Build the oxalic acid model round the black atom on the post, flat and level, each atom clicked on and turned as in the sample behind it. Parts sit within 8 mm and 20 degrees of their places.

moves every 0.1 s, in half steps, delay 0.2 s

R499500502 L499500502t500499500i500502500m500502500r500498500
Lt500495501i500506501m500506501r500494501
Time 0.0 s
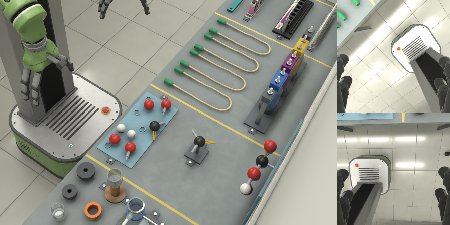C553 R435729448507600501445505416126t518426647i518574647m482574647r482426647e398696511 L484729528499600499403499477126t518574647i518426647m482426647r482574647e453685596

Lt500481505i500521505m500521505r500479505
Lt500473506i500526506m500526506r500474506
Lt500476504i500527504m500527504r500473504
Lt500483501i500519501m500527501r500473501
Lt500489499i500513499m500526499r500474499
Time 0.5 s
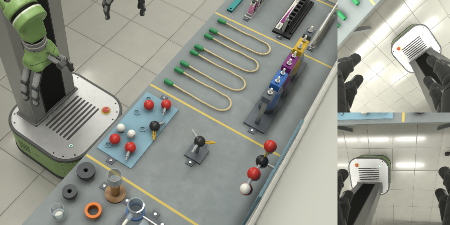C553 R435729448507600501445505417126t518426647i518574647m482574647r482426647e398696511 L484729528499600499403499478089t518552652i518447652m482447652r482553652e453685596

Lt500490498i500509498m500526497r500474497
Lt500488495i500508497m500525494r500475494
Lt500489495i500508497m500521493r500479493
Li500508497
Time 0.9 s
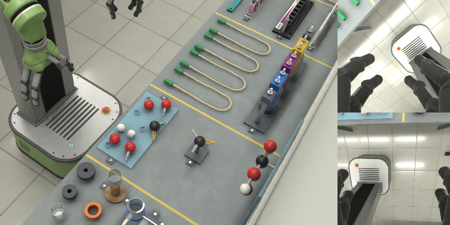C553 R435729448507600501445505417126t518426647i518574647m482574647r482426647e398696511 L484729528499600499403499478055t518536651i518465651m482478651r482522651e453685596

hold
Lt500499500i500503498
Li500501499
hold
hold
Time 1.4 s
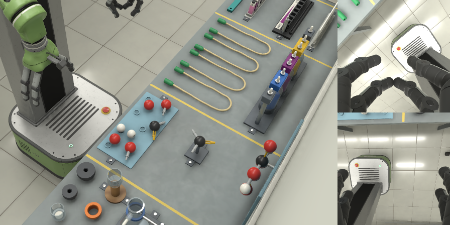C553 R435729448507600501445505417126t518426647i518574647m482574647r482426647e398696511 L484729528499600499403499478036t518526647i518474647m482493645r482507645e453685596

L499498502
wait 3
B503498500
B510492501
L500500500 B520485502
R503502492 B530477503
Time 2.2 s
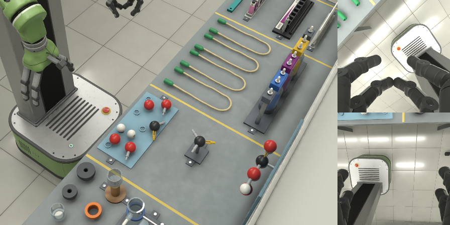C553 R435729448507600501445505416126t518426647i518574647m482574647r482426647e398696510 L484729528499600499403499478036t518526647i518474647m482493645r482507645e453685596

B539471503
B545466504
B549463504
B551461504
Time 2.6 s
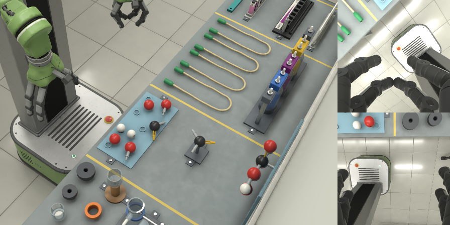C553 R441729432507600501446505416126t518426647i518574647m482574647r482426647e403696496 L490729512499600499403499477036t518526647i518474647m482493645r482507645e457685582

B551461504
B549463505
B544467504
B538471503
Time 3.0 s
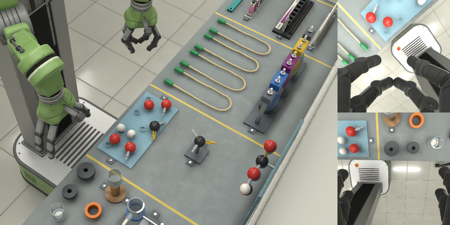C553 R452729405507600502447505415126t518426647i518574647m482574647r482426647e412696470 L499729486499600499403499475036t518526647i518474647m482493645r482507645e465685557

B531476503
B522483502
B512492501
hold
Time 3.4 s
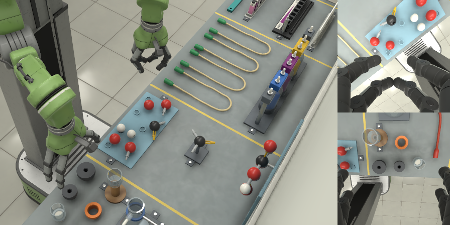C553 R459730386507600502448505415126t518426647i518574647m482574647r482426647e419696450 L506729468499600500403499474036t518526647i518474647m482493645r482507645e471685538

hold
hold
hold
hold
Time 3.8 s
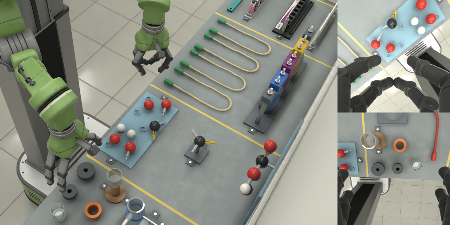C553 R460729386507600502448505415126t518426647i518574647m482574647r482426647e421696447 L506729467499600499403499474036t518526647i518474647m482493645r482507645e473685535

hold
hold
hold
hold
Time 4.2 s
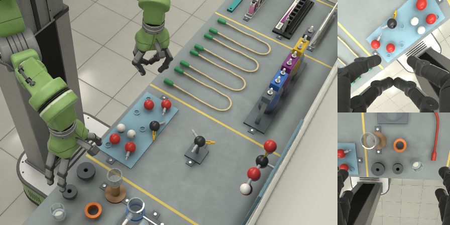C553 R460729385507600502448505415126t518426647i518574647m482574647r482426647e421696446 L506729467499600499403499474036t518526647i518474647m482493645r482507645e473685534

hold
R498502503 L498504503
R500516500e500518500 L500516500e500518500
R501534498e500534500 L500534500e500534500
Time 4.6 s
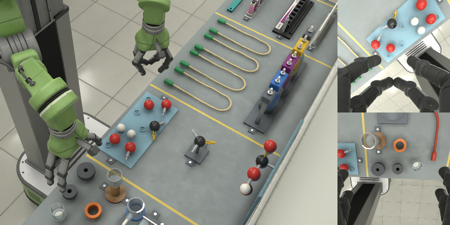C553 R460729385507600502448505415126t518426647i518574647m482574647r482426647e421696446 L506729467499600499403499474036t518526647i518474647m482493645r482507645e473685534

R500548500e500546500 L500546500e499544502
R499552502e499550502 L500552500e500548500
R499548502e500550500 L499550502e500548500
R499542502e500544500 L499542502e500544500
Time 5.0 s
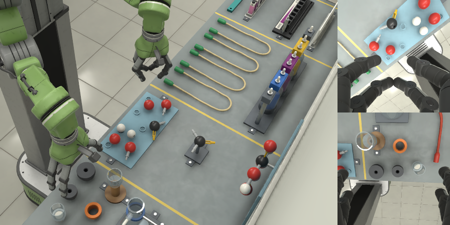C553 R460737385507600502448505415126t518426647i518574647m482574647r482426647e421702446 L506737467499600499403499474036t518526647i518474647m482493645r482507645e473691534

R499530502e500534500 L499528502e500536500
R499514502e501520498 L499514502e499522497
Re500504500
Re500500500 Le499500497
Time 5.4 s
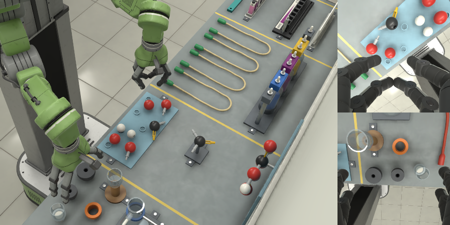C553 R460746385507600502448505415126t518426647i518574647m482574647r482426647e421712446 L506746467499600499403499474036t518526647i518474647m482493645r482507645e473700534

hold
hold
L499502502500488500500
L499508502499472497500
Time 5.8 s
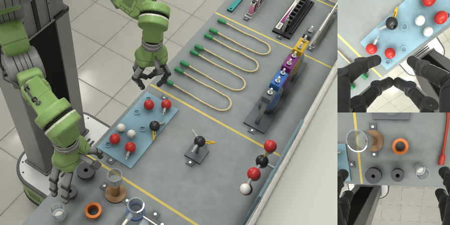C553 R460746385507600502448505415126t518426647i518574647m482574647r482426647e421712446 L506746467499600499403499474036t518526647i518474647m482493645r482507645e473701534

L498514503498448496500
L497520505498426496500
R499500502 L497524505498414496500
L499526506496408495500
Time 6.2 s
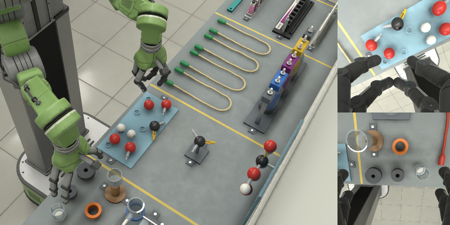C553 R460746385507600502448505415126t518426647i518574647m482574647r482426647e421712446 L506748467501600498414500448036t518526647i518474647m482493645r482507645e473704535

L499526506496406495500
L497526505494404494500
L497526505492404495500
L497524505492404495500
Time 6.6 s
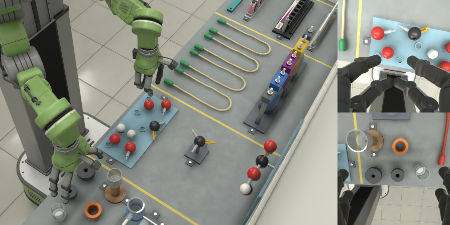C553 R460746385507600502448505415126t518426647i518574647m482574647r482426647e421713446 L506753468506600498466500406036t518526647i518474647m482493645r482507645e472710537

L497524505490406496500
L497526505489406495500
L497526505486406496500
L497524505486406496500
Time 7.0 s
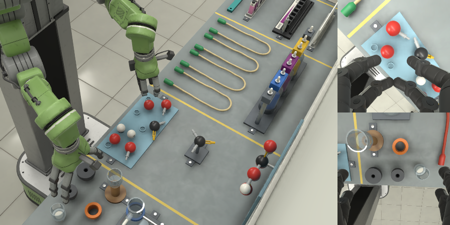C553 R460746385507600502448505415126t518426647i518574647m482574647r482426647e421713446 L506759469511599498535494406036t518526647i518474647m482493645r482507645e472716539

L497524508486406496500
L499526506483406497500
L497526505483406497500
L497526505482408498500
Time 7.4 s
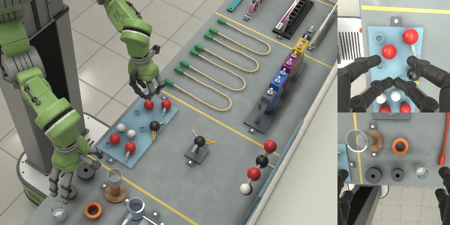C553 R460746385507600502448505415126t518426647i518574647m482574647r482426647e421713446 L505764470517599497586484451036t518526647i518474647m482493645r482507645e471720542

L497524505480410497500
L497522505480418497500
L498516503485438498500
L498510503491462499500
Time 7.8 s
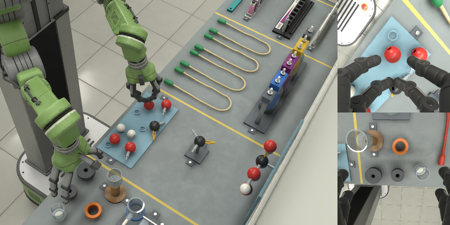C553 R460746385507600502448505415126t518426647i518574647m482574647r482426647e421713446 L505770471521598497596480518036t518526647i518474647m482493645r482507645e471722545

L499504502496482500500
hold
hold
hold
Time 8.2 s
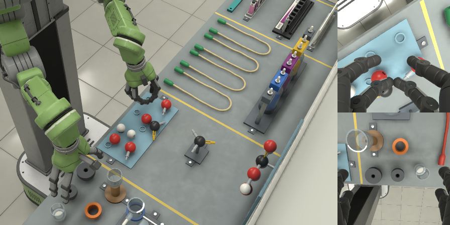C553 R460746385507600502448505415126t518426647i518574647m482574647r482426647e421713446 L505772471523597496589481542036t518526647i518474647m482493645r482507645e471722547

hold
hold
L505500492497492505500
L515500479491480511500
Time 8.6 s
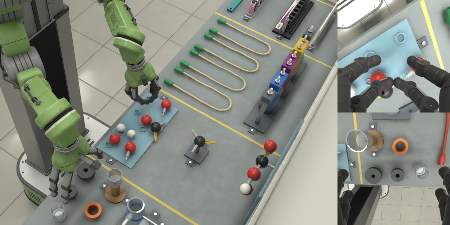C553 R460746385507600502448505415126t518426647i518574647m482574647r482426647e421713446 L505772471523597496589481542036t518526647i518474647m482493645r482507645e471722547

L529502457490462524500
L540504440491446537500
L549504429503438544500
L549504429518440551500
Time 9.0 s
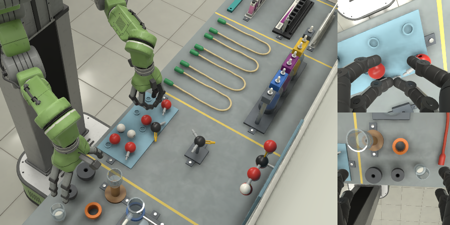C553 R460746385507600502448505415126t518426647i518574647m482574647r482426647e421713446 L509772464511599494580495560036t518526647i518474647m482493645r482507645e471724540

L546502434530446550500
L538500443537454547500
L524500461531468533500
L513498480521482520500
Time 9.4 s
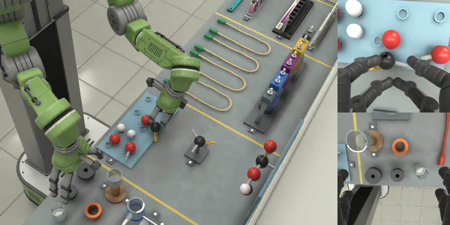C553 R460746385507600502448505415126t518426647i518574647m482574647r482426647e421713446 L518774450475597507546505588036t518526647i518474647m482493645r482507645e487723512

L503498495511492509500
hold
hold
hold
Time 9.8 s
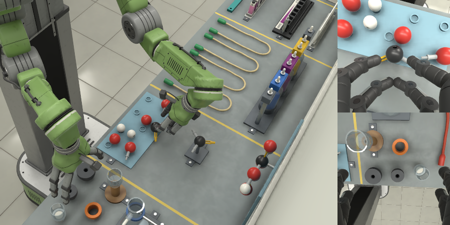C553 R460746385507600502448505415126t518426647i518574647m482574647r482426647e421713446 L521773446460590516535499594036t518526647i518474647m482493645r482507645e499716498

L496508502
L492518505498500499500
L485532509
L479540511
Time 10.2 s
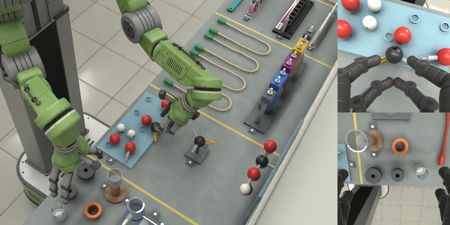C553 R460746385507600502448505415126t518426647i518574647m482574647r482426647e421713446 L520774446461591516535499594036t518526647i518474647m482493645r482507645e498716498

L479536511
L482530510
L489520507
L492510505
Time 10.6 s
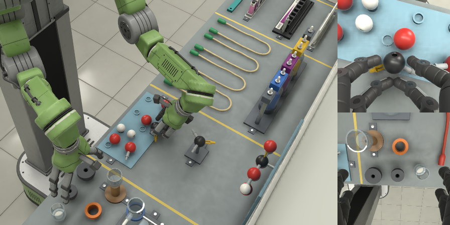C553 R460746385507600502448505415126t518426647i518574647m482574647r482426647e421713446 L516782448461591515535499594036t518526647i518474647m482493645r482507645e496720500

hold
Lr500496499
Lr500494498
Lr500493498
Lt500492500i500508500r500497500
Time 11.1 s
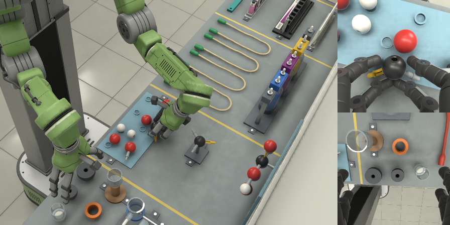C553 R460746385507600502448505415126t518426647i518574647m482574647r482426647e421713446 L515784448461591515535499594036t518526647i518474647m482493645r482505645e495721501

Li500510500r500498499
hold
Lt500495499i500509499r500498498
Lt500492498i500513498r500499499
Lt500489497i500517496
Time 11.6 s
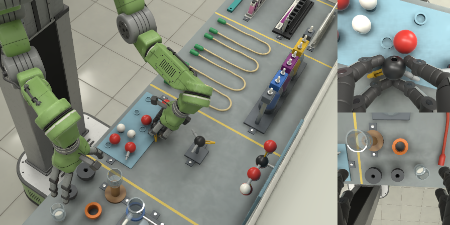C553 R460746385507600502448505415126t518426647i518574647m482574647r482426647e421713446 L515784448461591515535499594026t518521647i518479648m482492645r482505645e495721501

Lt500487496i500520494
Lt500485495i500522492
Lt500484494i500523491r500498500
hold
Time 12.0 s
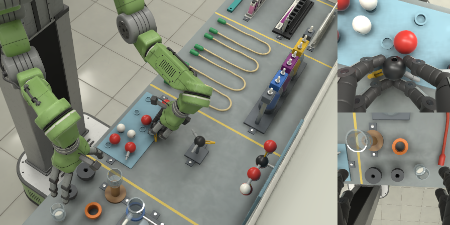C553 R460746385507600502448505415126t518426647i518574647m482574647r482426647e421713446 L515784448461591515535499594023t519520647i518481648m482493645r482506645e495721501

hold
L499490502498502499500t500497499i500505497r500497499
L500476500494506499500t500496498i500508495r500496499
L505462489484518492500t499494498i500509495r500497499
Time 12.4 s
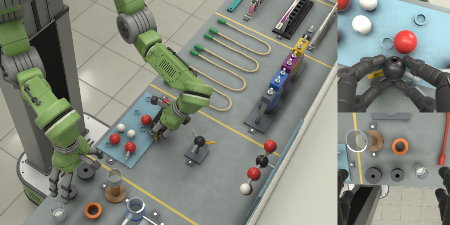C553 R460746385507600502448505415126t518426647i518574647m482574647r482426647e421713446 L515784448461591515535499594023t519520647i518481648m482493645r482506645e495721501

L512454477469532485500t499491497i500513494r500498499
L519458462455550477500t499488496i500515494
L523466451448566470500t500486495i500518495
L527468446452576468500
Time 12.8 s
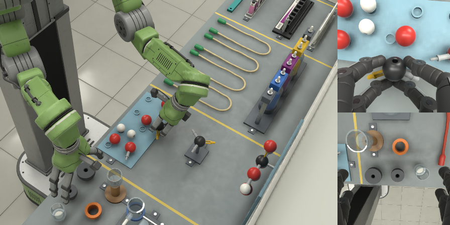C553 R460746385507600502448505415126t518426647i518574647m482574647r482426647e421713446 L517776444471595505551511585024t518521647i518481646m482493645r482506645e493721504

L530468441458582469500
L532468437466586472500
L536468435471588475500t501497499i500504499
L536466435477590481500t501496499i500506499
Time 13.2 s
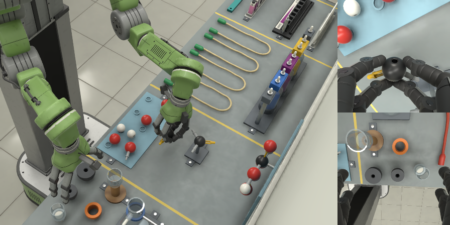C553 R460746385507600502448505415126t518426647i518574647m482574647r482426647e421713446 L524770431489598484592516537023t518520647i518481647m482493645r482506645e490722506

L536468435482590487500t501494499i500508498
L533476443488580493500t501491498i500512497r500498499
L528490454492568497500t500489497i500515495
L520516472494546501500t500487496i500518494
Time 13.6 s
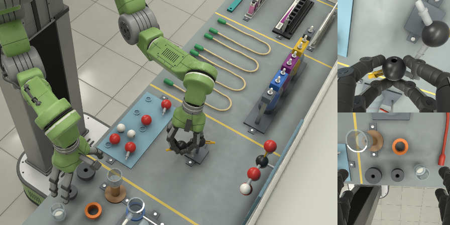C553 R460746385507600502448505415126t518426647i518574647m482574647r482426647e421713446 L532763417488596476596505471024t519520647i518480648m482493645r482506645e496717497

L511536490497522501500
L505536503498508499500
L500526507
L500514504
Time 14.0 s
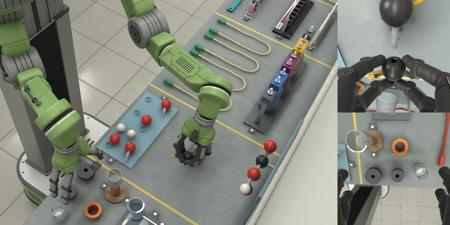C553 R460746385507600502448505415126t518426647i518574647m482574647r482426647e421713446 L536768411480596478583505445022t519519647i518481648m482493645r482506645e504712488

hold
L499498502
hold
hold
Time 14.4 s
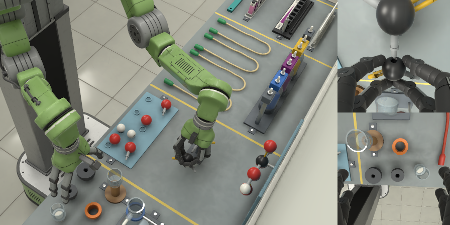C553 R460746385507600502448505415126t518426647i518574647m482574647r482426647e421713446 L536771412480595478583504444022t519519647i518481648m482493645r482506645e503712489

L501496506492502502500
L504496509486502503500
L504498512489502503500
L504498509
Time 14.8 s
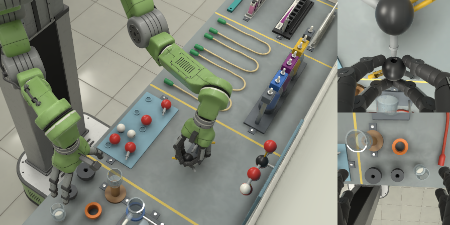C553 R460746385507600502448505415126t518426647i518574647m482574647r482426647e421713446 L536770412480594474583503444022t519519647i518481648m482493645r482506645e503713490

L502498508
L503500507
L505500508
L505498510
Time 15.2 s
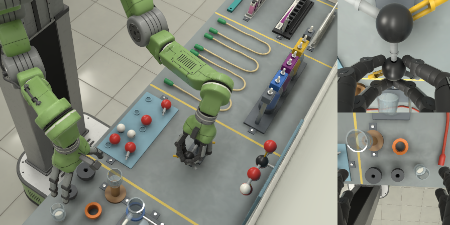C553 R460746385507600502448505415126t518426647i518574647m482574647r482426647e421713446 L537770413479593471582501443022t519519647i518481648m482493645r482506645e503714493

L506498513
L506500513
Lt499500499i500503499m500504499r500497499
Lt498499498i500505497m500506497r500495498
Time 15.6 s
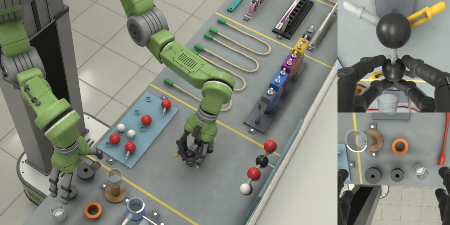C553 R460746385507600502448505415126t518426647i518574647m482574647r482426647e421713446 L538770415479593471582501443021t519518647i518481648m482493645r482507645e503715493

Li500508496m500509496r500493497
Lt498496497i500511495m500510495r500491496
L499500502498500499500t499494498i500512496m500507497r500489495
L499498502497500493500t500491498i500514496m500504498r500488494
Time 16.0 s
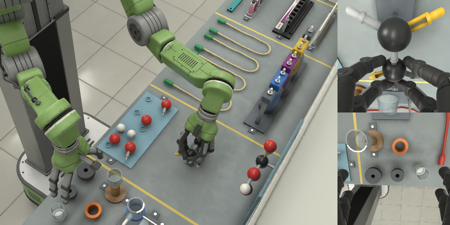C553 R460746385507600502448505415126t518426647i518574647m482574647r482426647e421713446 L538770416479593471582501443023t518520646i518481646m482494645r482506645e503715494

L500498504493500489500
L505500515
L512502522
L516504527
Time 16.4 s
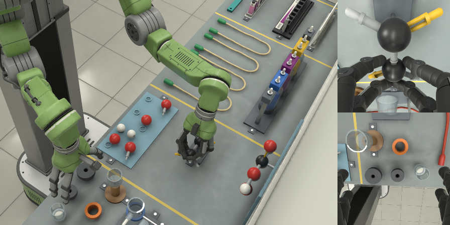C553 R460746385507600502448505415126t518426647i518574647m482574647r482426647e421713446 L538770416483593469582495443022t518519647i518482647m482493645r482505644e501716496

L519506530t502498500i500503500r500499500
L520508529t502497500i500504499m500509497
L516508527t503495499i500505498m500511496r500497499
L509506515t501494499i500507497m500514495r500495498
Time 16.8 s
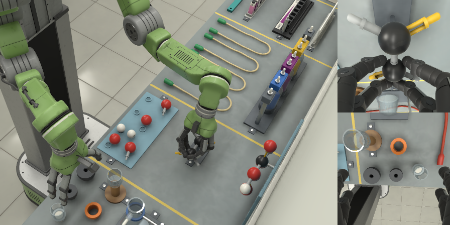C553 R459746384507600502448505415126t518426647i518574647m482574647r482426647e421713446 L539770417483593467582495442021t519519647i518482647m482492645r482506645e501717497

L503506502t500494498i500508497m500515493r500493496
L498504496t497494498i500508497m500516492r500491495
L495502492
L495502492t497500499i500501500m500502498r500496499
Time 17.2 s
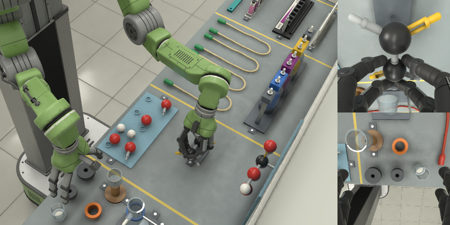C553 R460746385507600502448505415126t518426647i518574647m482574647r482426647e421713446 L539770417483593468582495443019t520518647i518483647m482494646r482506645e501717497

Lt497499498i500502500m500503496r500495498
Li500503500m500505495r500493498
Lt498497498i500506499m500508494r500492497
Lt498506499i500496500m500505499
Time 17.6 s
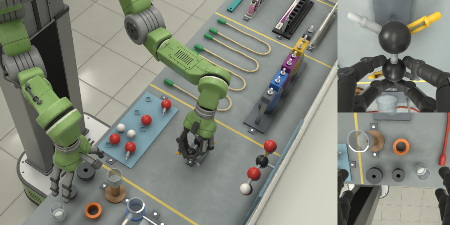C553 R460746385507600502448505415126t518426647i518574647m482574647r482426647e421713446 L539770417484593468582495443022t518520647i518482647m482493645r482505645e501716496

Lt499512499i500491499m500504500r500496499
Lt500516499i500487498r500499499
Lt501508500i500488498m500504499r500499499
Lt502498501i500497500r500499499
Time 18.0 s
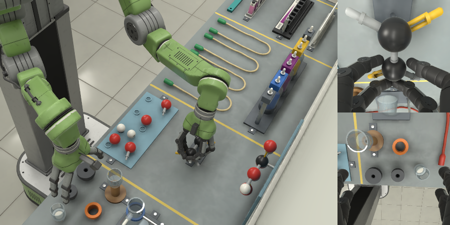C553 R460746385507600502448505415126t518426647i518574647m482574647r482426647e421713446 L538770416484593468582495443036t516528645i518476647m482492645r482505645e501716496

Lt502493501i500503501m500503499
Lt501493501i500505501
Li500504500
hold
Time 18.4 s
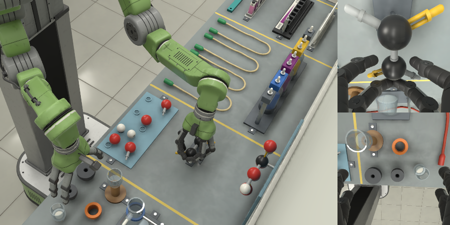C553 R460746385507600502448505415126t518426647i518574647m482574647r482426647e421712446 L538770415484593468582495443042t518529646i518471647m482493645r482506645e501716496

hold
hold
L501486506
L500474512498498499500
L495462530499484494500
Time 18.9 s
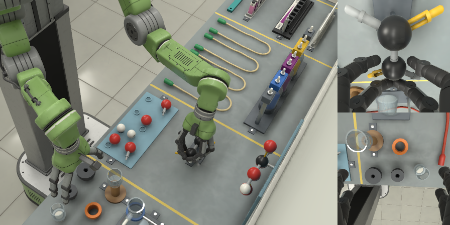C553 R460746385507600502448505415126t518426647i518574647m482574647r482426647e421713446 L538770416483593468582495443037t518526647i518473646m482493645r482506645e501716496

L487458551498468492500
L474470576496446488500
L464488596493428484500
L459502608493418489500
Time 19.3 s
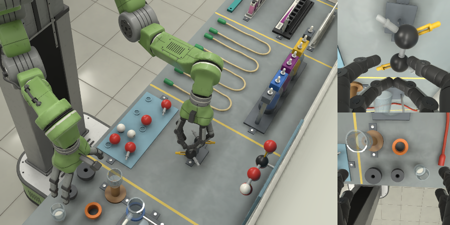C553 R460746385507600502448505415126t518426647i518574647m482574647r482426647e421712446 L537762423494593465590490458037t518526647i518473646m482493645r482506645e496719502

L455508614492412495500
L456518616494410501500
L459524616499410506500
L462530611504414509500
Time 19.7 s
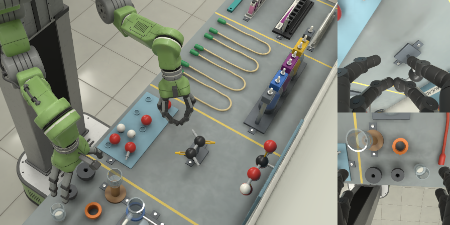C553 R460746385507600502448505415126t518426647i518574647m482574647r482426647e421712446 L529762446522591465597483518037t518526647i518473646m482493645r482506645e476725527

L465532598509422512500
L474526573508440510500
L483518546507462507500
L491510523505482503500
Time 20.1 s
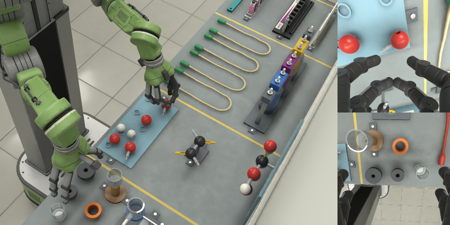C553 R460746385507600502448505415126t518426647i518574647m482574647r482426647e421713446 L521768468531594484571488569037t518526647i518473646m482493645r482506645e467723545

hold
hold
hold
L504508500501500503500
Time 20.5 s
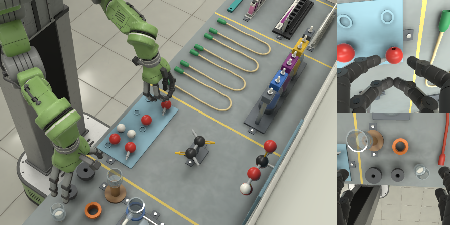C553 R460746385507600502448505415126t518426647i518574647m482574647r482426647e421713446 L519770472531595490563487577037t518526647i518473646m482493645r482506645e467722547

L509520501500500504500
L513532498499500506500
L515542498499500506500
L514542497
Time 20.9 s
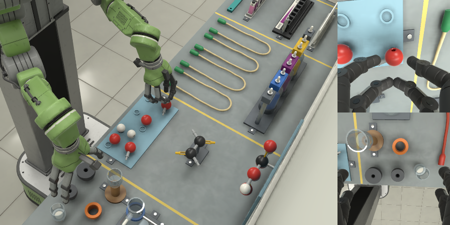C553 R460746385507600502448505415126t518426647i518574647m482574647r482426647e421713446 L521773472529595490563489577037t518526647i518473646m482493645r482506645e467723546

L510536499
L504524500
L499512502
hold
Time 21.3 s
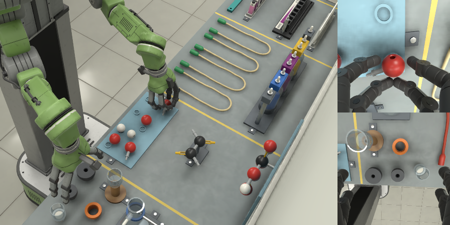C553 R460746385507600502448505415126t518426647i518574647m482574647r482426647e421713446 L523781472526596490563491577037t518526647i518473646m482493645r482506645e466724543

hold
L499500502
hold
Lt501492500i500509500
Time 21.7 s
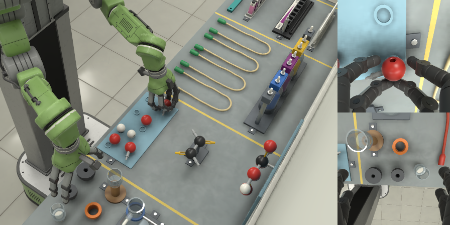C553 R460746385507600502448505415126t518426647i518574647m482574647r482426647e421713446 L523782472527596490563491577037t518526647i518473646m482493645r482506645e466724544

Li500510500
Li500509500
Lt500496500i500507500
Lt499494499i500511499
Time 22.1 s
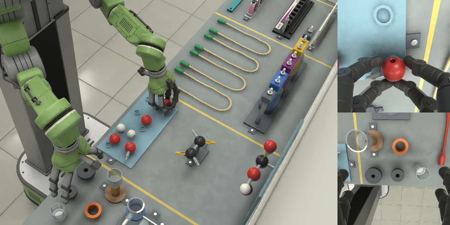C553 R460746385507600502448505415126t518426647i518574647m482574647r482426647e421713446 L523783472527596490563491577025t519520647i518479647m482493645r482506645e466724544

Lt499492498i500514497
Lt499491497i500517495
Lt499489497i500518493
Lt500488496i500519492
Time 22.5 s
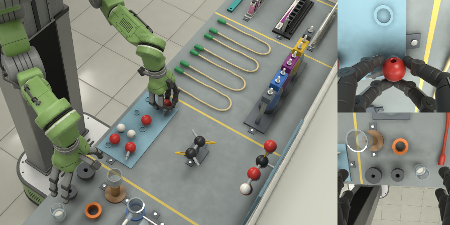C553 R460746385507600502448505415126t518426647i518574647m482574647r482426647e421713446 L523782472526596490563491577022t518520647i518481648m482493645r482506645e466724544

hold
hold
L500488500
L503474495497502501500
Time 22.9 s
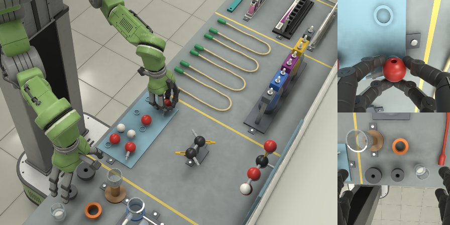C553 R460746385507600502448505415126t518426647i518574647m482574647r482426647e421713446 L523782472527596490563491577021t518519647i518482648m482493645r482507645e466724544

L509456477493506500500
L515444457488510500500
L523440432482514498500
L529444412479518496500
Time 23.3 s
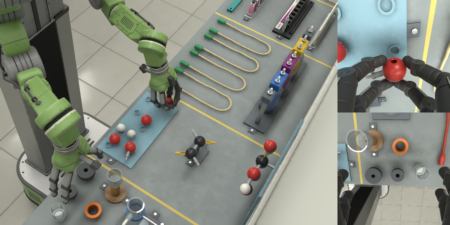C553 R460746385507600502448505415126t518426647i518574647m482574647r482426647e421713446 L525776468526595486566493575021t518519647i518482648m482493645r482507645e467724543

L532452402482520496500
L533458398483522497500
L534464396488520497500
L535468395493520496500
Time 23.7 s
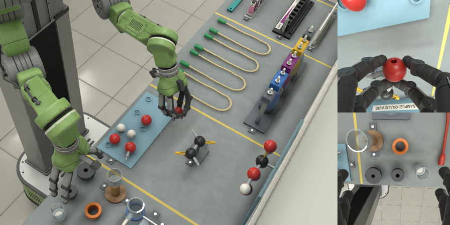C553 R460746385507600502448505415126t518426647i518574647m482574647r482426647e421713446 L531765449525592470575501566021t518519647i518482648m482493645r482507645e473725532

L536474393498520496500
L535480390501520498500
L535488390508520498500
L534496392514518500500
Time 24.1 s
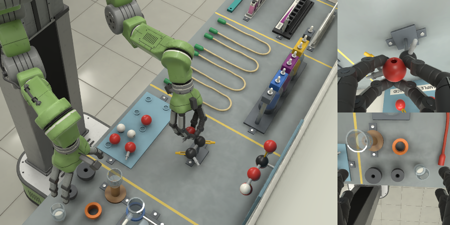C553 R460746385507600502448505415126t518426647i518574647m482574647r482426647e421713446 L539759425522590463584502554021t518519647i518482648m482493645r482507645e484724514

L531510404516516501500
L524522423514514500500
L513538456510508499500
L504546486504504500500
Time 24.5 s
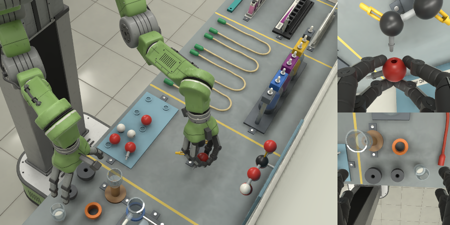C553 R460746385507600502448505415126t518426647i518574647m482574647r482426647e421713446 L547760403517594470590497543021t518519647i518482648m482493645r482507645e497715491

L498542503
L497528508
hold
L500504504
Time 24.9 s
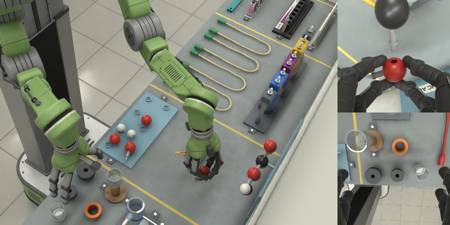C553 R460746385507600502448505415126t518426647i518574647m482574647r482426647e421713446 L548768399516595473592496540021t518519647i518482648m482493645r482507645e500711484

hold
hold
L498498503501500494500
L495496504505500489500
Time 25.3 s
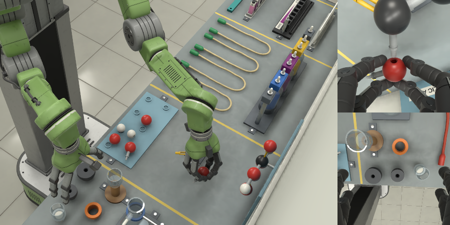C553 R460746385507600502448505415126t518426647i518574647m482574647r482426647e421713446 L547769400516595473592496540021t518519647i518482648m482493645r482507645e500712485

L494496506504500486500
L494494506503500488500
L496496507503498492500
L496498507
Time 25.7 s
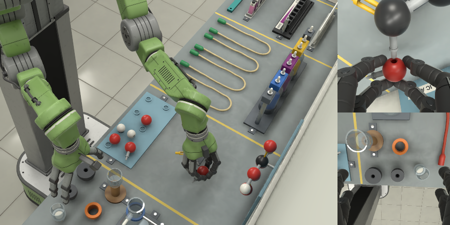C553 R460746385507600502448505415126t518426647i518574647m482574647r482426647e421712446 L547769400524594475591488539021t518519647i518482648m482493645r482507645e498712485

L496500507
L496500510
L495500511
L495500511
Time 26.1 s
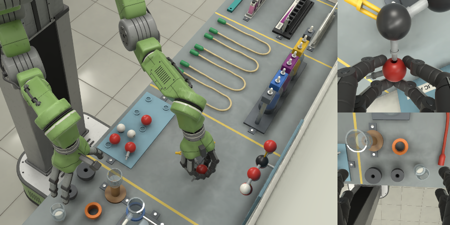C553 R460746385507600502448505415126t518426647i518574647m482574647r482426647e421713446 L546769401526594476590485540021t518519647i518482648m482493645r482507645e496713486

L495500511
L494500513
hold
hold
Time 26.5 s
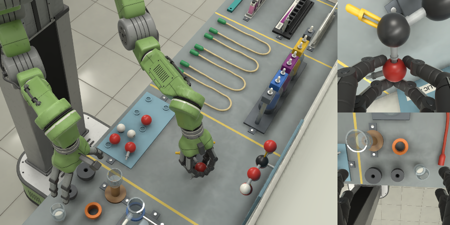C553 R460746385507600502448505415126t518426647i518574647m482574647r482426647e421713446 L545769403526594476590485540021t518520647i518483647m482493645r482507645e496714487

hold
L494502513
L490502524
L487504529t501498499i500501499m500503499r500497499
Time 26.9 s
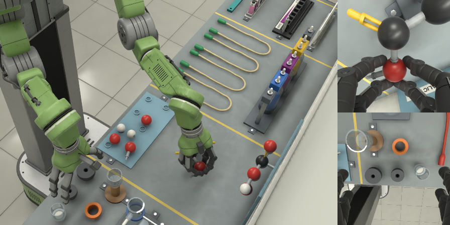C553 R460746385507600502448505415126t518426647i518574647m482574647r482426647e421713446 L545769404526594476590485540021t518519647i518483647m482493645r482507645e495715488

L485508535t501498498i500501498m500506498r500494498
L483508534503500502500t501497498i500502498m500508497r500492497
L487508529t500495497i500504497m500511495r500489495
L491508518i500506497m500513493r500487492
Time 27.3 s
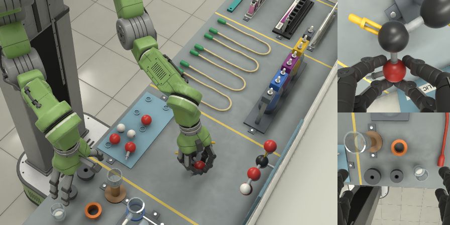C553 R460746384507600502448505415126t518426647i518574647m482574647r482426647e421712446 L545769405527593474591485540021t519519647i518482647m482493646r482507646e494717491

L496506507t498494498i500507498m500514492r500485491
L501502498
L503502495
L503500495t500499501i500502501m500503498r500497498
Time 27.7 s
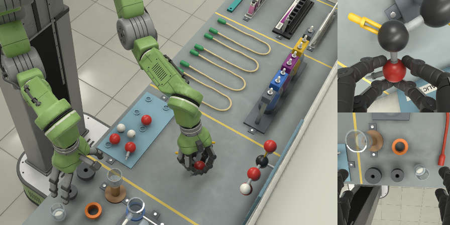C553 R460746385507600502448505415126t518426647i518574647m482574647r482426647e421712447 L545769405526593476591485540020t519518646i518483646m482494645r482506645e494716490

Lt499499502i500504502m500505498r500495499
Lt499498502i500505501m500507497r500494498
Lt499496501i500508500m500509497r500491497
Lt499507500i500497500m500505498r500493497
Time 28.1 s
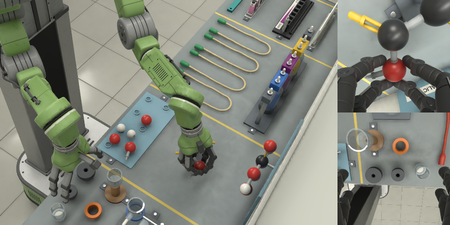C553 R460746385507600502448505415126t518426647i518574647m482574647r482426647e421713446 L545769404526594477590485540022t519520648i518481648m482493645r482507645e495714488

Lt500515498i500490500m500503499r500496498
Lt500521496i500486499m500502499r500497499
Lt501509498i500487498r500498499
Lt500496500i500497499
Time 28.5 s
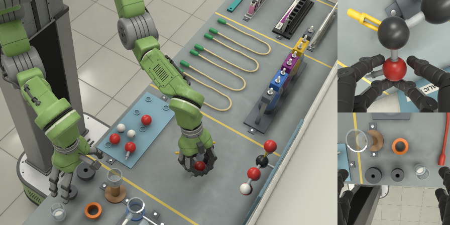C553 R460746385507600502448505415126t518426647i518574647m482574647r482426647e421713446 L545769404526594477591485540037t518530648i518477649m482494645r482506645e496714488

Lt500490501i500503499
Lt500492501
Lt500495500i500504500
Li500502500
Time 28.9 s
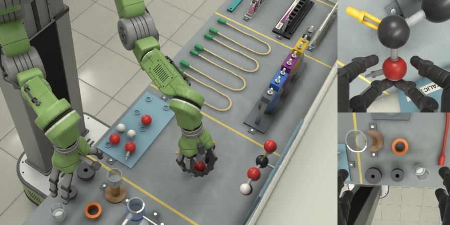C553 R460746385507600502448505415126t518426647i518574647m482574647r482426647e421713446 L545769403526594476591485540042t518530647i518471647m482493645r482507645e495714488

hold
hold
L498488503
L493474507
L479456515494498501500
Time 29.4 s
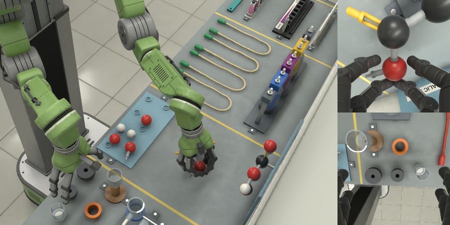C553 R460746385507600502448505415126t518426647i518574647m482574647r482426647e421713446 L545769404526594477591485540037t518526647i518473647m482493645r482507645e495714488

L464448524491496504500
L441460539480492509500
L416482552474488515500
L399502560475484517500
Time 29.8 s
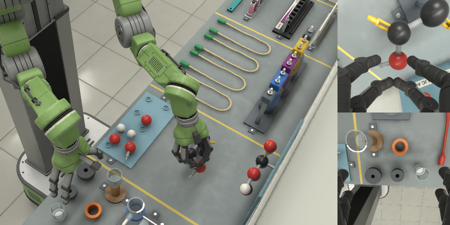C553 R460746385507600502448505415126t518426647i518574647m482574647r482426647e421712446 L540760407525593472590489542037t518526647i518474647m482493645r482507645e493716492

L393514563480482521500
L391526562490480524500
L393532558499480525500
L401538554509480524500
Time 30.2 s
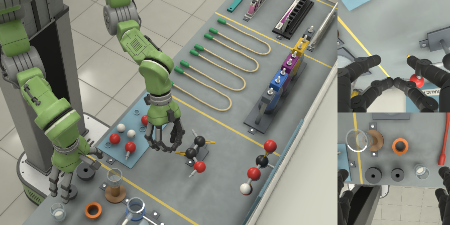C553 R460746385507600502448505415126t518426647i518574647m482574647r482426647e421712446 L518761419517590459584508553037t518526647i518474647m482493645r482507645e483724511

L408540549517482522500
L432532538516488517500
L457520523511492512500
L479510511
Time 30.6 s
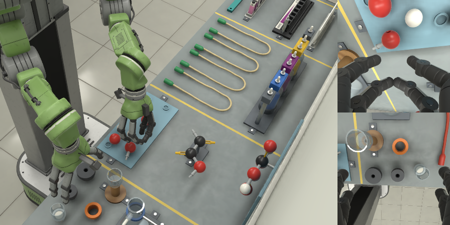C553 R460746385507600502448505415126t518426647i518574647m482574647r482426647e421713446 L498768429508594467574516565037t518526647i518474647m482493645r482507645e477725523

L492504505
hold
hold
L501508498502500501500
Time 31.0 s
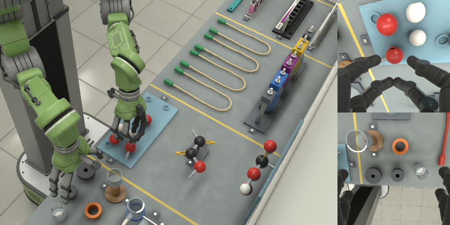C553 R460746385507600502448505415126t518426647i518574647m482574647r482426647e421713446 L494770431505596471571517568037t518526647i518474647m482493645r482507645e477725524

L503518495503500502500
L504530493502500504500
L505538489502500504500
L501540491
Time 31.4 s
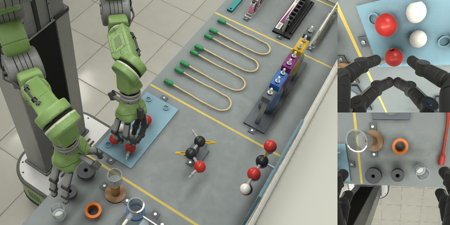C553 R460746385507600502448505415126t518426647i518574647m482574647r482426647e421713446 L494773430504596472571517568037t518526647i518474647m482493645r482507645e477725523

L499532494
L497522498
L497512501
hold
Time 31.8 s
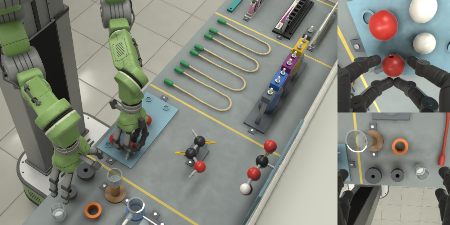C553 R460746385507600502448505415126t518426647i518574647m482574647r482426647e421713446 L494781428502596474571517568037t518526647i518474647m482493645r482507645e478726521

hold
hold
Lt500492500i500510500
hold
hold
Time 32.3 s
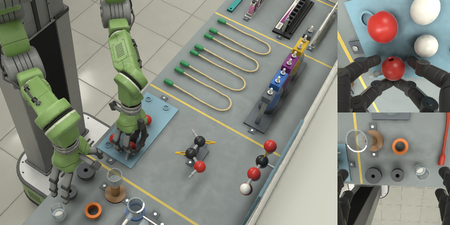C553 R460746385507600502448505415126t518426647i518574647m482574647r482426647e421713446 L494782428502596473571517568037t518526647i518474647m482493645r482507645e478726521

Lt500496499i500508498
Lt500494498i500512497
Lt500491497i500516495
Lt500489497i500518494
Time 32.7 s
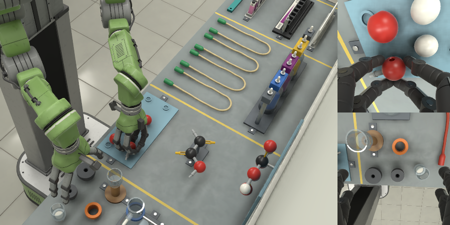C553 R460746385507600502448505415126t518426647i518574647m482574647r482426647e421713446 L494782428502596473571517568025t518521647i518479648m482493645r482507645e478726521

Lt500487496i500520492
Lt500485495i500521491
hold
hold
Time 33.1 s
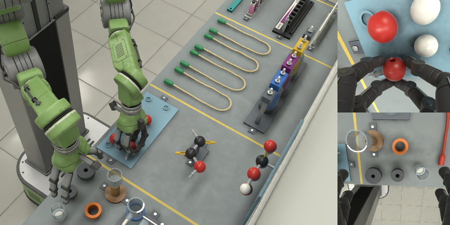C553 R460746385507600502448505415126t518426647i518574647m482574647r482426647e421713446 L494782428502596473571517568022t518520647i518482647m482494645r482507645e478726521

L499488502500502500500t500497499i500503499r500495498
L501476503498506499500t500496498i500504499r500493497
L508468505498520492500t500494497i500506498
L517468511498538485500t499492496i500510497r500496498
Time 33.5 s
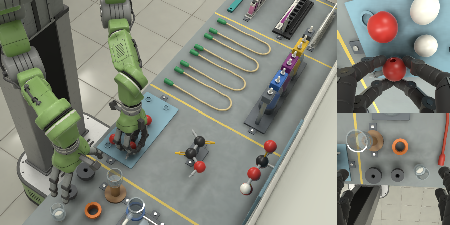C553 R460746385507600502448505415126t518426647i518574647m482574647r482426647e421713446 L494781428502596473571517568022t519520647i518482647m482494645r482507645e478726521

L524476518496558476500t499491497i500513496r500498499
L531486519496574469500t499490497i500516495
L534494521499582464500
L534494521502584463500t501498500i500504499
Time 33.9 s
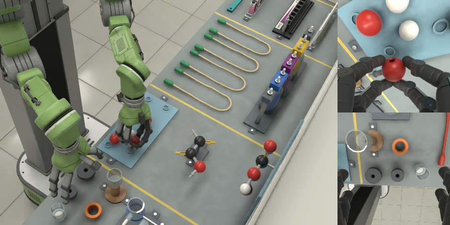C553 R460746385507600502448505415126t518426647i518574647m482574647r482426647e421713446 L498775430505595470588510546023t518519646i518480647m482493645r482506645e477726523

L534494521506584464500t501497500i500506498r500495498
L535494519509584466500t501495500i500508497r500493497e499504506
L534492517514584466500t501493499i500511496r500495498e500504496
L536492518517584468500t500491498i500514496r500497499e503500492
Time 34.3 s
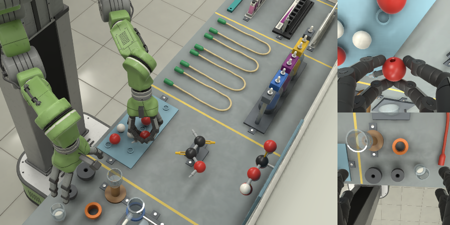C553 R460746385507600502448505415126t518426647i518574647m482574647r482426647e421713446 L505774434510594467598485486024t519520647i518481647m482493645r482507645e476725528

L536492518519586469500t500490496i500516495r500498499e506496487
L535494519521586470500e507496485
L533494518523586474500e509498477
L533494518527584479500t498498498i500504499r500496498
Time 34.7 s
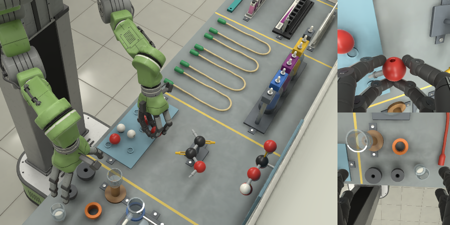C553 R460746385507600502448505415126t518426647i518574647m482574647r482426647e421713446 L513773438512595471565471430021t519519648i518481647m482493645r482507645e477725527

L534492517528584482500t498497498i500506498r500493497
L534492517528586485500t497496497i500507497r500491496
L533494518531588488500t498493497i500510496r500490495
L534492517533586492500t499491497i500512496r500489495
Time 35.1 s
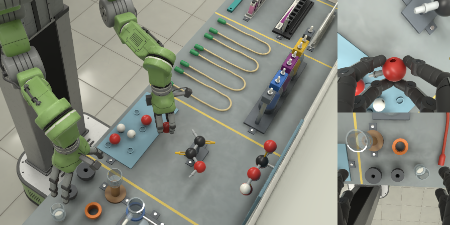C553 R460746385507600502448505415126t518426647i518574647m482574647r482426647e421713446 L521772442512598482507481402023t518520647i518481647m482493645r482506645e479725521

L534492514536584499500t501489497i500514495r500489494
L533494516537584504500
L534494514539582510500
L533494511538580512500t501499501i500504500r500500501
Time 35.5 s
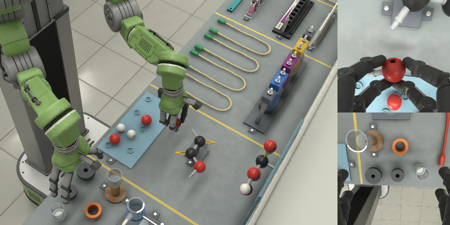C553 R460746385507600502448505415126t518426647i518574647m482574647r482426647e421713446 L528770446510599499446504416022t517519646i518481647m482492646r482504644e484721513

L531496500529564513500t502499501i500506499r500501501
L527498491521546511500t502497500i500509498
L519500484510526506500t501495499i500512497r500499499
L512502484503510502500t500493498i500514496r500496498
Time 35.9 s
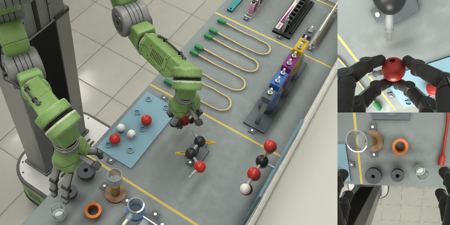C553 R460746385507600502448505415126t518426647i518574647m482574647r482426647e421713446 L535770448506598520409514460023t519520648i518480648m482492645r482506645e492715502

L505500492t498491496i500515494r500493496
hold
hold
Lt499496499i500502499r500496499
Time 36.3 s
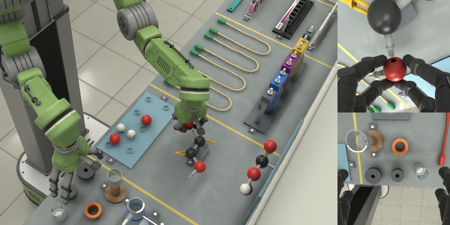C553 R460746385507600502448505415126t518426647i518574647m482574647r482426647e421713446 L538770445506597525405513472021t519520648i518483647m482494645r482507645e495712496

Lt500495498r500495498
L503498499501496503500t500493498i500503498r500493498
L504498498503492507500t500491497i500506497r500491497
L505498496t499490497i500509497r500490496
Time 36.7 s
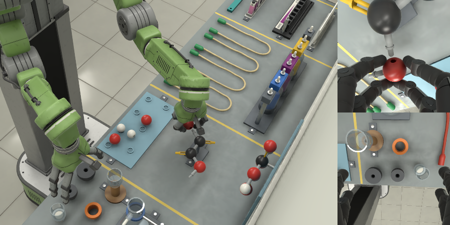C553 R460746385507600502448505415126t518426647i518574647m482574647r482426647e421712446 L538770445506597524405513471023t518520647i518481647m482493645r482506645e495712496

L503498495t499490497i500513496r500490495
L502498497
L500498496
L501498494t500501500i500505500r500501500
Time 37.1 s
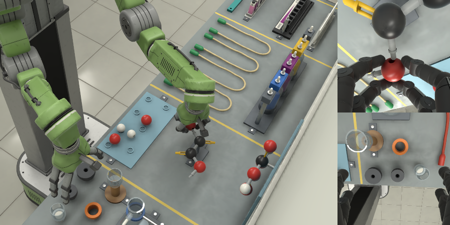C553 R460746385507600502448505415126t518426647i518574647m482574647r482426647e421713446 L539770444502597526406510468021t518517647i518480647m482491646r482504645e497711493

L504498490i500508499r500502499
L506498487t501502500i500512498m500510496r500502499
L506500490t501498499i500513497m500507497r500500498
L502500497t500495498i500514496m500503499r500497498
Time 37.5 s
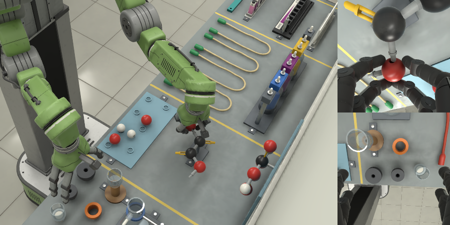C553 R460746385507600502448505415126t518426647i518574647m482574647r482426647e421713446 L540770443502597526406510468023t518520647i518481647m482492646r482506645e498710492

Lt499491498i500513495r500493498
hold
hold
L504500490t499495498i500500498m500502499r500495499
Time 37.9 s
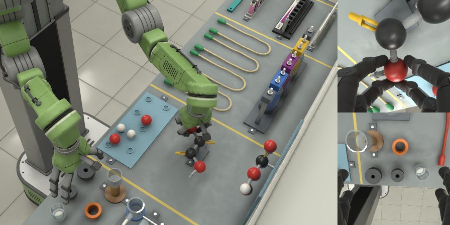C553 R460746385507600502448505415126t518426647i518574647m482574647r482426647e421713446 L541770441502597526406510468021t519521647i518484647m482495645r482508644e499709491

L508500479t499493498r500493499
L511500474t500491496i500501497m500503498r500491498
L517498468t500490496i500503497m500506497r500489497
Lt501490496i500506498m500510496r500489496
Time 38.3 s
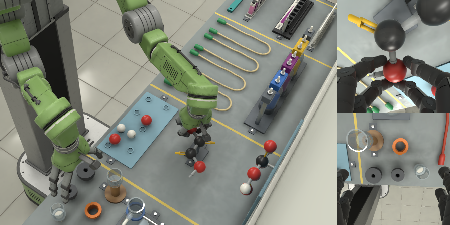C553 R460745385507600502448505415126t518426647i518574647m482574647r482426647e421712446 L541770441501596526406510468022t518520647i518482647m482493645r482506645e500709489

Lt501490497i500509499m500513494r500489495
L512498484
L507498497
L501498506t499501500i500503500m500505498r500499498
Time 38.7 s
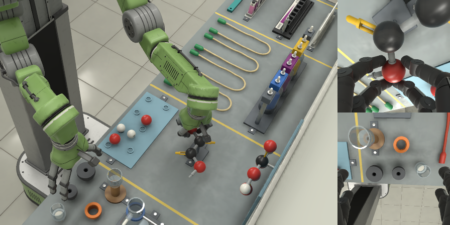C553 R459745387507600501448505415126t518426647i518574647m482574647r482426647e421713446 L540770440501596527406510468019t519517646i518481646m482492645r482505645e501708487

L499498509t498502500i500504499m500508497r500499497
L497498508t497502500i500507499m500511496r500499496
Lt497500500i500508498m500513495r500496496
Lt497497500i500509498m500514494r500494497
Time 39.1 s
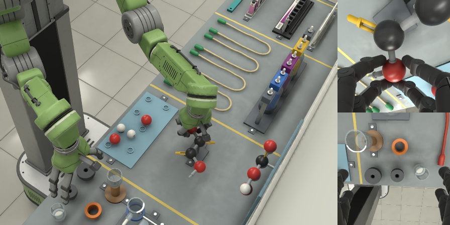C553 R460746384507600502448505415126t518426647i518574647m482574647r482426647e421713446 L541770441502597526406510469022t519519647i518482647m482493645r482506645e499709490

Lt498493499i500510497m500512494r500490497
Lt499504499i500497499m500504498r500493499
Lt499510498i500489499m500501499r500495500
Lt500516497i500488498m500501499r500497500
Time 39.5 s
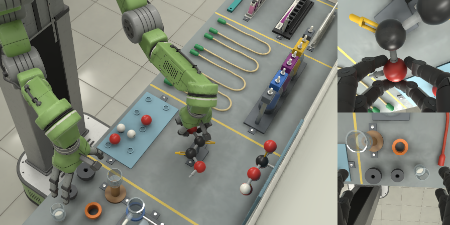C553 R460746385507600502448505415126t518426647i518574647m482574647r482426647e421712446 L541770441502597525406511468022t517522648i518483647m482496645r482508644e499709491

Lt501510499i500487498
Lt501499501i500494500m500502499
Lt501493501i500500501
Lt501492501i500504501
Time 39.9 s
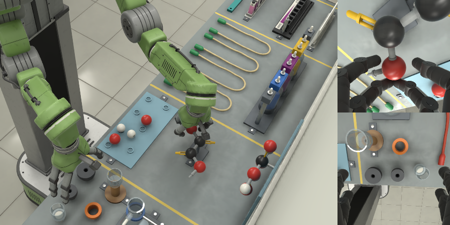C553 R460746385507600502448505415126t518426647i518574647m482574647r482426647e421712446 L540770441502597526406511468047t517535645i518472645m482493645r482507645e498710491

hold
Li500503500
Lt501499500
hold
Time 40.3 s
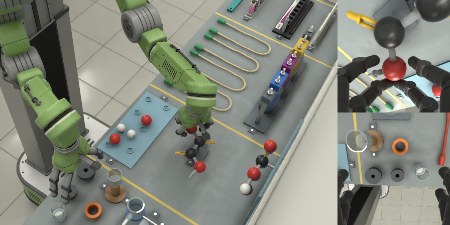C553 R460746385507600502448505415126t518426647i518574647m482574647r482426647e421712446 L540770441502597526406510468038t518527647i518473646m482493645r482507645e498710491

hold
L499488502e501490498
L498476499498498499500
L489464498493488496500
L480462502486476492500
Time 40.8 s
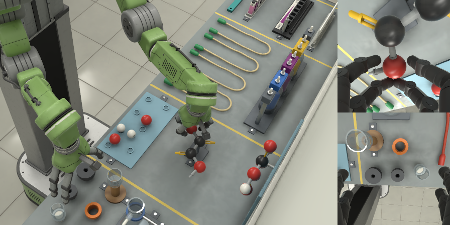C553 R460746385507600502448505415126t518426647i518574647m482574647r482426647e421712446 L540768441502597525406511468036t519526647i518474646m482493645r482507645e498709491

L468474506476454490500
L459492512465436488500
L454504516460428489500
L452508517458422493500
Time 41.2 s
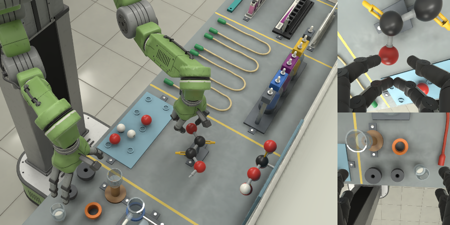C553 R460746385507600502448505415126t518426647i518574647m482574647r482426647e421712446 L535762441504599513418511444036t519526647i518474646m482493645r482507645e495711497

L451510514459420498500
L451508514460420504500
L449508513461420509500
L447508514464418513500
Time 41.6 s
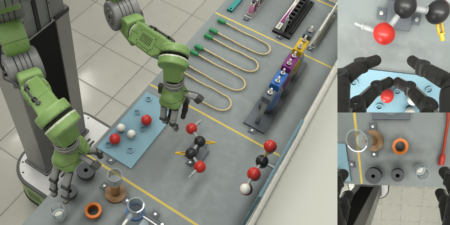C553 R460746385507600502448505415126t518426647i518574647m482574647r482426647e421712446 L525764443510599486462491408036t519526647i518474646m482493645r482507645e484721515

L447508514466418517500
L448510515466418521500
L448510515466420524500
L447510514467420527500
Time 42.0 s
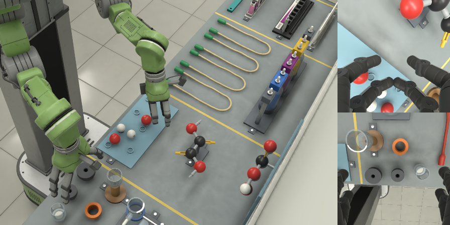C553 R460746385507600502448505415126t518426647i518574647m482574647r482426647e421712446 L514766445515593468521465409036t519526647i518474646m482493645r482507645e474724532

L448510512469422530500
L448510512470422533500
L448510512470422533500
L448510512472422534500
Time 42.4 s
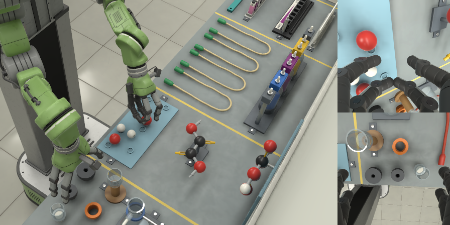C553 R460746385507600502448505415126t518426647i518574647m482574647r482426647e421712446 L503768447520588456573457446036t519526647i518474646m482493645r482507645e471723547

L446508511475422536500
L446508511480424537500
L449508511482426536500
L453508508484432533500
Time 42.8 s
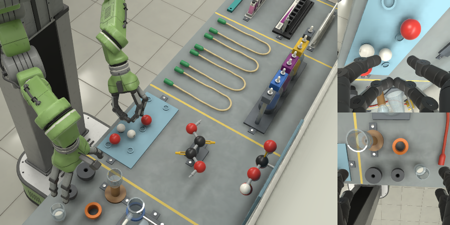C553 R460746385507600502448505415126t518426647i518574647m482574647r482426647e421712446 L492770449525584452596473504036t519526647i518474646m482493645r482507645e476721556

L465506507488450523500
L478504505492468514500
L489502503495484508500
hold
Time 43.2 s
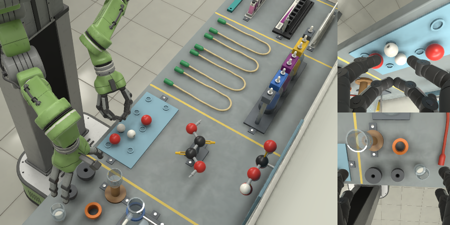C553 R460746385507600502448505415126t518426647i518574647m482574647r482426647e421712446 L483771451529584455589494546036t519526647i518474646m482493645r482507645e483721554

hold
L504506498
L505516492
L509528485503500499500
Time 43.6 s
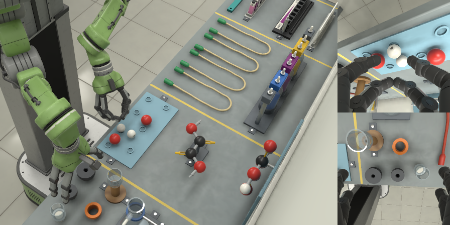C553 R460746385507600502448505415126t518426647i518574647m482574647r482426647e421712446 L483771451529584455587497550036t519526647i518474646m482493645r482507645e484721554

L513536480
L513534480
L509530485
L508518491
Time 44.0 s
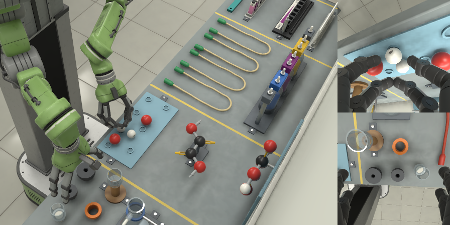C553 R460746385507600502448505415126t518426647i518574647m482574647r482426647e421712446 L485778447529585456587496550036t519526647i518474646m482493645r482507645e482723551

L503510495
hold
hold
hold
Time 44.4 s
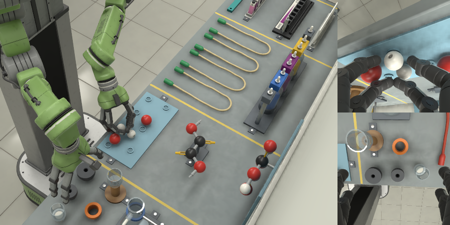C553 R460746385507600502448505415126t518426647i518574647m482574647r482426647e421712446 L486782445529585456587497550036t519526647i518474646m482493645r482507645e480723549

Lt500492500i500510500
hold
Lt500493500
Lt500496500i500506500
Lt499494499i500509499
Lt499492498i500512498
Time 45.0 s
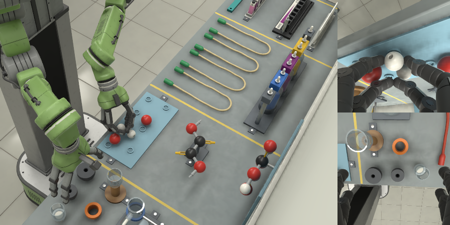C553 R460746385507600502448505415126t518426647i518574647m482574647r482426647e421712446 L486782445529585456587497550024t519520647i518480647m482493645r482507645e480723549

Lt499491497i500515497
Lt500490496i500518495
Lt501489495i500520493
Lt501488494i500519492
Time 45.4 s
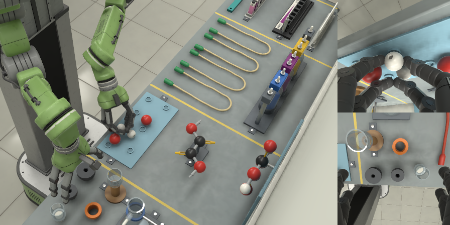C553 R460746385507600502448505415126t518426647i518574647m482574647r482426647e421712446 L486781445529585456587497550023t518519648i518481648m482493645r482507645e480723549

hold
hold
L501490503
L506476501498496503500
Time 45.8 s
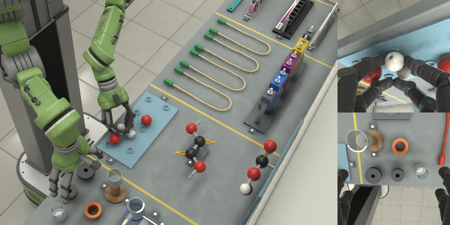C553 R460746385507600502448505415126t518426647i518574647m482574647r482426647e421712446 L486782445529585456587497550021t519520646i518482648m482493645r482507645e480723549

L528464504495488511500
L552458507493476522500
L580464512493462531500
L603472512492450535500
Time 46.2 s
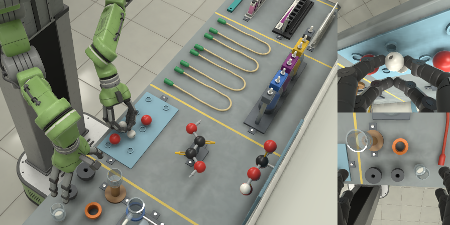C553 R460746385507600502448505415126t518426647i518574647m482574647r482426647e421712446 L489777446527585455585501553021t519519646i518482648m482493645r482507645e479723550

L612476513495442530500
L615476512501438522500
L613476511507436511500
L612478513510432504500
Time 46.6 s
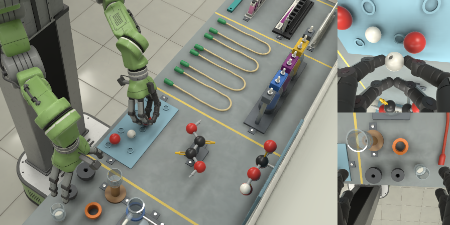C553 R460746385507600502448505415126t518426647i518574647m482574647r482426647e421712446 L509771448521589459559522578021t519519646i518482648m482493645r482507645e470723546

L612478513510430492500
L609478511511430483500
L602480509511432471500
L594486509510436464500
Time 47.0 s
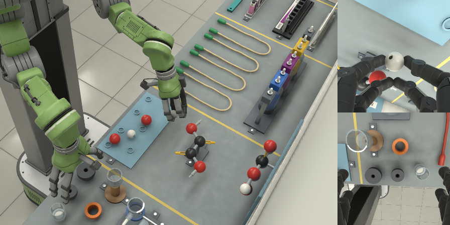C553 R460746385507600502448505415126t518426647i518574647m482574647r482426647e421712446 L533766452533591476515520597021t519519646i518482648m482493645r482507645e474725531

L567500502508452465500
L538514495505470473500
L513520494502486485500
L498520496
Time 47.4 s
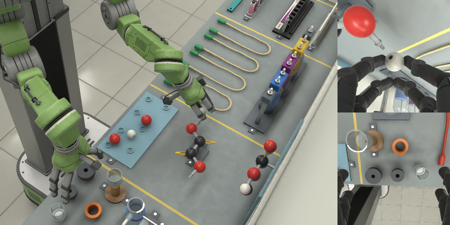C553 R460746385507600502448505415126t518426647i518574647m482574647r482426647e421712446 L554764454556583502475514596021t519519646i518482648m482493645r482507645e481725519

L494512499
hold
hold
hold
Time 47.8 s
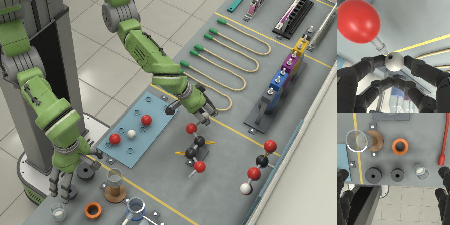C553 R460746385507600502448505415126t518426647i518574647m482574647r482426647e421712446 L555768453561579507470515594021t519519646i518482648m482493645r482507645e482725517

L498498499
L496496495500502500500
L494496494
L495498497
L495498497
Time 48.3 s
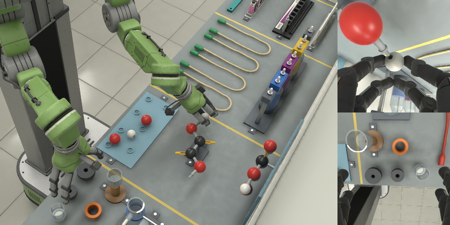C553 R460746385507600502448505415126t518426647i518574647m482574647r482426647e421712446 L555768452561579506471515595021t519519646i518482648m482493645r482507645e482725517

L493498496
L492500495
L492500495
L492498495
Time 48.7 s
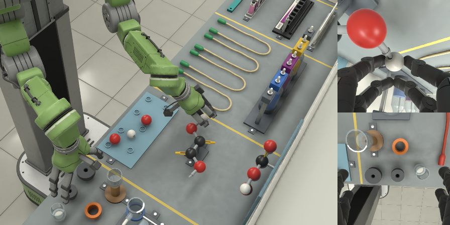C553 R460746385507600502448505415126t518426647i518574647m482574647r482426647e421712446 L554768451561579506471515595021t519520646i518482648m482493645r482507645e482725516

L492498495
hold
hold
hold
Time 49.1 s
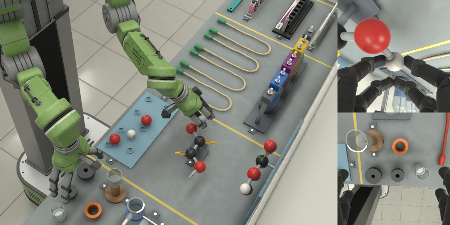C553 R460746385507600502448505415126t518426647i518574647m482574647r482426647e421712446 L552768450561579506471515595021t519520646i518482648m482493645r482507645e482725516

Lt500509500i500489500
Lt500513500i500485500
Lt500516499i500485499
Lt500505500i500492500
Lt500496500i500502499
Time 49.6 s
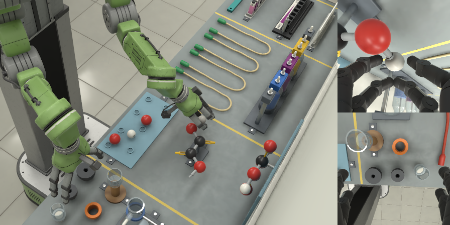C553 R460746385507600502448505415126t518426647i518574647m482574647r482426647e421712446 L552768450561579506471515595040t519529646i518473648m482493645r482507645e482725516

Lt500493501i500505500
Lt500495501
Li500503500
hold
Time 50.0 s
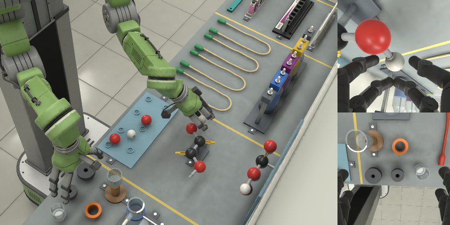C553 R460746385507600502448505415126t518426647i518574647m482574647r482426647e421712446 L552768450561579506471515595040t519528646i518472647m482493645r482507645e482725516

hold
L501500503487494506500
L501500506475486513500
L500500507471484517500
L499502506471484517500
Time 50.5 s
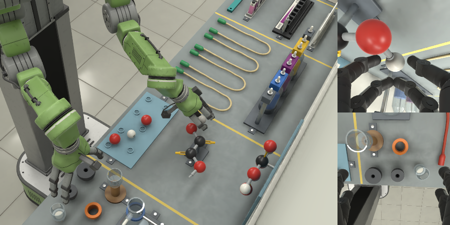C553 R460746385507600502448505415126t518426647i518574647m482574647r482426647e421712446 L552768450560580504469518594037t519527647i518473647m482493645r482507645e482725516

L497504505471484517500
L495504504471484517500
L496504502471484517500
L494504501473484516500
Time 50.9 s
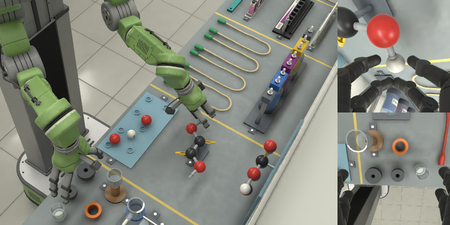C553 R460746385507600502448505415126t518426647i518574647m482574647r482426647e421712446 L552769450550587493455532583037t519527647i518473647m482493645r482507645e481726520

L493502500471484517500
L489502498473486516500
L485500491482492510500
L480500483
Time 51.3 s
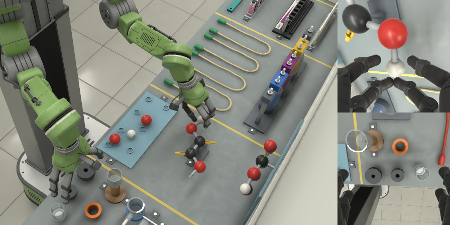C553 R460746385507600502448505415126t518426647i518574647m482574647r482426647e421712446 L551770450540589480441542569037t519527647i518474647m482493645r482507645e479726523

L477500481m500503499r500497499
L474500477m500505498r500495498
L474500477m500508497r500493497
L478500479m500511495r500491496
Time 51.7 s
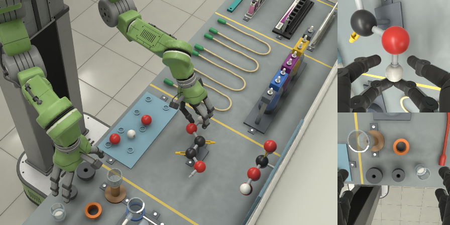C553 R461745386506600501448505415126t518426647i518574647m482574647r482426647e421712446 L549770448538589474437545563037t519527647i518474647m482493645r482507645e478726524

L487500490m500513494r500489495
L498500499m500515492r500487493
L502500504m500517491r500486492
L502498504
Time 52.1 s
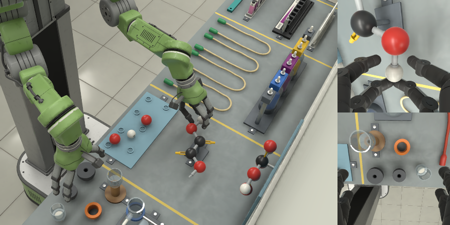C553 R461745386506600501448505415126t518426647i518574647m482574647r482426647e421712446 L549770448538589474437545563037t519527647i518474647m482493645r482506645e479726524

L502498504500500500500m500502500r500498500
Lm500501500
hold
hold
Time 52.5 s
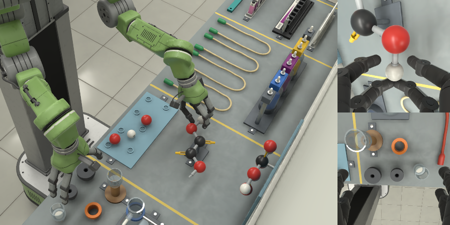C553 R460746385507600502448505415126t518426647i518574647m482574647r482426647e421712446 L549770449537589474437545563037t519527647i518474647m482495645r482506645e478726524

hold
hold
Lt500488500i500514500
hold
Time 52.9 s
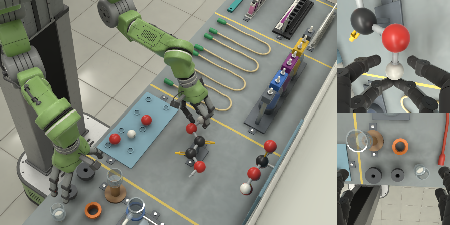C553 R460746385507600502448505415126t518426647i518574647m482574647r482426647e421712446 L550770449537589474437545563037t519527647i518474647m482493646r482507646e478726525

hold
Li500505499
hold
Lt500498500
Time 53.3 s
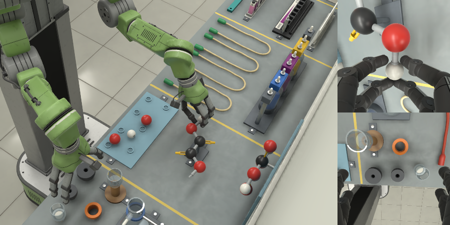C553 R460746385507600502448505415126t518426647i518574647m482574647r482426647e421712446 L550770449537589474437545563014t519516647i518486647m482493646r482507646e478726525

Lt499498499
Lt499497498i500501499
Li500502499
hold
Lt500498499
Lt501498500i500503500
hold
L501498503t502498500
L502500504
Lt500498500i500501499
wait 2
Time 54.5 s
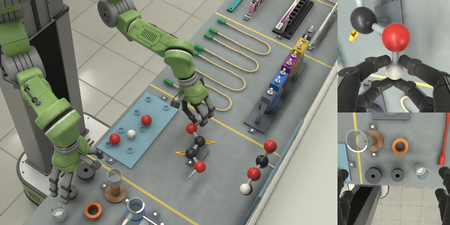C553 R460746385507600502448505415126t518426647i518574647m482574647r482426647e421712446 L550770449537589474437545563011t520514647i518488647m482493646r482507646e478726525

Lt500518499i500485500
Lt501521497i500487499
Lt501521497i500487499
Lt500505500i500492500
Lt499495502i500497501
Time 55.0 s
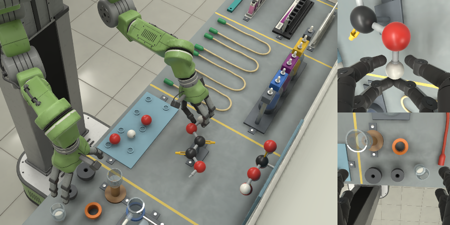C553 R460746385507600502448505415126t518426647i518574647m482574647r482426647e421712446 L550770449538589474437545563033t520528646i518479646m482493646r482507646e478726525

Lt498491502i500500501
hold
Lt499496500
L499498502i500501500
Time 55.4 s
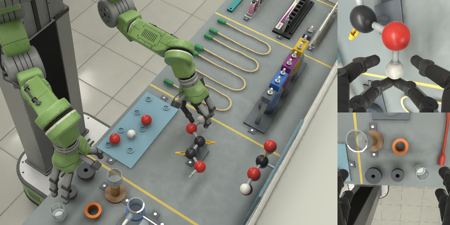C553 R460746385507600502448505415126t518426647i518574647m482574647r482426647e421712446 L550770449538589474437545563042t519530647i518472647m482493646r482507646e478726525

hold
hold
L496488507
L489478510500502500500
L472470511500508500500
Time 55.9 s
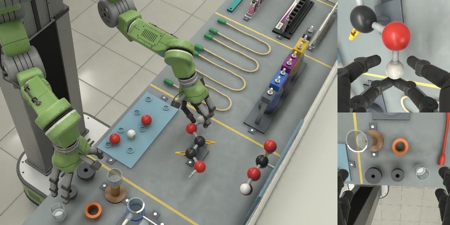C553 R460746385507600502448505415126t518426647i518574647m482574647r482426647e421712446 L550770449537589474437545563036t518526647i518474647m482493646r482507646e478726525

L453468511501516503500
L428480502501530503500
L406498491502542504500
L394510486503550502500
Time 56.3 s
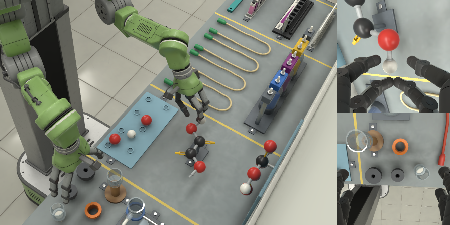C553 R460746385507600502448505415126t518426647i518574647m482574647r482426647e421712446 L543764451534589471442544568036t518526647i518474647m482493646r482507646e476726528

L391514482503552502500
L389516481506552501500
L389516481508552498500
L389514481509552496500
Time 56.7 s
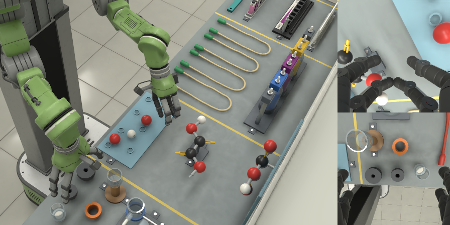C553 R460746385507600502448505415126t518426647i518574647m482574647r482426647e421712446 L520766447521591464470541586036t518526647i518474647m482493646r482507646e472725536

L388514480512552496500
L392514480514550497500
L401512481515546498500
L426510487513534498500
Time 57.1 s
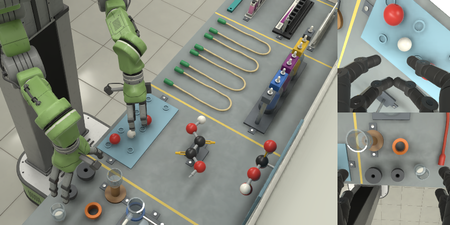C553 R460746385507600502448505415126t518426647i518574647m482574647r482426647e421712446 L496769443511593466505534594036t518526647i518474647m482493646r482507646e474725539

L453506492507522500500
L479502496
L493500500502504501500
hold
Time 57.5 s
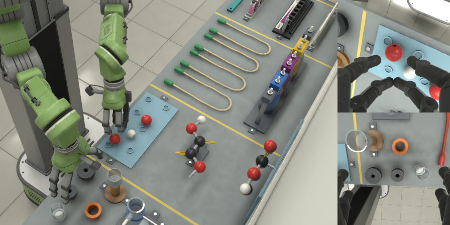C553 R460746385507600502448505415126t518426647i518574647m482574647r482426647e421712446 L482771440506596471526526593036t518526647i518474647m482493646r482507646e476725534

hold
L501508498
L500520496
L501532491
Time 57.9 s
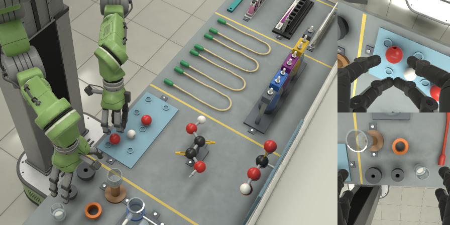C553 R460746385507600502448505415126t518426647i518574647m482574647r482426647e421712446 L482771440505596471527526593036t518526647i518474647m482493646r482507646e476725534

L502542489
L501542491
L498534492
L498522496
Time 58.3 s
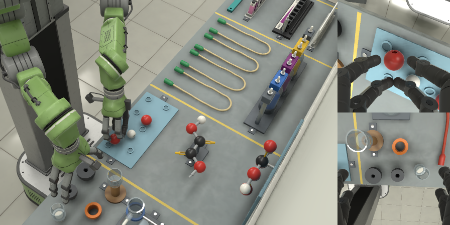C553 R460746385507600502448505415126t518426647i518574647m482574647r482426647e421712446 L482779438505596472527526593036t518526647i518474647m482493646r482507646e476726532

L497512501
L497502501
hold
Lt501501501
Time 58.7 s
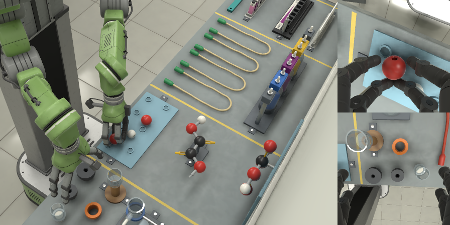C553 R460746385507600502448505415126t518426647i518574647m482574647r482426647e421712446 L482783437505596472527526593036t518526646i518474647m482493646r482507646e477726532

Lt501502501
Lt501502500i500508500
Lt500490500i500510500
Lt500487500
Lt500489500
Li500508499
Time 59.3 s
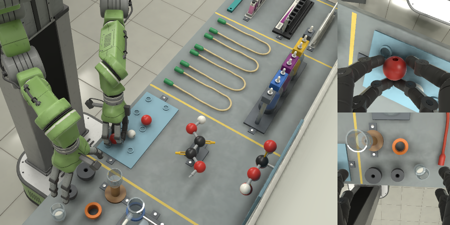C553 R460746385507600502448505415126t518426647i518574647m482574647r482426647e421712446 L482783437505596472527526593026t519522647i518480647m482493646r482507646e477726532

Li500514497
Li500519495
Li500523492
Li500523491
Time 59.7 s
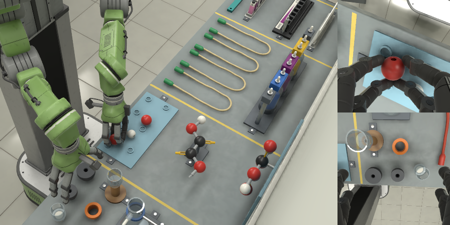C553 R460746385507600502448505415126t518426647i518574647m482574647r482426647e421712446 L482783437505596472527526593023t519519648i518479648m482493646r482507646e477726532

Li500522491
hold
L501502503i500502499r500496498
Li500502498r500494497
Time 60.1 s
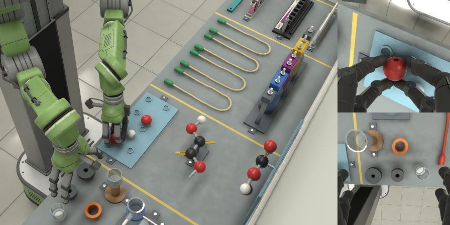C553 R460746385507600502448505415126t518426647i518574647m482574647r482426647e421712446 L482783437505596471527526593022t519520649i518483648m482493646r482507646e477726532

L501500503i500504497r500492495
L502490501498500499500i500508495r500496498
L506474499i500513494r500498499
L525454497495498497500i500516494r500499500
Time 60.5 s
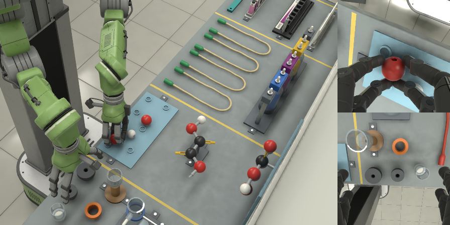C553 R460746385507600502448505415126t518426647i518574647m482574647r482426647e421712446 L482783437505596472527526593023t519519648i518479647m482492646r482505644e477726532

L549440497493494496500
L574434494491490492500
L593434490487490490500i500503502r500497499
L606444488487488490500i500504502r500495498
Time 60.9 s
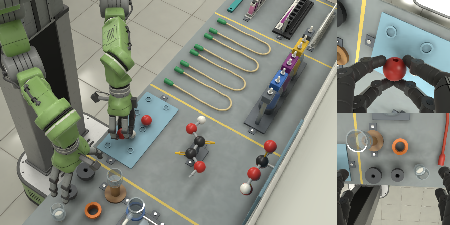C553 R460746385507600502448505415126t518426647i518574647m482574647r482426647e421712446 L490772436508594468525529592022t519520649i518482645m482493646r482507645e476726532

L611454489491488492500i500507502r500493497
L614462486493488493500i500512499r500497498
L617472486496488495500i500516496r500498499
L620480485499488497500i500517493
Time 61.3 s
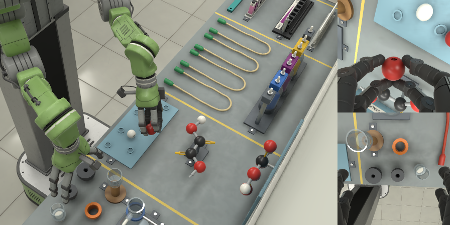C553 R460746385507600502448505415126t518426647i518574647m482574647r482426647e421712446 L513761433516591461519535592023t519519648i518480650m482492646r482505645e476725528

L623486484500488500500
L623498484503486502500i500503496
L620508485505486503500i500501496r500495498
L614520486510488504500i500501496r500493497
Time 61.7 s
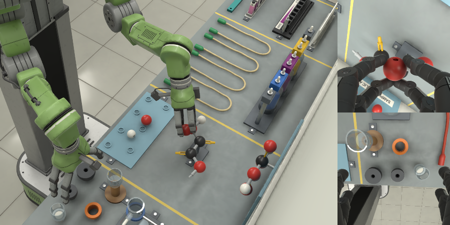C553 R460746385507600502448505415126t518426647i518574647m482574647r482426647e421712446 L539757430520590462511536593022t519520649i518482648m482493646r482507645e483724516

L607530487513490506500i500506495
L577540489511492505500i500511496r500497499
L546542493508494503500i500515497r500499500
L515536498503496502500
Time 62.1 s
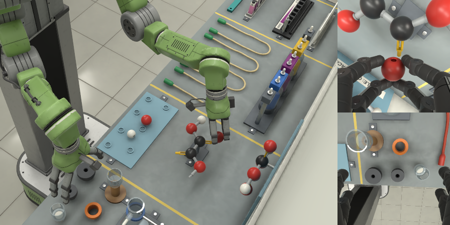C553 R460746385507600502448505415126t518426647i518574647m482574647r482426647e421712446 L563763427519594471502529596023t519518648i518479645m482492646r482505645e498719503

L497524501i500505502r500498499
L492512502i500507501r500496497
Li500509500r500494496
L499500502i500513497r500496498
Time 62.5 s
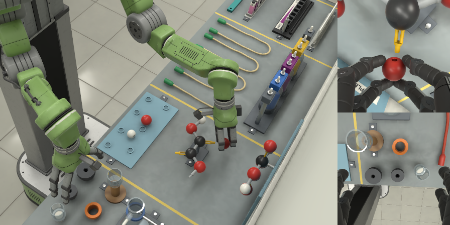C553 R460746385507600502448505415126t518426647i518574647m482574647r482426647e421712446 L566770427518595474500527596023t519519648i518480648m482493646r482506645e502717499

Li500516494r500498499
Li500516493r500499500
L495496504
L491494504
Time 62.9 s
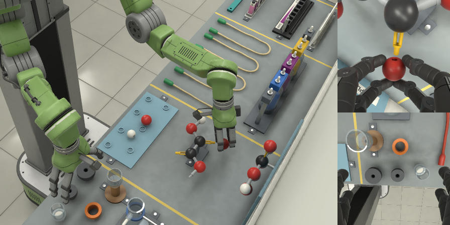C553 R460746385507600502448505415126t518426647i518574647m482574647r482426647e421712446 L566770427518595473500527596021t519519648i518482649m482493646r482506644e502717500

L491496504
L491498504
L492498502
L492498502
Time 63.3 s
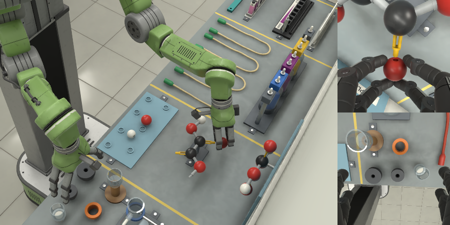C553 R460746385507600502448505415126t518426647i518574647m482574647r482426647e421712446 L565769427518595473500527596021t519520649i518483648m482493646r482507645e501718500

L490500501
L489500503
L486498503i500501499m500503498r500496499
L486500503i500502498m500505497r500493498
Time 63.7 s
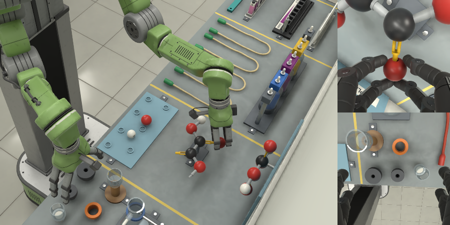C553 R460746385507600502448505415126t518426647i518574647m482574647r482426647e421712446 L563770427518595473500527596021t519520649i518483648m482493646r482507645e500718501

Li500503497r500491497
Li500507495m500503498r500490496
L499500502i500510496m500503499r500489496
Li500513496r500489495
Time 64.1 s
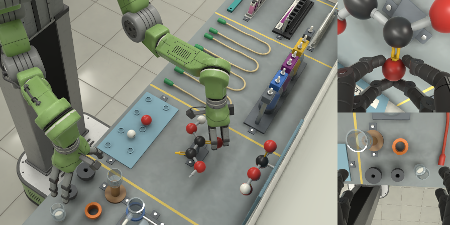C553 R460746385507600502448505415126t518426647i518574647m482574647r482426647e421712446 L561770428518595473500527596022t519519648i518480647m482493645r482505645e499719502

L496498502
L486498503
L476498504
L469500504i500504500m500505498r500501499
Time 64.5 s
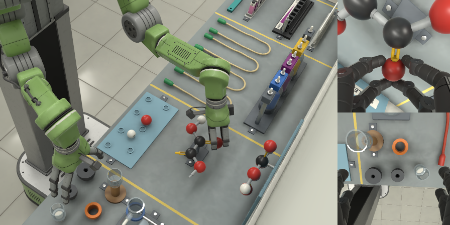C553 R460746385507600502448505415126t518426647i518574647m482574647r482426647e421712446 L561770428518595473500527596021t519518648i518481646m482491646r482504645e499719502

L463502503i500506501m500510496
L463502503i500508501m500514494r500501498
L467502503i500511500m500517492r500500497
L481502505i500512497m500519489r500498496
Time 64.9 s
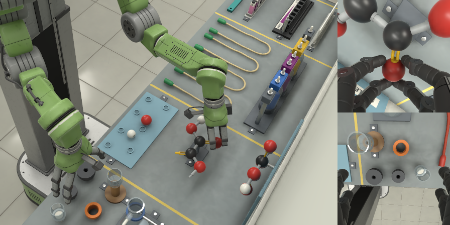C553 R461746385506600502448505415126t518426647i518574647m482574647r482426647e421712446 L560769428520594473500527596020t519518648i518482648m482492646r482506645e497720503

L492502505i500512495m500520489r500495496
L502502504
L508500505
L508500505
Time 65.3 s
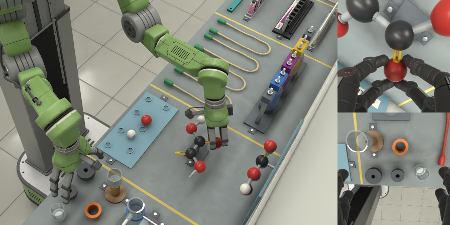C553 R460746385507600502448505415126t518426647i518574647m482574647r482426647e421712447 L560769427518595473500527596019t520520648i518485648m482496645r482508644e498719502

Li500499499m500499500r500494500
Li500498497r500495500
Lr500496500
L505500503t500511500i500493498r500496499
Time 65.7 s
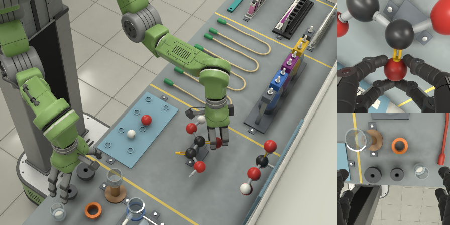C553 R459746385507600502448505415126t518426647i518574647m482574647r482426647e421712446 L561769427517595473500527596021t520520648i518483647m482495645r482508645e499719501

Lt500522499i500490500r500498499
Lt500525498i500488502
Lt500509499i500494502
Lt499493500i500501501
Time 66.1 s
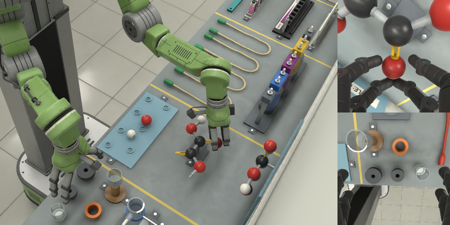C553 R460746385507600502448505415126t518426647i518574647m482574647r482426647e421712446 L562770428518595473500527596043t520533648i518474646m482493645r482506645e499719501

Lt499487500i500505500
Lt499490500
Lt499494499
hold
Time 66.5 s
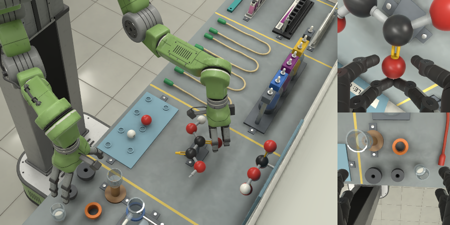C553 R460746385507600502448505415126t518426647i518574647m482574647r482426647e421712446 L562770428518595473500527596042t519530647i518472647m482493645r482506645e499719502

hold
L500488504i500500499
L495476508501502498500
L481464519501512494500
L463458529500526488500
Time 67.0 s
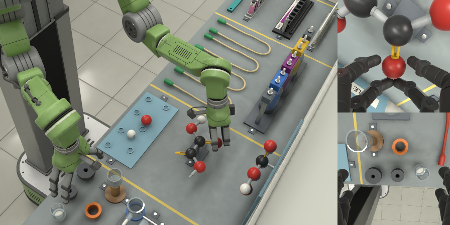C553 R460746385507600502448505415126t518426647i518574647m482574647r482426647e421712446 L562769428518595473500527596036t518526646i518474647m482493645r482506645e499719502

L440470540503548480500
L418486548505566473500
L405498551508576468500
L402504552511580467500
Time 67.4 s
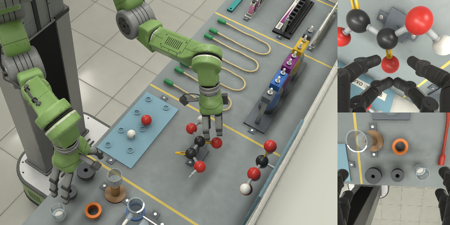C553 R460746385507600502448505415126t518426647i518574647m482574647r482426647e421712446 L554762433521593471521525595037t518526646i518474646m482493645r482506645e492721509

L400512551515582469500
L402518552515580472500
L402520552519580474500
L403522550519580477500
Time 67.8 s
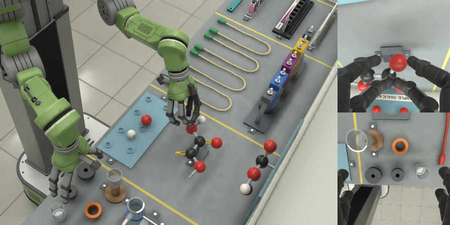C553 R460746385507600502448505415126t518426647i518574647m482574647r482426647e421712446 L534762444524591465573507568037t518526646i518474646m482493645r482506645e476724527

L407528548518578483500
L415530546516572486500
L439522533511554490500
L462514519508534495500
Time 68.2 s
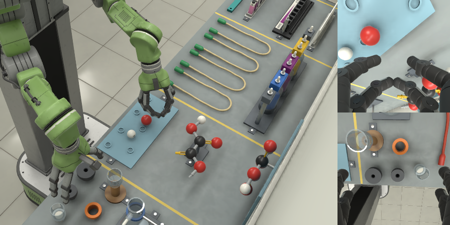C553 R460746385507600502448505415126t518426647i518574647m482574647r482426647e421712446 L513767454519592465598485514037t518526646i518474646m482493645r482506645e468722545

L482506510503516499500
hold
L500500500
hold
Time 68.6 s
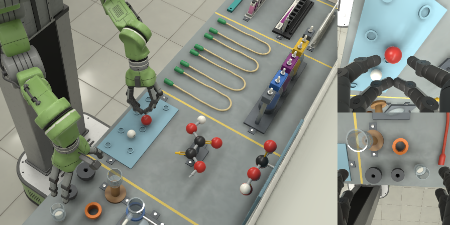C553 R460746385507600502448505415126t518426647i518574647m482574647r482426647e421712446 L503770459514593465597480485037t518526646i518474646m482493645r482506645e467720552

hold
hold
L497500498504512498500
L494500494509526494500
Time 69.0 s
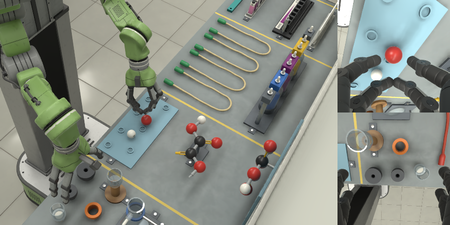C553 R460746385507600502448505415126t518426647i518574647m482574647r482426647e421712446 L503771459513593465597481485037t518526646i518474646m482493645r482506645e467720552

L491500485514550490500
L485500479517574487500
L483498475519588488500
L484500473520592491500
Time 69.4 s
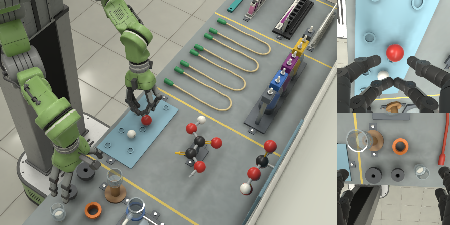C553 R460746385507600502448505415126t518426647i518574647m482574647r482426647e421712446 L502771457509595469588478458037t518526646i518474646m482493645r482506645e468721549

L484500473519594495500
L484500476518596497500
L484500476515598502500
L483500475514596508500
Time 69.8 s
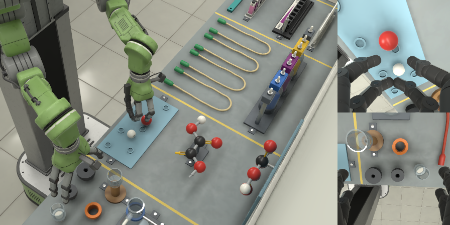C553 R460746385507600502448505415126t518426647i518574647m482574647r482426647e421712446 L498771451497598481540484410037t518526646i518474646m482493645r482506645e473722536

L485498474511592512500
L486498477508584514500
L489500484503562514500
L494500491501540510500
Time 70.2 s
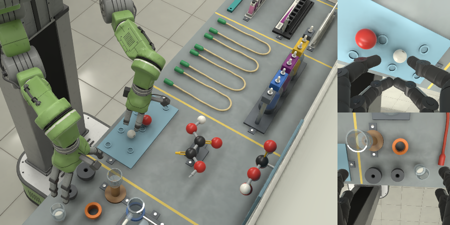C553 R460746385507600502448505415126t518426647i518574647m482574647r482426647e421712446 L494771446483599497473493404037t518526646i518474646m482493645r482506645e479720521

L496498500501520506500
hold
L499500502
hold
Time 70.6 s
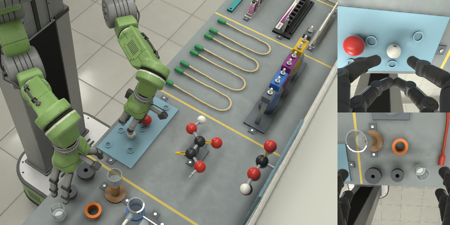C553 R460746385507600502448505415126t518426647i518574647m482574647r482426647e421712446 L493771444477597504450492414037t518526646i518474646m482493645r482506645e481718514

hold
L498508503
L495518504498498499500
L491532504
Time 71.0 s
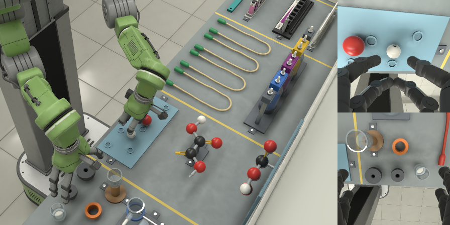C553 R460746385507600502448505415126t518426647i518574647m482574647r482426647e421712446 L493771444477597504450492414037t518526646i518474646m482493645r482506645e481718513

L488542504
L488542504
L491534504
L493522503
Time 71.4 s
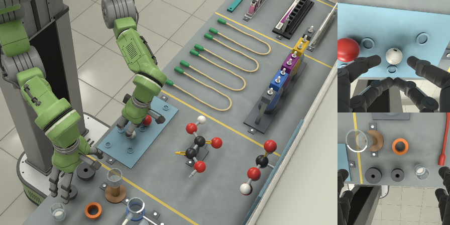C553 R460746385507600502448505415126t518426647i518574647m482574647r482426647e421712446 L491779445477597504451492413037t518526646i518474646m482493645r482506645e481720515

L496512502
L499504502
hold
hold
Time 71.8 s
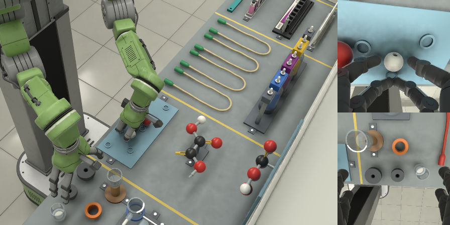C553 R460746385507600502448505415126t518426647i518574647m482574647r482426647e421712446 L490783445477597504451492413037t518526646i518474646m482493645r482506645e480721516

Lt500492500i500510500
hold
hold
Lt500496500i500505500
Lt501494500i500508499
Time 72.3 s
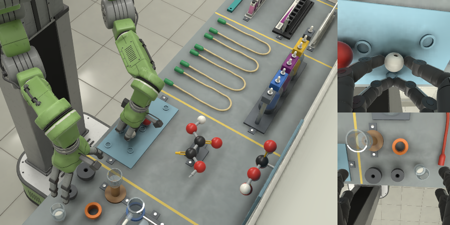C553 R460746385507600502448505415126t518426647i518574647m482574647r482426647e421712446 L490783445477597503451492413024t518521647i518480647m482493645r482506645e480721516

Lt501492499i500511498
Lt501490498i500514497
Lt500489497i500516496
Lt500488495i500518494
Lt499487494i500520492
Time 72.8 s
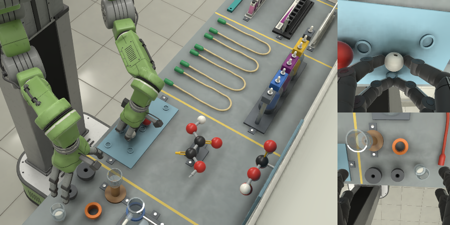C553 R460746385507600502448505415126t518426647i518574647m482574647r482426647e421712446 L490783445477597503451492413022t519519648i518481648m482493645r482506645e480721516

hold
hold
L499490502498500499500
L501478498497498498500
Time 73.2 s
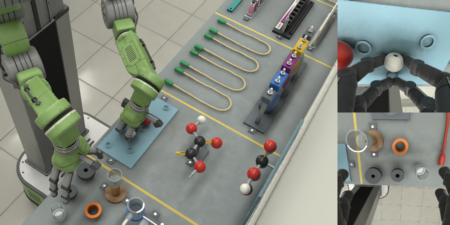C553 R460746385507600502448505415126t518426647i518574647m482574647r482426647e421712446 L490783445477597504451492413021t518519647i518482648m482493645r482506645e480721516

L509468485490486494500
L521464466482472487500
L533470447471456482500
L540482431463444480500
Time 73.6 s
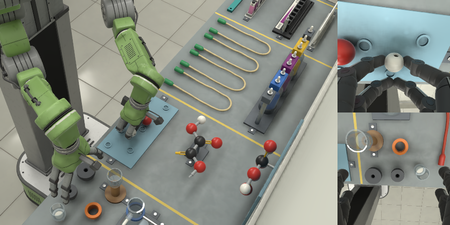C553 R460746385507600502448505415126t518426647i518574647m482574647r482426647e421712446 L491780443480598499454490412021t518519647i518482648m482493645r482506645e480721517

L547488421463436484500
L549488413463434491500
L551486410466434498500
L555488407470434503500
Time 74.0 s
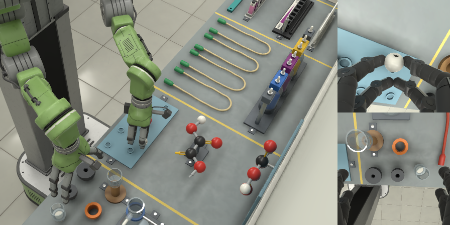C553 R460746385507600502448505415126t518426647i518574647m482574647r482426647e421712446 L500775429498596473488473404021t518519647i518482648m482493645r482506645e479723519

L555488407476436509500
L555486407481436512500
L557486408489438517500
L555486414495442520500
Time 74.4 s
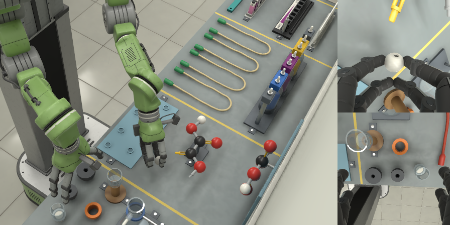C553 R460746385507600502448505415126t518426647i518574647m482574647r482426647e421712446 L513773408514589457533454417021t518519647i518482648m482493645r482506645e482722509

L553488437499452516500
L544494466502466513500
L533496492500480507500
L520498510
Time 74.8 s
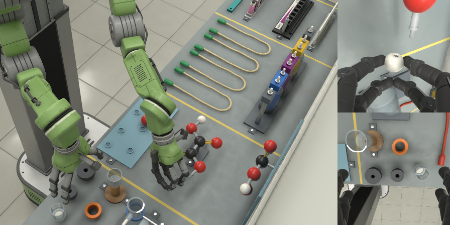C553 R460746385507600502448505415126t518426647i518574647m482574647r482426647e421712446 L525770391521589460568458441021t518519647i518482648m482493645r482506645e488715490

L507498511
L501498506
hold
hold
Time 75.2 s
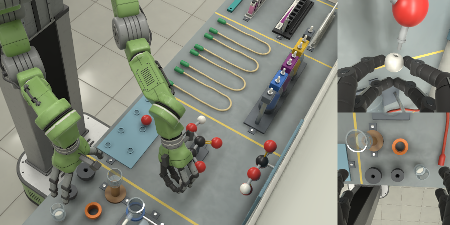C553 R460746385507600502448505415126t518426647i518574647m482574647r482426647e421712446 L530770390521590462575460447021t518519647i518482648m482493645r482506645e491714487

L503498502
L507496507499498502500
L507496507
L505496508
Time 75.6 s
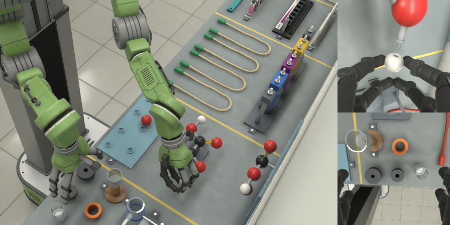C553 R460746385507600502448505415126t518426647i518574647m482574647r482426647e421712446 L530770390521590462575460447021t518519647i518482648m482493645r482506645e491714487

L505496508
L505498508
L505498508
L506498509
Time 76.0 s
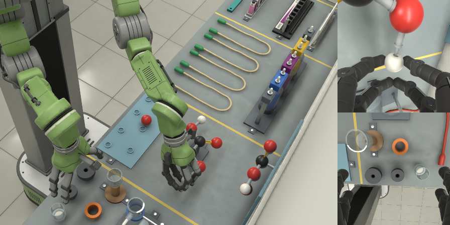C553 R460746385507600502448505415126t518426647i518574647m482574647r482426647e421712446 L532770392521590462576461448021t518519647i518482648m482493645r482506645e491714488

L508498510
L508498510
L505498508
hold
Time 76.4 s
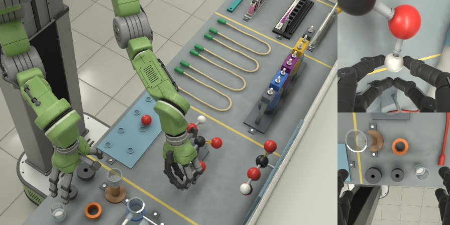C553 R460746385507600502448505415126t518426647i518574647m482574647r482426647e421712446 L533770393521590462575461448021t518519647i518482648m482493645r482506645e492714489

hold
hold
Lt500513499i500489500
Lt500521499i500485500
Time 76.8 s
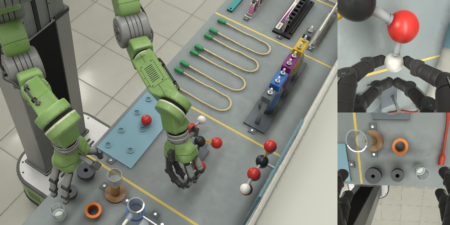C553 R460746385507600502448505415126t518426647i518574647m482574647r482426647e421712446 L534770393521590462576461448021t518519647i518482648m482493645r482506645e492715489

Lt500525497i500485499
Lt500507500i500492500
Lt500492501i500502499
Lt500486502i500506500
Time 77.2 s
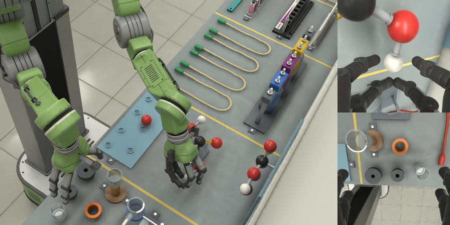C553 R460746385507600502448505415126t518426647i518574647m482574647r482426647e421712446 L534770393521590462575460448051t518537646i518470648m482493645r482506645e492714489

hold
Lt500495500i500503500
hold
hold
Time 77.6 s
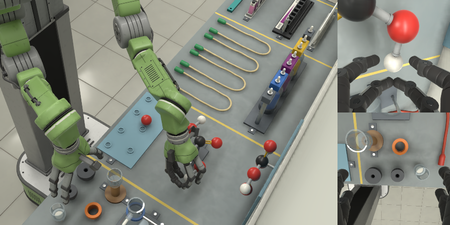C553 R460746385507600502448505415126t518426647i518574647m482574647r482426647e421712446 L534770393521590462575461448040t518528647i518472647m482493645r482506645e492714489

L500500504508506491500
L500502507513514482500
L505500510517516480500
L511500516516514482500
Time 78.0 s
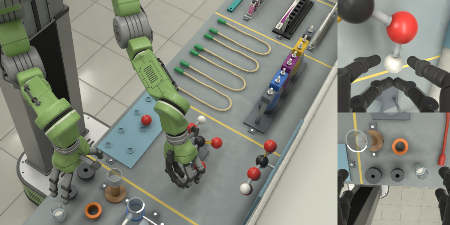C553 R460746385507600502448505415126t518426647i518574647m482574647r482426647e421712446 L534770394524591465572459444037t518526647i518473647m482493645r482506645e492714489

L518498521510510487500
L520498524
L520496524
L524496526m500506497r500495498
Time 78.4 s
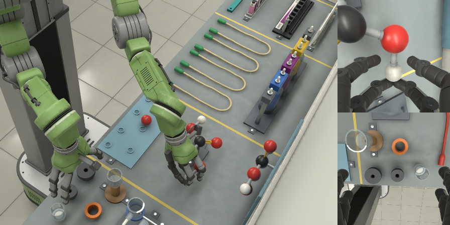C553 R460746385507600502448505415126t518426647i518574647m482574647r482426647e421712446 L536770397530591470562458434037t518526647i518473647m482493645r482507645e491714488

L523498524m500508496r500492497
L521500520m500511495r500490496
L510500511m500513493r500488495
L501502503m500516492r500486494
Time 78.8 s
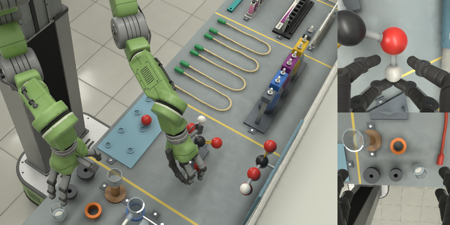C553 R459746384507600502448505415126t518426647i518574647m482574647r482426647e421712446 L536770397529591470561458433037t518526647i518473647m482493646r482507645e491715489

L497502498m500518490r500484492
L495500497
L497500498
Lm500502499r500499499
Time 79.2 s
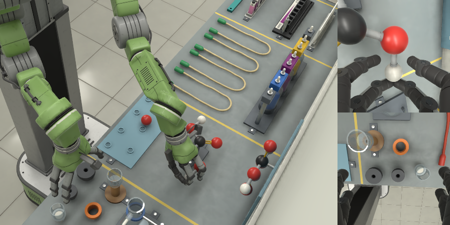C553 R460746385507600502448505415126t518426647i518574647m482574647r482426647e421712446 L536770397530591470562458434037t518526647i518473647m482494645r482506645e491714488

Lm500501500
hold
hold
hold
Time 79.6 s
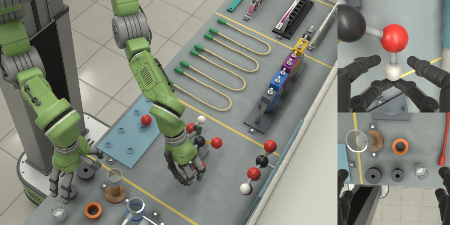C553 R460746385507600502448505415126t518426647i518574647m482574647r482426647e421712446 L536770396530591471562458434037t518526647i518473647m482493645r482507645e491714488

Lt500488500i500514499
hold
hold
Li500505500
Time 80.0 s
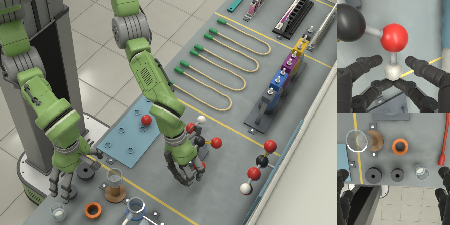C553 R460746385507600502448505415126t518426647i518574647m482574647r482426647e421712446 L536770396530591471562458434025t518520647i518479647m482493645r482507645e491714487

Li500503500
Li500504500
Lt501499500i500506499
Li500506499
L499498502i500507498
hold
Lt500499499i500506497
Lt499499499i500505496
Li500504496
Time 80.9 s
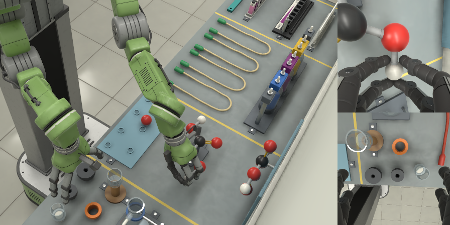C553 R460746385507600502448505415126t518426647i518574647m482574647r482426647e421712446 L536771396530591471562458434011t519514646i518488646m482493645r482507645e491714487

L498496499
L497496498t499499500i500503498
Li500503499
Li500503501
Li500504502
hold
L499498502
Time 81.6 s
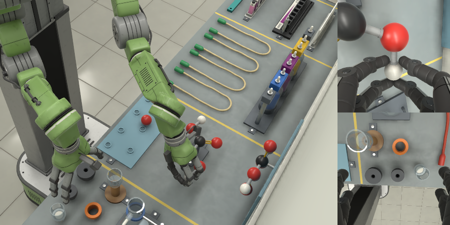C553 R460746385507600502448505415126t518426647i518574647m482574647r482426647e421712446 L536770396530591471562458434012t518514646i518486647m482493645r482507645e491714487

L508498510
L516498519
L520498524t501500500i500499498m500503499
L524498526t501501500i500497497m500505498r500495498
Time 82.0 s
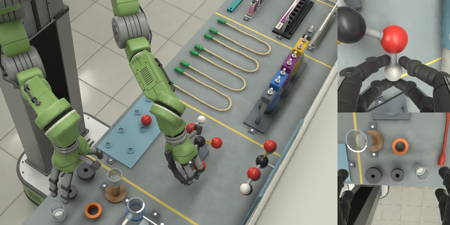C553 R460746385507600502448505415126t518426647i518574647m482574647r482426647e421712446 L536770397530591470562458434010t517514646i518488648m482493645r482507645e491714488

L524498526i500494497m500508496r500492497
L521498523i500497498m500511495r500489496
L510500514i500500501m500513493r500487494
L499502502i500503501m500516491r500485492
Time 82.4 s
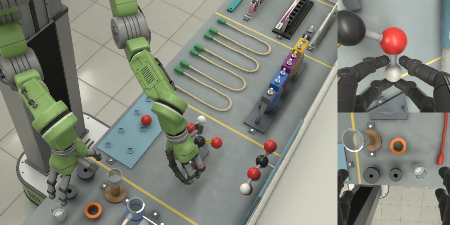C553 R459746384507600502448505415126t518426647i518574647m482574647r482426647e421712446 L537770397529591470562458433014t518515646i518485645m482493646r482507646e491715489

L493502496m500518489r500484491
L490502494
hold
L494500499i500501501m500501500r500499500
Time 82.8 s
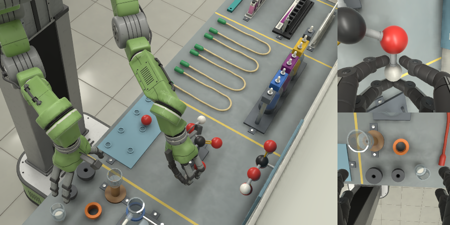C553 R461746385507600502448505415126t518426647i518574647m482574647r482426647e421712446 L536770397530591470562458434012t518515646i518486646m482494644r482505645e491714488

hold
Li500502502
L501498503
L510498511t500499500i500504500
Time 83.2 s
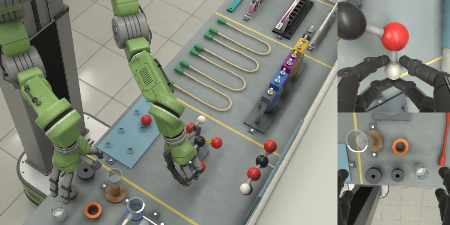C553 R460746385507600502448505415126t518426647i518574647m482574647r482426647e421712446 L535770396531591471562458434013t519515646i518486647m482493645r482506645e491714487

L520496522i500505498
L524496526i500504497
L527498529i500501497m500505498r500495497
L527498529i500499497m500508497r500493496
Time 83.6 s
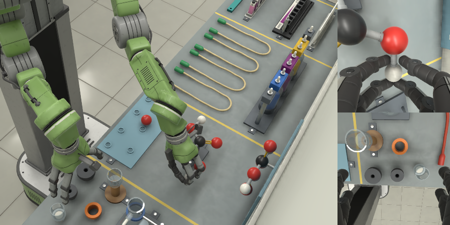C553 R460746385507600502448505415126t518426647i518574647m482574647r482426647e421712446 L536770397530591470562458434010t519514646i518488648m482493645r482507646e491714488

L522498525i500498497m500511496r500491494
L510500514m500513494r500488492
L500500500i500499501m500515493r500486491
L494500494i500500502m500516491r500483490
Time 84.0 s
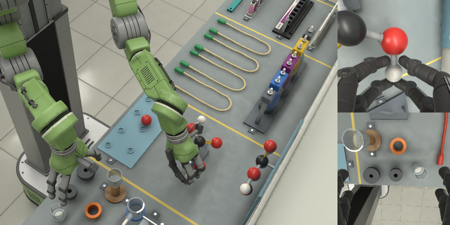C553 R459746384507600502448505415126t518426647i518574647m482574647r482426647e421712446 L536770397529591470562458433011t519514646i518487644m482494646r482508645e491715490

L491500492
hold
L495500497t500501500i500501501m500501500r500498501
Li500501501
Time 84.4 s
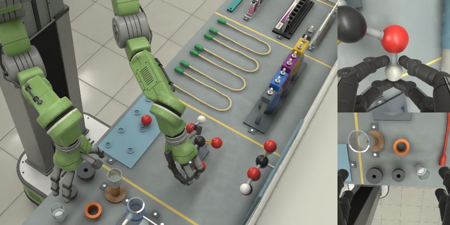C553 R461746386507600502448505415126t518426647i518574647m482574647r482426647e421712446 L536770397530591471562458434011t519514646i518486646m482495644r482506644e491714488

L497498501i500502501
Lt500510500i500491501
Lt500521499i500487499
Li500489498
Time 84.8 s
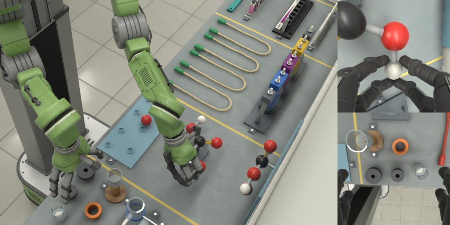C553 R460746385507600502448505415126t518426647i518574647m482574647r482426647e421712446 L535770396531591471562458434014t519516647i518486647m482493645r482507645e491713487

Lt500505500i500489498
Lt500495501i500496500
Lt500493501i500499501
Lt500496500i500502501
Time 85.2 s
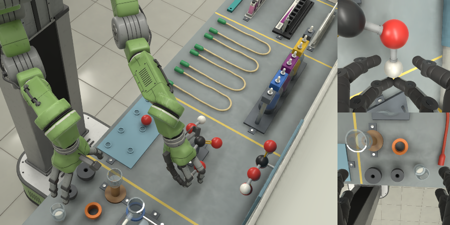C553 R460746385507600502448505415126t518426647i518574647m482574647r482426647e421712446 L535770395530591471562458434044t519532646i518472646m482493645r482507645e490713487

Lt500498500
hold
Li500501500
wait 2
L494488506
L489476510
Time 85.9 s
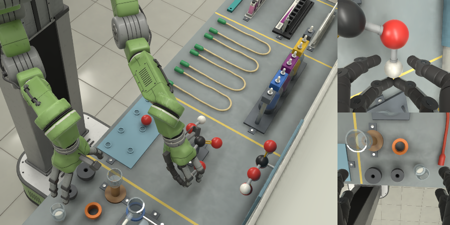C553 R460746385507600502448505415126t518426647i518574647m482574647r482426647e421712446 L535770396530591471562458434037t519527647i518474647m482493645r482507645e490713487

L480460521497498501500e490514520
L473454535495494504500e486522534
L464470562490488513500
L459490585483484520500r500498499
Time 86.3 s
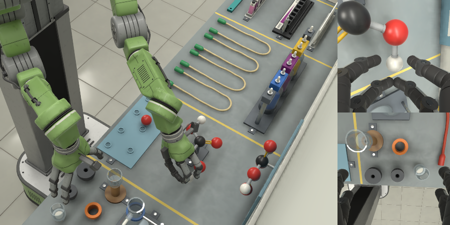C553 R460746385507600502448505415126t518426647i518574647m482574647r482426647e421712446 L533766397530590470562457435037t519526647i518474647m482493645r482507645e489715489

L455508604481478523500
L453516610482476524500
L452520611487474525500
L452520611491472525500
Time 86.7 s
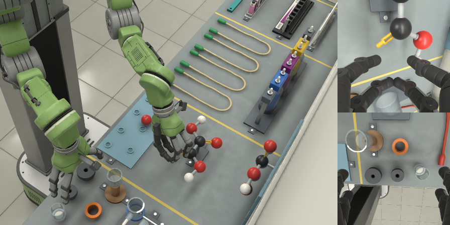C553 R460746385507600502448505415126t518426647i518574647m482574647r482426647e421712446 L524762413523590463574459447037t519526647i518474647m482493645r482507645e484722508

L450520610495472523500
L450520610499472521500
L451520606501472517500
L456518597505472515500
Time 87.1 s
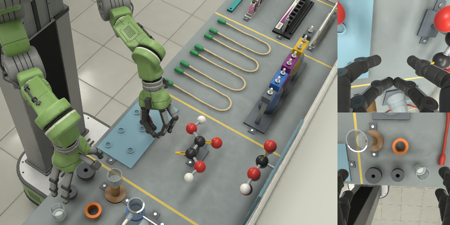C553 R460746385507600502448505415126t518426647i518574647m482574647r482426647e421712446 L513766436516590460589469466037t519526647i518474647m482493645r482507645e475724532

L467514572505480510500
L480510544504488505500
L490504520503494502500
hold
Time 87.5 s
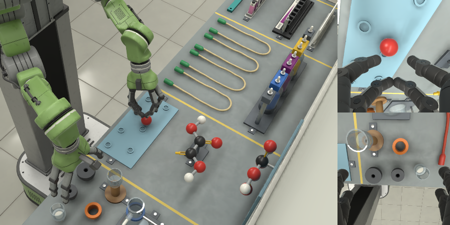C553 R460746385507600502448505415126t518426647i518574647m482574647r482426647e421712446 L504770456513592464596480483037t519526647i518474647m482493645r482507645e468721550

L500500500
hold
Lt500503500i500497500
hold
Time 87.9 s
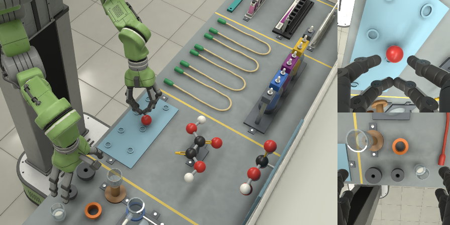C553 R460746385507600502448505415126t518426647i518574647m482574647r482426647e421713446 L503770458513593466597481485037t519526647i518474647m482493645r482507645e467720552

hold
hold
hold
hold
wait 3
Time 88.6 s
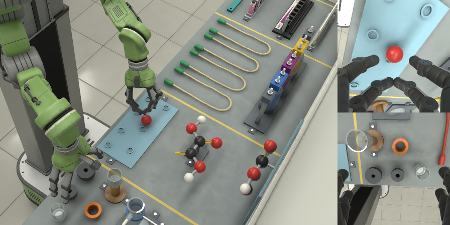C553 R460746385507600502448505415126t518426647i518574647m482574647r482426647e421713446 L503771458513593466597481485042t519529647i518471647m482493645r482507645e467721552

hold
L498500503493488500500
L497500505484474499500
L496502507471456498500
L492504509461442499500
L493502507461450502500
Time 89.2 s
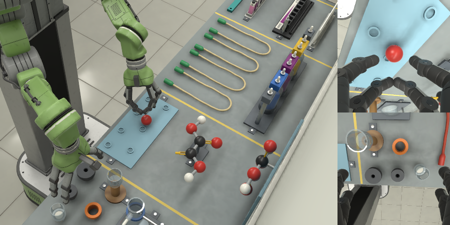C553 R460746385507600502448505415126t518426647i518574647m482574647r482426647e421713446 L503771459518590461598480500042t519529647i518471647m482493645r482507645e467720555

L495500504472466504500
L498500503485482502500
hold
hold
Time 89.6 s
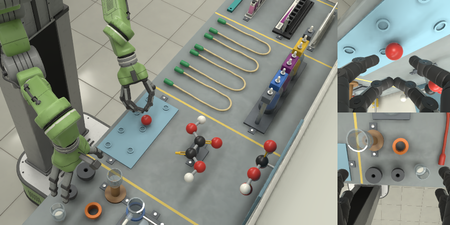C553 R460746385507600502448505415126t518426647i518574647m482574647r482426647e421713446 L502771460532580449593485535042t519529647i518471647m482493645r482507645e471716567

hold
L502508497
L506516490
L511526483
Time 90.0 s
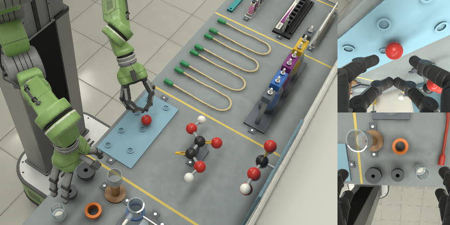C553 R460746385507600502448505415126t518426647i518574647m482574647r482426647e421713446 L502771460533579448592485536042t519529647i518471647m482493645r482507645e471715568

L514534478500498500500
L514534478
L512528481
L507518488
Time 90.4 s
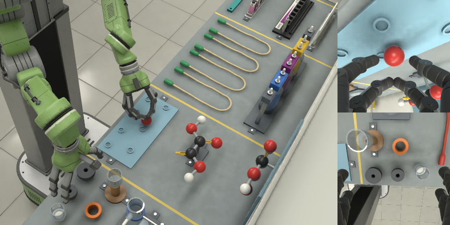C553 R460746385507600502448505415126t518426647i518574647m482574647r482426647e421713446 L504777456533579449592485537042t519529647i518471647m482493645r482507645e470718564

L504510493
hold
hold
L499500502
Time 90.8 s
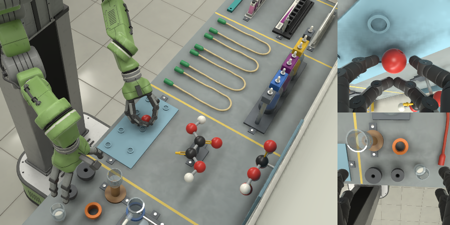C553 R460746385507600502448505415126t518426647i518574647m482574647r482426647e421713446 L506781453533579449592485537042t519529647i518471647m482493645r482507645e470720560

hold
Lt500493500i500508500
hold
Lt500495500
Lt500498500i500504500
Lt500496499i500506499
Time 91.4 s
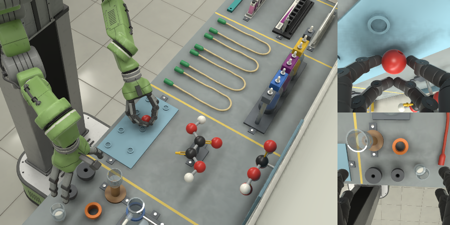C553 R460746385507600502448505415126t518426647i518574647m482574647r482426647e421713446 L506781453533579449592485537032t519524647i518476647m482493645r482507645e470720560

Lt499495498i500508498
Lt499493498i500510497
Lt499492498i500512497
Lt500492498i500513496
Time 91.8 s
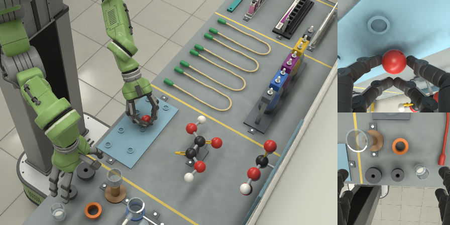C553 R460746385507600502448505415126t518426647i518574647m482574647r482426647e421713446 L506781453533579449592485537031t518524647i518477647m482493645r482507645e470720560

Lt501491497i500514495
hold
hold
L500488500
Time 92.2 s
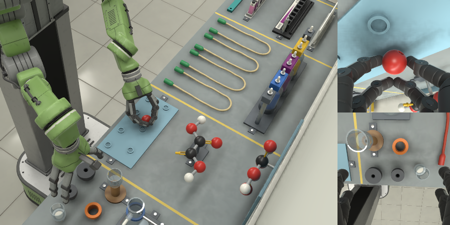C553 R460746385507600502448505415126t518426647i518574647m482574647r482426647e421713446 L506781453533579449592485537030t518524647i518478647m482493645r482507645e470720560

L498476499504502500500
L495466490515506498500
L492460479528510496500
L487472468544514497500
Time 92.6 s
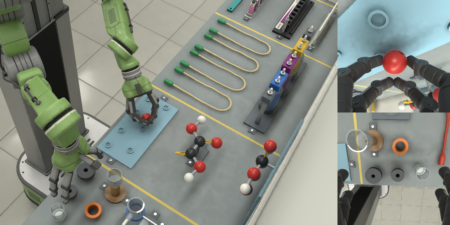C553 R460746385507600502448505415126t518426647i518574647m482574647r482426647e421713446 L506778453533580450592484535030t519524647i518478646m482493645r482507645e470720560

L481492462552518499500
L484514469542514500500
L490530482525508501500
L496532495
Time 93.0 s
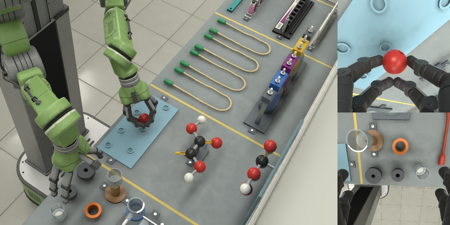C553 R460746385507600502448505415126t518426647i518574647m482574647r482426647e421713446 L503774447530592473595474518030t519524647i518478646m482493645r482507645e475724542

L499524502
hold
L499502502
hold
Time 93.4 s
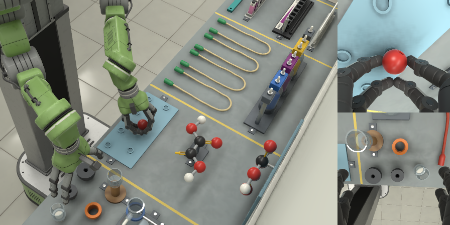C553 R460746385507600502448505415126t518426647i518574647m482574647r482426647e421713446 L502780446529594480595474514030t519524647i518478646m482493645r482507645e476725535

hold
hold
hold
hold
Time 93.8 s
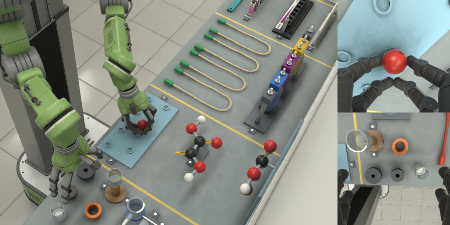C553 R460746385507600502448505415126t518426647i518574647m482574647r482426647e421713446 L502781446529593479595474514030t519524647i518478646m482493645r482507645e476725535

L500500500
L500504500
L500506500
hold
L499502502
hold
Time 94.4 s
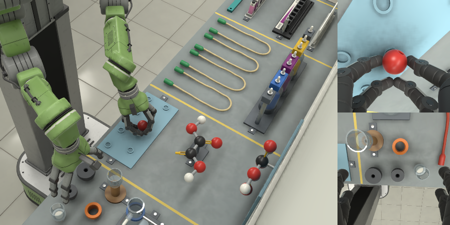C553 R460746385507600502448505415126t518426647i518574647m482574647r482426647e421713446 L502781446529593479595474514030t519524647i518478646m482493645r482507645e476725535

hold
hold
Lt500511500i500489500
Lt500517499i500484500
Lt500521498i500484499
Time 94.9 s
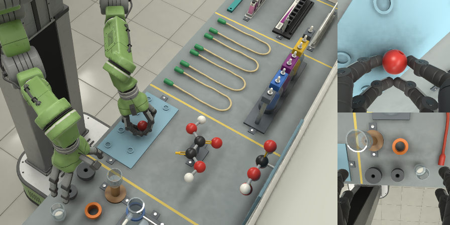C553 R460746385507600502448505415126t518426647i518574647m482574647r482426647e421713446 L502782446529593479595474514030t519524647i518478646m482493645r482507645e476725535

Lt500504500i500493500
Lt500492501i500503500
Lt500488501i500506501
Lt500492500i500506500
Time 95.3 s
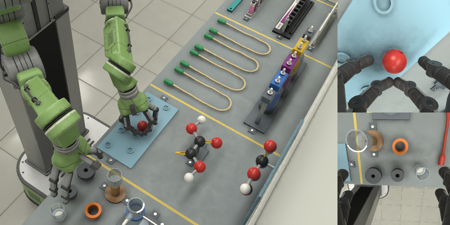C553 R460746385507600502448505415126t518426647i518574647m482574647r482426647e421713446 L502782446529593479595474514060t519540646i518464646m482493645r482507645e476725535

hold
Li500502500
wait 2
L496488502
L492476505500502500500
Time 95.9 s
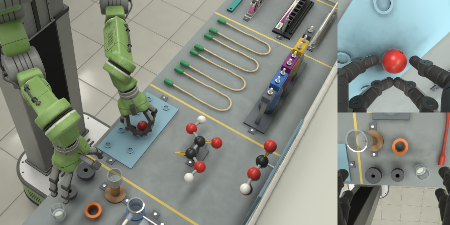C553 R460746385507600502448505415126t518426647i518574647m482574647r482426647e421713446 L502782446529593479595474514043t519530646i518470646m482493645r482507645e476725535

L489462510503514499500
L488454516504526498500
L489460521506544499500
L493472526508558498500
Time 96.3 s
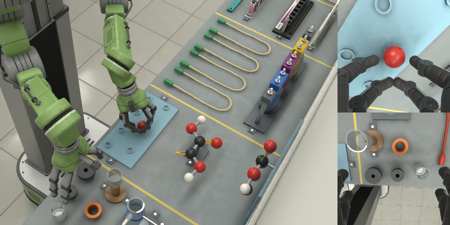C553 R460746385507600502448505415126t518426647i518574647m482574647r482426647e421713446 L501777446528594479596473510043t519530646i518471647m482493645r482507645e476725536

L496482521507550497500
L498490515504532498500
L499496506503516499500
hold
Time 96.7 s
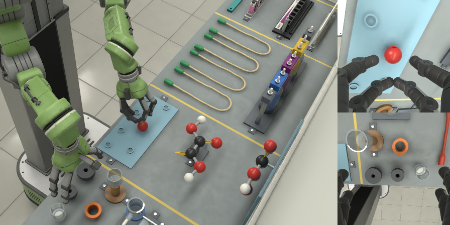C553 R460746385507600502448505415126t518426647i518574647m482574647r482426647e421713446 L499770451521594474593472475043t519530646i518471647m482493645r482507645e474723542

hold
hold
L499500502t500496500i500503500
hold
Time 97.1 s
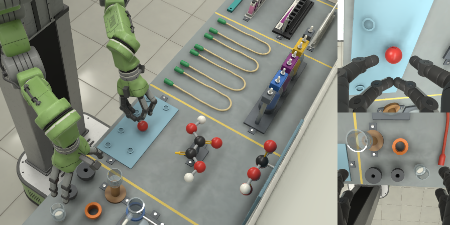C553 R460746385507600502448505415126t518426647i518574647m482574647r482426647e421713446 L499770451520595474591472468043t519530646i518471647m482493645r482507645e474723543

hold
hold
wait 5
L499508497504500498500
L500518493508498495500
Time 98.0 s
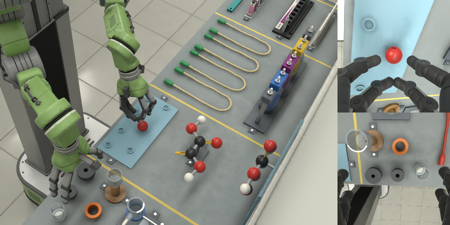C553 R460746385507600502448505415126t518426647i518574647m482574647r482426647e421713446 L499770451520595474591472468036t519526646i518474646m482493645r482507645e474723543

L503532488510498492500
L505542484510498492500
L507542488508498495500
L508534495
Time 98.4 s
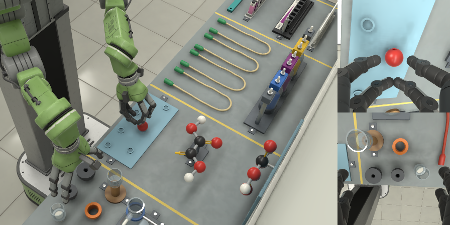C553 R460746385507600502448505415126t518426647i518574647m482574647r482426647e421713446 L499774450523595479590471468036t519526646i518474646m482493645r482507645e475723539

L506522501
L504512505
hold
hold
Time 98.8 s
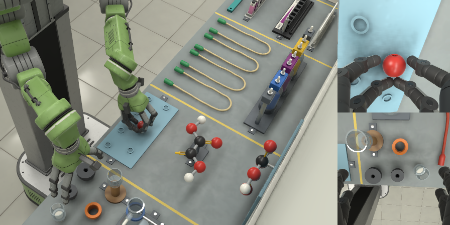C553 R460746385507600502448505415126t518426647i518574647m482574647r482426647e421713446 L501782448525595483590470468036t519526646i518474646m482493645r482507645e476724536

L500500500
hold
hold
Lt500492500i500510500
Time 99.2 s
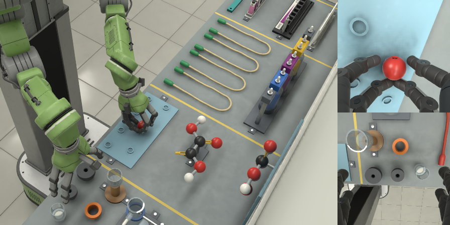C553 R460746385507600502448505415126t518426647i518574647m482574647r482426647e421713446 L501782449525595482590470468036t519526646i518474646m482493645r482507645e475724536

L499498502
hold
Lt500495500i500507500
Lt499492499i500511498
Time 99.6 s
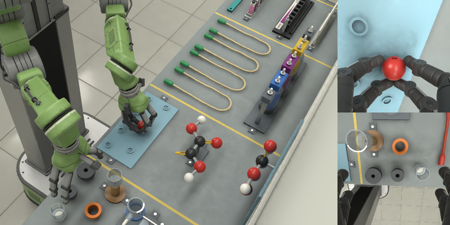C553 R460746385507600502448505415126t518426647i518574647m482574647r482426647e421713446 L501782449525595482590470468026t519521647i518479647m482493645r482507645e475724536

Lt499489498i500514497
Lt499487497i500517495
Lt499486495i500519493
Lt500485493i500521491
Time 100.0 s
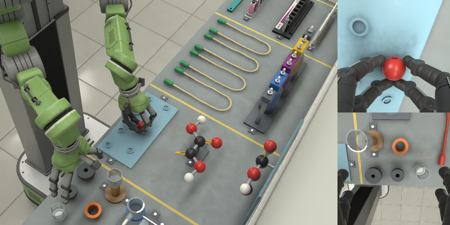C553 R460746385507600502448505415126t518426647i518574647m482574647r482426647e421713446 L501782449525595482590470468023t518520648i518481648m482493645r482507645e475724536

hold
hold
hold
L500488500498502499500
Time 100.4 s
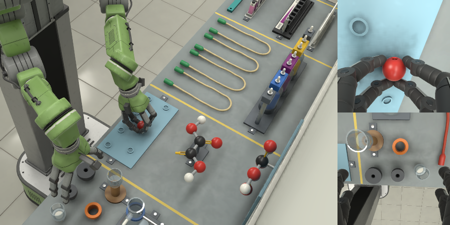C553 R460746385507600502448505415126t518426647i518574647m482574647r482426647e421713446 L501782449525595482590470468021t518519647i518482647m482493645r482507645e475724536

L501478498498506499500
L506468487498518499500t500498500i500503499r500497499
L512464472497536498500t500497499i500504498r500495497
L520470456493558496500t500496499i500507497r500495498
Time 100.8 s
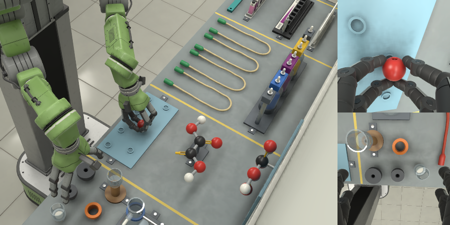C553 R460746385507600502448505415126t518426647i518574647m482574647r482426647e421713446 L502779448525595481588470465021t518519647i518482647m482493645r482507645e475724536

L528482444495574492500t500493498i500510496r500497499
L531486435497582489500t500491497i500513495r500498499
L531486432502584485500t500490496i500516494
L531486432506582483500
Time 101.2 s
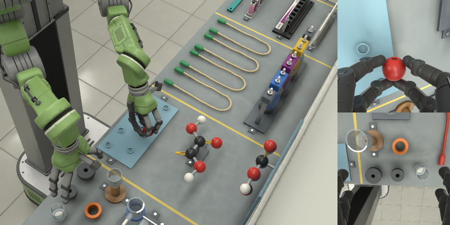C553 R460746385507600502448505415126t518426647i518574647m482574647r482426647e421713446 L506774437517593468563465431023t518520647i518481647m482493646r482507645e475724532

L531488435511578483500t500498499i500503500r500497499
L535490447511564486500t500497499i500505500r500495498
L539492463511546490500t500495499i500508500r500492497
L533496481506526494500t499493499i500512498r500496499
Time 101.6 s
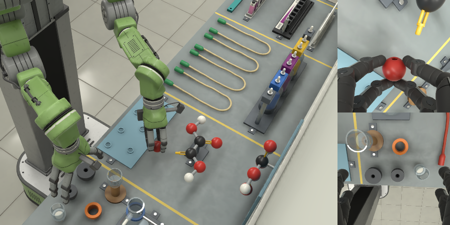C553 R460746385507600502448505415126t518426647i518574647m482574647r482426647e421713446 L513772422508594467510466406023t519520647i518480647m482493645r482507645e480723517

L523498493501510498500t499491498i500515496r500498499
L511500502t499490497i500517493
hold
Lt501498499i500503498
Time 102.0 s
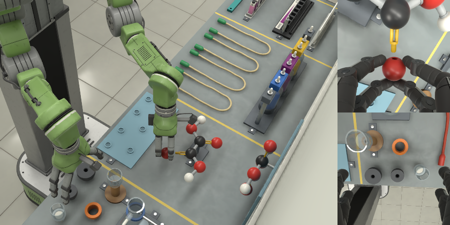C553 R460746385507600502448505415126t518426647i518574647m482574647r482426647e421713446 L520771418505595469493470405022t518520648i518481648m482493646r482506645e485721508

Lt501496498i500504497m500506497r500495498
Lt501494497i500506496m500508496r500493497
L503498502500498500500t500493496i500509495m500505498r500492497
L505498503t500492496i500511495m500503499r500496499
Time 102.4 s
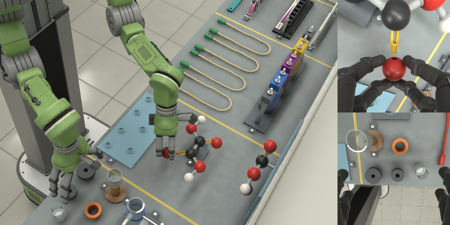C553 R460746385507600502448505415126t518426647i518574647m482574647r482426647e421713446 L520771419505595469493470405023t519520647i518481647m482494645r482507645e485721508

L507498504500498500500t499491496i500514495m500502499r500497499
L505498503
L506498501t499499501i500504501
L506498501t499499502i500506502m500505498r500495497
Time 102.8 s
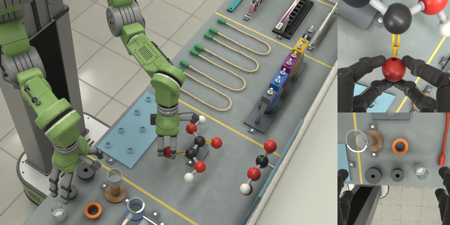C553 R460746385507600502448505415126t518426647i518574647m482574647r482426647e421713446 L521771419505595470494470405021t519519646i518481646m482493645r482506645e485721508

L508498503t499497503i500509502m500507497r500494497
L511498502t499495501i500512500m500506498r500492495
L512498500t500492499i500514497m500504499r500491495
L513498501t500491496i500513494m500506498r500489494
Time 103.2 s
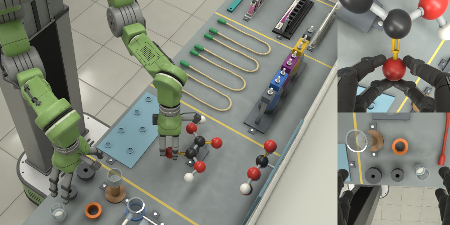C553 R460746385507600502448505415126t518426647i518574647m482574647r482426647e421713446 L522771419505595470495470405022t518520649i518482649m482493645r482506645e486721507

L507500500
hold
Lt501498496i500502496m500503498r500498500
Lt501497495i500501496m500506497r500497500
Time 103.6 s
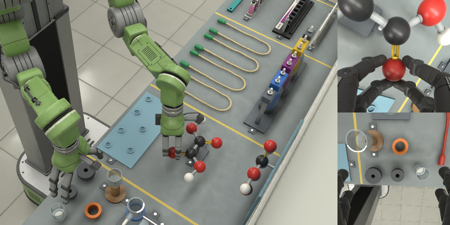C553 R460746385507600502448505415126t518426647i518574647m482574647r482426647e421713446 L524771419505595470494470405021t518519648i518482649m482493645r482506644e487720506

L501498503t501496495m500508496r500495500
L513496501t500494496i500506495m500510495r500493498
L525496501t499494499i500509497m500512494r500491497
L535494501t498493502i500512498m500514493r500490495
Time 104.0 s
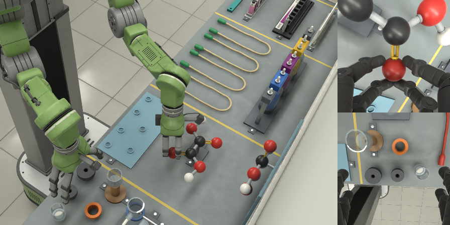C553 R460746385507600502448505415126t518426647i518574647m482574647r482426647e421713446 L525771418505595470494470405022t519519644i518480646m482493645r482506646e487720506

L542494500
L540494499t500500503i500503503m500504499r500496497
L536496499i500504502m500506498r500495495
L523496498i500505502m500507497r500493494
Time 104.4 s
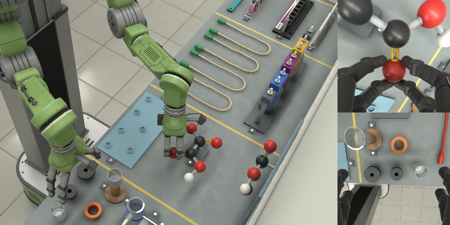C553 R458746385507600502448505415126t518426647i518574647m482574647r482426647e421713446 L525771419503595470494470405019t518518647i518483646m482494645r482507646e488720505

L507496500t500497498i500506500m500509496r500490493
L498498499t500495496i500506497m500509495r500487492
L493498500t500493494i500504496m500510495r500483491
L493496503
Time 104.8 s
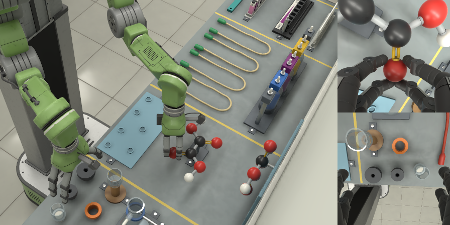C553 R460746385507600502448505415126t518426647i518574647m482574647r482426647e421713446 L525771419505595470494470405020t519520648i518484649m482495645r482508645e488720506

hold
hold
L495496504
Lt500506501i500493500m500501500r500498501
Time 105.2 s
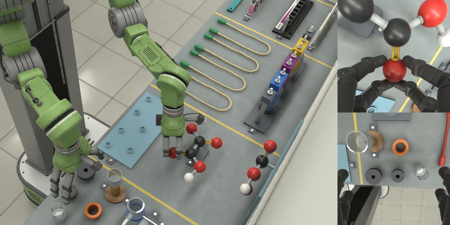C553 R460746385507600502448505415126t518426647i518574647m482574647r482426647e421713446 L525771419506595470494470405021t519519645i518482647m482495644r482506644e487720506

Lt500511501i500487500
Lt500514500i500485499r500498500
Lt500507500i500491499
Lt499499500i500500499
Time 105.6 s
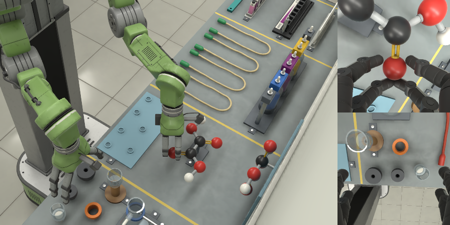C553 R460746385507600502448505415126t518426647i518574647m482574647r482426647e421712446 L524771419505595470494470405036t519526646i518474647m482494645r482507646e487720506

Lt499495501i500505500
Lt499495501
hold
hold
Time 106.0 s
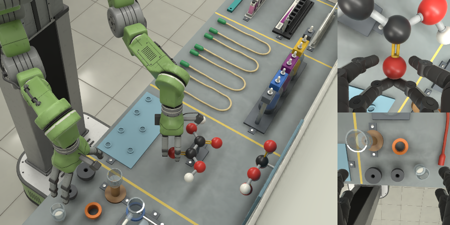C553 R460746385507600502448505415126t518426647i518574647m482574647r482426647e421713446 L524771419505595470494470405040t518528646i518472646m482494645r482507645e487720506

hold
hold
L498490503m500480501r500519501
L495478508t500506500i500495500m500475501r500525501
L491462515498500499500t500512500i500489500m500472501r500528501
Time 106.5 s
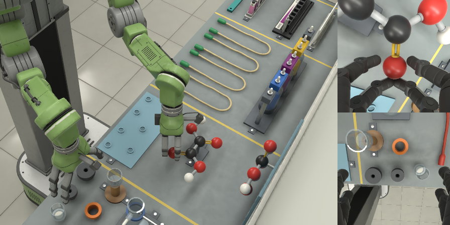C553 R460746385507600502448505415126t518426647i518574647m482574647r482426647e421713446 L524771419505595470494470405036t518526647i518474647m482493645r482507645e487720507

L482450524t500516500i500484500m500477500r500524500
L468446532497500498500t500516500i500483500m500480500r500520500
L453448537495500497500r500513500
L443452542492500497500
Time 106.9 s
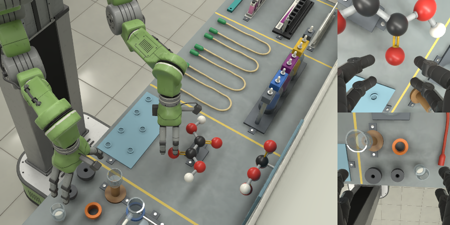C553 R460746385507600502448505415126t518426647i518574647m482574647r482426647e421713446 L521762422506595468494469405061t518539647i518462647m482463647r482538647e485720509

L438456544492500497500
L438458544493500496500
L442462540493500496500
L457472532494500499500
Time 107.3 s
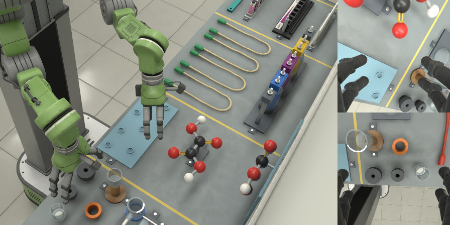C553 R460746385507600502448505415126t518426647i518574647m482574647r482426647e421712446 L509752431509593463493464407078t518547647i518453647m482453647r482547647e479721520

L473482521496500500500
L486490510
L495498504500500500500
hold
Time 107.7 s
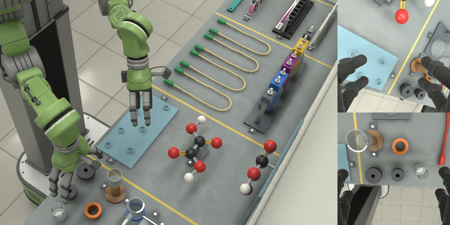C553 R460746385507600502448505415126t518426647i518574647m482574647r482426647e421713446 L501746436511591459493460409078t518547647i518453647m482452647r482547647e476720529

hold
hold
hold
hold
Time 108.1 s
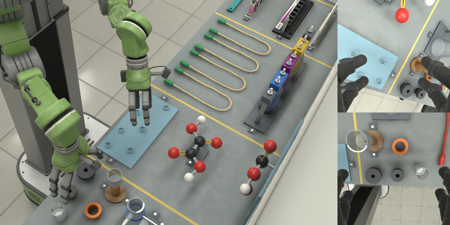C553 R460746385507600502448505415126t518426647i518574647m482574647r482426647e421713446 L501747436511591460493460409078t518547647i518453647m482452647r482547647e476720530

hold
hold
hold
hold
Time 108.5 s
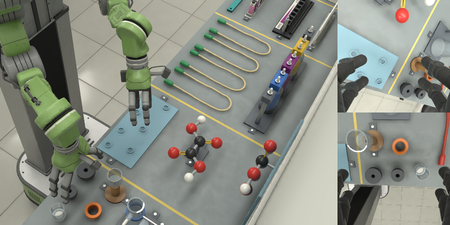C553 R460746385507600502448505415126t518426647i518574647m482574647r482426647e421713446 L501747436511591460493460409078t518547647i518453647m482452647r482547647e476720530

hold
hold
hold
hold
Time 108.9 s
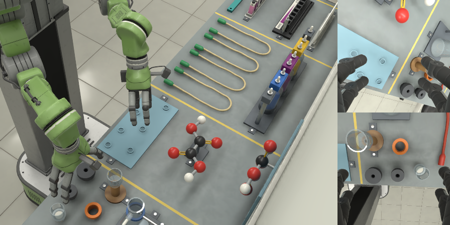C553 R460746385507600502448505415126t518426647i518574647m482574647r482426647e421713446 L501747436511591460493460409078t518547647i518453647m482452647r482547647e476720530

done
